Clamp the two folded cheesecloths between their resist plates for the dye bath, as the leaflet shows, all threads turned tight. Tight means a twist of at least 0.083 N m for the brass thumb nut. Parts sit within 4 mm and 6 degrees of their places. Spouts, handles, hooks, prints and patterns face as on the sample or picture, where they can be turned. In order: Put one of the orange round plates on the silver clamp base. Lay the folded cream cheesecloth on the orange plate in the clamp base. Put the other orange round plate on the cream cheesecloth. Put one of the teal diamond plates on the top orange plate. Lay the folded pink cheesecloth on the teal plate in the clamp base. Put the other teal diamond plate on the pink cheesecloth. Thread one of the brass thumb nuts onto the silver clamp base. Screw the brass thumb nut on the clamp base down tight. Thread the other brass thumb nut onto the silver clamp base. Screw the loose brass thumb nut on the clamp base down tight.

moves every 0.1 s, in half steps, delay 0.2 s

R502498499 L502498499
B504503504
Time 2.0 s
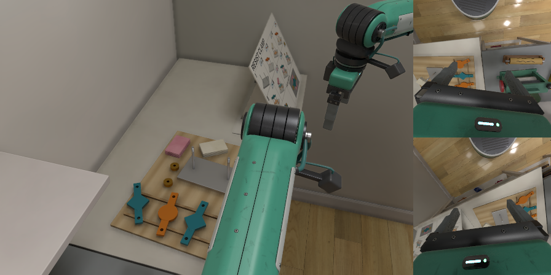C541 R573628417500600500446500416110e650586469 L522632343500600500446500416110e501590253

B512512512
B523523523
B533532533
B538537539
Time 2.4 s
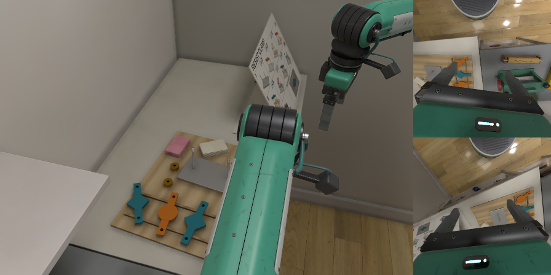C541 R568628415499600499448499415110e645586468 L518631340499600500448499414110e499590251

B538538539
B533533534
B525525526
B513514515
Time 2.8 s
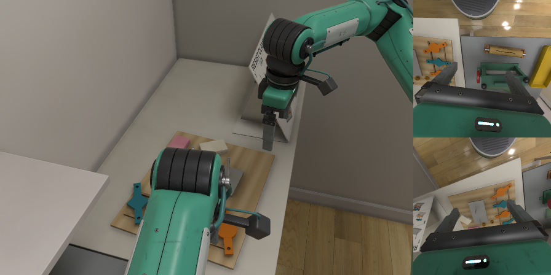C541 R532628400501600500458500409110e607586462 L491632319501600500459500409110e486590230

hold
hold
hold
hold
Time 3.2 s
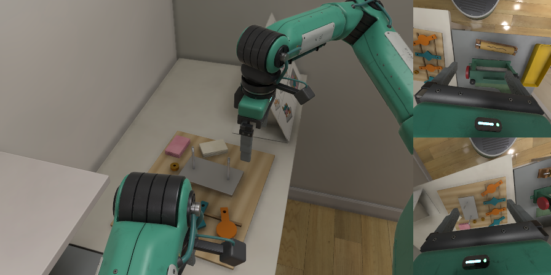C541 R524628394500600500461500408110e591586458 L486632312500600500462500408110e481590220

hold
hold
hold
hold
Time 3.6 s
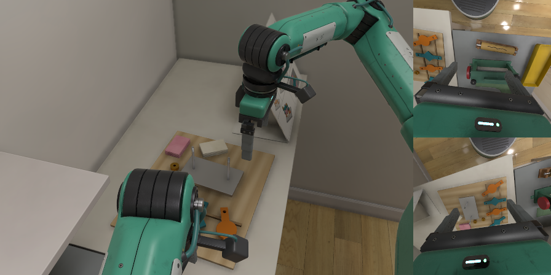C541 R523628394500600500461500408110e590586458 L485632312500600500462500408110e481590221

hold
hold
R496514497500504500460
R493532495500510500460
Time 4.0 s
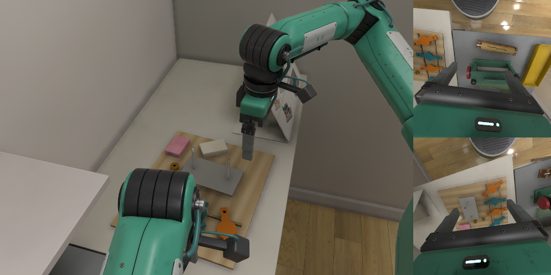C541 R524628394500600500461500408110e591586458 L486632312500600500462500408110e481590221

R491546491500520500460
R489552490500530500480
R489556490500534500500
R489556490501534502500e483508497
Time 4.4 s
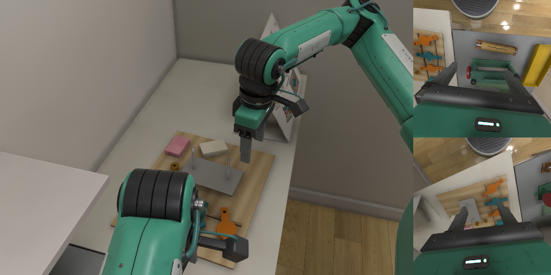C541 R522636393500600500451500413067e589588458 L486632312500600500462500408110e481590221

R489556490501534502500
R487554491501536502500
R487556491500536500500
R488558493500534500500
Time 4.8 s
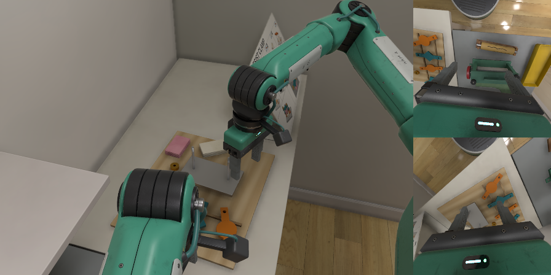C541 R519648391500600500430500428067e585591458 L486632312500600500462500408110e481590221

R487556491500534500500
R489556490500534500500e475516494
R489556490501534502500e474514492
R487556491501534502500e475518494
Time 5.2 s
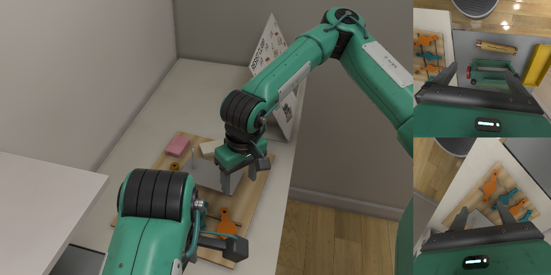C541 R516661390501600500414501449067e580595457 L486632312500600500462500408110e481590221

R487556491500534500500e472524493
R488556493500534500500e475524494
R489556492501534502500e474524492
R489554490501532502500e474524492
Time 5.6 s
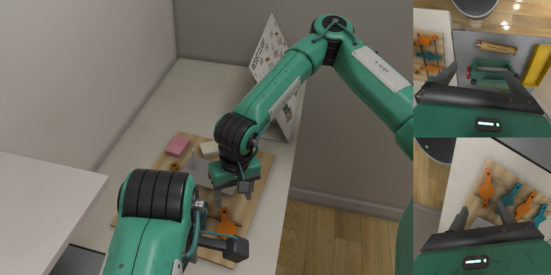C541 R512674388501600500404501473067e574599456 L486632312500600500462500408110e481590221

R491546491500524500500e476522492
R493534495498512501500e483516493
R496518497e492510497
Re497504499
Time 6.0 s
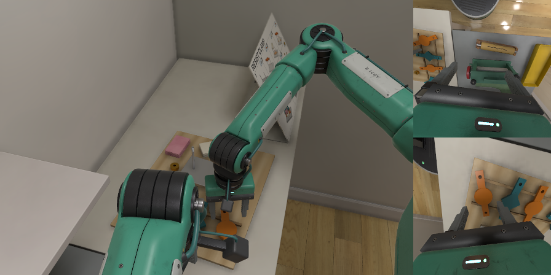C541 R510685386501600500400501493067e569603454 L486632312500600500462500408110e481590221

hold
hold
hold
hold
R502496499
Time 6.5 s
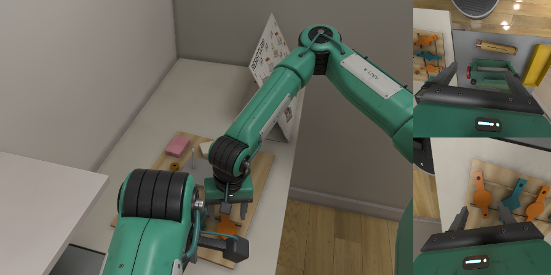C541 R509686386500600500400500493067e568604454 L486632312500600500462500408110e481590221

R504496498
hold
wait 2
R502510499502502499500
R502524499
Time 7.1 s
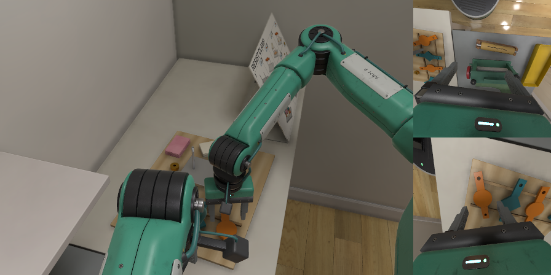C541 R510686386500600500400500493067e568604454 L486632312500600500462500408110e481590221

R500538500
R500542500
R502538499
R502534499
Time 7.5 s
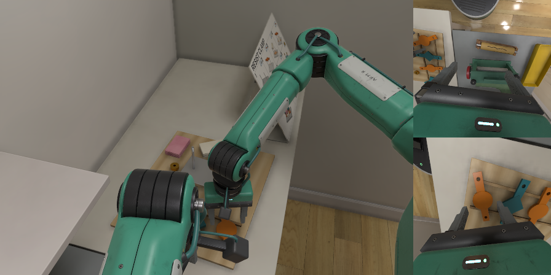C541 R509690386501600500400501494067e567607453 L486632312500600500462500408110e481590221

R502526499
R502518499
R502508499
R502502499
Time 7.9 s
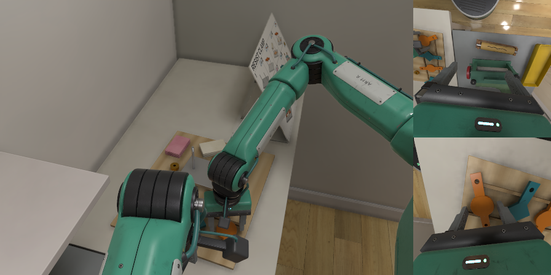C541 R509699386501600500400501494067e565611453 L486632312500600500462500408110e481590221

hold
hold
R502498499500500500482
hold
hold
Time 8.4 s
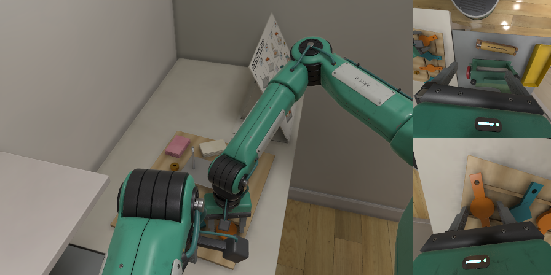C541 R509700386501600500400501494067e565612453 L486632312500600500462500408110e481590221

hold
R502494499
R502482499501500502495
R501466502501498502500
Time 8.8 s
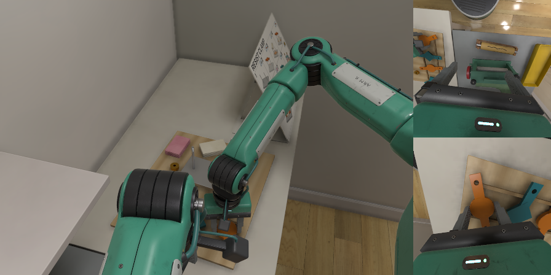C541 R509700386501600500400501494053e565612453 L486632312500600500462500408110e481590221

R499444512500486500500
R497430526500470500500
R491430551501454502500e539468517
R487440570502442504500e547474519
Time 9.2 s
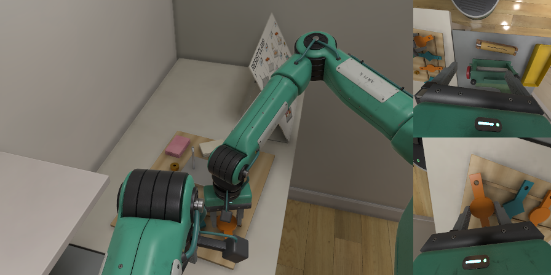C541 R509691388500600501401500487053e567609454 L486632312500600500462500408110e481590221

R483452584502438504500
R482460587502438504500
R481464589502436504500
R481468589502436504500
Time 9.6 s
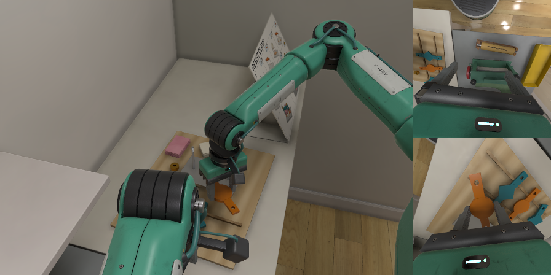C541 R505679403497600501415498447053e578603458 L486632312500600500462500408110e481590221

R482476587499440503500
R485484579499446503500e524502508
R487490560501464502500e513500505
R492494539501482502500
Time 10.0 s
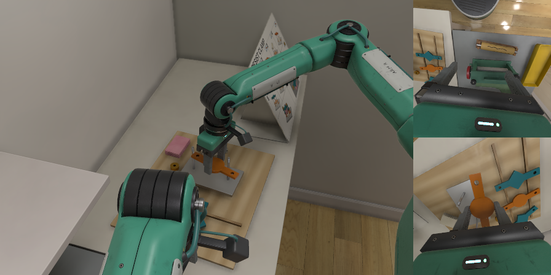C541 R501674422495600498447496415053e587605462 L486632312500600500462500408110e481590221

R498498519
hold
hold
hold
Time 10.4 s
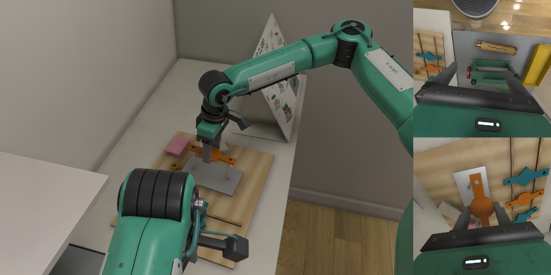C541 R499673430494600497459495409053e590605463 L486632312500600500462500408110e481590221

R501498497500498500500
hold
R501498502
R502498508
R501498511
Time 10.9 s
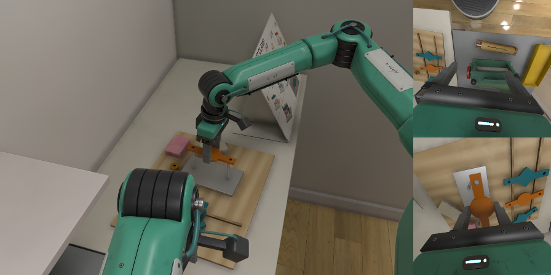C541 R499673430494600497459495409053e590605463 L486632312500600500462500408110e481590221

R501498511
R501498511
R501498511
R500500509
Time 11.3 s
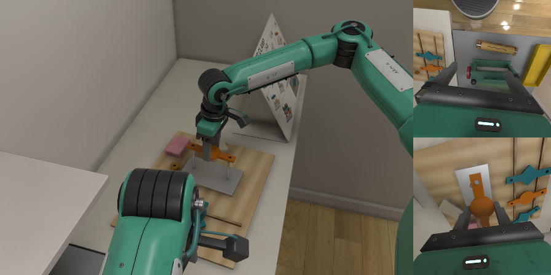C541 R499673433494600497459495409053e590606463 L486632312500600500462500408110e481590221

R502500508
R502502508
R502502508
R500504504
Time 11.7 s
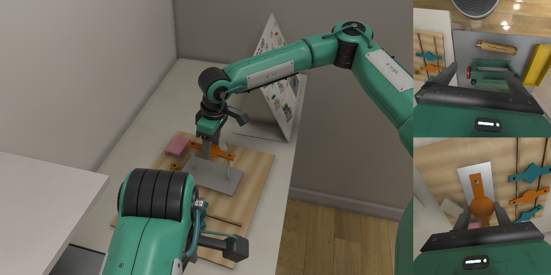C541 R499674435494600497459495409053e591606464 L486632312500600500462500408110e481590221

R501506502
R502508499
R503508496
R503508496
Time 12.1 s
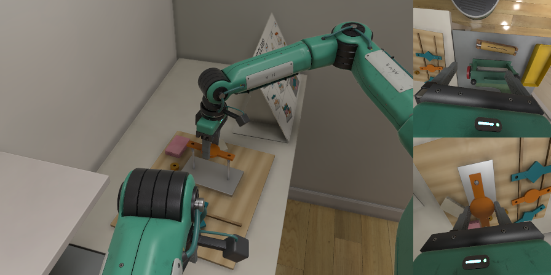C541 R499675436494600497459495409053e591607464 L486632312500600500462500408110e481590221

R504508498
R502508499
R504508498
R504506498
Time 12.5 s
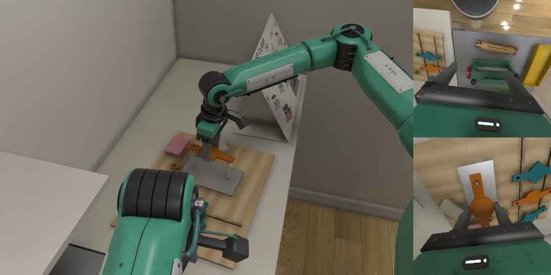C541 R499677436494600497459495409053e591608464 L486632312500600500462500408110e481590221

R504506498
R504508498502500499500
R504508498
R503504496
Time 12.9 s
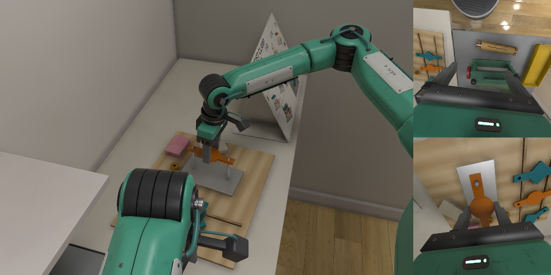C541 R499679436494600498459495409053e591609464 L486632312500600500462500408110e481590221

hold
hold
hold
R504514498499500498500
R504532498500500496500
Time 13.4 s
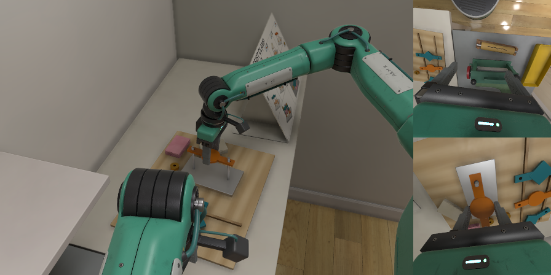C541 R499680436494600498459496409053e590609464 L486632312500600500462500408110e481590221

R502546499502500495500
R502550499503500492500e471510492
R501550497
R501544497502500495500
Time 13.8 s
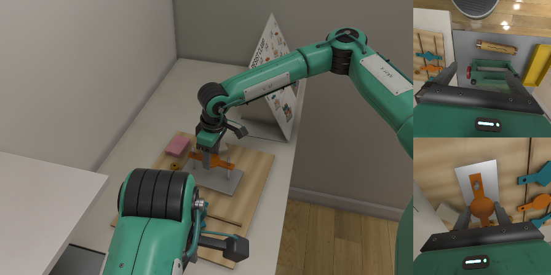C541 R499687436496600499459497409053e589611464 L486632312500600500462500408110e481590221

R502534499
R502522499
R502508499
hold
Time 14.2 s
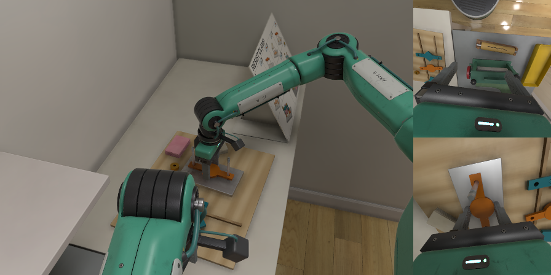C541 R499697436500600500459500409053e584614463 L486632312500600500462500408110e481590221

hold
R501496497500500500540
R501494497500500500540
R502480499500500500540
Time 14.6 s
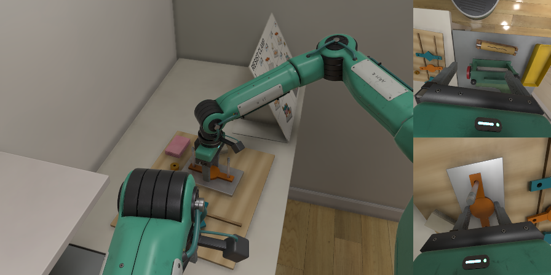C541 R499698436500600500459500409053e584615463 L486632312500600500462500408110e481590221

R502462499500502500500
R501436502501514502500
R503414507501528502500
R505406524500540500500e516462501
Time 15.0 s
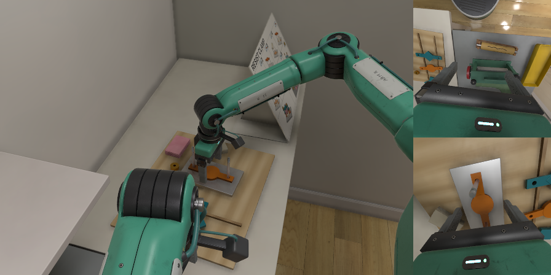C541 R499693436500600500457500410097e585613463 L486632312500600500462500408110e481590221

R508414545499546498500
R509440569500548500500
R511470588500548500500
R511508592500548500500
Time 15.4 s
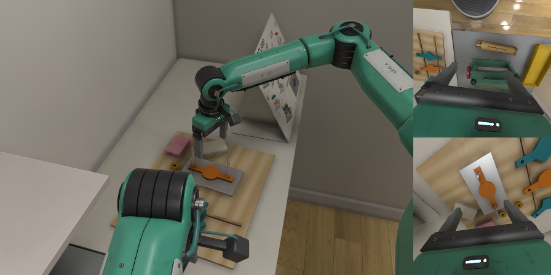C541 R499674443500600500432500426097e590606463 L486632312500600500462500408110e481590221

R510540584500548500500
R507566561502546499500e496524502
R505576538502542499500e488522499
R503564516503528501500
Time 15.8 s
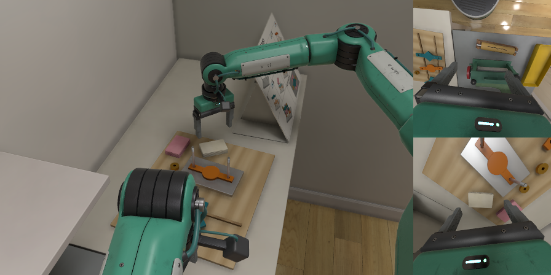C541 R501678462500600499410500456097e594608465 L486632312500600500462500408110e481590221

R503542505501514502500
R503518501
hold
hold
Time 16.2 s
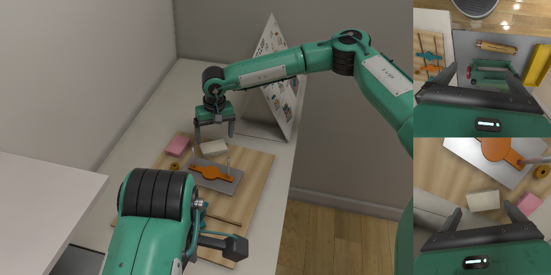C541 R502691466500600500404500472097e593612465 L486632312500600500462500408110e481590221

hold
R501498497
hold
hold
R500498496
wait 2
R502496499
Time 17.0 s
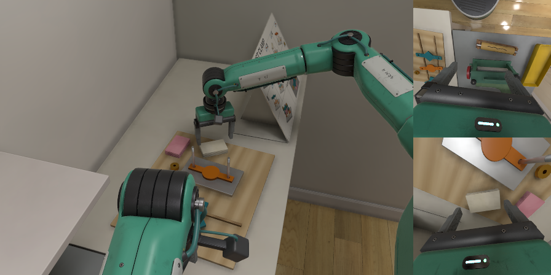C541 R502691466500600500404500472097e593613465 L486632312500600500462500408110e481590221

R502500499
R499512498500502500500
R495526498
R496530500
R499528498
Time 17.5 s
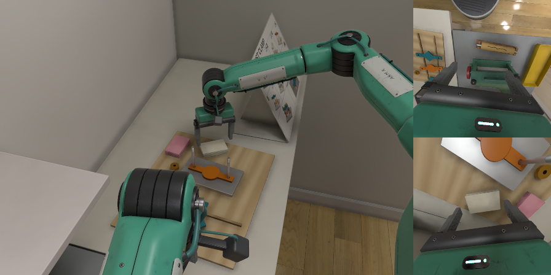C541 R501692466500600500404500473097e592613465 L486632312500600500462500408110e481590221

R501524497
R503520496
hold
hold
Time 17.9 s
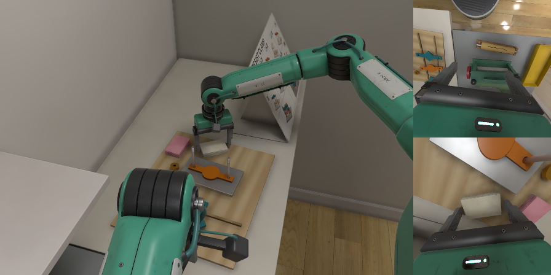C541 R500699466500600500404500473097e591616465 L486632312500600500462500408110e481590221

hold
R502498499
hold
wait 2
R502496499500500500485
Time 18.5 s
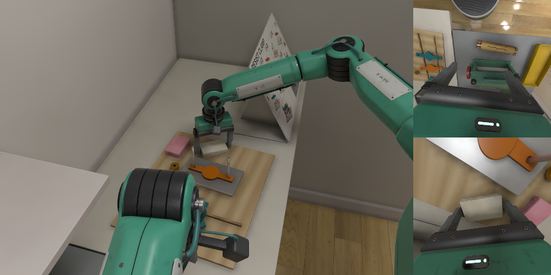C541 R501701466500600500404500473097e590617465 L486632312500600500462500408110e481590221

hold
hold
hold
R501488497
R501472497
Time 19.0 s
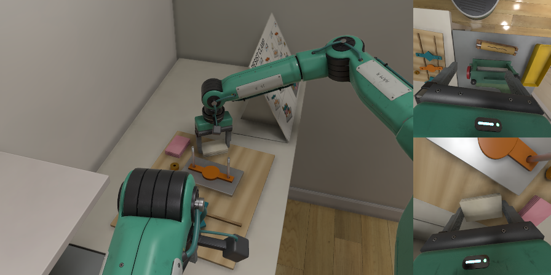C541 R501701466500600500404500473085e590617465 L486632312500600500462500408110e481590221

R501452497500494500500
R501438493500482500500e499474498
R502434486500472500500
R501436479502466499500
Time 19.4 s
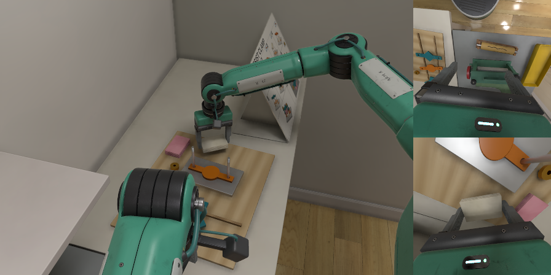C541 R501694466500600500405500470085e591615465 L486632312500600500462500408110e481590221

R499442476502462499500
R499444470500462500500
R499450461499462498500
R499458452500462500500
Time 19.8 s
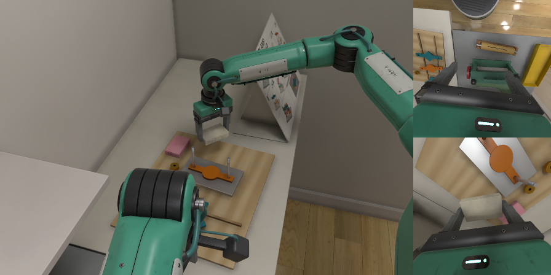C541 R500681462500600501416500446085e593609465 L486632312500600500462500408110e481590221

R497468444500462500500
R496476442500462500500
R497484439499462498500e479488493
R496490437499462498500e476490492
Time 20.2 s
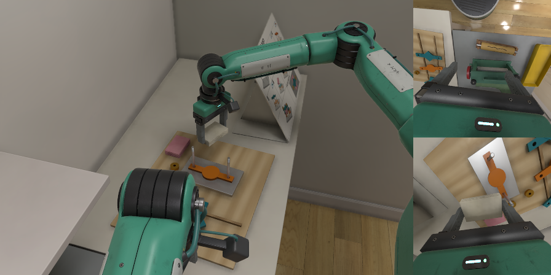C541 R500673452500600501435500424085e593607464 L486632312500600500462500408110e481590221

R496492442500468500500e479494493
R498496450500478500500e481498493
R500496464500488500500e484496494
R501498484
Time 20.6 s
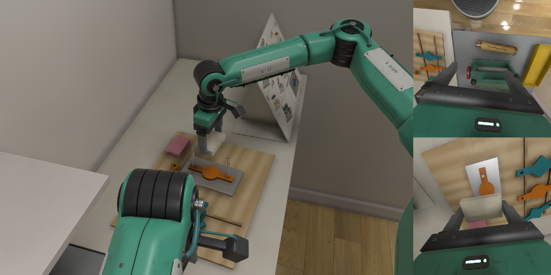C541 R499671439500600501456501410085e589604463 L486632312500600500462500408110e481590221

hold
R502498499498500501500
hold
hold
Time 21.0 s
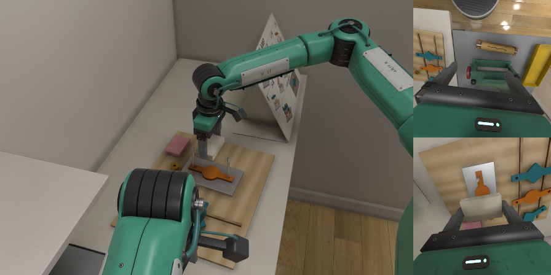C541 R499671436500600501459501409085e588604462 L486632312500600500462500408110e481590221

R502512499
R502528499
R502546499
R500556500
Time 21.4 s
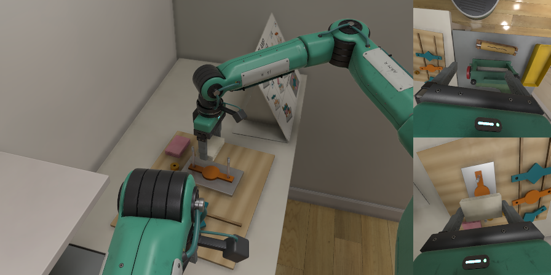C541 R499673436500600500459500409085e588604463 L486632312500600500462500408110e481590221

R502562499
R501560497
R502552499
R502544499e485516496
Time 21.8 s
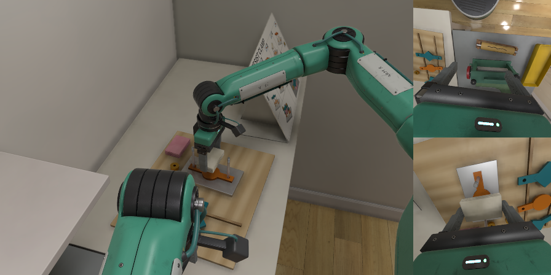C541 R499685436500600500459500409085e586609463 L486632312500600500462500408110e481590221

R501530497e489506496
R501518497
R502506499
hold
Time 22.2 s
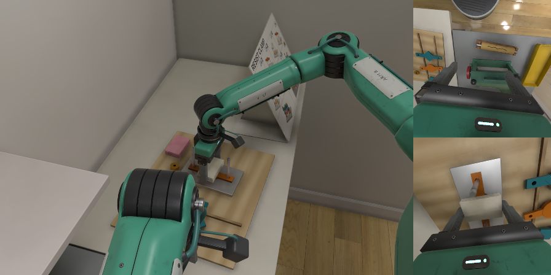C541 R498694436500600500459500409085e585613463 L486632312500600500462500408110e481590221

hold
hold
R501498497502500499509
R501494497
R502478499
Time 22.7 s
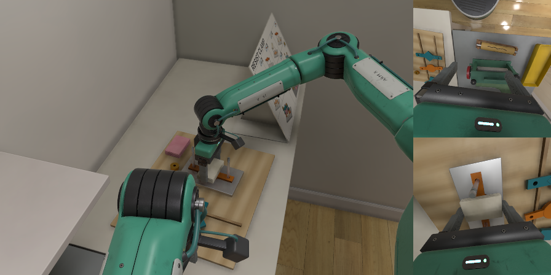C541 R498695436500600500459500409085e585613463 L486632312500600500462500408110e481590221

R501460497500504500500
R491438486498522501500
R480424472500544500500
R466428452500562500500
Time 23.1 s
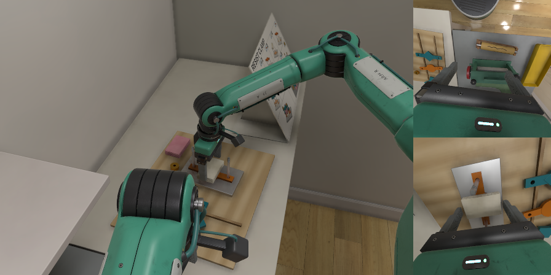C541 R498691436500600501458501409094e585611463 L486632312500600500462500408110e481590221

R452446437501572502500e439468470
R442478426500574500500e424480461
R439510420500576500500e417496456
R441536424500576500500e417510453
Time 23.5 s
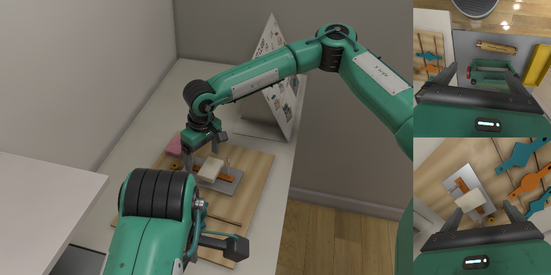C541 R491677427500600500425500434094e578605459 L486632312500600500462500408110e481590221

R443546428501576502500e417516449
R449550431501572502500e427522451
R454548438501566502500e434524452
R467538454501546502500
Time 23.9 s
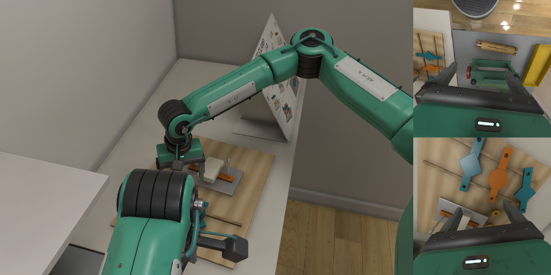C541 R478683411501600500401501485094e560605449 L486632312500600500462500408110e481590221

R478526468499524503500
R491510486
R498502496
hold
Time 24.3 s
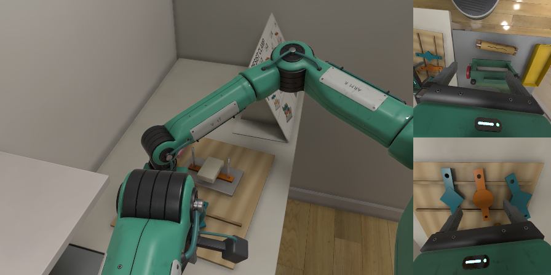C541 R470692400500600500402500520094e550609441 L486632312500600500462500408110e481590221

R502498499500500500500
R502498499500500500473
R502508499
R500520500
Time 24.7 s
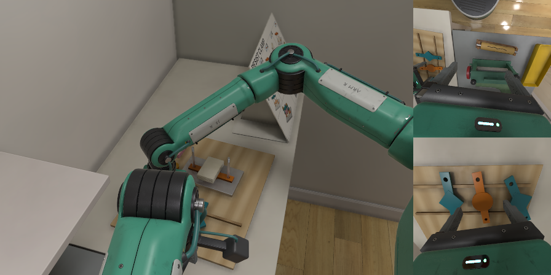C541 R469692400500600500402500521093e549610440 L486632312500600500462500408110e481590221

R500528500
R502528499
R504522498500498500500
R502516499
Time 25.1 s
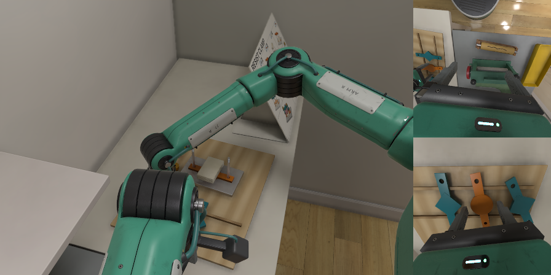C541 R469697400500600500402500521067e549612440 L486632312500600500462500408110e481590221

R503508501
hold
hold
R502498499
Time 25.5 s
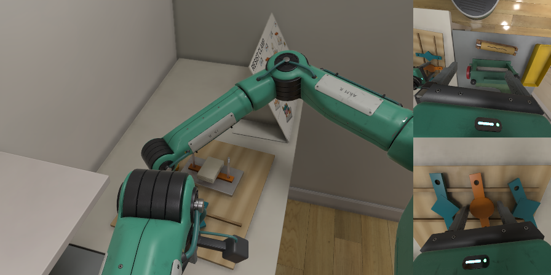C541 R469700400500600500402500520067e548614440 L486632312500600500462500408110e481590221

R502498499500500500481
hold
hold
hold
R502496499
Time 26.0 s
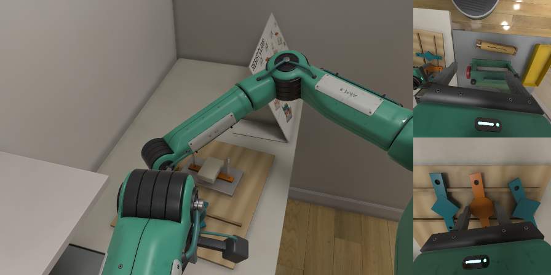C541 R469700400500600500402500520053e548614440 L486632312500600500462500408110e481590221

R502484499
R503468501500498500500
R510446506501484502500
R518432518503464501500
R531432536503444501500e538468528
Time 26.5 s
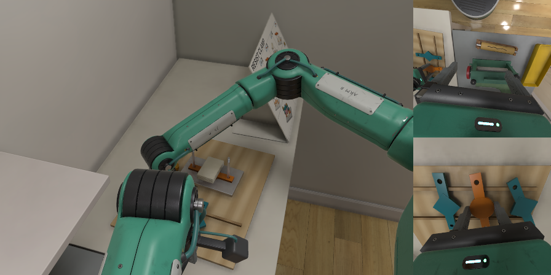C541 R469697400500600500402500519053e549613440 L486632312500600500462500408110e481590221

R542442551501428502500e555472540
R552452562501422502500
R556460566501420502500
R556464566501420502500
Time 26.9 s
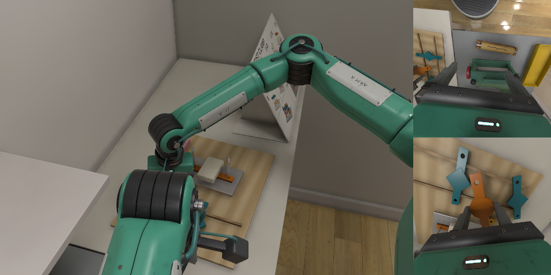C541 R475684407498600501402498480053e558606447 L486632312500600500462500408110e481590221

R554466565501420502500
R552468562501424502500
R548472554499434503500e562498528
R538482542499456503500
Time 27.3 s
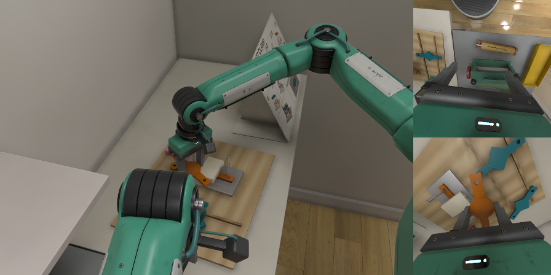C541 R486676421495600500430497429053e574605457 L486632312500600500462500408110e481590221

R525490528501476502500
R512494512
hold
R501498497
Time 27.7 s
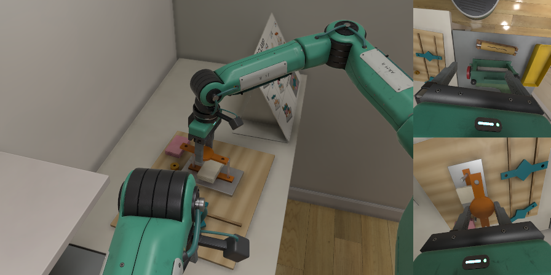C541 R494672431494600498459495409053e586605462 L486632312500600500462500408110e481590221

hold
hold
R505498502
R507500505
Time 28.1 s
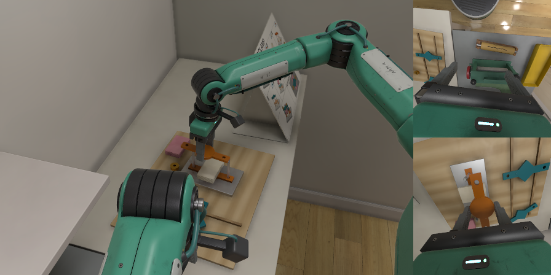C541 R495672431494600498460496409053e586605462 L486632312500600500462500408110e481590221

R508500507498500501500
R510500506
R511498508
R508500507
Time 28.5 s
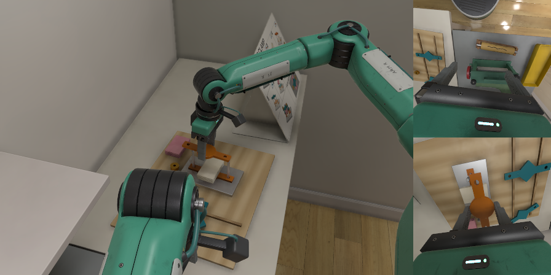C541 R496672433493600497460495409053e588605463 L486632312500600500462500408110e481590221

R508500507498500501500
R510502506
R510502506
R507504505
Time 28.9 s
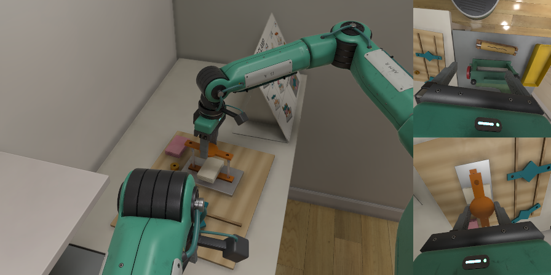C541 R497673435493600496460494409053e590606463 L486632312500600500462500408110e481590221

R506506504
R503508501
R502508499
R502508499
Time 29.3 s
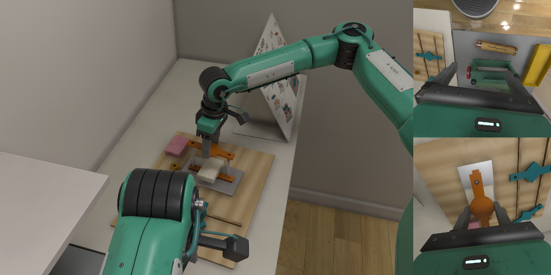C541 R499674436493600496460494409053e592607464 L486632312500600500462500408110e481590221

R502506499
R504506498
R503506496
R504508498
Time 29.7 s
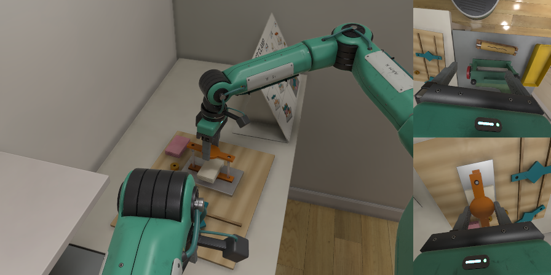C541 R498676436493600496460494409053e592608464 L486632312500600500462500408110e481590221

R504508498
R504508498
R504508498
R504508498
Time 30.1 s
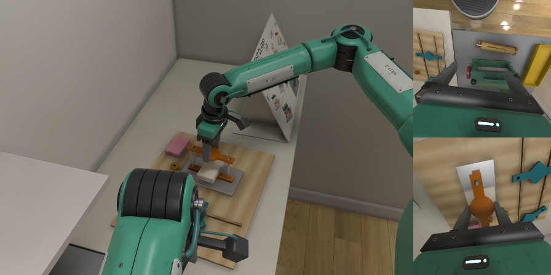C541 R499679436493600496460494409053e592609464 L486632312500600500462500408110e481590221

R501508497499500498500
hold
hold
hold
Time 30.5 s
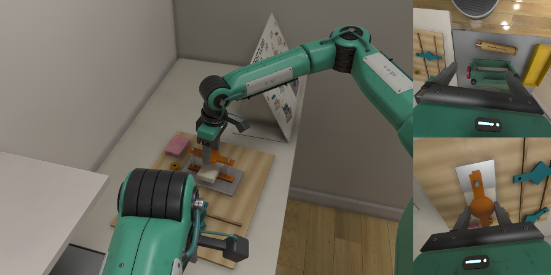C541 R499681436494600496460494409053e591610464 L486632312500600500462500408110e481590221

hold
hold
R504496498
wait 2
R503512496501500497500
R503526496504500494500
R503538496503500492500e471506492
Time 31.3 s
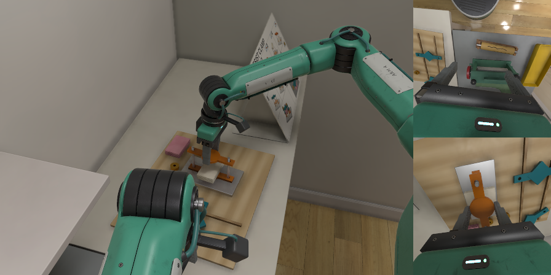C541 R499681436493600496460494409053e591610464 L486632312500600500462500408110e481590221

R504540498503500492500
R502532499
R502520499
R502508499
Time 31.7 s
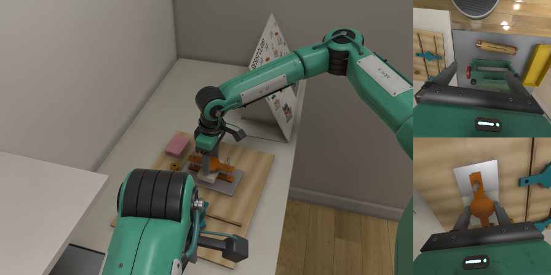C541 R498689436498600498460498409053e587611463 L486632312500600500462500408110e481590221

hold
hold
R501498497500500500524
hold
R502496499
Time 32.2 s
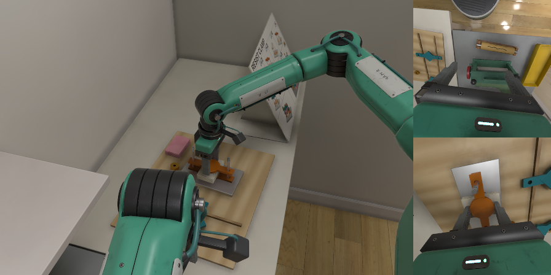C541 R499691436499600498459498409053e586612463 L486632312500600500462500408110e481590221

hold
R502494499
R503486496
R503472496500502500500
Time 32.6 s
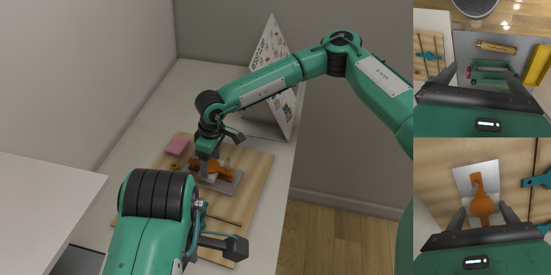C541 R498691436499600498459498409077e586612463 L486632312500600500462500408110e481590221

R501448497500514500500
R498428492500530500500
R495424471502550499500
R489432450502566499500e475462485
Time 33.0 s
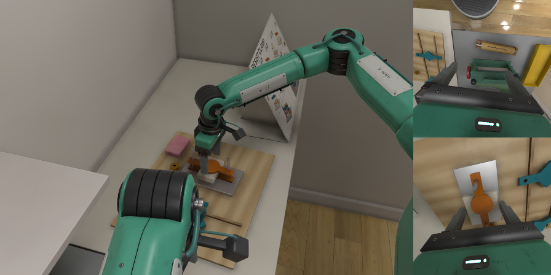C541 R499685436499600498456498410077e587610463 L486632312500600500462500408110e481590221

R484466430502574499500e456470479
R481502416500576500500e446484475
R480530412500576500500e438498472
R481540414500574500500e434504470
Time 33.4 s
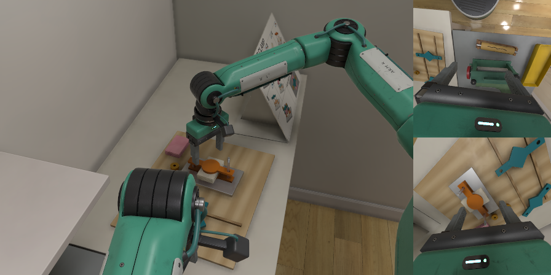C541 R496672426499600500421499439077e583603461 L486632312500600500462500408110e481590221

R482548417500574500500e436508469
R484550421500574500500
R484548426500570500500
R486546434498562501500
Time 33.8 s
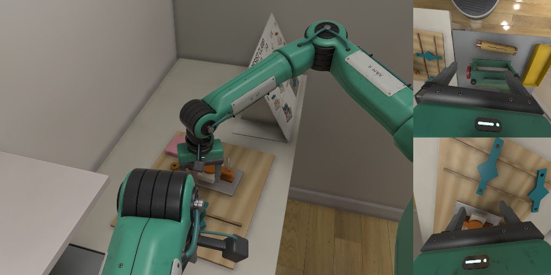C541 R492681408499600501400500490077e570603454 L486632312500600500462500408110e481590221

R489534450498542501500
R495522467500522500500
R499510485
hold
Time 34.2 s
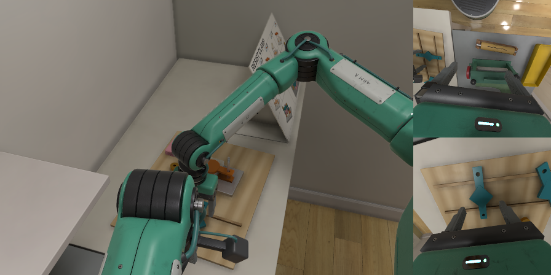C541 R488691394500600500406500533077e559606448 L486632312500600500462500408110e481590221

hold
hold
hold
hold
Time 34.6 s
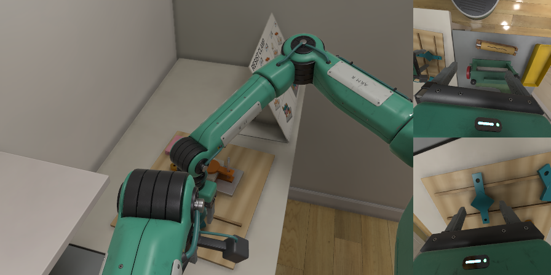C541 R488692392500600501407500537077e557607447 L486632312500600500462500408110e481590221

R503498501
hold
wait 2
R503510501
R503522501
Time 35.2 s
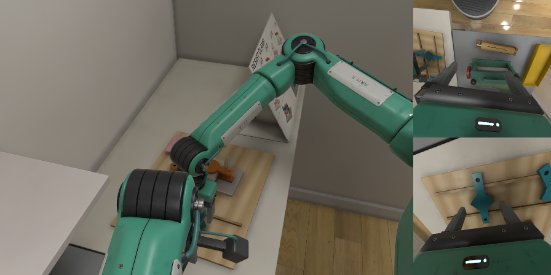C541 R488692392500600500407500537077e558607447 L486632312500600500462500408110e481590221

R503528501
R502526499e490508494
R504522498e494506496
R502516499
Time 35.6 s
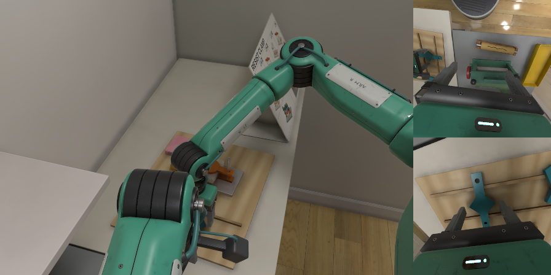C541 R488697392500600500407500537077e557609447 L486632312500600500462500408110e481590221

hold
R502502499
hold
hold
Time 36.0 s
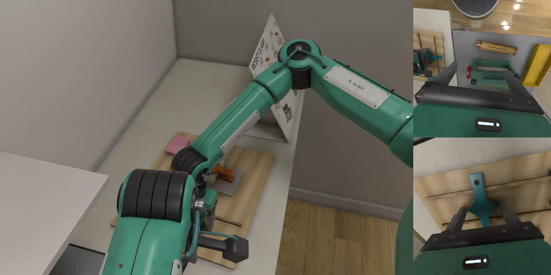C541 R488700392500600500407500536077e556610446 L486632312500600500462500408110e481590221

R503498501500500500481
hold
hold
hold
R502494499
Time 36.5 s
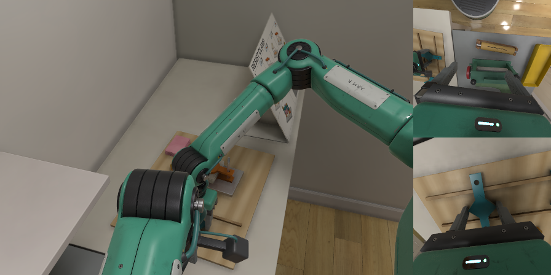C541 R488700392500600500407500536063e556610446 L486632312500600500462500408110e481590221

R502482499
R501464502500504500500
R503444512501526502500
R508432525501550502500
R513434545503570501500
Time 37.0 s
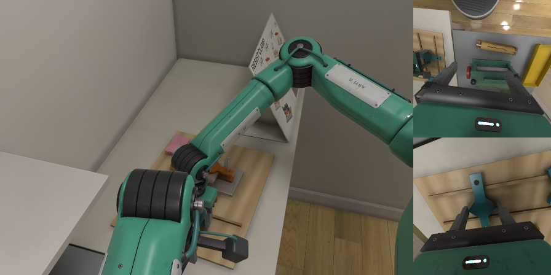C541 R488697392500600500407500538063e557609447 L486632312500600500462500408110e481590221

R514444562504582500500e538468519
R517456572504586500500e541472520
R519462575504586498500e544478521
R520466577504588498500e540484518
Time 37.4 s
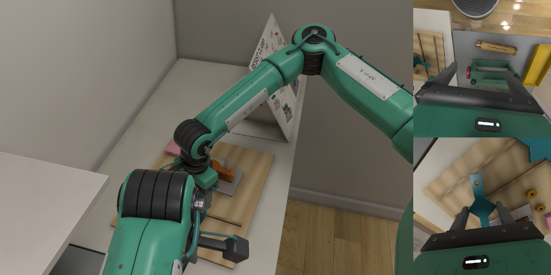C541 R490684401500600502436498576063e564601451 L486632312500600500462500408110e481590221

R520468577504588498500e536486516
R520470577504586498500e534490515
R518472574504580498500e530490512
R514478557502558499500e522496509
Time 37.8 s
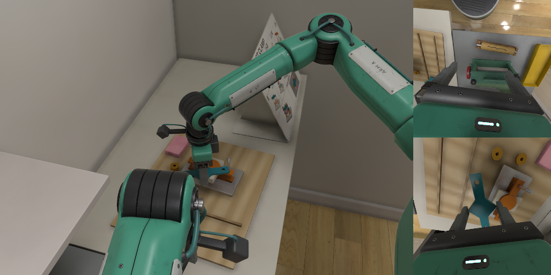C541 R494676418503600503496497600063e574597455 L486632312500600500462500408110e481590221

R510486539502532499500e513498505
R507494519501514497500
R503496505500504500500
hold
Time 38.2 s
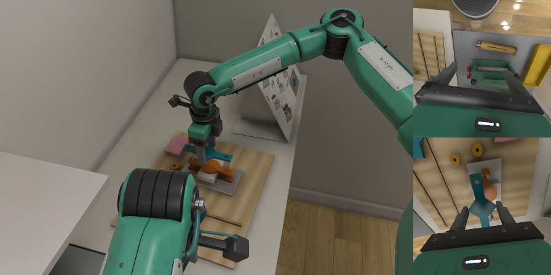C541 R497672431506600502539496592063e581596458 L486632312500600500462500408110e481590221

hold
hold
hold
R501498497
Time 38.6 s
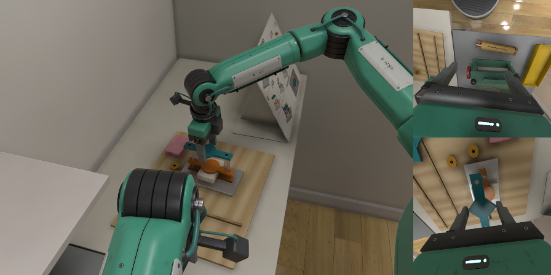C541 R497672432506600502540496591063e581596458 L486632312500600500462500408110e481590221

R500498496
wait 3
R504498500
R505500506
R506500508
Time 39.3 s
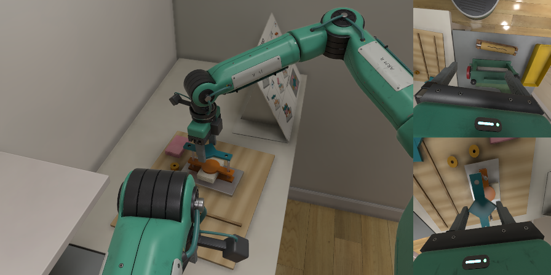C541 R497672432506600502540496591063e581596458 L486632312500600500462500408110e481590221

R507500510
R507500510
R504502509
R505504506
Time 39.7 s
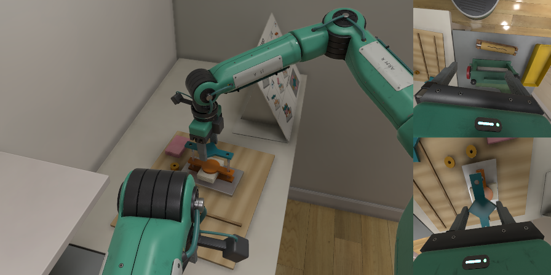C541 R498672434506600502540496591063e582596458 L486632312500600500462500408110e481590221

R505506506
R504506505
R504506503
R502508499
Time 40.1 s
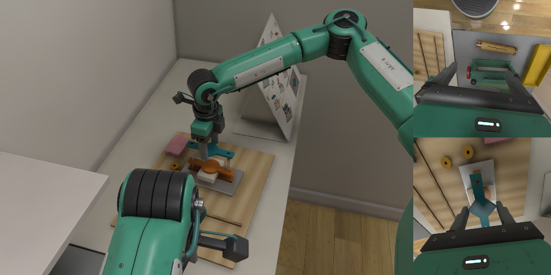C541 R498674436506600502540496591063e583597459 L486632312500600500462500408110e481590221

R502508499
R502508499
R502508499
R501508497
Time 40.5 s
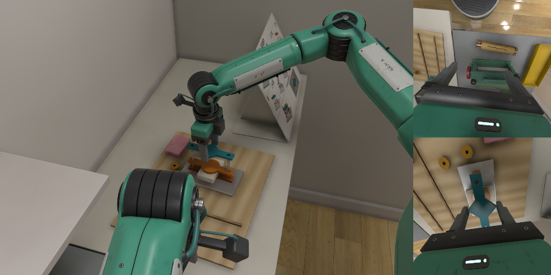C541 R498676436506600502540496591063e583598459 L486632312500600500462500408110e481590221

R501508497
R501508497
R501508497
R501508497
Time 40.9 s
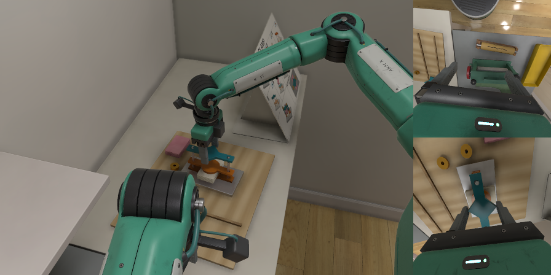C541 R498678436506600502540496591063e582599459 L486632312500600500462500408110e481590221

R502508499
R502508499
R502508499499500503500
R502508499498500505500
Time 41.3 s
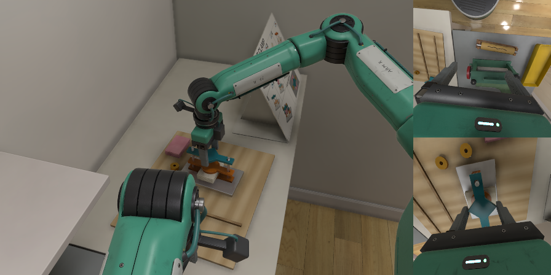C541 R498681436506600502540496591063e582600459 L486632312500600500462500408110e481590221

R502508499498500505500
R502508499
R502508499500500504500
R502508499498500505500
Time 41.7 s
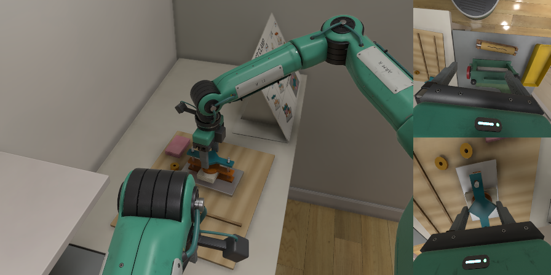C541 R498683436503600501540498592063e583601460 L486632312500600500462500408110e481590221

R502508499
R502508499
R501508497
R501508497
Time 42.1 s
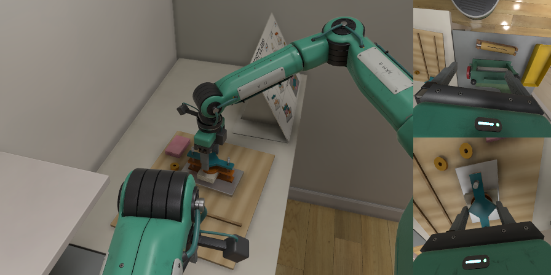C541 R498685436500600500540500592063e585603461 L486632312500600500462500408110e481590221

R501506497
R502506499
R502508499e495500498
R502508499e495500498
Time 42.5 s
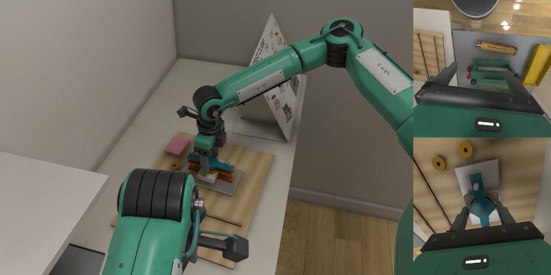C541 R498687436501600500540500592063e584603461 L486632312500600500462500408110e481590221

R502504499e495500498
hold
hold
R501496497501500502534
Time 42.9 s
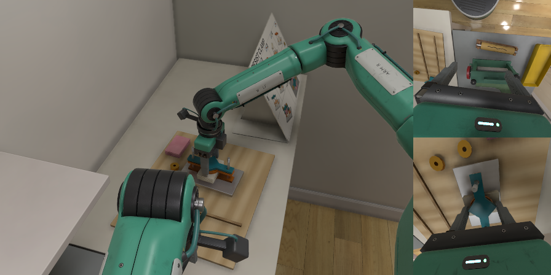C541 R498689436501600500540500592063e583603461 L486632312500600500462500408110e481590221

R501492497
R502480499
R500464500
R493440508
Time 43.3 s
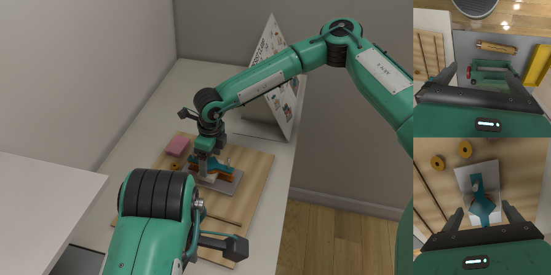C541 R498688436500600500540500592097e584603461 L486632312500600500462500408110e481590221

R484426521
R465434543
R448458563
R438486574e448508481
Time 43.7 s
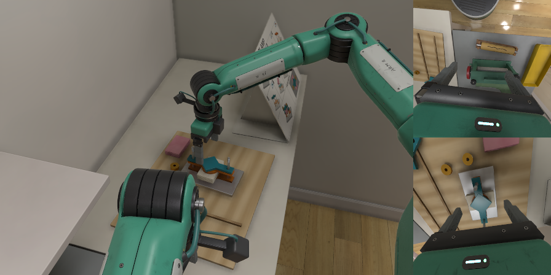C541 R495675440500600500540500592097e585600461 L486632312500600500462500408110e481590221

R436510575e442516477
R442532573500500500500e437530475
R447550565e436542473
R456564557
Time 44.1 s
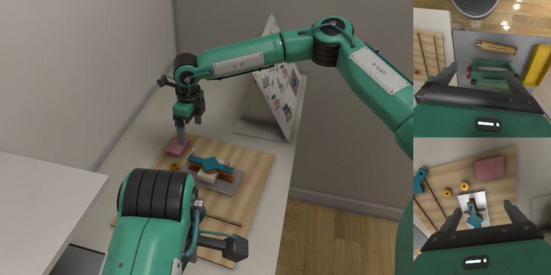C541 R482674456500600500540500592097e576600457 L486632312500600500462500408110e481590221

R464568546
R475556532
R486538518
R495518507
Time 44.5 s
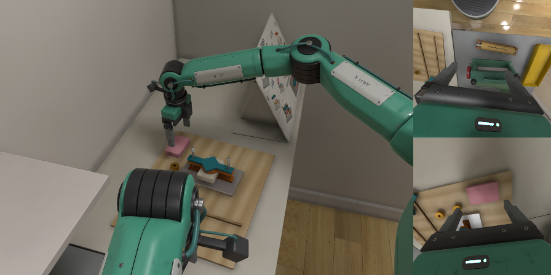C541 R472687467500600499540501592097e564610452 L486632312500600500462500408110e481590221

R501506502
hold
hold
R501514497
R498528496500498500500
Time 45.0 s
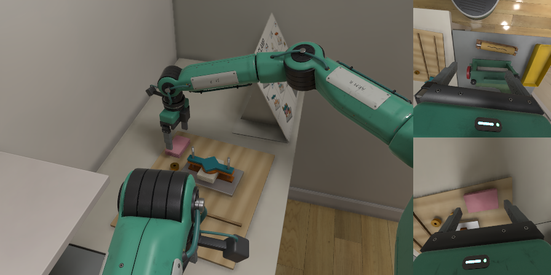C541 R471691469500600500540500592097e561614450 L486632312500600500462500408110e481590221

R501532497
R501528497
R501522497
R503518496
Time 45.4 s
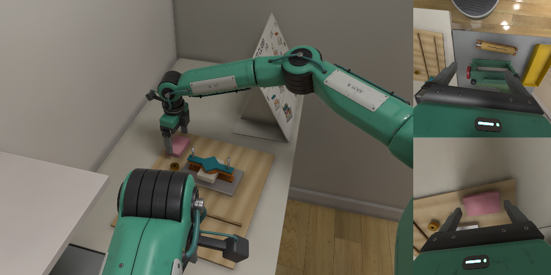C541 R471696469500600500539500592097e559617450 L486632312500600500462500408110e481590221

R504510498
hold
hold
hold
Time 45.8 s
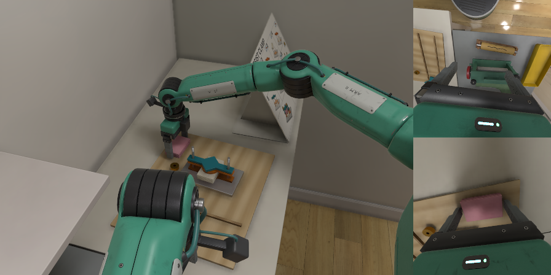C541 R471701469500600500539500592097e559619449 L486632312500600500462500408110e481590221

hold
R502498499500500500485
hold
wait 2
R504494498
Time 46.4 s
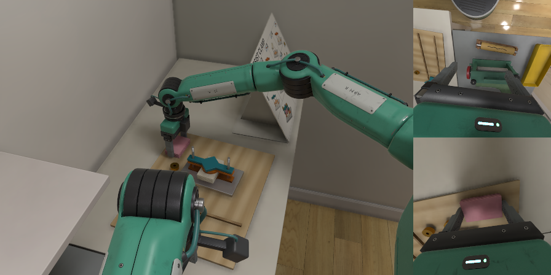C541 R471701469500600500539500592085e559619449 L486632312500600500462500408110e481590221

R504480498
R501460497
R504432494
R508412489
R517400481
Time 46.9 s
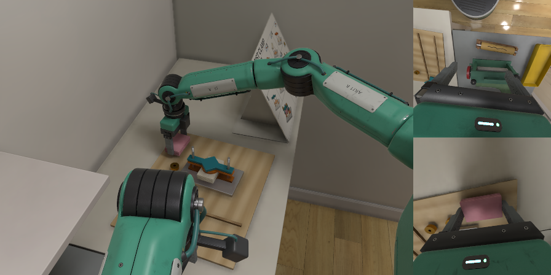C541 R471697469500600500539500592085e560617450 L486632312500600500462500408110e481590221

R529406468500502500500e530444512
R545426447e546444518
R558450432
R567474423
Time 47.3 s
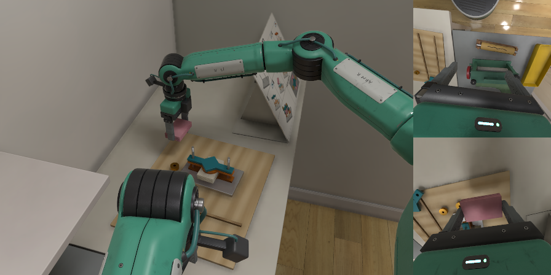C541 R474677465500600500540500592085e566606453 L486632312500600500462500408110e481590221

R570492420
R568500420
R562500426
R549498441
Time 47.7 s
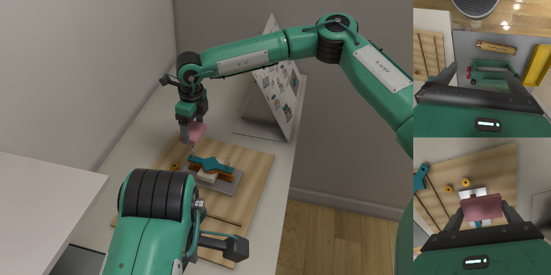C541 R487671449500600500540500592085e580598458 L486632312500600500462500408110e481590221

R534500459
R516500479
hold
hold
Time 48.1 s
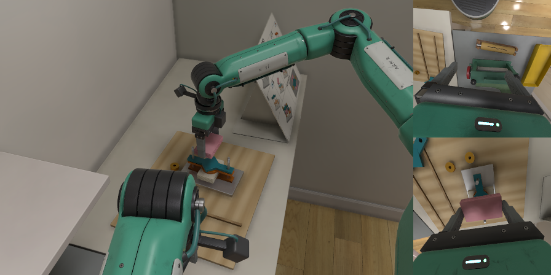C541 R498671437500600500540500592085e587597461 L486632312500600500462500408110e481590221

hold
R502518499
R502538499e488510499
R503554501
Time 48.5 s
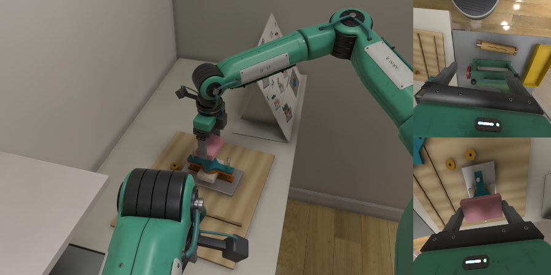C541 R498671436500600500540500592085e587597461 L486632312500600500462500408110e481590221

R502558499
R502546499
R502528499
hold
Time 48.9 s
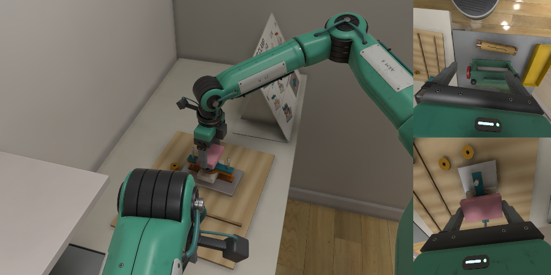C541 R498682436500600500540500592085e585601461 L486632312500600500462500408110e481590221

R503502496
hold
hold
R502498499500502500509
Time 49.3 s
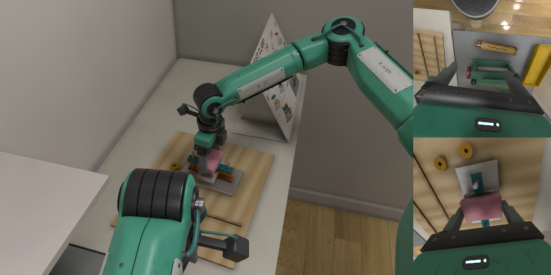C541 R498685436500600500540500592085e584602461 L486632312500600500462500408110e481590221

hold
hold
hold
R502494499
R502482499
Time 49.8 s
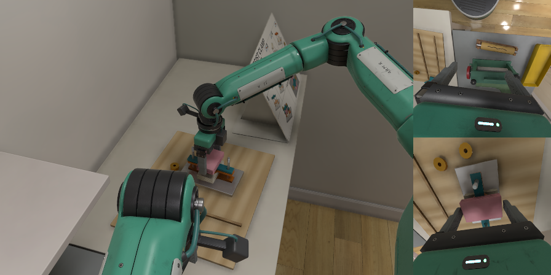C541 R498686436500600500541500591094e584602461 L486632312500600500462500408110e481590221

R498468496
R482454486500510500500
R463446478500520500500
R445456469503530501500e443476470
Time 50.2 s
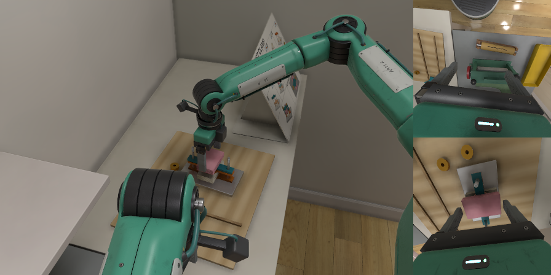C541 R498681436500600500542500591094e585601461 L486632312500600500462500408110e481590221

R435474462502536499500e428480461
R430488461500536500500e425492459
R427496460500538500500e423500455
R430506461501538502500e424504452
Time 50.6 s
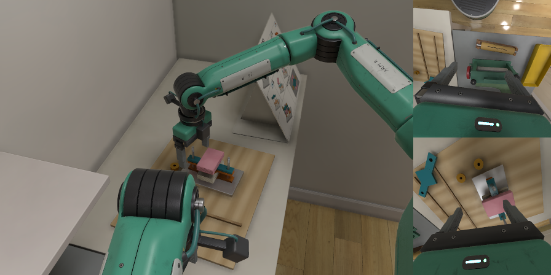C541 R485673429501600500562500579094e575596455 L486632312500600500462500408110e481590221

R431514462501538502500
R433524463501538502500
R435530462501536502500
R437536466501536502500
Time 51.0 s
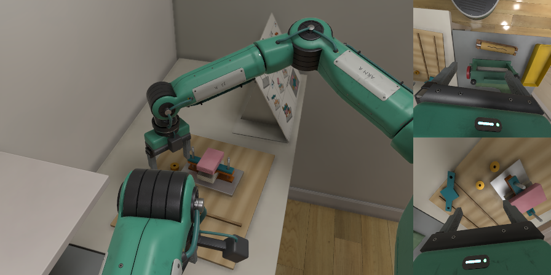C541 R469676421500600500582500558094e559597446 L486632312500600500462500408110e481590221

R440542467500538500500
R443546470500538500500
R448546472501534502500
R459538475501524502500
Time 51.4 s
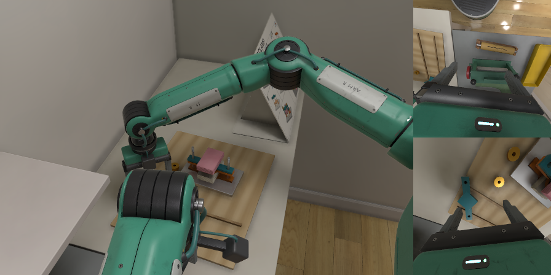C541 R455685413501600500594499533094e545603435 L486632312500600500462500408110e481590221

R472526483501512502500
R487510491
R497500499
hold
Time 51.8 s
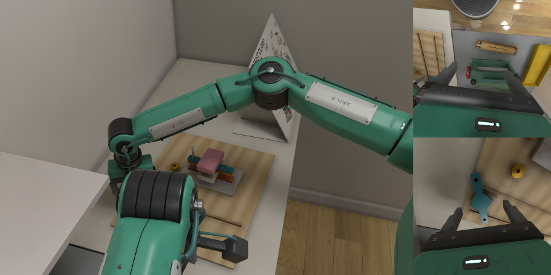C541 R447692409501600500598499518094e536610425 L486632312500600500462500408110e481590221

hold
hold
hold
hold
R505498502
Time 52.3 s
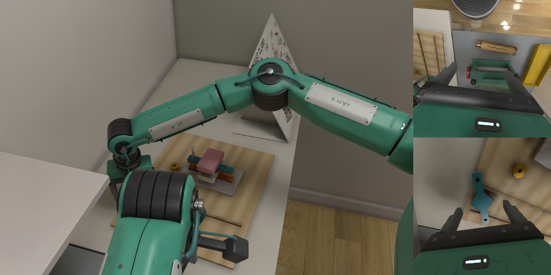C541 R447692409500600500598500518094e536611424 L486632312500600500462500408110e481590221

hold
R503498501
hold
hold
R502510499500500500483
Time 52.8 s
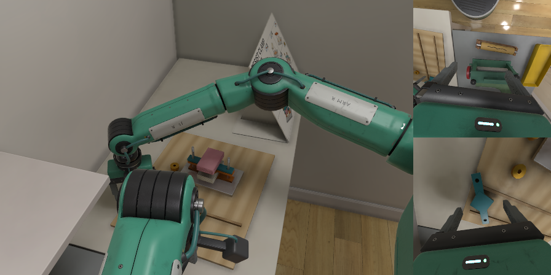C541 R447692409500600500598500518094e536611425 L486632312500600500462500408110e481590221

R502522499
R502526499
R502524499
R502520499
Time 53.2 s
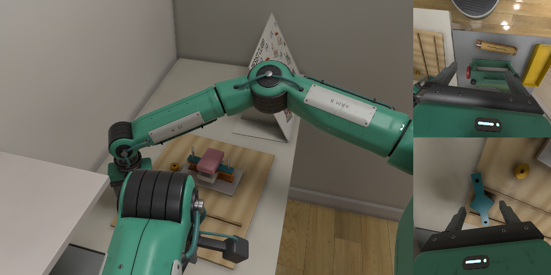C541 R447696409500600500598500518077e535612424 L486632312500600500462500408110e481590221

R503516501
R503508501
hold
hold
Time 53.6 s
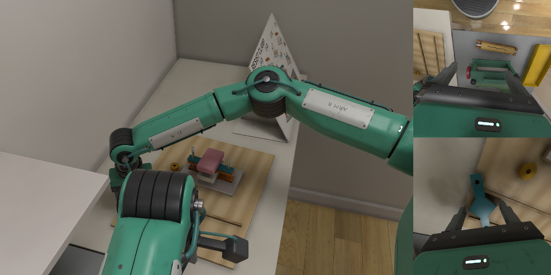C541 R447700409500600500598500518077e535615423 L486632312500600500462500408110e481590221

R503498501500500500482
hold
hold
hold
R504494498
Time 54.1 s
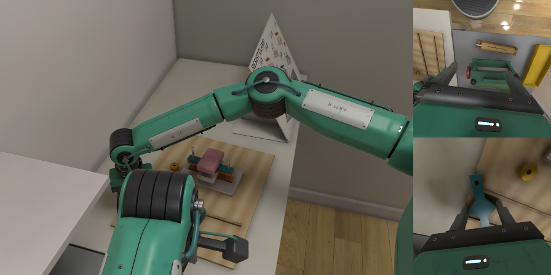C541 R446700409500600500598500518064e535616423 L486632312500600500462500408110e481590221

R504480498498500501495
R504462500498498501500
R514444506500490500500
R528434511499480498500
R542436518499470498500
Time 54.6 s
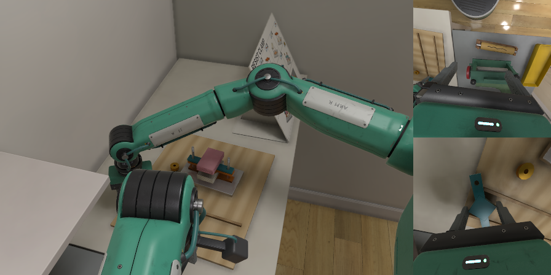C541 R447696409500600500598500519063e535613424 L486632312500600500462500408110e481590221

R554448525499464498500
R563460529499464498500
R566468530498464496500
R566472530498462496500e546478540
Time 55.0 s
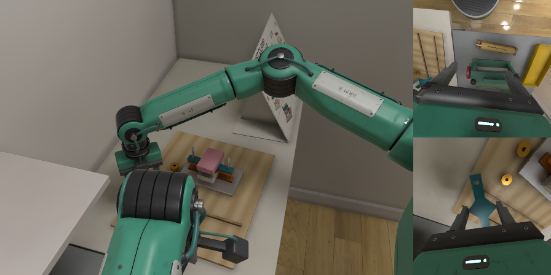C541 R455684413501600500592499539063e543605433 L486632312500600500462500408110e481590220

R566472530498462496500
R568472531500464496500
R568476531501464497500
R568480531501464497500
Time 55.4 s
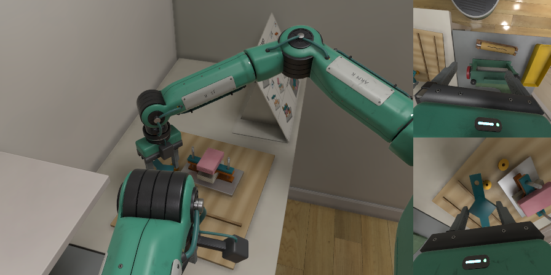C541 R468678419503600500578498563063e555599443 L486632312500600500462500408110e481590221

R568480531500464496500
R568484531500464496500
R567488532499466498500
R555492527499476498500
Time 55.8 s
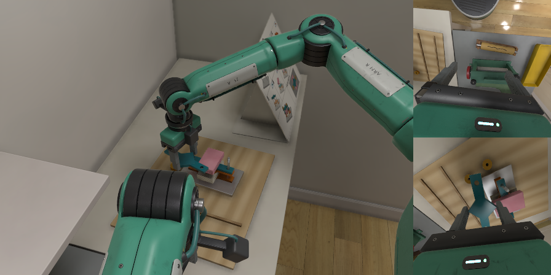C541 R483674426505600501558496582063e568596452 L486632312500600500462500408110e481590221

R540494518499486498500
R521498507
hold
R501498497502500499500
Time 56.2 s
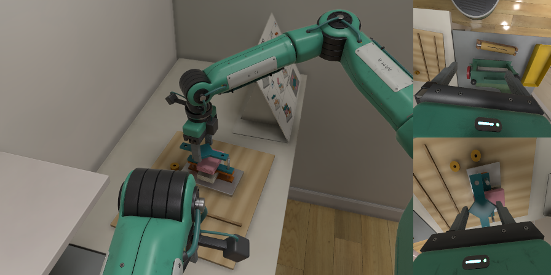C541 R494672432506600502541496591063e579597457 L486632312500600500462500408110e481590221

hold
R502496499
R506498504
R508500507501500502500
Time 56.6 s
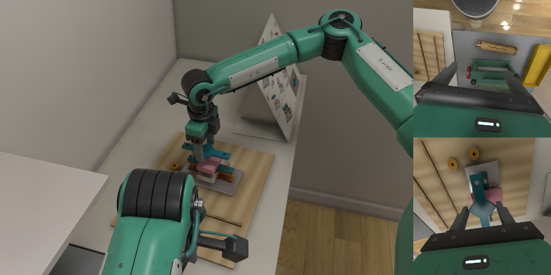C541 R495672433506600502541495591063e580596458 L486632312500600500462500408110e481590221

R508500507503500501500
R510500506
R510502506503500501500
R508502507e502494499
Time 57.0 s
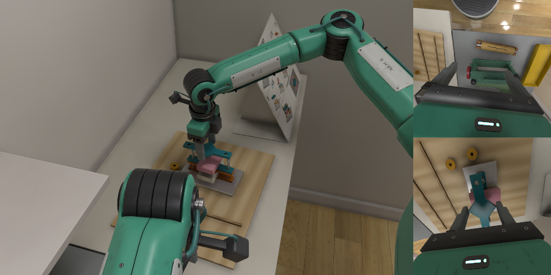C541 R496672434506600503541495591063e581597458 L486632312500600500462500408110e481590221

R508504507e499494498
R507504505e498504501
R506506504502500499500
R504508500
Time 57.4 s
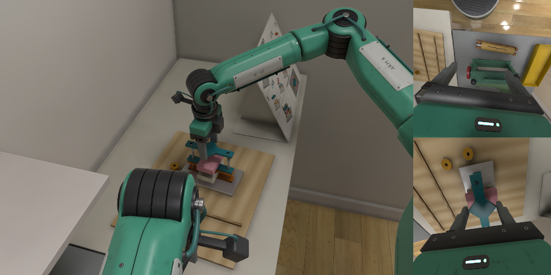C541 R498673436505600504541494591063e582596459 L486632312500600500462500408110e481590221

R501508497
R501508497
R502508499
R502508499
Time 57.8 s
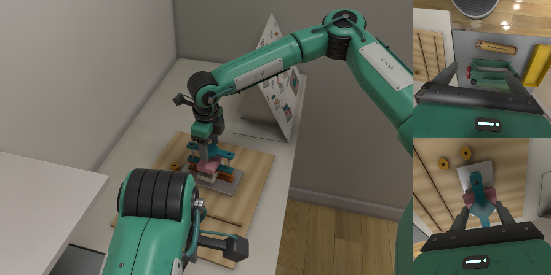C541 R498675436506600505541493591063e582597459 L486632312500600500462500408110e481590221

R502506499
R501506497
R501506497
R501508497
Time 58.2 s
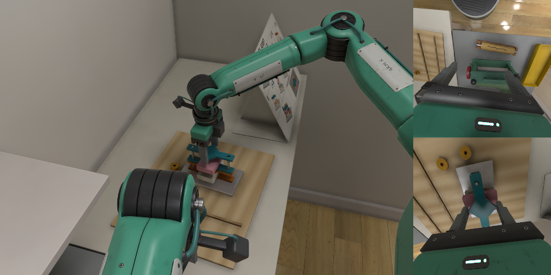C541 R498677436506600505541493591063e582598459 L486632312500600500462500408110e481590221

R502508499
R502508499499500503500
R502508499498500505500
R502508499497500508500
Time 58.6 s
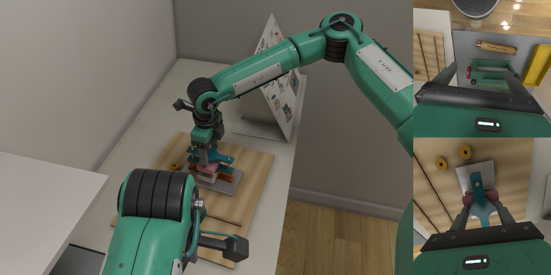C541 R498680436506600505541493591063e581599459 L486632312500600500462500408110e481590221

R504506498496500511500
hold
R502498499
hold
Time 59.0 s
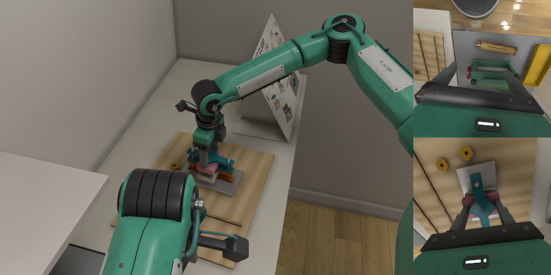C541 R498682436500600503541497591063e584600461 L486632312500600500462500408110e481590221

hold
hold
hold
hold
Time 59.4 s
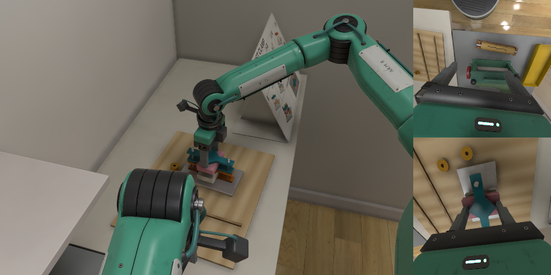C541 R498682436499600503541498591063e585601461 L486632312500600500462500408110e481590221

R501496497
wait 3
R502496499500500500510
R502490499
R501472497500498500500
R496458495500490500500
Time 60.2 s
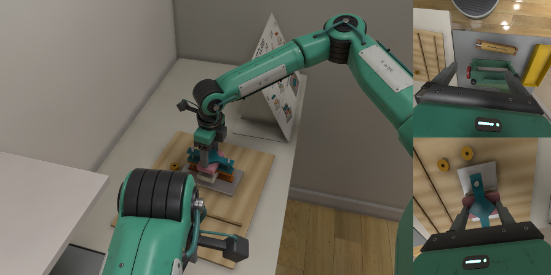C541 R498682436500600503541498591063e585600461 L486632312500600500462500408110e481590221

R475456490500462500500
R451462486500430500500e455490480
R436478482499414498500e440496473
R432494479499410498500
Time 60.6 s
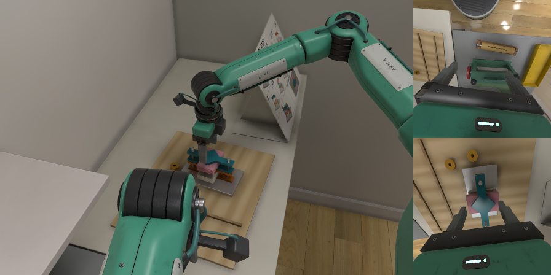C541 R496674436499600502529498596073e584598460 L486632312500600500462500408110e481590221

R435512480499408498500
R439524480498408501500
R447538483498410501500
R454548487500410500500
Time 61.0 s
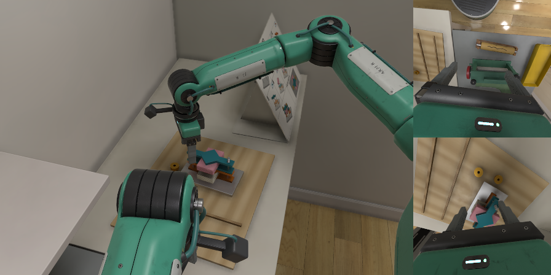C541 R481673432499600501464499593074e571600454 L486632312500600500462500408110e481590221

R461556488500408500500e447540472
R468558489500412500500e454536473
R477550493502436499500e465536479
R485538496500462500500e474528484
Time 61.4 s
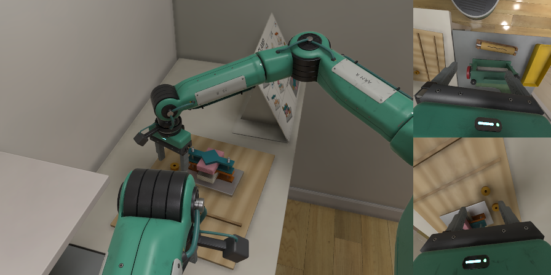C541 R470683429500600500413500550074e560608449 L486632312500600500462500408110e481590221

R494518496500482500500e483514488
R500504500e493508495
hold
hold
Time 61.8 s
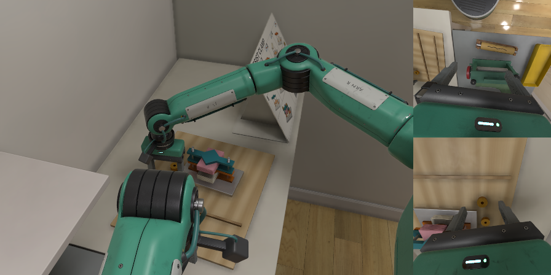C541 R466692427501600500402501518073e555613446 L486632312500600500462500408110e481590221

R504512498500500500467
R504526498
R502530499
R502526499
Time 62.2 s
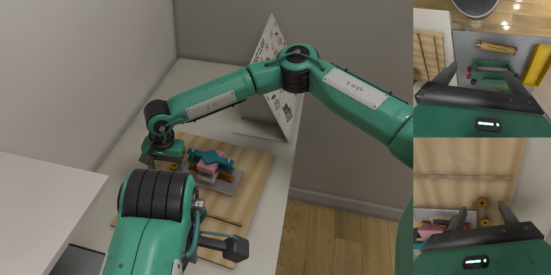C541 R466693428500600500402500518063e555613446 L486632312500600500462500408110e481590221

R502522499
R502518499
R502510499
hold
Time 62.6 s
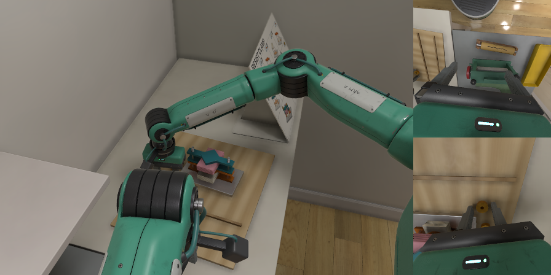C541 R466699428501600500402501518040e554617446 L486632312500600500462500408110e481590221

hold
R502498499501500502483
hold
hold
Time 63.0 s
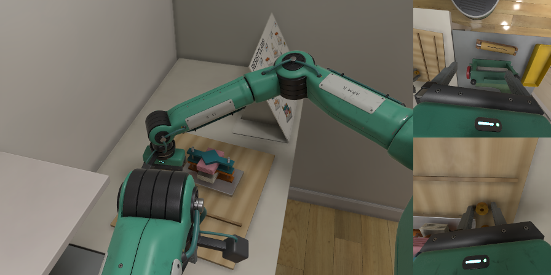C541 R466701428501600500402500518040e554618446 L486632312500600500462500408110e481590221

hold
R504496500
R504482498
R502464499500496500500
R503448501500474500500
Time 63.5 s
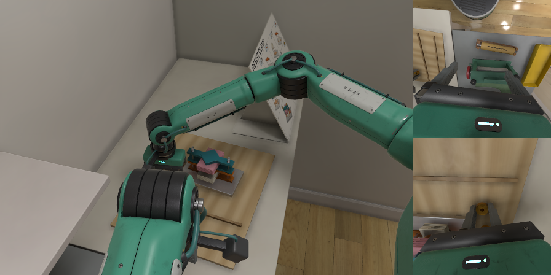C541 R466701428500600500402500518027e555617446 L486632312500600500462500408110e481590221

R508440503500448500500
R512438506499428498500
R516442510499418498500
R519446511500414500500
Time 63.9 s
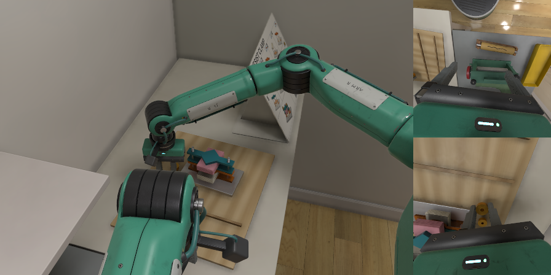C541 R467691428500600500400500498027e557613447 L486632312500600500462500408110e481590221

R525448515500414500500e521478512
R528452517499412498500
R533456522499412498500
R538464524500412500500
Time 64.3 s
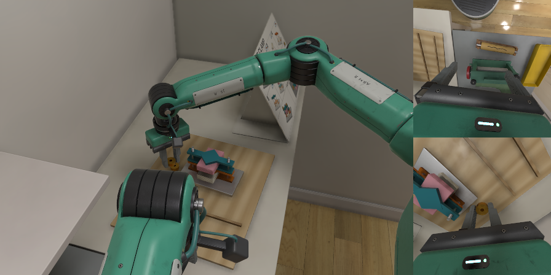C541 R471680431500600500420500439027e562609450 L486632312500600500462500408110e481590221

R542472526500418500500
R539482526500434500500
R532490520500456500500
R519496511499478498500
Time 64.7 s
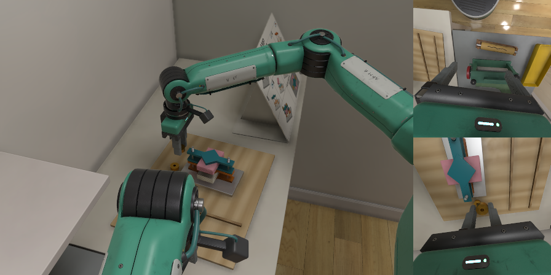C541 R477673435500600500466500406027e570607455 L486632312500600500462500408110e481590221

hold
R501498497502498499500
hold
hold
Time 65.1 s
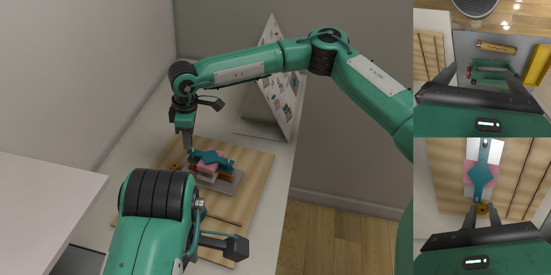C541 R482671439500600499493499400027e574607457 L486632312500600500462500408110e481590221

hold
R505498502
R509500505
R510500506e505496502
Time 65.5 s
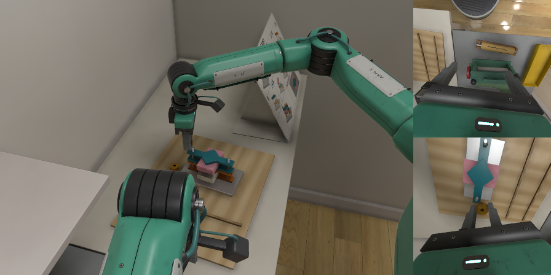C541 R482671439500600500494500400027e574607457 L486632312500600500462500408110e481590221

R512500507
R512500506
R509504505
R508506503
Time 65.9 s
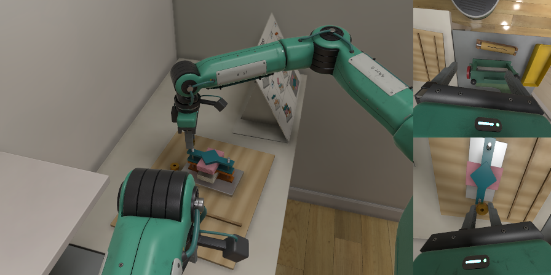C541 R484671441500600500494500400027e576607458 L486632312500600500462500408110e481590221

R508506503
R505506502
R502508499
R502508499
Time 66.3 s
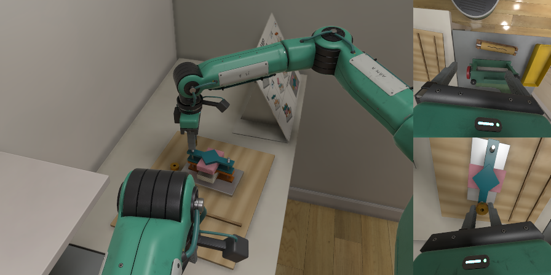C541 R486673442500600500494500400027e577607459 L486632312500600500462500408110e481590221

R502508499
R502508499
R502508499
R502508499
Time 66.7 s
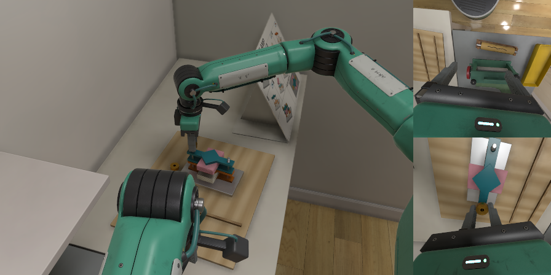C541 R486675442500600500494500400027e577608459 L486632312500600500462500408110e481590221

R503508496
R503504496
hold
R502498499
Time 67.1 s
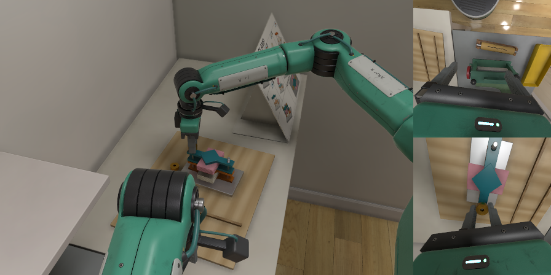C541 R486677442500600500494500400027e577609459 L486632312500600500462500408110e481590221

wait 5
R501498497500546500500
R501498497501592502500
R501498497501608502500
R503498496500608500500e494494496
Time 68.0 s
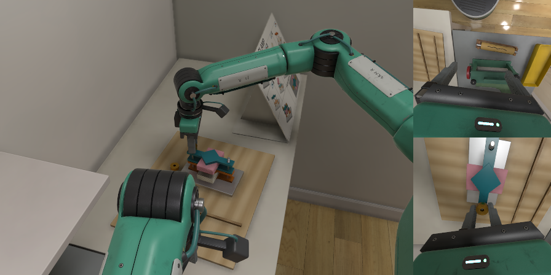C541 R486677442500600500481500402027e577609459 L486632312500600500462500408110e481590221

R501498497500608500500
R501500497501608502500
R501500497501608502500e494496496
R501500497500608500500
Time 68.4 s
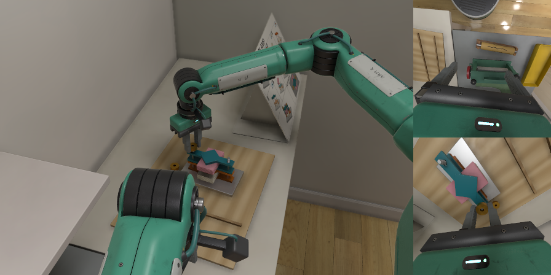C541 R485677442500600500415501447026e577608459 L486632312500600500462500408110e481590221

R502500499500610500500e496490495
R502500499501610502500
R502500499501610502500
R502500499500610500500
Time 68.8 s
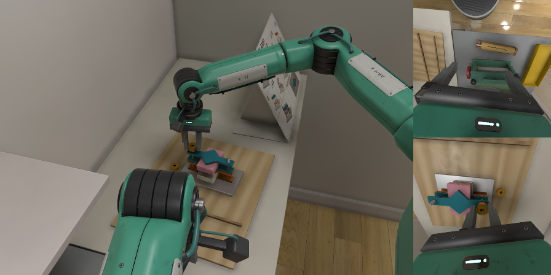C541 R485677442500600500403500525026e576606458 L486632312500600500462500408110e481590221

R502500499500608500500e493492495
R504500498501608502500
R504500498501610502500
R504500498500610500500
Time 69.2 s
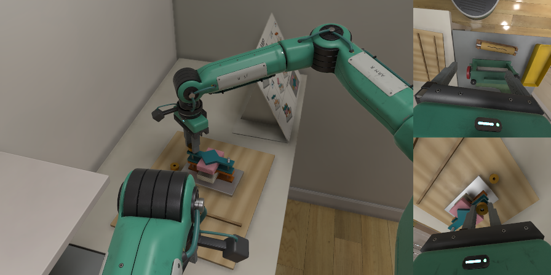C541 R485677442500600500452500588026e576605458 L486632312500600500462500408110e481590221

R504500498500608500500e490488494
R504500498500608500500
R504500498500610500500
R504500498500610500500
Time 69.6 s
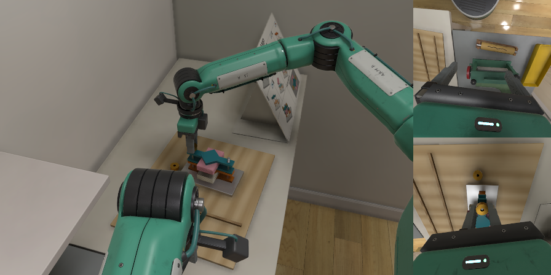C541 R485677442500600500531500595026e576603458 L486632312500600500462500408110e481590221

R504500498500608500500
R503500496500608500500e489486492
R503500496500610500500
R503500496500608500500
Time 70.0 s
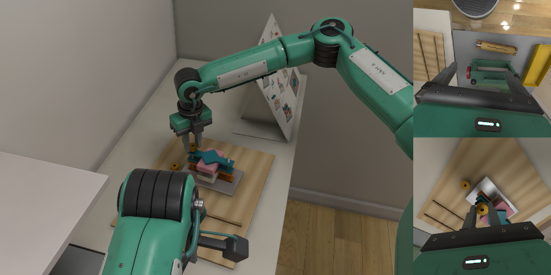C541 R485677442500600500590500543026e576601457 L486632312500600500462500408110e481590221

R503500496500608500500
R503500496500610500500
R503500496500610500500
R503500496500602500500e489486490
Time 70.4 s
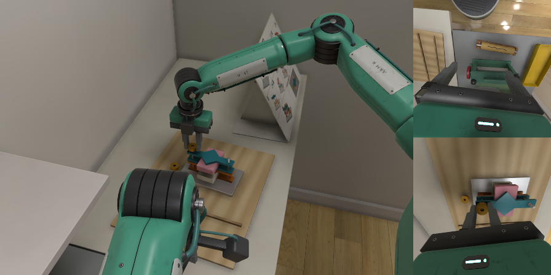C541 R485677442500600500593500464026e575598456 L486632312500600500462500408110e481590221

R503500496500564500500
hold
hold
hold
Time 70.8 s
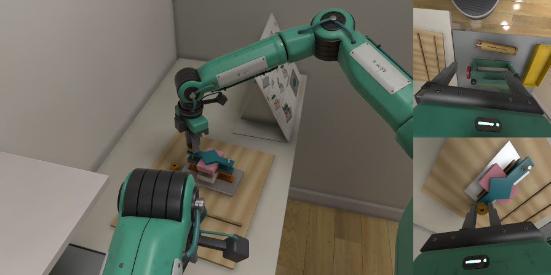C541 R485677442500600500549500413026e575595455 L486632312500600500462500408110e481590221

R502498499500500500500
hold
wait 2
R501498497500454500510
R503500496502408499500
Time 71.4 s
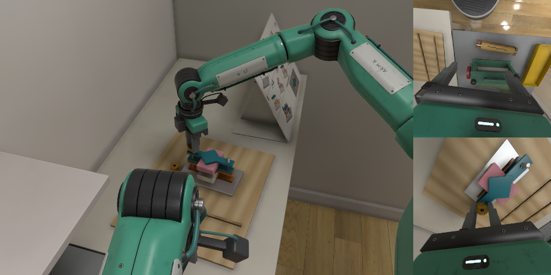C541 R485677442500600500547500412026e575595455 L486632312500600500462500408110e481590221

R503500496500390500500
R502498499500390500500
R503498501500390500500e496512502
R502498499500390500500
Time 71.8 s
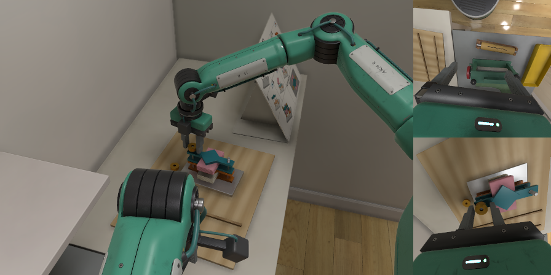C541 R486678442500600500591500458036e575598456 L486632312500600500462500408110e481590221

R501496497500390500500
R502498499500392500500
R502498499500390500500e496510500
R502498499500390500500
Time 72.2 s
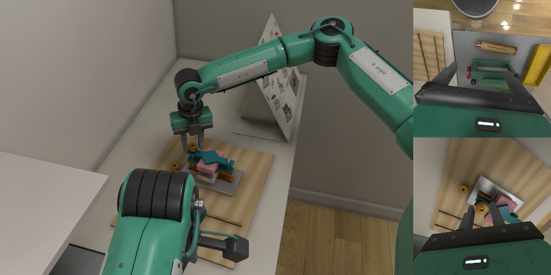C541 R486678442500600500592500538036e576600457 L486632312500600500462500408110e481590221

R501498497500390500500
R504498498500390500500
R502498499500390500500
R502498499500390500500e493510499
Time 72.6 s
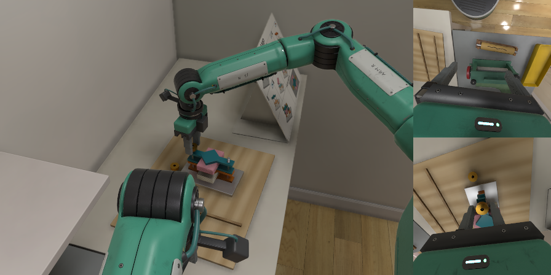C541 R485678442500600500535500594036e576603458 L486632312500600500462500408110e481590221

R502498499500390500500
R502498499500390500500
R502498499500390500500e493510499
R502498499499390498500
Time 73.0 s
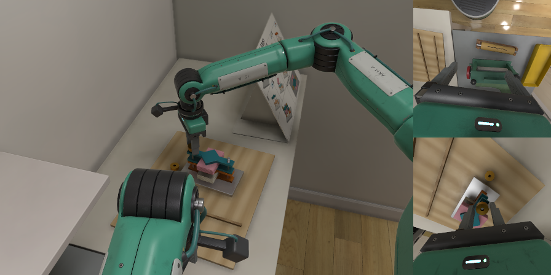C541 R485677442500600500455500589036e577605458 L486632312500600500462500408110e481590221

R501496497499390498500
R501498497500390500500e495504498
R504500498500390500500
R504498498500390500500
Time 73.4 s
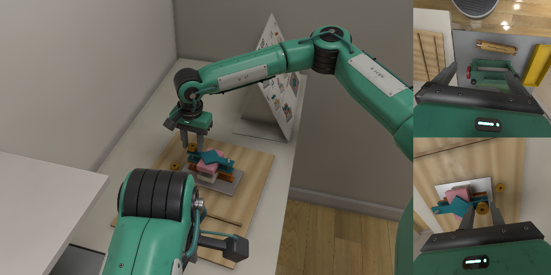C541 R485677442500600500404500528036e577607459 L486632312500600500462500408110e481590221

R502498499500390500500
R502496499500392500500
R502498499499390498500e495506498
R501498497499390498500
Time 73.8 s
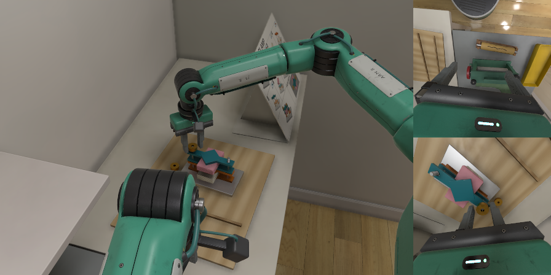C541 R486677442500600500414500449036e577608459 L486632312500600500462500408110e481590221

R501498497500390500500
R502498499500398500500
R502498499500436500500
R502498499500476500500
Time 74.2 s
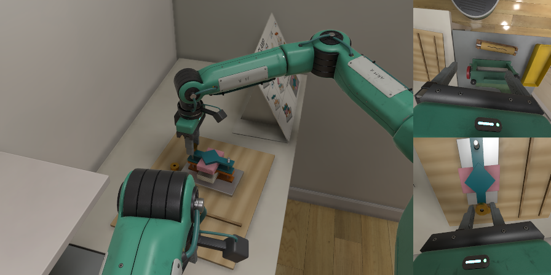C541 R486678442500600500478500402036e577610459 L486632312500600500462500408110e481590221

hold
hold
R504498498500546500488e494492496
R504498498500592500500
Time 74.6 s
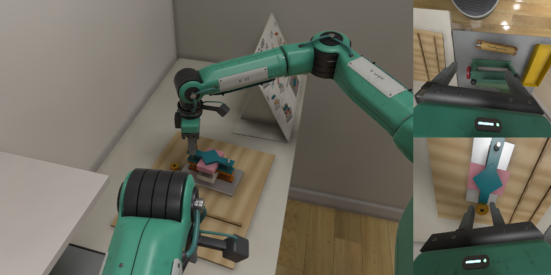C541 R485678442500600500498500400036e577611459 L486632312500600500462500408110e481590221

R501498497501610502500
R502498499501610502500
R502498499500610500500e491494495
R502498499500610500500
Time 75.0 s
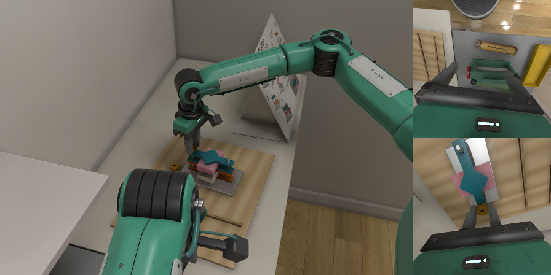C541 R486678442500600500438500421026e577610459 L486632312500600500462500408110e481590221

R502498499500610500500
R503498501500610500500e493488495
R503498501502610499500
R503498501502610499500
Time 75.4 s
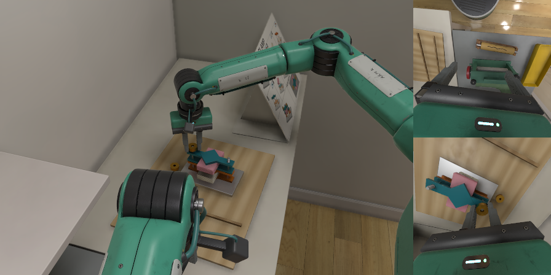C541 R485678441500600499400500492026e577608459 L486632312500600500462500408110e481590221

R504498500501610502500
R504498500501610502500
R504498500500610500500e493490495
R506498499502610499500
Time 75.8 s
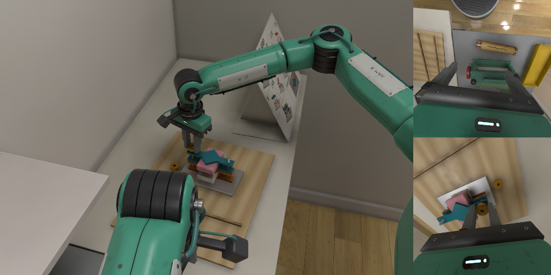C541 R485678442499600500426500567026e577606458 L486632312500600500462500408110e481590221

R506498499502610499500
R506498499500610500500
R505498497500610500500e493490495
R505498497500610500500
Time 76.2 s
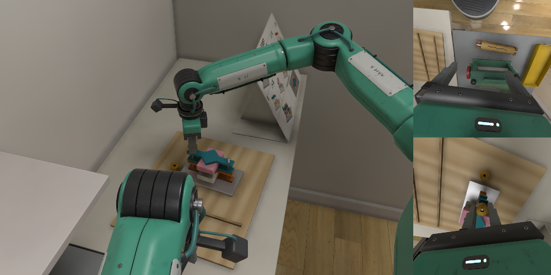C541 R485678442499600500499500600026e576604458 L486632312500600500462500408110e481590221

R507498497499610498500
R507498497499610498500
R507498497500610500500e490488494
R505498496500610500500e489486492
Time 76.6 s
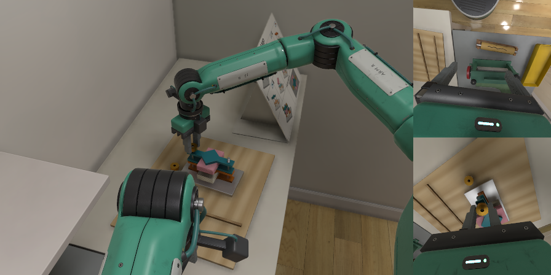C541 R485678442499600500565500576026e576602458 L486632312500600500462500408110e481590221

R505498496499610498500
R505498496499610498500
R505498496500610500500
R505498496500610500500e489486492
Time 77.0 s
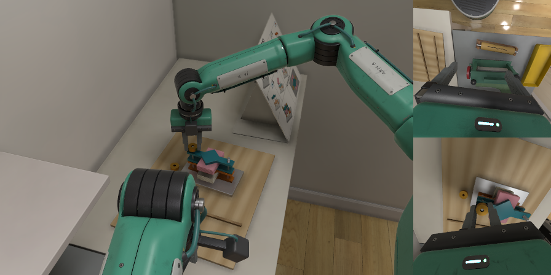C541 R485678442500600500600500493026e576600457 L486632312500600500462500408110e481590221

R502498495500610500500
R502498495500602500500
R503498496500564500500
hold
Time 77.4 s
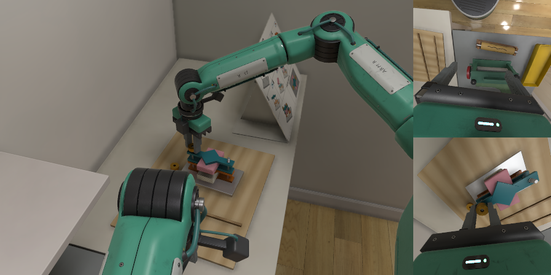C541 R486678442500600501563501423026e575597456 L486632312500600500462500408110e481590221

hold
hold
R503498496500454500510
R501498497500408500500
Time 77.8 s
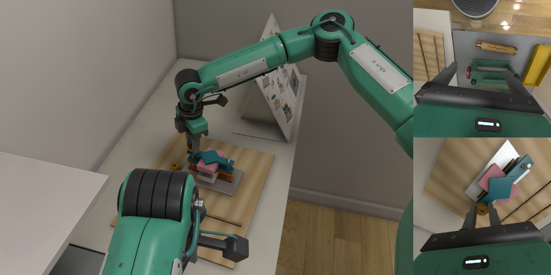C541 R486678442500600501548501412026e575596455 L486632312500600500462500408110e481590221

R503498496499390498500e496512500
R502498499499390498500
R501498497500390500500
R502498499500390500500
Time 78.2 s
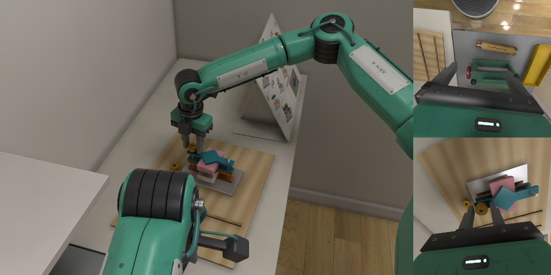C541 R486678442500600500591500458036e575598456 L486632312500600500462500408110e481590221

R502498499500390500500
R502498499500390500500e496508500
R502498499500390500500
R501496497500390500500
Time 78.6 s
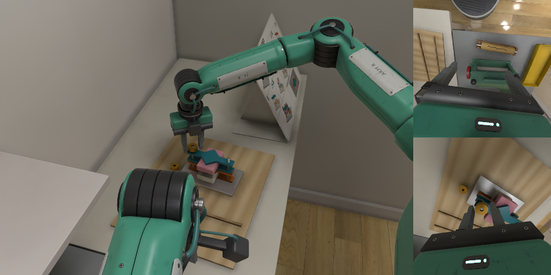C541 R486678442500600500592500538036e576601457 L486632312500600500462500408110e481590221

R502498499500390500500
R502498499500390500500
R502498499499392498500e495506498
R502498499500390500500
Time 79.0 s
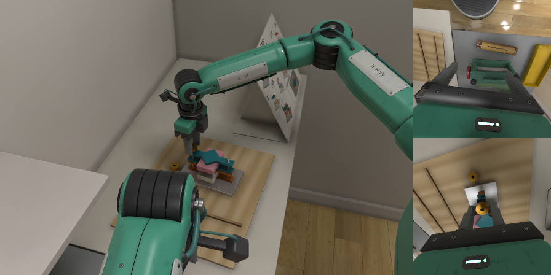C541 R485678442500600500535500594036e576603458 L486632312500600500462500408110e481590221

R502498499500390500500
R504498498500390500500
R502498499499390498500
R502498499499390498500e495506498
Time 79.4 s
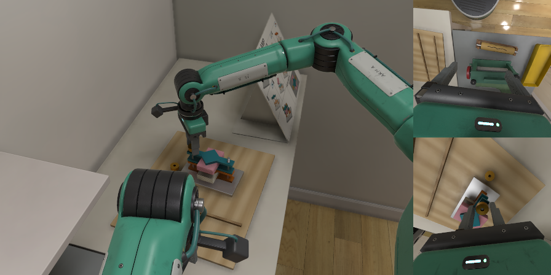C541 R485678442500600501455500589036e576605458 L486632312500600500462500408110e481590221

R501498497500390500500
R501498497500390500500
R502498499500390500500
R502498499500390500500e495504498
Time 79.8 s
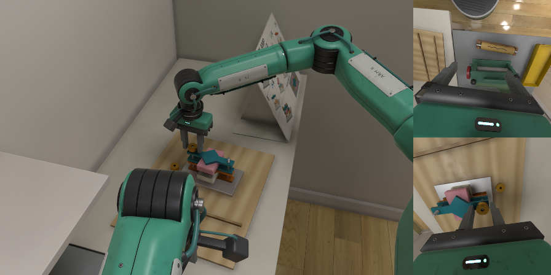C541 R486678442500600500404500528036e577607459 L486632312500600500462500408110e481590221

R503498496499390498500
R501498497499390498500
R502498499500390500500
R502498499500390500500
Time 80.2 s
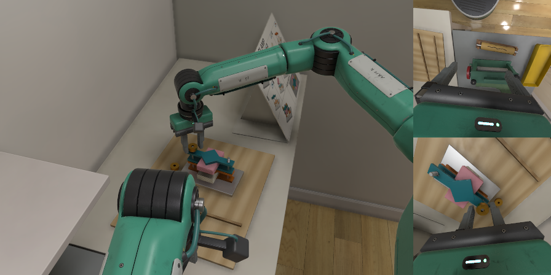C541 R486678442500600500414500449036e577608459 L486632312500600500462500408110e481590221

R502498499500390500500e495504498
R502498499500398500500
R502496499500436500500
R502498499500476500500
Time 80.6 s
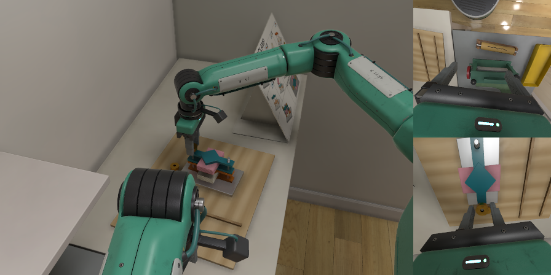C541 R485678442500600500478500402036e577610459 L486632312500600500462500408110e481590221

hold
hold
R504498498500546500488
R504498498500592500500
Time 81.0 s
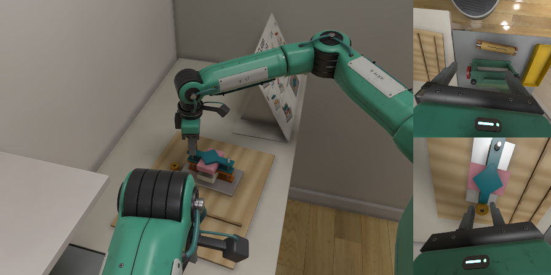C541 R485678442500600500498500400036e577610459 L486632312500600500462500408110e481590221

R501498497500610500500e491494495
R502498499500610500500
R502498499500610500500
R502498499500610500500e491494495
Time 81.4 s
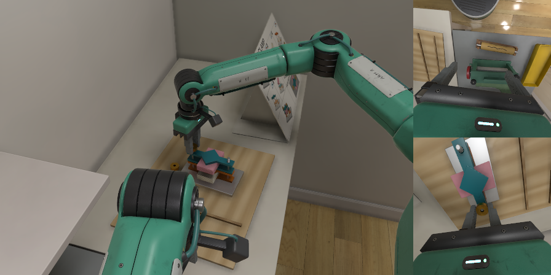C541 R486678442500600500439500421026e577610459 L486632312500600500462500408110e481590221

R502498499503610501500
R502498499503610501500
R503498501500612500500e496490495
R504498500500610500500
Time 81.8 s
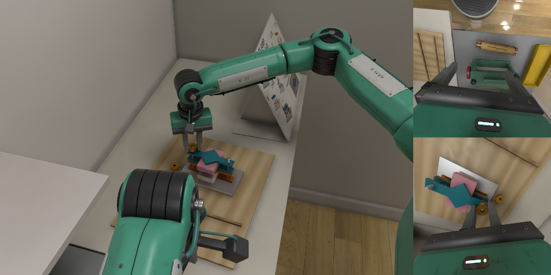C541 R485678442500600500400500491026e577608459 L486632312500600500462500408110e481590221

R504498500500610500500
R504498500500610500500
R504498500500610500500
R504498500502610499500e493490495
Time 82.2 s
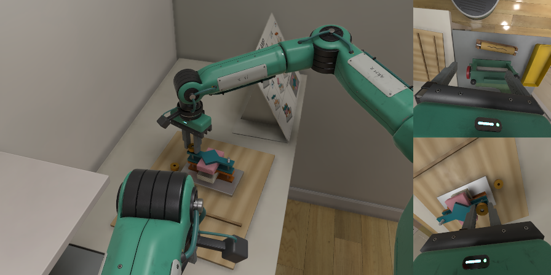C541 R485678442500600500426500567026e576606458 L486632312500600500462500408110e481590221

R506498499502610499500
R505498497502610499500
R505498497500610500500e493490495
R505498497500610500500
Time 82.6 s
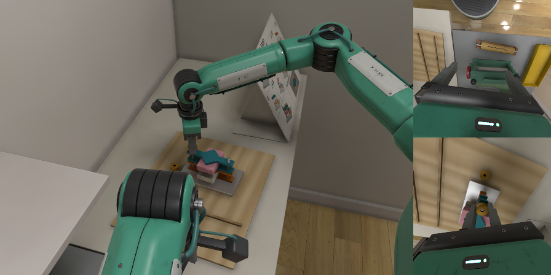C541 R485678442500600500489500599026e576605458 L486632312500600500462500408110e481590221

R505498497502610499500
R505498497502610499500
R505498497500610500500e493490495
R505498496500610500500
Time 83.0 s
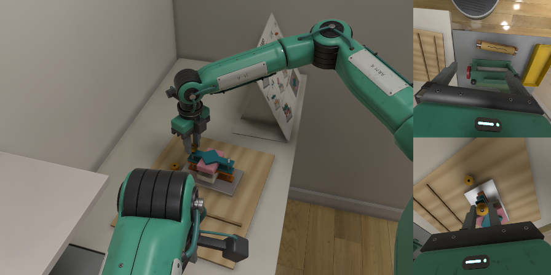C541 R485678442500600500573500569026e576603457 L486632312500600500462500408110e481590221

R505498496500610500500
R505498496500610500500
R505498496500610500500e489486492
R503498496500610500500
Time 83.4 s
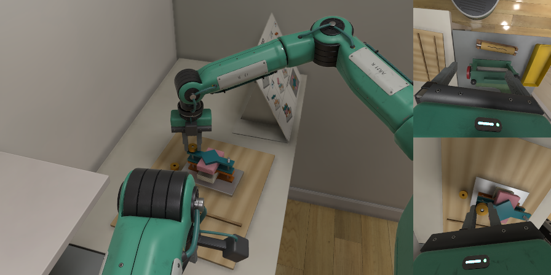C541 R485678442500600500600500493026e576600457 L486632312500600500462500408110e481590221

R503498496500610500500
R503498496500602500500
R503498496500564500500
hold
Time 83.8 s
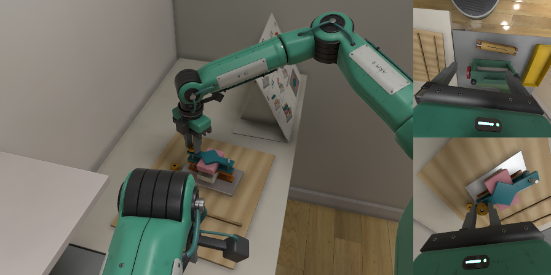C541 R486678442500600500563500423026e575597456 L486632312500600500462500408110e481590221

hold
R503498496500500500500
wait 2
R503498496500452500510e492504497
R503498496500408500500
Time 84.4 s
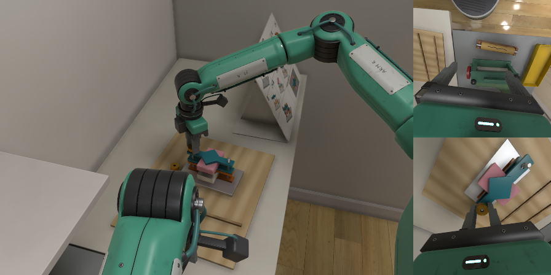C541 R486678442500600500547500412026e575597455 L486632312500600500462500408110e481590221

R501498497500390500500
R502498499500390500500
R502498499500390500500
R502498499500390500500e496508500
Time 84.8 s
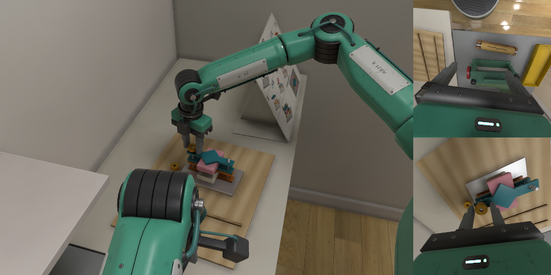C541 R486678442500600500586500449036e575598456 L486632312500600500462500408110e481590221

R502498499500390500500
R502498499500390500500
R502498499500390500500
R502498499500390500500
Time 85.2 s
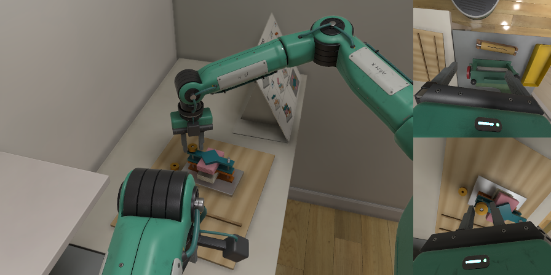C541 R486678442500600500596500528036e576601457 L486632312500600500462500408110e481590221

R502498499500390500500e496510500
R502498499500390500500
R501496497500390500500
R502498499500390500500
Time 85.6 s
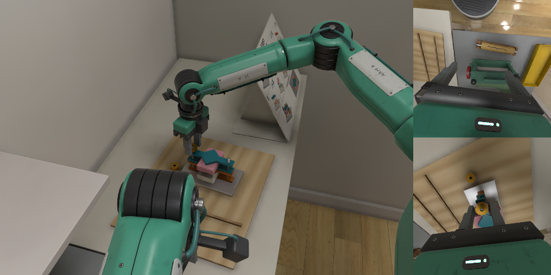C541 R486678442500600500545500590036e576603458 L486632312500600500462500408110e481590221

R502500499500390500500e493510499
R502498499500390500500
R501496497500390500500
R504498498500390500500e493510499
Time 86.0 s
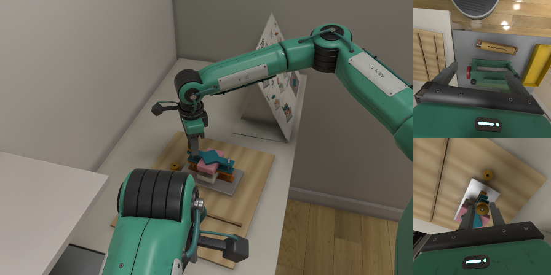C541 R486678442500600500465500594036e576606458 L486632312500600500462500408110e481590221

R502498499500390500500
R502498499500390500500
R502498499500390500500e495504498
R501498497499390498500
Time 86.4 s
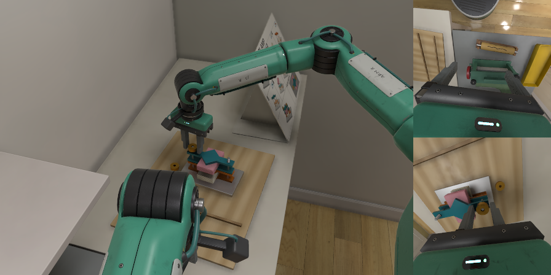C541 R486678442500600500407500538036e577607459 L486632312500600500462500408110e481590221

R501496497500390500500
R502498499500390500500
R504498498500390500500
R502498499500390500500e492502497
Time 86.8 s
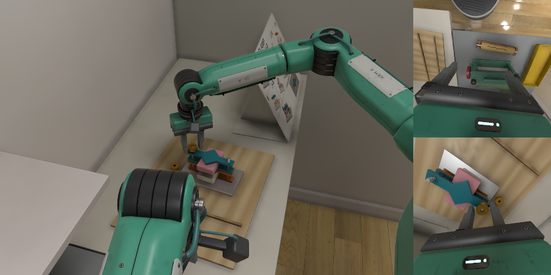C541 R485678442500600500409500458036e577609459 L486632312500600500462500408110e481590221

R502498499500390500500
R502498499500398500500
R502500499502436499500
R502498499
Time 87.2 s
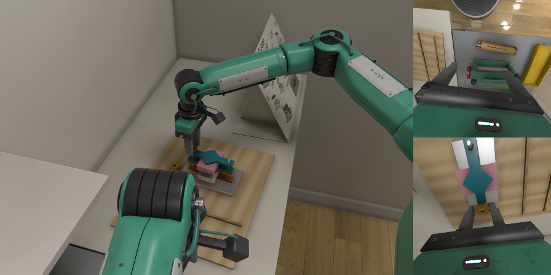C541 R485678442500600500469500405036e577610459 L486632312500600500462500408110e481590221

R501496497500496500500
hold
hold
R504500498500546500488
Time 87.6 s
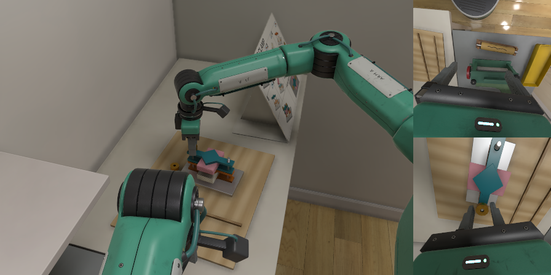C541 R486678442500600500498500400036e577610459 L486632312500600500462500408110e481590221

R504500498500592500500
R502498499500610500500e494494496
R502498499500610500500
R502498499501610502500
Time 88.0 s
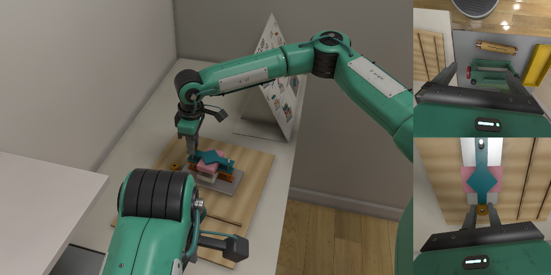C541 R486678442500600500465500406026e577610459 L486632312500600500462500408110e481590221

R502498499501610502500e494492496
R502498499500610500500
R502498499500610500500
R503498501500610500500
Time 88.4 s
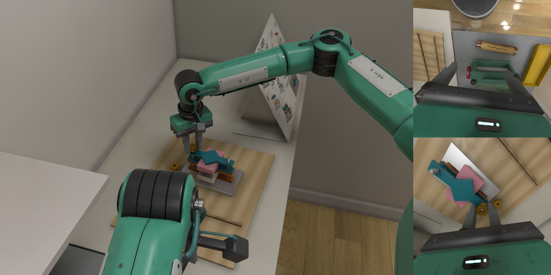C541 R485678442500600500408500462026e577609459 L486632312500600500462500408110e481590221

R504498500500610500500e494494496
R504498500502610499500
R504498500502610499500
R504498500500610500500e493488495
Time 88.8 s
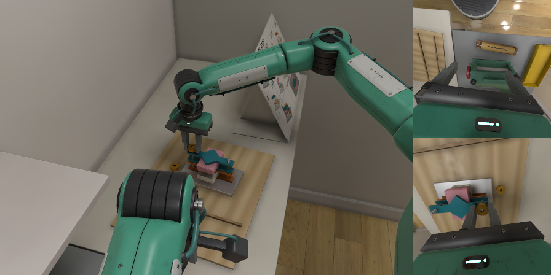C541 R485678442500600499409500541026e577607459 L486632312500600500462500408110e481590221

R504498500500610500500
R506498499502610499500
R505498497502610499500
R505498497502610499500
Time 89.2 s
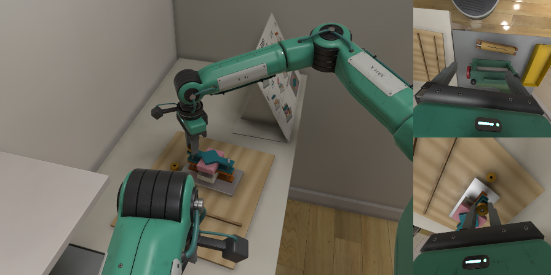C541 R485678442500600499468500595026e576605458 L486632312500600500462500408110e481590221

R505498497500610500500e493490495
R505498497500610500500
R505498497500610500500
R505498497500610500500
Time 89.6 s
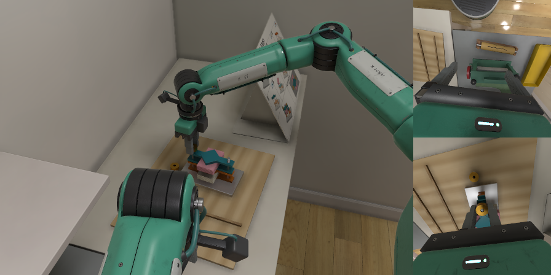C541 R485679442499600500548500588026e576603458 L486632312500600500462500408110e481590221

R505498496499610498500e489488492
R505498496499610498500
R505498496500610500500
R505498496500610500500
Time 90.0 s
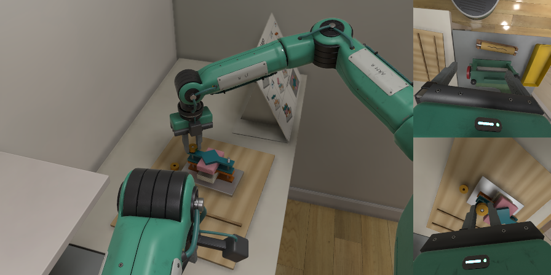C541 R485679442499600500597500524026e576601457 L486632312500600500462500408110e481590221

R503498496500610500500e489488492
R503498496500610500500
R503498496500604500500
R503498496500564500500
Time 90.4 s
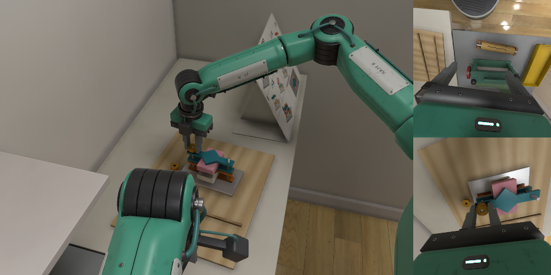C541 R485679442499600500584501446026e575599456 L486632312500600500462500408110e481590221

R503498496500522500500
hold
hold
R503498496499454498510
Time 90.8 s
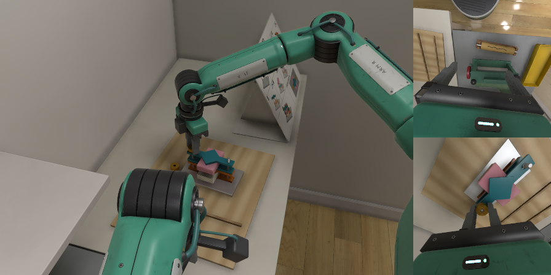C541 R486679442500600500548501412026e575597456 L486632312500600500462500408110e481590221

R503498496499408498500e496510500
R501498497500390500500
R502498499500388500500
R502498499500388500500
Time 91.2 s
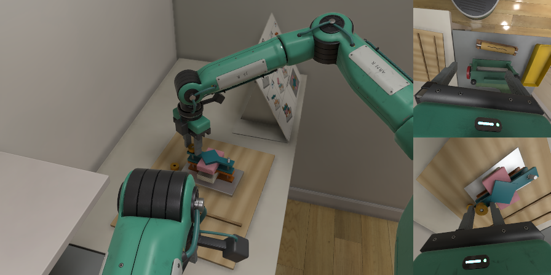C541 R486679442500600500573500432036e575598456 L486632312500600500462500408110e481590221

R502498499500390500500
R502498499500390500500e496508500
R502498499500390500500
R501496497500392500500
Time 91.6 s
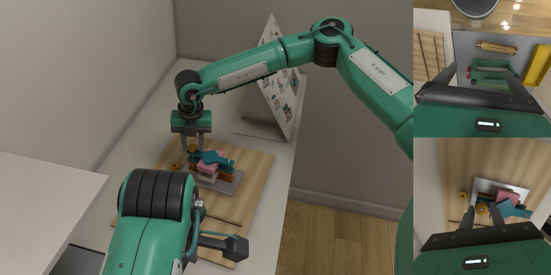C541 R486679442500600500600500508036e576601457 L486632312500600500462500408110e481590221

R501498497500390500500
R502498499500390500500
R502498499500390500500e496510500
R502498499500390500500
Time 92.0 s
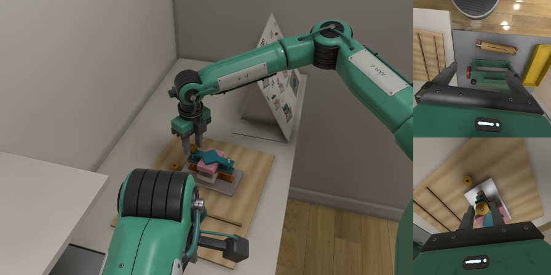C541 R485679442500600500562500579036e576603458 L486632312500600500462500408110e481590221

R502498499500390500500
R502498499499390498500
R502498499499390498500e495506498
R504498498500390500500
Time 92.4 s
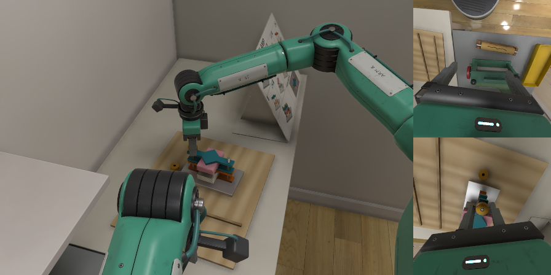C541 R486679442500600500485500599036e576605458 L486632312500600500462500408110e481590221

R503498496500390500500
R502498499500390500500
R500498500500390500500e495506498
R502498499500390500500
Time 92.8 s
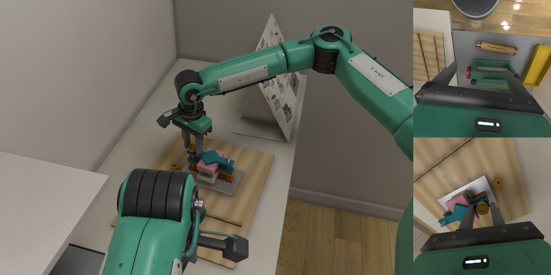C541 R486679442500600500417500556036e577607459 L486632312500600500462500408110e481590221

R501496497500390500500
R501498497499390498500
R502498499499390498500e492506497
R502498499500390500500
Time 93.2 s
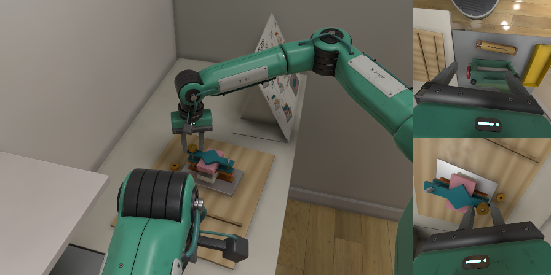C541 R485679442500600500403500477036e577609459 L486632312500600500462500408110e481590221

R502498499500390500500
R504498498500390500500
R502498499500398500500e495504498
R501498497500436500500
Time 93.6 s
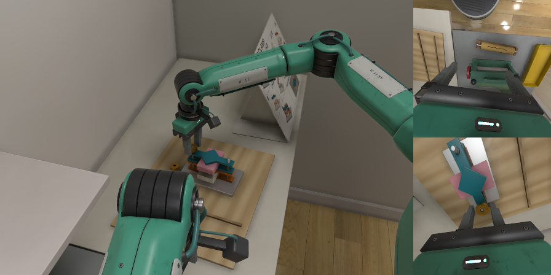C541 R485679442500600500450500413036e577610459 L486632312500600500462500408110e481590221

R501498497
R502498499500496500500
hold
hold
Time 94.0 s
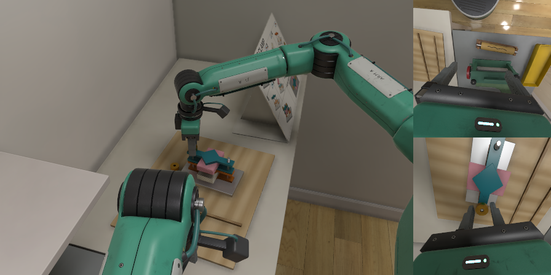C541 R485679442500600500497500400036e577611459 L486632312500600500462500408110e481590221

R503498496500546500488
R503498496500592500500
R502498499500610500500e494494496
R502498499500610500500
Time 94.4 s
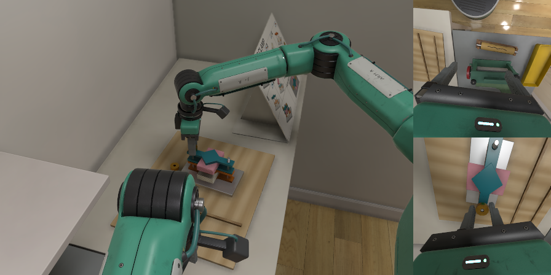C541 R486679442500600500485500401026e577611459 L486632312500600500462500408110e481590221

R502498499502610499500
R502498499502610499500
R502498499501610502500e494492496
R502498499501610502500
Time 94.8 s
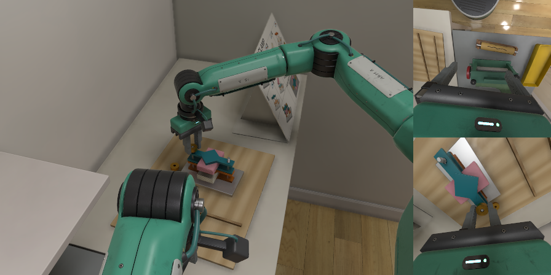C541 R485679442500600500417500444026e577610459 L486632312500600500462500408110e481590221

R504498498500610500500
R504498498500610500500e494494496
R504498498500610500500
R504498498500610500500
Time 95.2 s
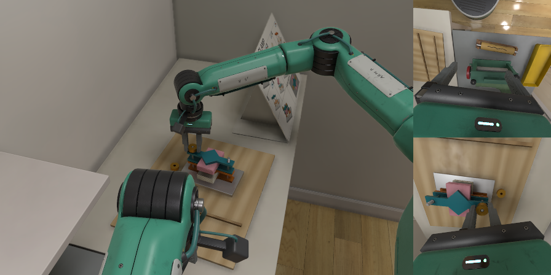C541 R485679442500600500402500522026e577608459 L486632312500600500462500408110e481590221

R504498498502610499500e493492495
R504498498502610499500
R504498498500610500500
R505498497500610500500e493488495
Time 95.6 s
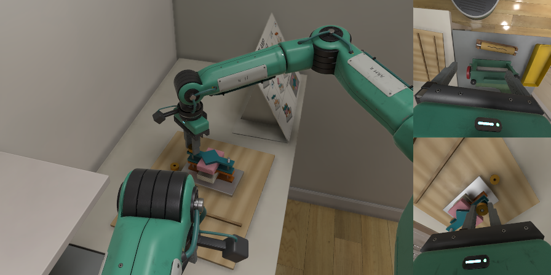C541 R485679442500600500450500586026e576606458 L486632312500600500462500408110e481590221

R505498497500610500500
R505498497500610500500
R505498497500610500500
R505498497502610499500
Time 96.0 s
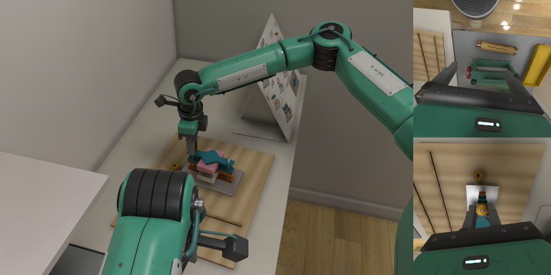C541 R485679442500600500529500596026e576604458 L486632312500600500462500408110e481590221

R505498497500610500500e490488494
R505498496500610500500
R505498496500610500500
R505498496500610500500
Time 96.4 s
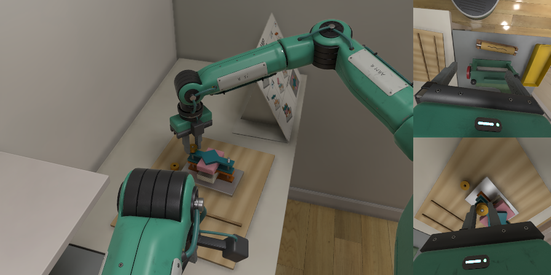C541 R485679442499600500590500544026e576602457 L486632312500600500462500408110e481590221

R503498496500610500500e489488492
R503498496500610500500
R503498496500610500500
R503498496500602500500
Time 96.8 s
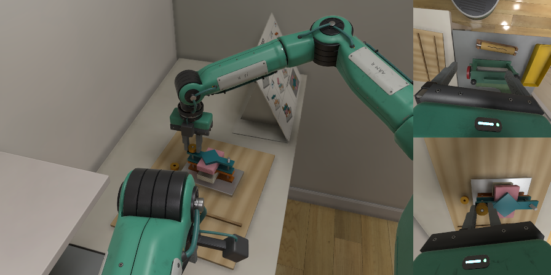C541 R485679442499600500596501473026e575599457 L486632312500600500462500408110e481590221

R503498496500564500500
R503498496500524500500
hold
hold
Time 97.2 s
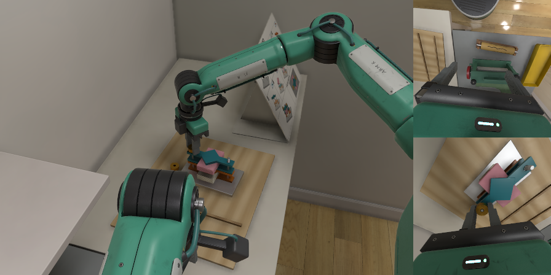C541 R485679442500600500549500413026e575598456 L486632312500600500462500408110e481590221

R503498496500458500510e492504497
R503498496500418500500
R503498496500402500500
R502498499499402498500
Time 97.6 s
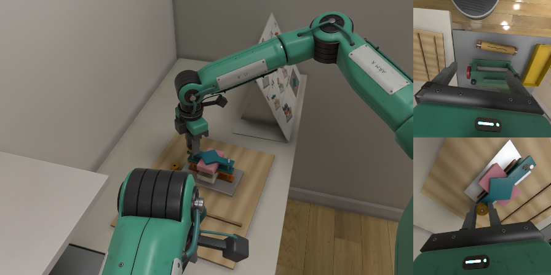C541 R486679442500600500557500418030e575597456 L486632312500600500462500408110e481590221

R500498500499402498500
R500498500500404500500e496510500
R502498499500404500500
R504496498500402500500
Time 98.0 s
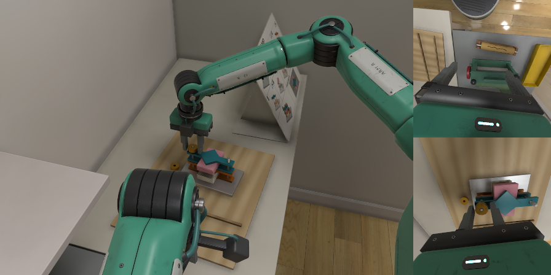C541 R485679442500600500597500477036e575601457 L486632312500600500462500408110e481590221

R504498498500402500500
R502498499500410500500e496510500
R502498499500444500500
R501496497500480500500
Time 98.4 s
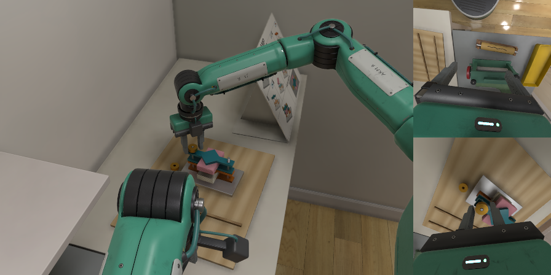C541 R486679442500600500588500547036e576603457 L486632312500600500462500408110e481590221

hold
R502498499
hold
hold
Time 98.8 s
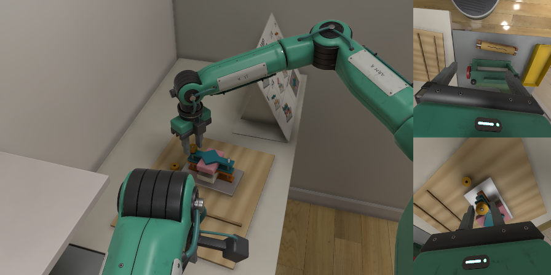C541 R486679442500600500574499568036e576603457 L486632312500600500462500408110e481590221

hold
hold
R502498499
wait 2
R502498499500526500488
R504498498501552502500
R502498499501562502500
R504498498500564500500e493492495
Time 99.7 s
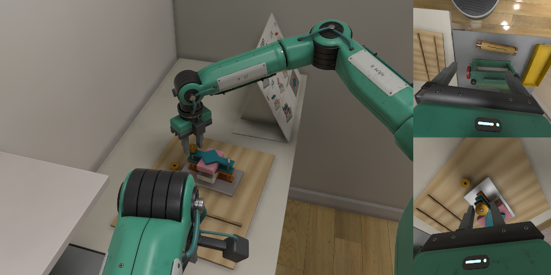C541 R485679442500600500582500557027e576603457 L486632312500600500462500408110e481590221

R504498498500568500500
R504498498500572500500
R504498498500574500500
R503498501500570500500
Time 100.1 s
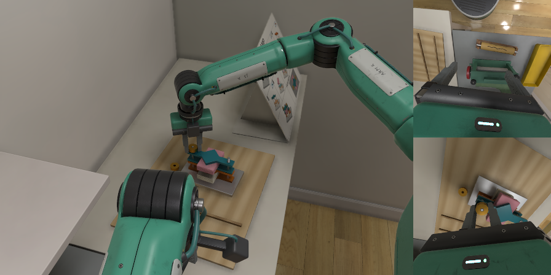C541 R485679442500600500599500512027e576601457 L486632312500600500462500408110e481590221

R504498500500546500500
R504498498500518500495
hold
hold
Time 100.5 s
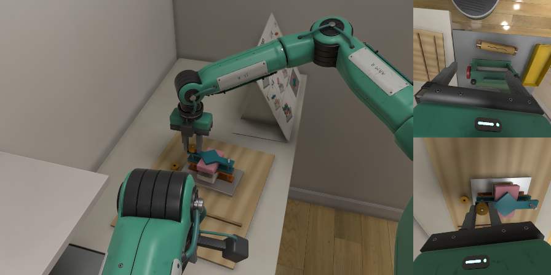C541 R485679442500600500596500472028e576601457 L486632312500600500462500408110e481590221

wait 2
R504498498500526500500e490492494
R504498498500548500500
R504498498502536499500
hold
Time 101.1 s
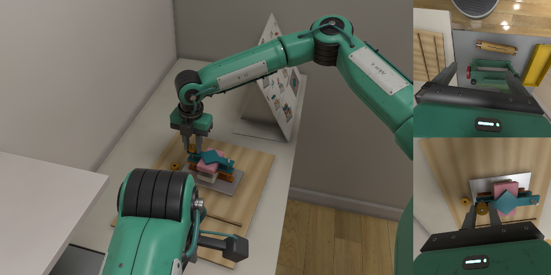C541 R485679442499600500591501459027e576600457 L486632312500600500462500408110e481590221

R504498498499502498500
hold
R504498498500500500500
hold
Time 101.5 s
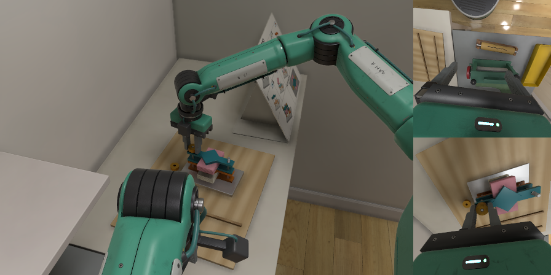C541 R485679442500600500586500449026e575599456 L486632312500600500462500408110e481590221

R504498498500504500500
R504498498500528500500
R504498498500548500500
R504498498500538500500
hold
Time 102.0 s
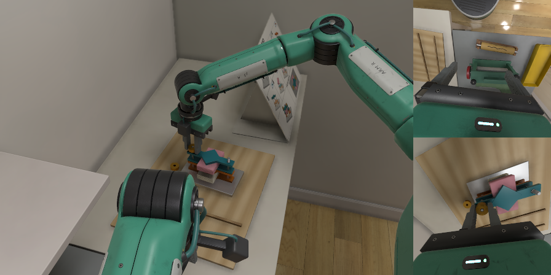C541 R485679442500600500582500442027e575599456 L486632312500600500462500408110e481590221

hold
hold
R504496498500502500513
R504492498
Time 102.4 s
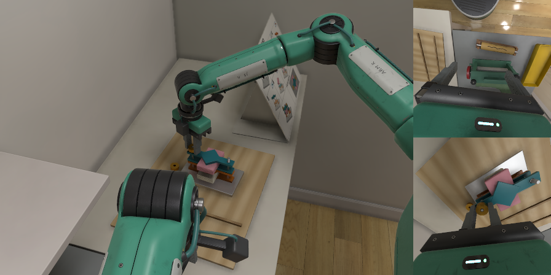C541 R485679442500600500571500430027e575598456 L486632312500600500462500408110e481590221

R504480498500500500500
R502470499500492500500
R500470500500462500500
R496476500500430500500
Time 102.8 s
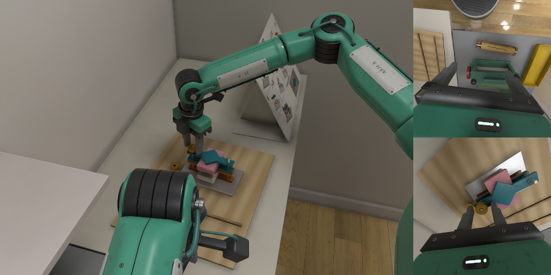C541 R486677442500600500571500430040e576598456 L486632312500600500462500408110e481590221

R496484500500414500500
R493490499500410500500e487506495
R493492499502408499500
R491490500500408500500
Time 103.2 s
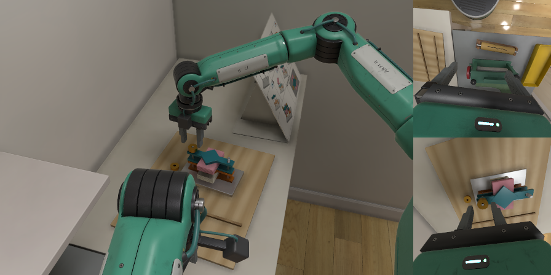C541 R485672442499600500594500467040e576598456 L486632312500600500462500408110e481590221

R489494501500410500500
R489496501500410500500
R489496501500410500500
R489496501500410500500e486506494
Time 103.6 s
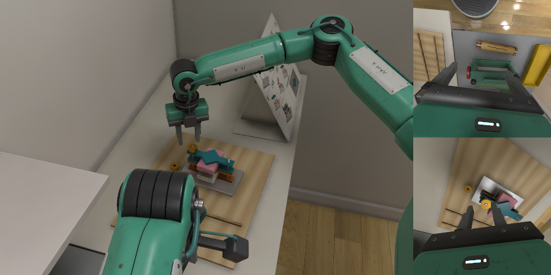C541 R482671442500600500594500534040e574599456 L486632312500600500462500408110e481590221

R489496501500408500500
R489496501500410500500
R491498500500410500500
R489498501500410500500
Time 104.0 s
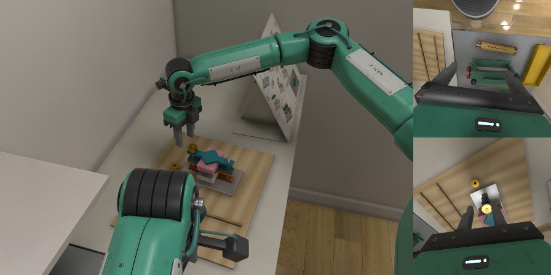C541 R480671443500600500552500585040e572601455 L486632312500600500462500408110e481590221

R490498503500408500500
R489500501500410500500e485506492
R489500501500410500500
R489498501500408500500
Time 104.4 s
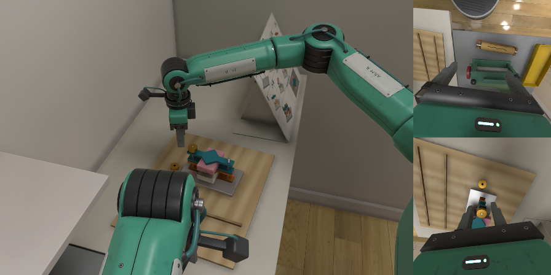C541 R477671443500600500487500599040e570604454 L486632312500600500462500408110e481590221

R491502500500408500500
R491504500500410500500
R492506502500410500500
R493506499500410500500
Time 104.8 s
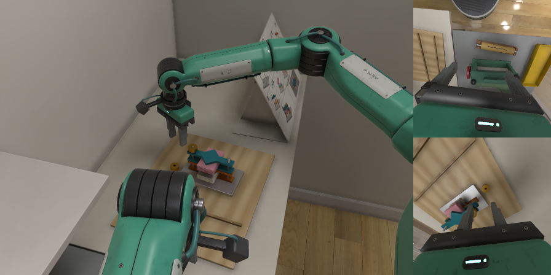C541 R474671444500600500427500569040e567606453 L486632312500600500462500408110e481590221

R495508498500410500500e486512494
R496508500500408500500e488506493
R496508500500410500500
R496508500500410500500
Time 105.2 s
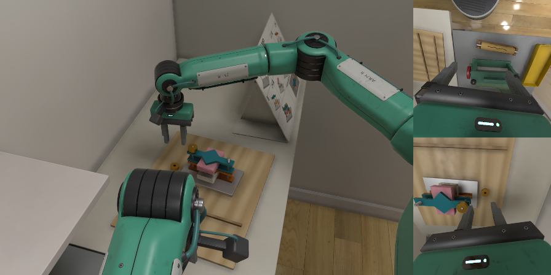C541 R472673444500600500400500508040e566608453 L486632312500600500462500408110e481590221

R497510499500408500500
R498512501500410500500
R500518500499422498500
R499526498500438500500
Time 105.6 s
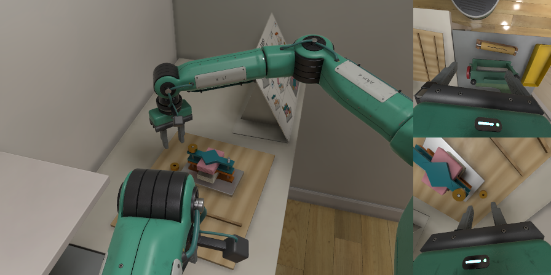C541 R471675444500600500417500444040e565610452 L486632312500600500462500408110e481590221

R499546498500464500500
R500562500
R502558499
R502542499
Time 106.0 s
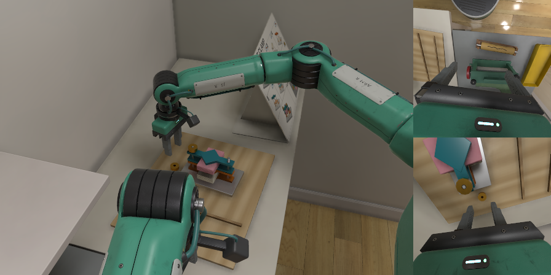C541 R470682444500600500451500413040e563615452 L486632312500600500462500408110e481590221

R504522498
hold
hold
hold
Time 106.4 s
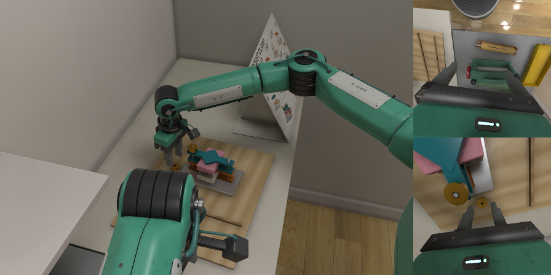C541 R470692444500600500451500413040e563620452 L486632312500600500462500408110e481590221

R501512502e490504494
R501526502e488510493
R502530499
R501526497
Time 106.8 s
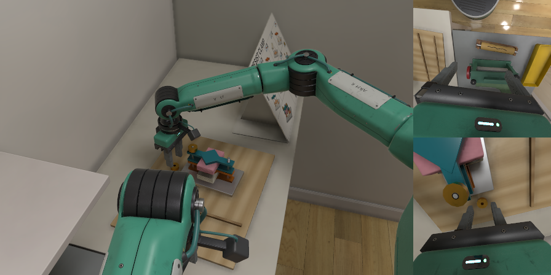C541 R470693444500600500451500413040e562620452 L486632312500600500462500408110e481590221

R502520499
R502518499
R502510499
hold
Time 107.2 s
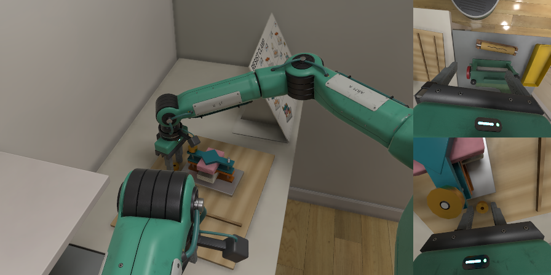C541 R470699445500600500451500413040e562622451 L486632312500600500462500408110e481590221

hold
hold
hold
R502498499500500500484
hold
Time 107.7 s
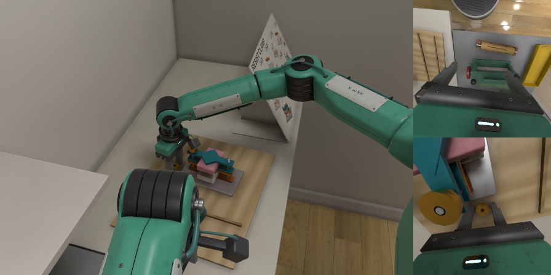C541 R470701445500600500451500413040e561623451 L486632312500600500462500408110e481590221

hold
hold
R502488499
R502470499500500500496
R503446496500494500500
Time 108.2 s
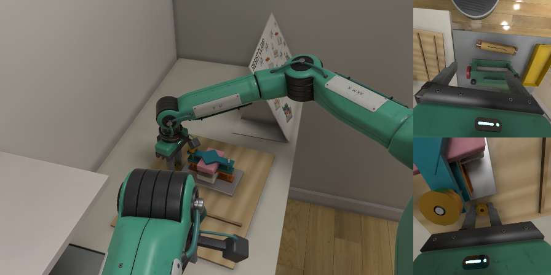C541 R470701445500600500451500413027e561623451 L486632312500600500462500408110e481590221

R505420496500484500500
R509402496500476500500
R517396494500468500500
R540412487500464500500
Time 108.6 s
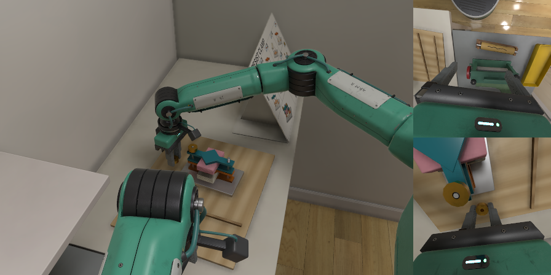C541 R470691444500600500456500410027e563618452 L486632312500600500462500408110e481590221

R569442478500462500500e553468528
R590470470499462498500
R601488465499462498500
R602498466499464498500
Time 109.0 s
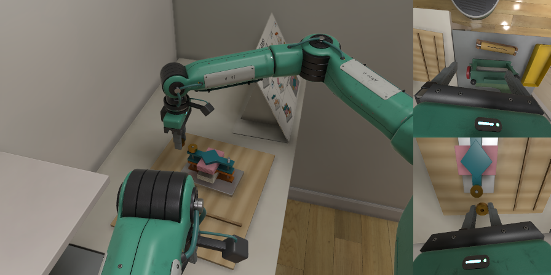C541 R479673442499600501480501402027e572610457 L486632312500600500462500408110e481590221

R600502467499466498500
R584500471499472498500
R560500478499484498500e541498511
R535500485499492498500
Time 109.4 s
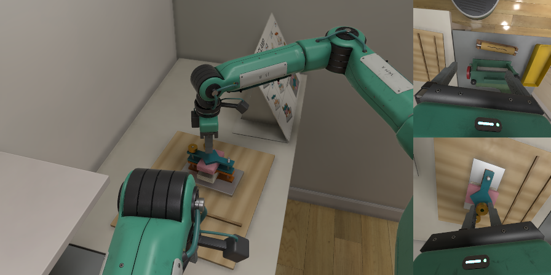C541 R497671436500600501504501400027e589610464 L486632312500600500462500408110e481590221

R516500492
R505498497500500500500
R502498499
hold
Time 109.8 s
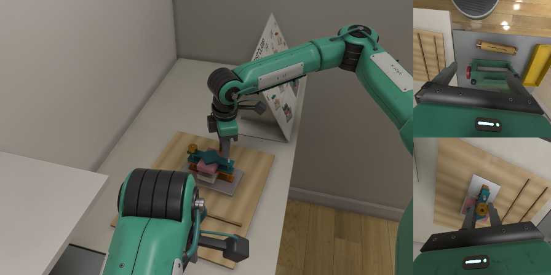C541 R508672432500600500516500401027e595609465 L486632312500600500462500408110e481590221

R504498498
R507500497
R511502495
R512502492
R510502493
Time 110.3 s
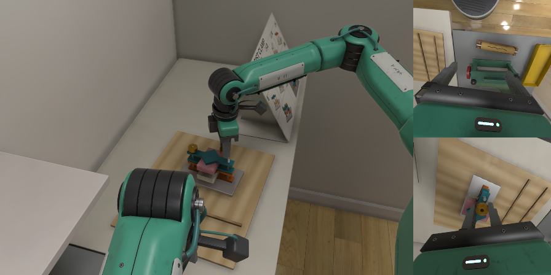C541 R509672432500600500516500401027e596609466 L486632312500600500462500408110e481590221

R511502495
R509504496
R507506497
R505508496
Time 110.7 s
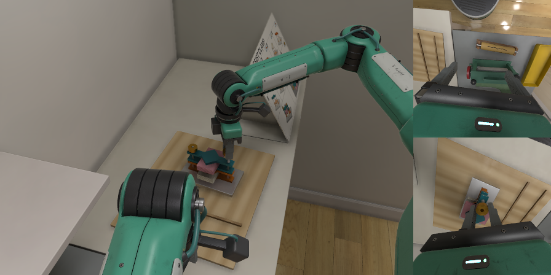C541 R511673431500600500516500401027e598610466 L486632312500600500462500408110e481590221

R503508496
R502508499
R502508499
R502508499
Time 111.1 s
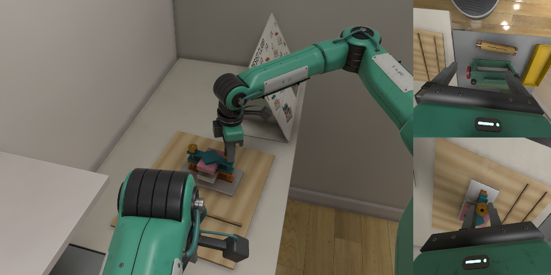C541 R512675430500600500516500401027e598611466 L486632312500600500462500408110e481590221

R502506499
R502508499
R501508497
R502506499
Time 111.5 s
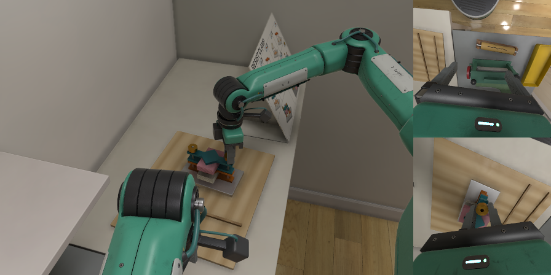C541 R512677431500600500516500401027e598612466 L486632312500600500462500408110e481590221

hold
R502498499
hold
hold
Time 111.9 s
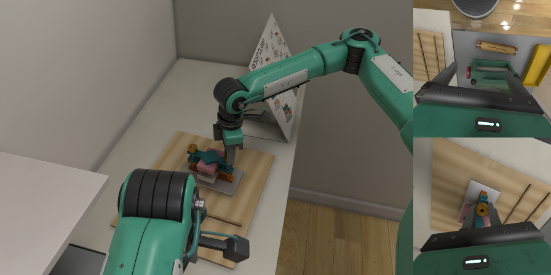C541 R512678430500600500515500401027e598612466 L486632312500600500462500408110e481590221

hold
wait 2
R502498499500544500500
R501500497500590500500
R501500497501608502500e495496498
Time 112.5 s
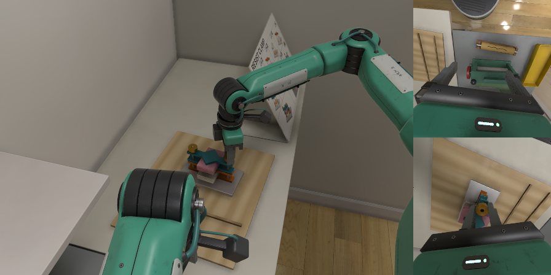C541 R512678430500600500512500401027e598612466 L486632312500600500462500408110e481590221

R501500497501608502500
R501500497500608500500
R499500498500610500500
R500500500501610502500e495494498
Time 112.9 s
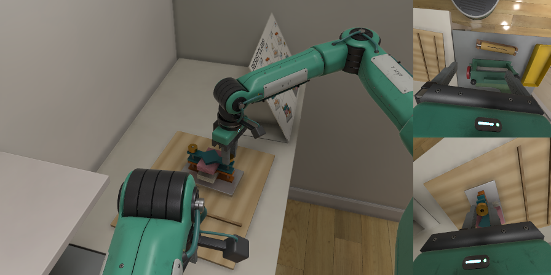C541 R512678430500600500445500416026e598612466 L486632312500600500462500408110e481590221

R500500500501610502500
R500500500500610500500
R500500500500610500500
R500500500501608502500e495496498
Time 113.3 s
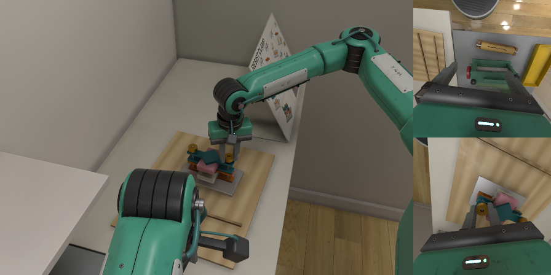C541 R512678430500600500400500493026e598611466 L486632312500600500462500408110e481590221

R500500500503608501500
R500500500502610499500
R501500502500610500500e495494498
R503500501501608502500
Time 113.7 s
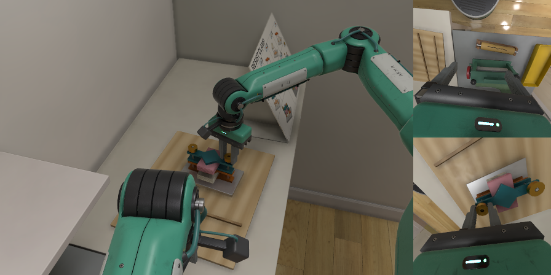C541 R511678430500600500427500568026e597611466 L486632312500600500462500408110e481590221

R503500501503608501500
R503500501500610500500
R503500501500610500500e495496498
R503500501503608501500
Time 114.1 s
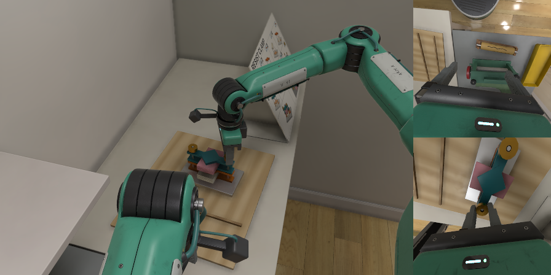C541 R511678430500600500499500600026e597610466 L486632312500600500462500408110e481590221

R503500501503610501500
R503500501500610500500
R504500500500610500500e495494498
R504500498502610499500
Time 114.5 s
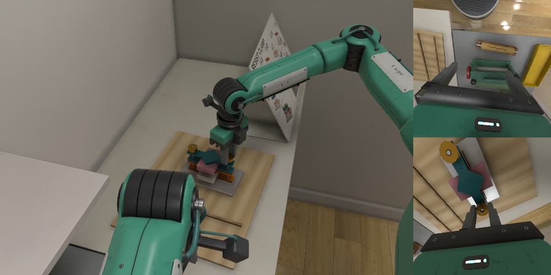C541 R511678431500600500572500569026e597610466 L486632312500600500462500408110e481590221

R504500498502608499500
R504500498500608500500e495498498
R504500498500610500500
R504500498502610499500
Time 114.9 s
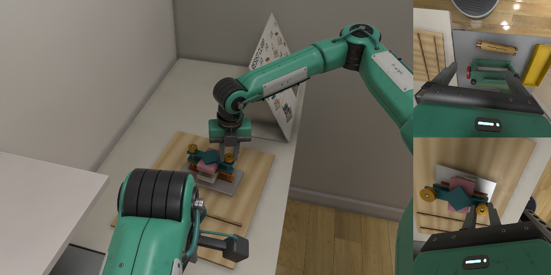C541 R512678431500600500600500494026e597609466 L486632312500600500462500408110e481590221

R504500498500602500500e495496498
R504500498500564500500
hold
R502500499
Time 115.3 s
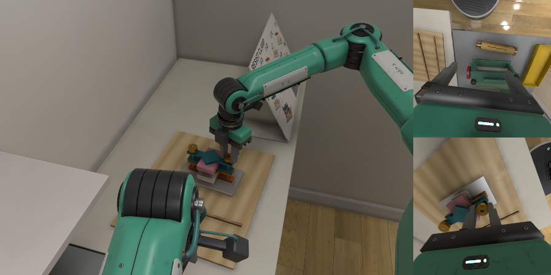C541 R512678431500600500569500427026e598608466 L486632312500600500462500408110e481590221

R502500499500500500500
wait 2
R502500499502454499510
R502500499500408500500
R501498497500390500500e496504500
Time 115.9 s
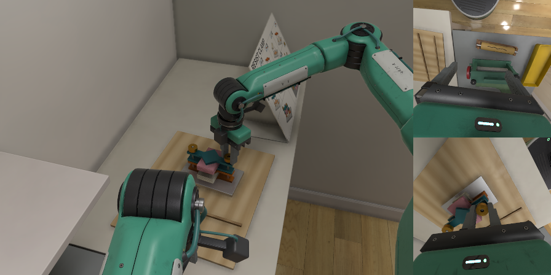C541 R512678431500600500565500424026e598608466 L486632312500600500462500408110e481590221

R501498497500390500500
R501496497500390500500e495498498
R502498499500388500500
R501496497500390500500
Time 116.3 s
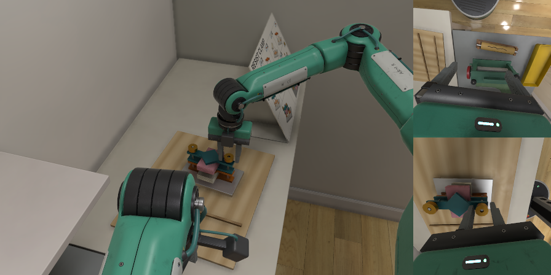C541 R512678431500600500599500488036e597609466 L486632312500600500462500408110e481590221

R501498497500390500500
R502498499500390500500e496502500
R502498499500390500500
R501498497500390500500
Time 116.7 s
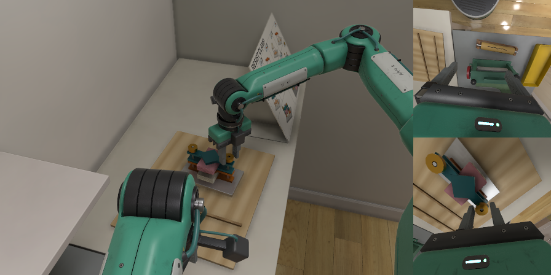C541 R512678430500600500582500557036e597610466 L486632312500600500462500408110e481590221

R501498497500390500500e497500499
R502498499500390500500
R502496499500390500500
R502498499500390500500
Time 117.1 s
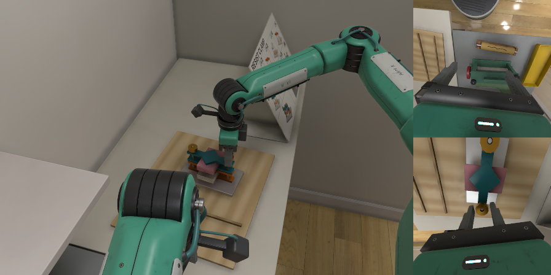C541 R512678430500600500504500600036e597610466 L486632312500600500462500408110e481590221

R502498499500390500500e495498498
R501498497499390498500
R501496497499390498500
R501498497500390500500
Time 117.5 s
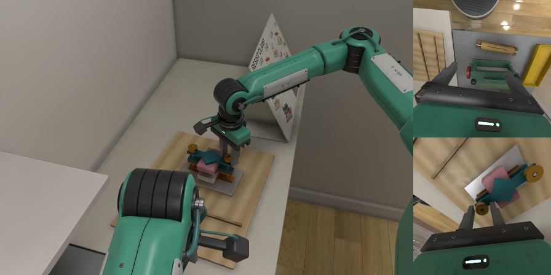C541 R512678431500600500429500571036e598611466 L486632312500600500462500408110e481590221

R502498499500390500500e498504501
R502498499500390500500
R502498499500390500500e495498498
R501500497500390500500
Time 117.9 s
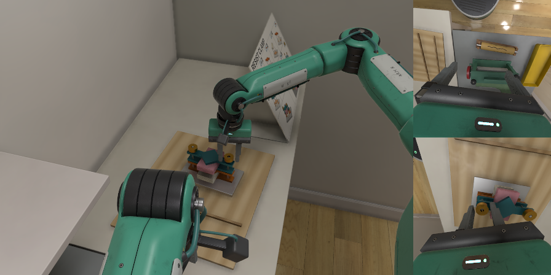C541 R512678430500600500400500497036e598611466 L486632312500600500462500408110e481590221

R501498497500390500500
R502496499500390500500
R502498499499390498500e493502499
R501498497499390498500
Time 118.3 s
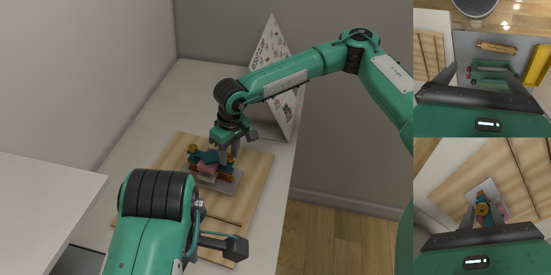C541 R512678430500600500435500424036e598612466 L486632312500600500462500408110e481590221

R501498497500398500500
R502498499501436502500
R502498499500476500500e495494498
hold
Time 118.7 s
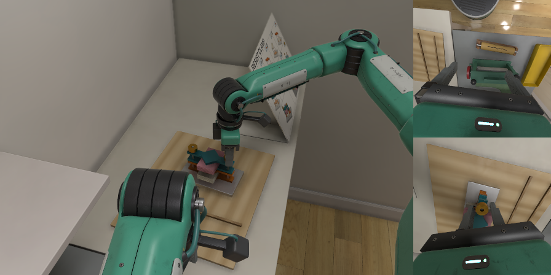C541 R511678430500600500509500400036e598613466 L486632312500600500462500408110e481590221

hold
hold
hold
hold
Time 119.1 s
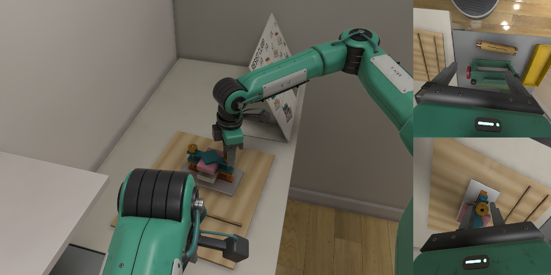C541 R512678430500600500519500402036e598612466 L486632312500600500462500408110e481590221

R501498497
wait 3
R503498496503546501488
R503498496503592501500
R501498497500608500500
R501498497498610501500e495496498
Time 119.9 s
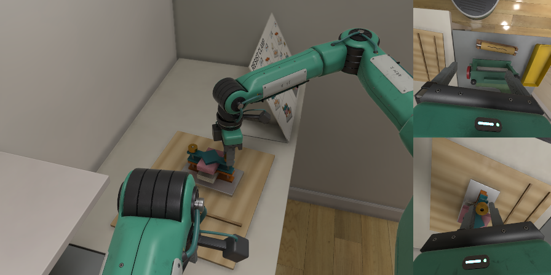C541 R511678430500600500506500400027e597612466 L486632312500600500462500408110e481590221

R501498497500610500500
R501498497500610500500
R501498497501610502500e497494499
R501498497501610502500
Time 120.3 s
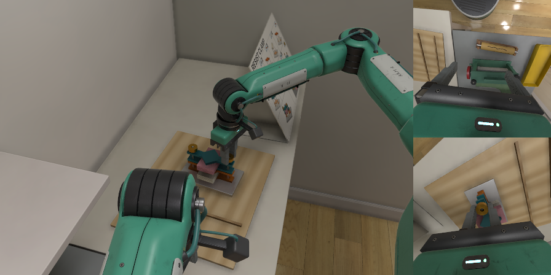C541 R512678430500600500431500427026e597612466 L486632312500600500462500408110e481590221

R501498497501610502500
R501498497501610502500
R501498497501610502500e495496498
R500498496501610502500
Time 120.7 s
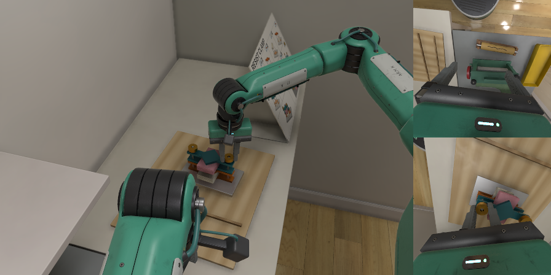C541 R512678431500600500400500500026e597611466 L486632312500600500462500408110e481590221

R500498496501610502500
R500498496501610502500e495494498
R501498497501610502500
R501498497501610502500
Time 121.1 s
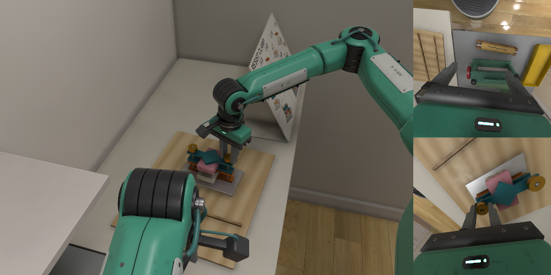C541 R512678430500600500432500574026e597611466 L486632312500600500462500408110e481590221

R501498497501610502500
R501498497501610502500e495494498
R501498497501610502500
R501498497501610502500
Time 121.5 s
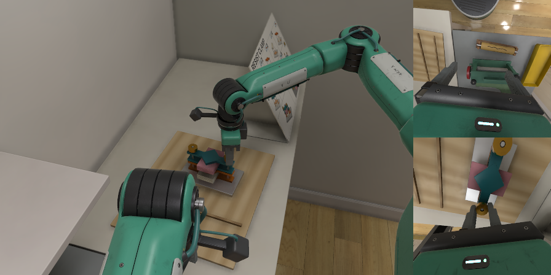C541 R512678430500600500508500600026e597610466 L486632312500600500462500408110e481590221

R501498497501610502500
R501498497500610500500e492494497
R501498497500610500500
R501498497501610502500
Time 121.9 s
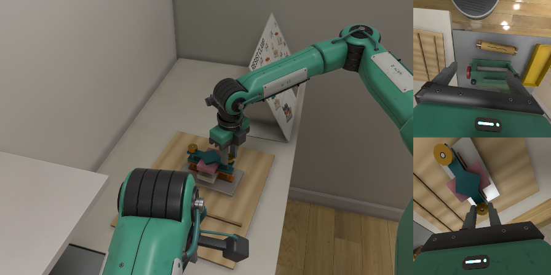C541 R512678430500600500578500562026e597610466 L486632312500600500462500408110e481590221

R501498497501610502500e495496498
R501498497500612500500
R501498497500612500500
R501498497500602500500
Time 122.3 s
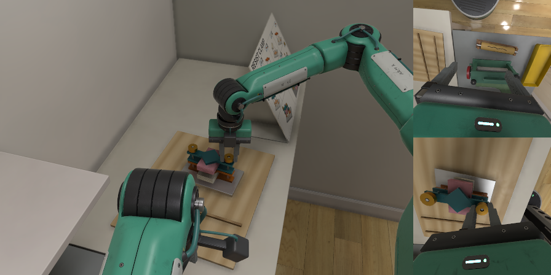C541 R512678430500600500599500485026e597608466 L486632312500600500462500408110e481590221

R501498497500564500500e495494498
R501498497500524500500
hold
hold
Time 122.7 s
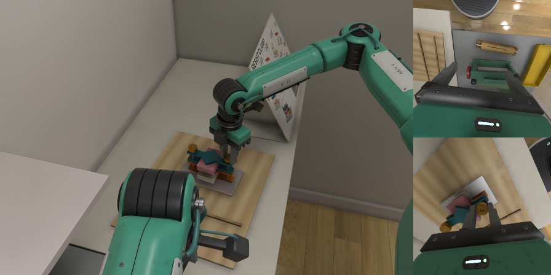C541 R512678430500600500567500426026e597608466 L486632312500600500462500408110e481590221

R501498497500454500510
R501498497500408500500
R501498497500390500500
R502498499500390500500e497498499
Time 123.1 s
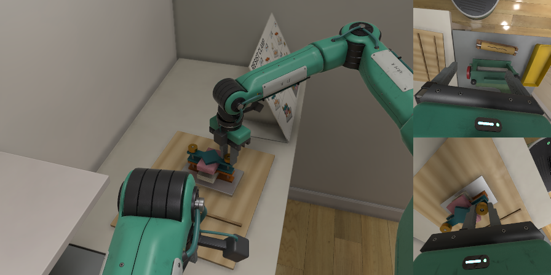C541 R512678430500600500568500427026e597608466 L486632312500600500462500408110e481590221

R502498499500390500500
R502496499500390500500
R502498499500390500500
R502498499500390500500e496504500
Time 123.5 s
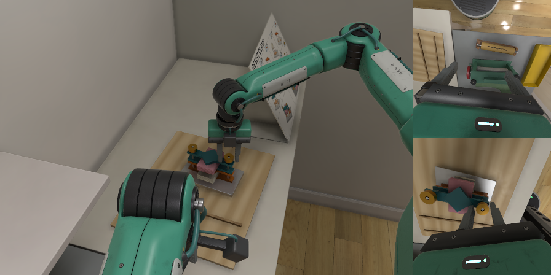C541 R511678430500600500600500509036e597608466 L486632312500600500462500408110e481590221

R502498499500390500500
R501498497500390500500
R501498497500390500500e495500498
R502498499500390500500
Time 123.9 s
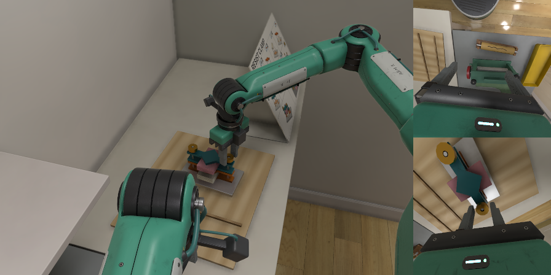C541 R511678430500600500561500579036e597609466 L486632312500600500462500408110e481590221

R502496499500390500500
R502498499500390500500
R501498497500390500500e496502500
R503498496500390500500
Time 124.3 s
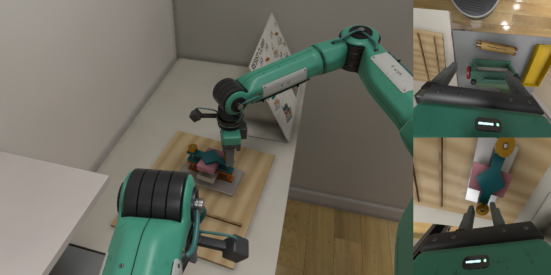C541 R511678430500600500484500599036e597610466 L486632312500600500462500408110e481590221

R501498497500390500500
R502498499499390498500e495500498
R502498499499390498500
R502496499500390500500
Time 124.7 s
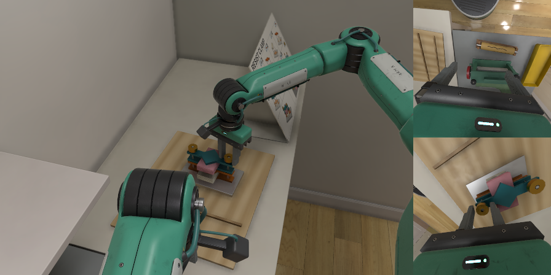C541 R511678430500600500417500555036e597611466 L486632312500600500462500408110e481590221

R502498499500390500500
R502498499500390500500e496502500
R501498497500390500500
R501498497500390500500
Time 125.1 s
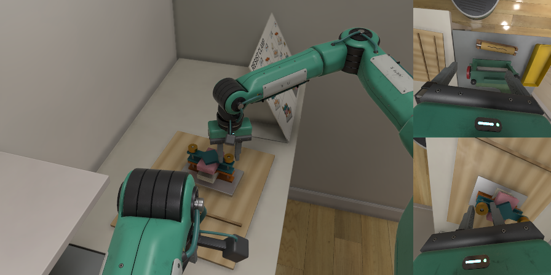C541 R511678430500600500403500476036e597612466 L486632312500600500462500408110e481590221

R502498499500390500500e495500498
R502498499500390500500
R501496497500390500500
R503498496500398500500
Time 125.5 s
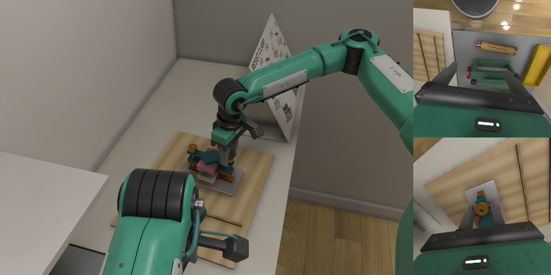C541 R511678430500600500451500413036e598612466 L486632312500600500462500408110e481590221

R502498499500436500500e495496498
R502498499502476499500
hold
R501498497500500500500
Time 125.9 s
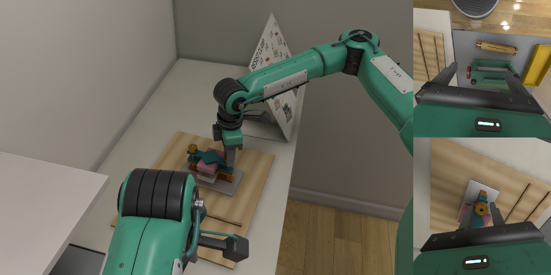C541 R512678430500600500517500402036e598612466 L486632312500600500462500408110e481590221

hold
R502500499500508500488
R502500499500546500500
R503498496500586500500
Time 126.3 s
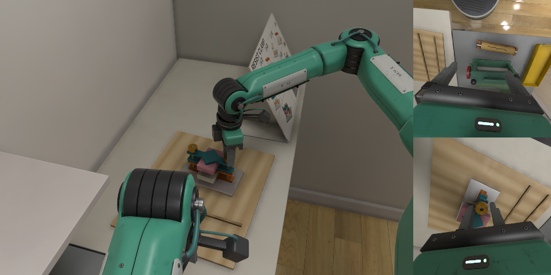C541 R511678430500600500519500402036e597612466 L486632312500600500462500408110e481590221

R503498496500606500500
R503498496500610500500e495494498
R503498496500610500500
R503498496501610502500
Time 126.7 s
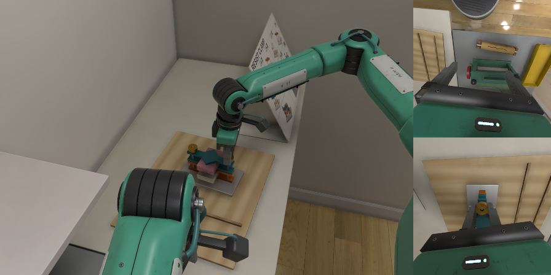C541 R511678430500600500467500406026e597612466 L486632312500600500462500408110e481590221

R503498496501610502500
R503498496500610500500e495494498
R502498495500610500500
R500498496500610500500
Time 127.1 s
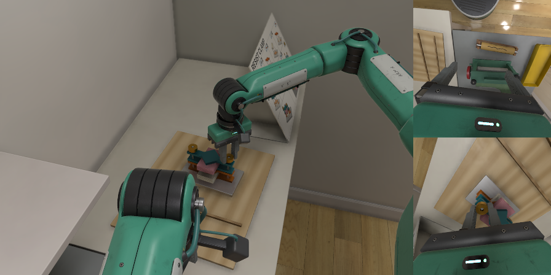C541 R511678431500600501408500460026e598612466 L486632312500600500462500408110e481590221

R500498496501610502500
R500498496501610502500e495494498
R500498496499610503500
R500498496499610503500
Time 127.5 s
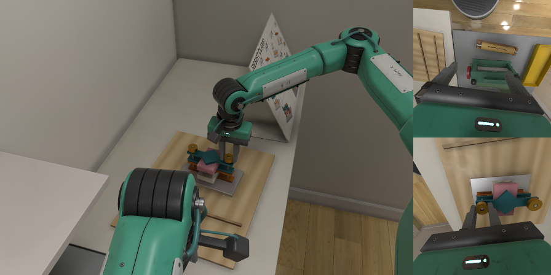C541 R512678431500600501409500540026e597611466 L486632312500600500462500408110e481590221

R500498496501610502500
R500498496500610500500e492492497
R498498496500610500500
R498498496501610502500
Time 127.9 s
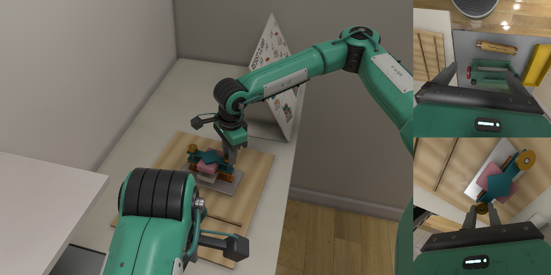C541 R512678430500600500468500595026e597611466 L486632312500600500462500408110e481590221

R499498498501610502500
R499498498501610502500e495494498
R499498498501610502500
R499498498501610502500
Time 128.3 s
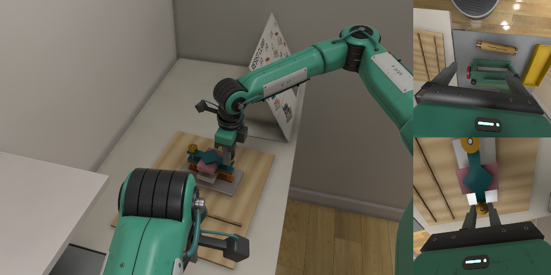C541 R512678430500600500538500593026e597610466 L486632312500600500462500408110e481590221

R499498498501610502500
R499498498501608502500e495494498
R499498498501610502500
R501498497500610500500
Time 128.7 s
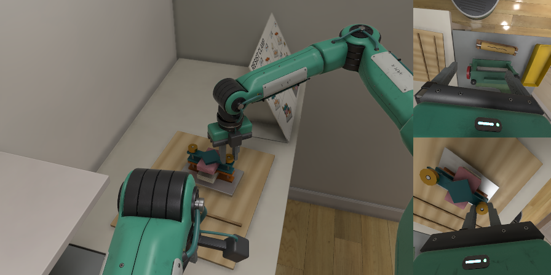C541 R512678430500600500597500525026e597609466 L486632312500600500462500408110e481590221

R502498499500610500500e495496498
R502498499501602502500
R502498499501564502500
R502498499500524500500
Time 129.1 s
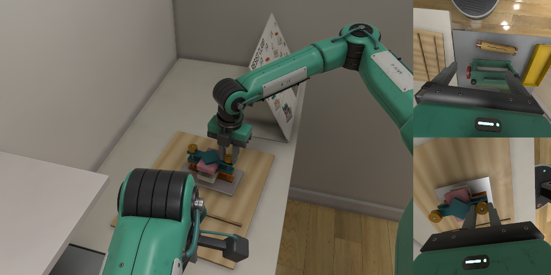C541 R511678430500600500585500447026e597608466 L486632312500600500462500408110e481590221

hold
hold
R501498497500454500510
R502498499500408500500e495498498
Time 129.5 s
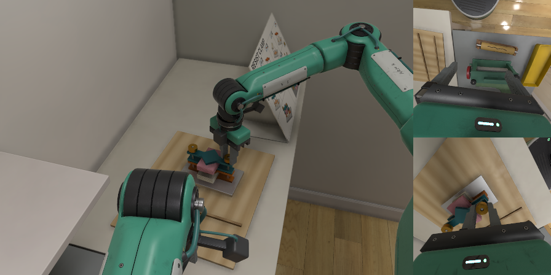C541 R511678430500600500566500424026e597608466 L486632312500600500462500408110e481590221

R502498499500390500500
R501498497500390500500
R501498497500390500500
R502498499500390500500
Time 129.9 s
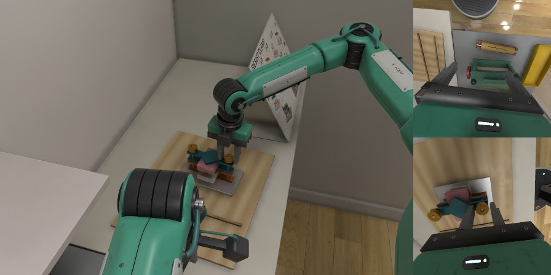C541 R511678430500600500595500469036e597608466 L486632312500600500462500408110e481590221

R502498499500390500500e495498498
R502498499500390500500
R501496497500390500500
R501498497500390500500
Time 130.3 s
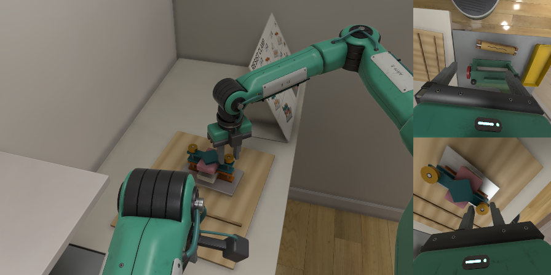C541 R512678430500600500587500548036e597609466 L486632312500600500462500408110e481590221

R502500499500390500500e496502500
R502498499500390500500
R501498497500390500500
R503498496500390500500e497502499
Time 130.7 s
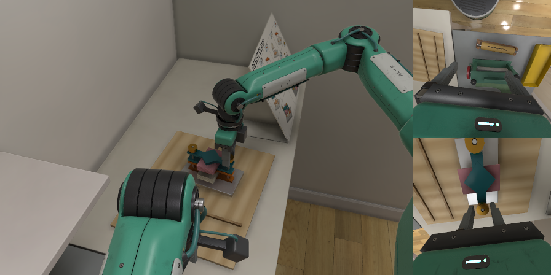C541 R511678430500600500524500597036e597610466 L486632312500600500462500408110e481590221

R502498499500390500500
R502498499500390500500
R502498499500390500500
R502498499500390500500e496502500
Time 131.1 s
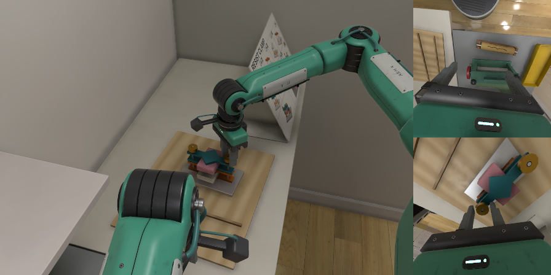C541 R511678430500600500445500584036e597610466 L486632312500600500462500408110e481591221

R501498497500390500500
R501498497500390500500
R504500498499390498500e495500498
R502498499499390498500
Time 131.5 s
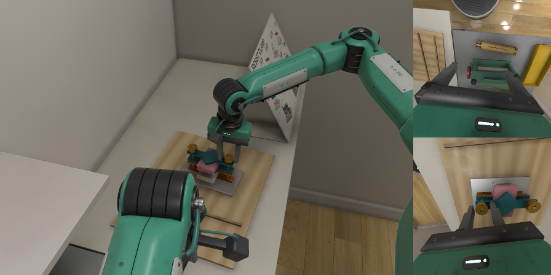C541 R511678430500600500401500517036e597611466 L486631312500600500462500408110e481590221

R501496497500390500500
R502496499500390500500
R502498499500390500500e496502500
R502498499500390500500
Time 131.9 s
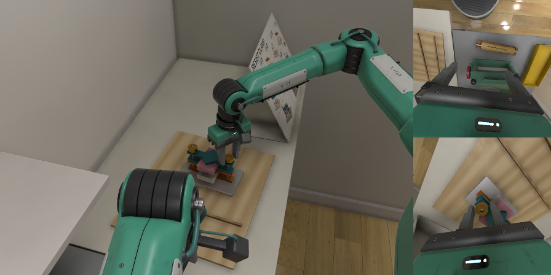C541 R511678430500600500421500439036e597612466 L486632312500600500462500408110e481590221

R501498497500390500500
R501500497500398500500e495500498
R502498499500436500500
hold
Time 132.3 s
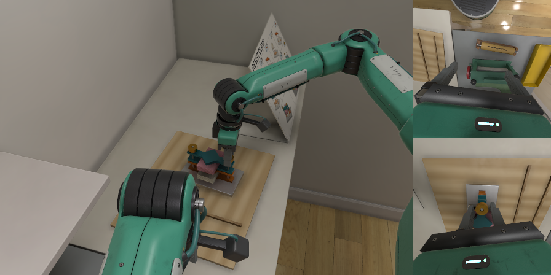C541 R512678430500600500491500400036e598613466 L486632312500600500462500408110e481590221

R502498499500496500500
hold
R501498497
hold
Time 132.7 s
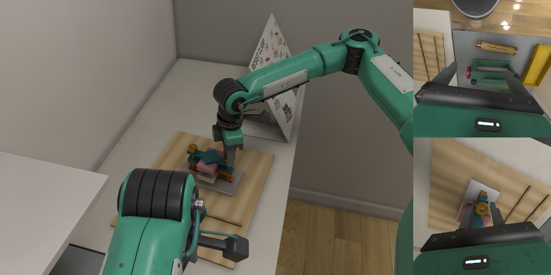C541 R512678430500600500519500402036e598612466 L486632312500600500462500408110e481590221

hold
R502498499502546499488
R502498499502592499500
R501498497501608502500e495494498
R501498497501610502500
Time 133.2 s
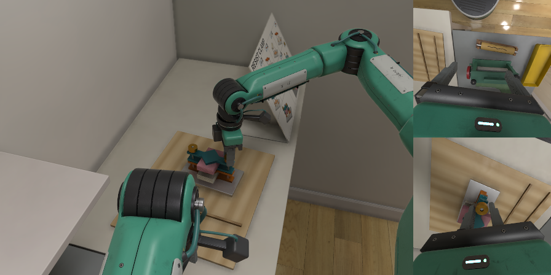C541 R511678430500600500506500400026e597612466 L486632312500600500462500408110e481590221

R501498497500610500500
R501498497500610500500
R501498497501610502500e497496499
R501498497501610502500
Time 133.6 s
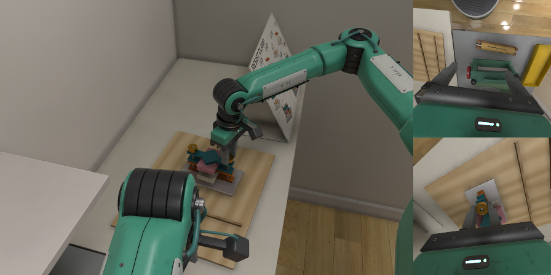C541 R511678430500600500432500427026e597612466 L486632312500600500462500408110e481590221

R501498497500610500500
R501498497500610500500e495494498
R501498497501610502500
R501498497501610502500
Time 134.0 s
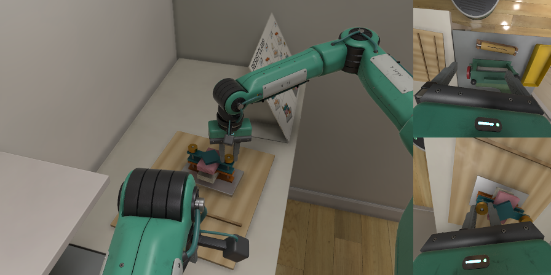C541 R512678431500600500400500501026e597612466 L486632312500600500462500408110e481590221

R501498497501610502500
R501498497500610500500e492494497
R501498497500610500500
R501498497501610502500
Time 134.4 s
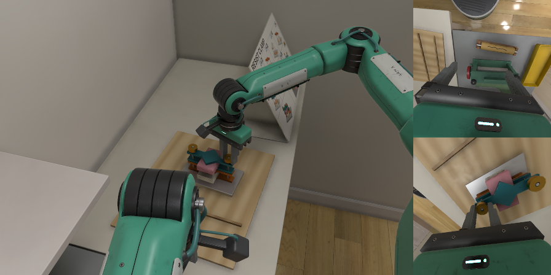C541 R512678430500600500432500574026e597611466 L486632312500600500462500408110e481590221

R501498497501610502500
R499498498501610502500e495494498
R499498498500610500500
R499498498500610500500
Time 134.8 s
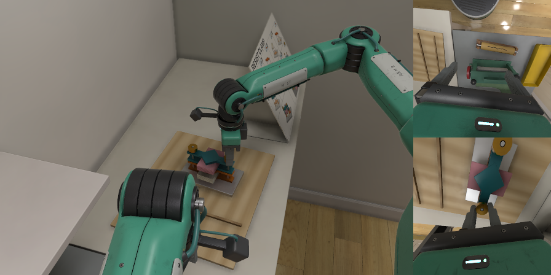C541 R512678430500600500498500600026e598610466 L486632312500600500462500408110e481590221

R499498498503610501500
R499498498503610501500e495492498
R501498497501610502500
R501498497500610500500
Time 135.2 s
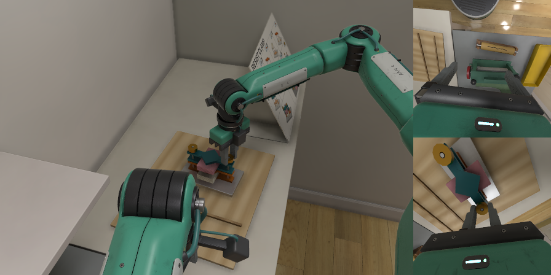C541 R512678430500600500579500562026e597610466 L486632312500600500462500408110e481590221

R501498497500610500500
R501498497501610502500e495494498
R501498497501610502500
R501498497500602500500
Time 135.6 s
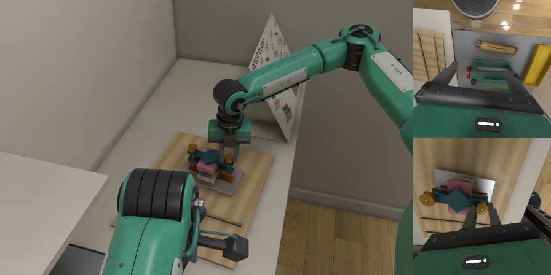C541 R512678430500600500600500495026e597609466 L486632312500600500462500408110e481590221

R501498497500564500500
hold
hold
R501498497500500500500
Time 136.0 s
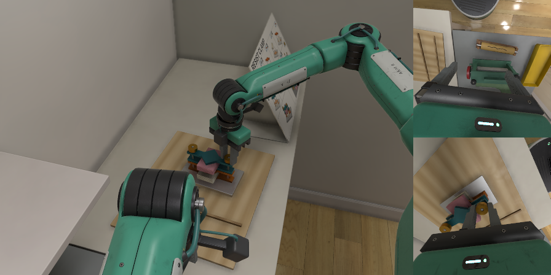C541 R512678430500600500567500426026e597608466 L486632312500600500462500408110e481590221

hold
R501498497500492500510
R501498497500454500500
R502498499500414500500e495498498
R502498499500394500500
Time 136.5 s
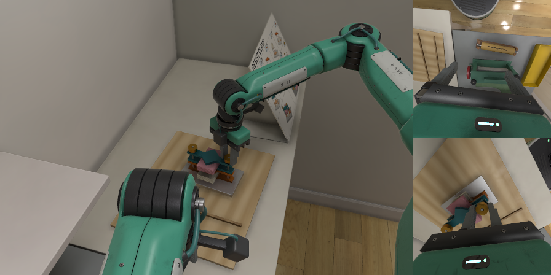C541 R511678430500600500567500426036e597608466 L486632312500600500462500408110e481590221

R502498499500390500500
R504500498500390500500
R502498499500390500500e495498498
R502498499500390500500
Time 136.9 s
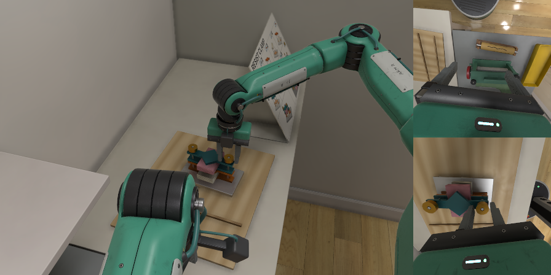C541 R511678430500600500599500489036e597609466 L486632312500600500462500408110e481590221

R501496497500390500500
R501498497500390500500
R502498499500390500500e496504500
R502498499500390500500
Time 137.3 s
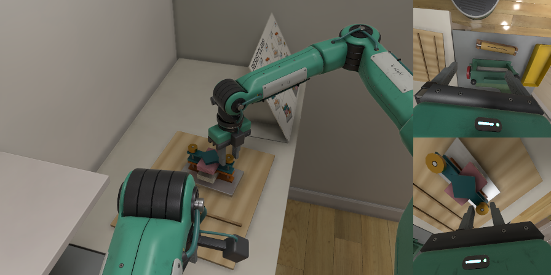C541 R512679430500600500576500565036e597609466 L486632312500600500462500408110e481590221

R502498499500390500500
R502498499500390500500e495500498
R501498497500390500500
R501498497500390500500
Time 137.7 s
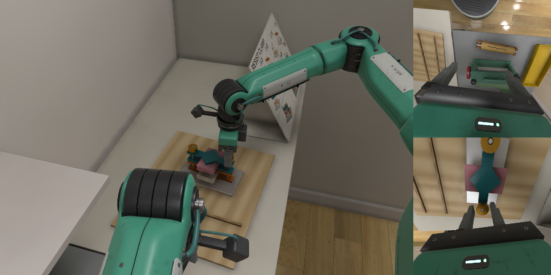C541 R512679430500600500504500600036e597611466 L486632312500600500462500408110e481590221

R502498499500390500500
R502498499500390500500e495498498
R502498499500390500500
R501496497500390500500
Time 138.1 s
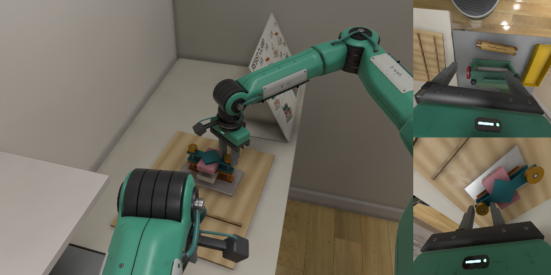C541 R511679430500600500430500571036e597611466 L486632312500600500462500408110e481590221

R501498497499390498500
R502498499499390498500e493502499
R502498499500390500500
R502498499500390500500
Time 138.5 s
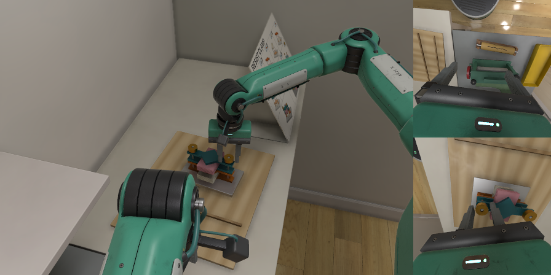C541 R511678430500600500400500497036e597612466 L486632312500600500462500408110e481590221

R504500498500390500500e495500498
R501498497500390500500
R501496497500390500500
R502498499500390500500
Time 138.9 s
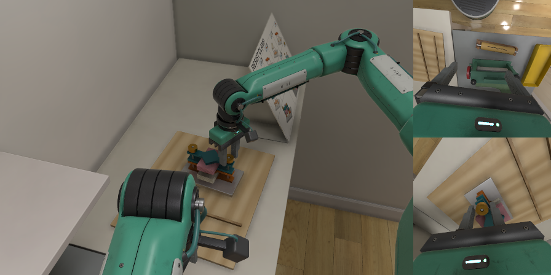C541 R512679430500600500435500424036e597612466 L486632312500600500462500408110e481590221

R502500499500398500500e496502500
R501498497500436500500
R501498497500476500500
hold
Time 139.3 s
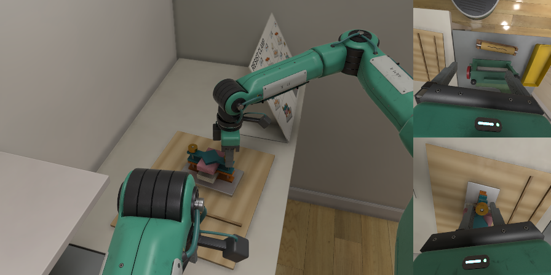C541 R512679430500600500500500400036e598613466 L486632312500600500462500408110e481590221

hold
R502498499502544499488
R502498499503590501500
R502498499501606502500e497498499
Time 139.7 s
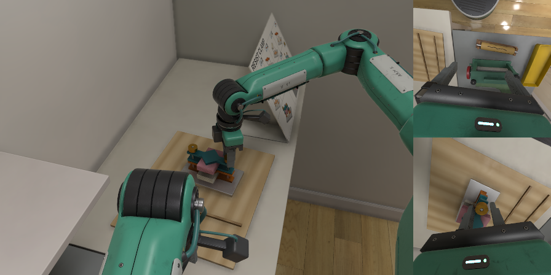C541 R511679430500600500519500402036e597613466 L486632312500600500462500408110e481590221

R503498496500606500500
R503498496500608500500e495494498
R503498496501608502500
R503498496501606502500
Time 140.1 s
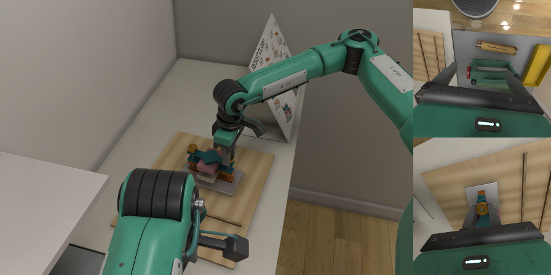C541 R511679430500600500450500414026e597612466 L486632312500600500462500408110e481590221

R503498496500606500500e495496498
R501498497498606501500
R500498496498608501500
R500498496501608502500
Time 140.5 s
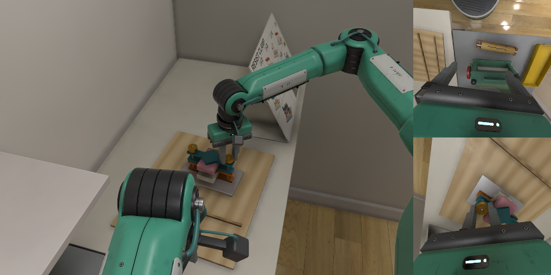C541 R512679431500600501403500476026e597611466 L486632312500600500462500408110e481590221

R500498496501606502500e495494498
R500498496500606500500
R500498496500608500500
R501498497501606502500
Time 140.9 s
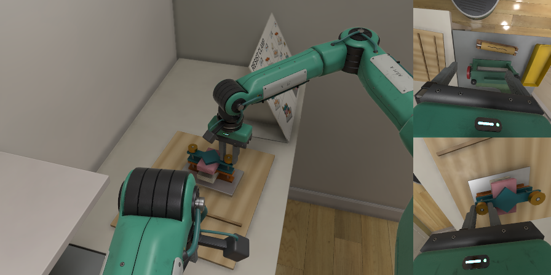C541 R512679431500600500415500553026e597611466 L486632312500600500462500408110e481590221

R501498497501606502500e497496499
R501498497501608502500
R499498498501606502500
R499498498501606502500e495494498
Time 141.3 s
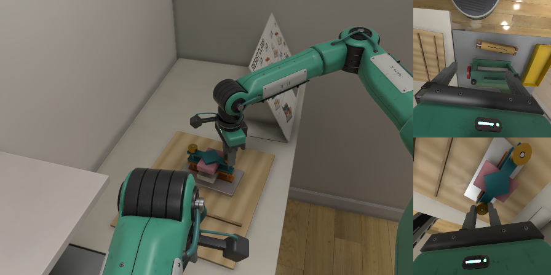C541 R512679430500600500479500598026e597611466 L486632312500600500462500408110e481590221

R499498498501606502500
R499498498501608502500
R499498498501608502500
R499498498501606502500e495494498
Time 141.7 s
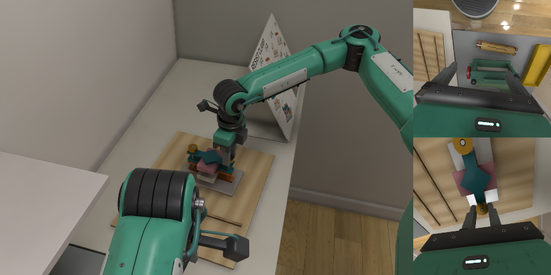C541 R512679430500600500555500584026e597610466 L486632312500600500462500408110e481590221

R499498498500606500500
R499498498500608500500
R501498497501608502500
R502498499501606502500e494492496
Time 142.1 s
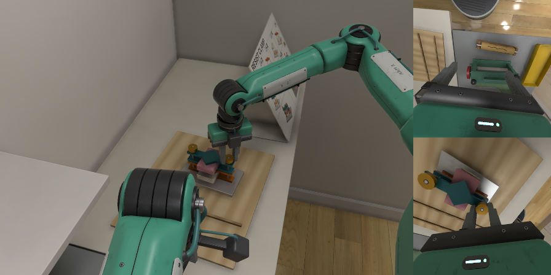C541 R512679430500600500598500519026e597609466 L486632312500600500462500408110e481590221

R502498499500602500500
R502498499500580500500
R501498497500554500500
R501498497500528500500
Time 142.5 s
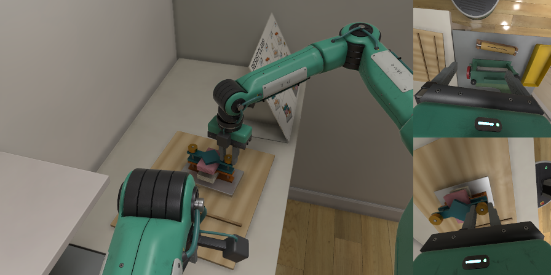C541 R512679430500600500583500444026e597608466 L486632312500600500462500408110e481590221

hold
hold
R502498499500500500510
hold
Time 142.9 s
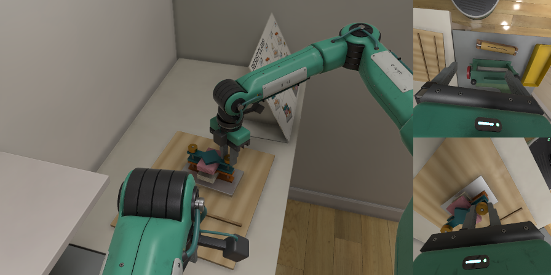C541 R511679430500600500566500425026e597608466 L486632312500600500462500408110e481590221

hold
hold
R501498497502494499500
R501498497502464499500
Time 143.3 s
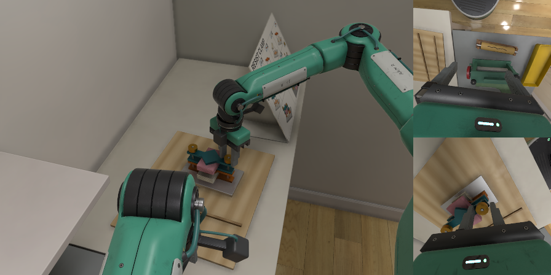C541 R511679430500600500566500424036e597608466 L486632312500600500462500408110e481590221

R502498499500432500500
R502498499500418500500e498502501
R502498499500414500500
R501496497500414500500
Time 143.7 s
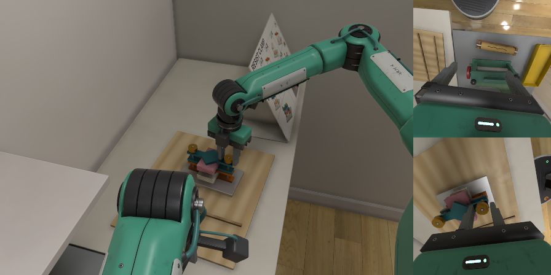C541 R511679430500600500587500451036e597609466 L486632312500600500462500408110e481590221

R502498499500414500500e497500499
R502498499500414500500
R501496497500420500500
R501496497500450500500
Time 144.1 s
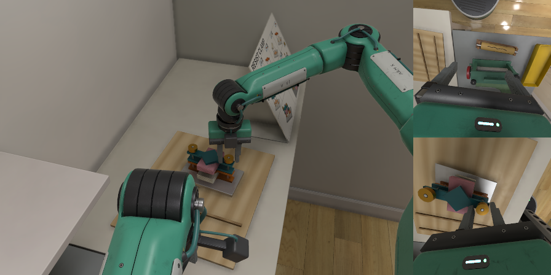C541 R511679430500600500599500513036e597609466 L486632312500600500462500408110e481590221

R502498499500482500500
hold
hold
R501498497500500500488
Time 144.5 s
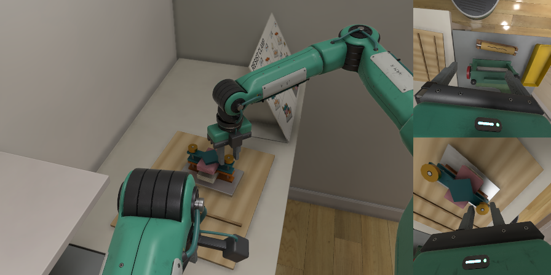C541 R511679430500600500591500542036e597609466 L486632312500600500462500408110e481590221

hold
hold
R501498497
R501498497501506502500
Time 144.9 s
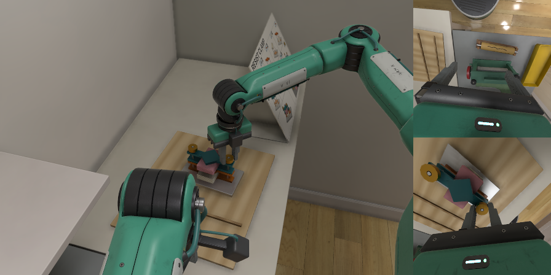C541 R512679430500600500591500542028e597609466 L486632312500600500462500408110e481590221

R501498497501528502500
R501498497500552500500
R501498497500564500500e495494498
R501498497500564500500
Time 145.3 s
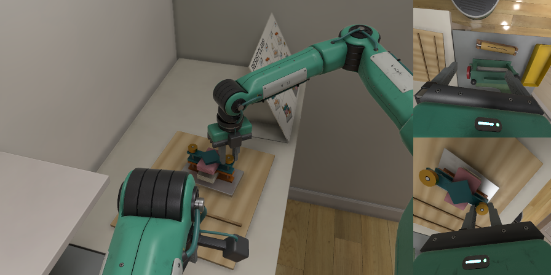C541 R512679430500600500596500529028e597610466 L486632312500600500462500408110e481590221

R501498497500540500500
hold
hold
R502498499501528502500
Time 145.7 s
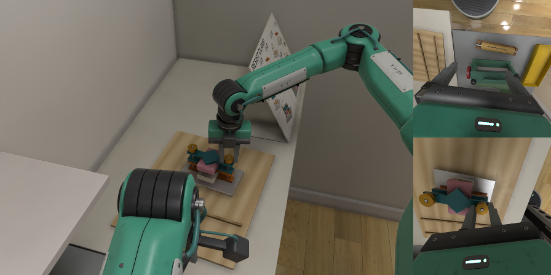C541 R512679430501600500600499494028e597609466 L486632312500600500462500408110e481590221

R502498499501550502500
R502498499500538500500
hold
hold
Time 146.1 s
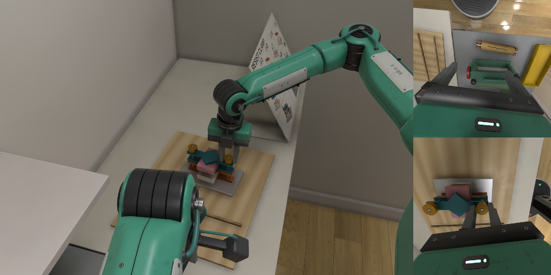C541 R512679430500600500597500475027e597609466 L486632312500600500462500408110e481590221

hold
R501498497500526500500
R501498497500550500500e495494498
R502498499500538500500
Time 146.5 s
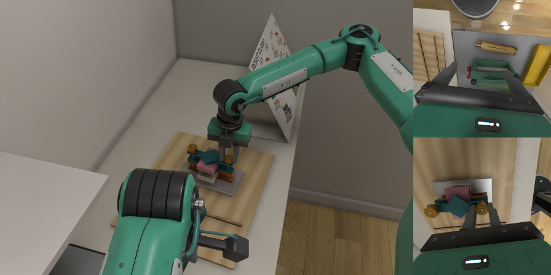C541 R512679430500600500594500467026e597609466 L486632312500600500462500408110e481590221

hold
R502498499500504500500
hold
R502498499500502500533
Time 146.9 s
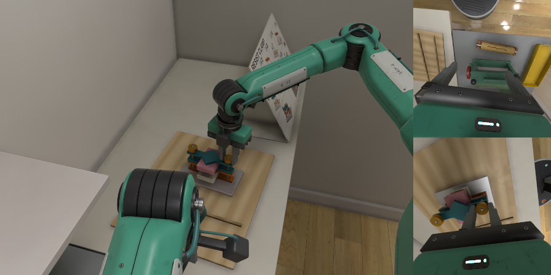C541 R511679430500600500585500448027e597608466 L486632312500600500462500408110e481590221

R502496499
hold
hold
R501496497
R501488497
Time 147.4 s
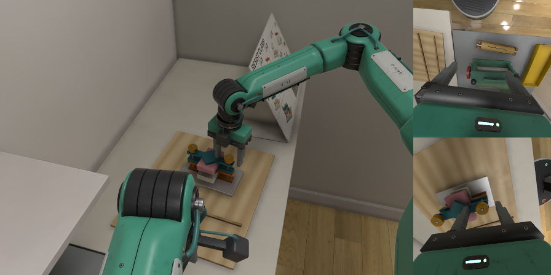C541 R511678430500600500585500447060e597608466 L486632312500600500462500408110e481590221

R501474497
R503452496
R505432493
R515422481
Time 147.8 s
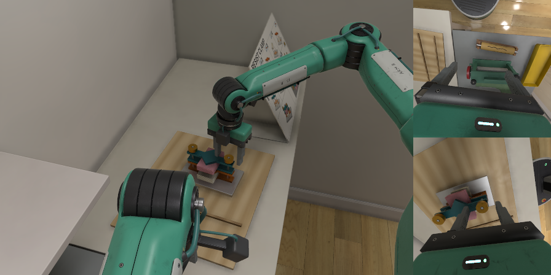C541 R511676430500600500585500447060e597607465 L486632312500600500462500408110e481590221

R526420467
R535428457e512470497
R536442454
R528460462
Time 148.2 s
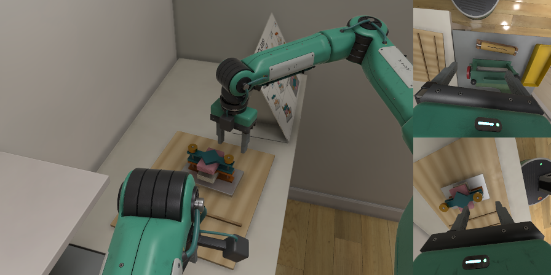C541 R514661427500600500585500447060e600603465 L486632312500600500462500408110e481590221

R521476474
R512488488
hold
hold
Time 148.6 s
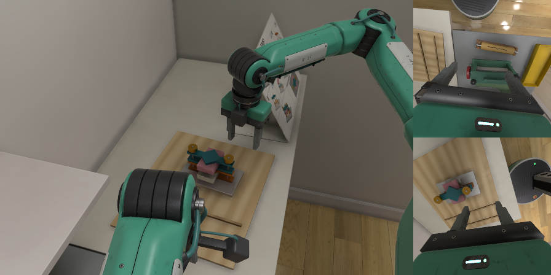C541 R520651419500600500585500447060e602599465 L486632312500600500462500408110e481590221

hold
hold
hold
hold
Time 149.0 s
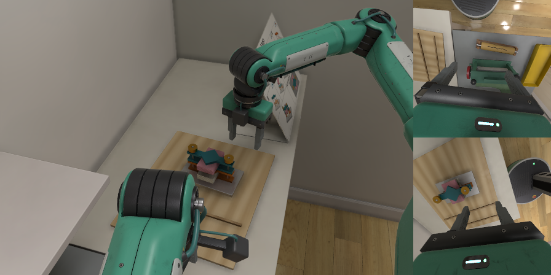C541 R521651419500600500585500447060e602599465 L486632312500600500462500408110e481590221

hold
hold
hold
hold
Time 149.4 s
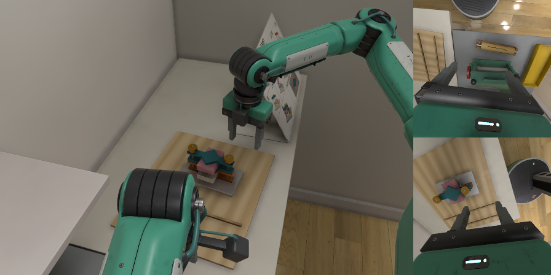C541 R521651419500600500585500447060e602599465 L486632312500600500462500408110e481590221

done
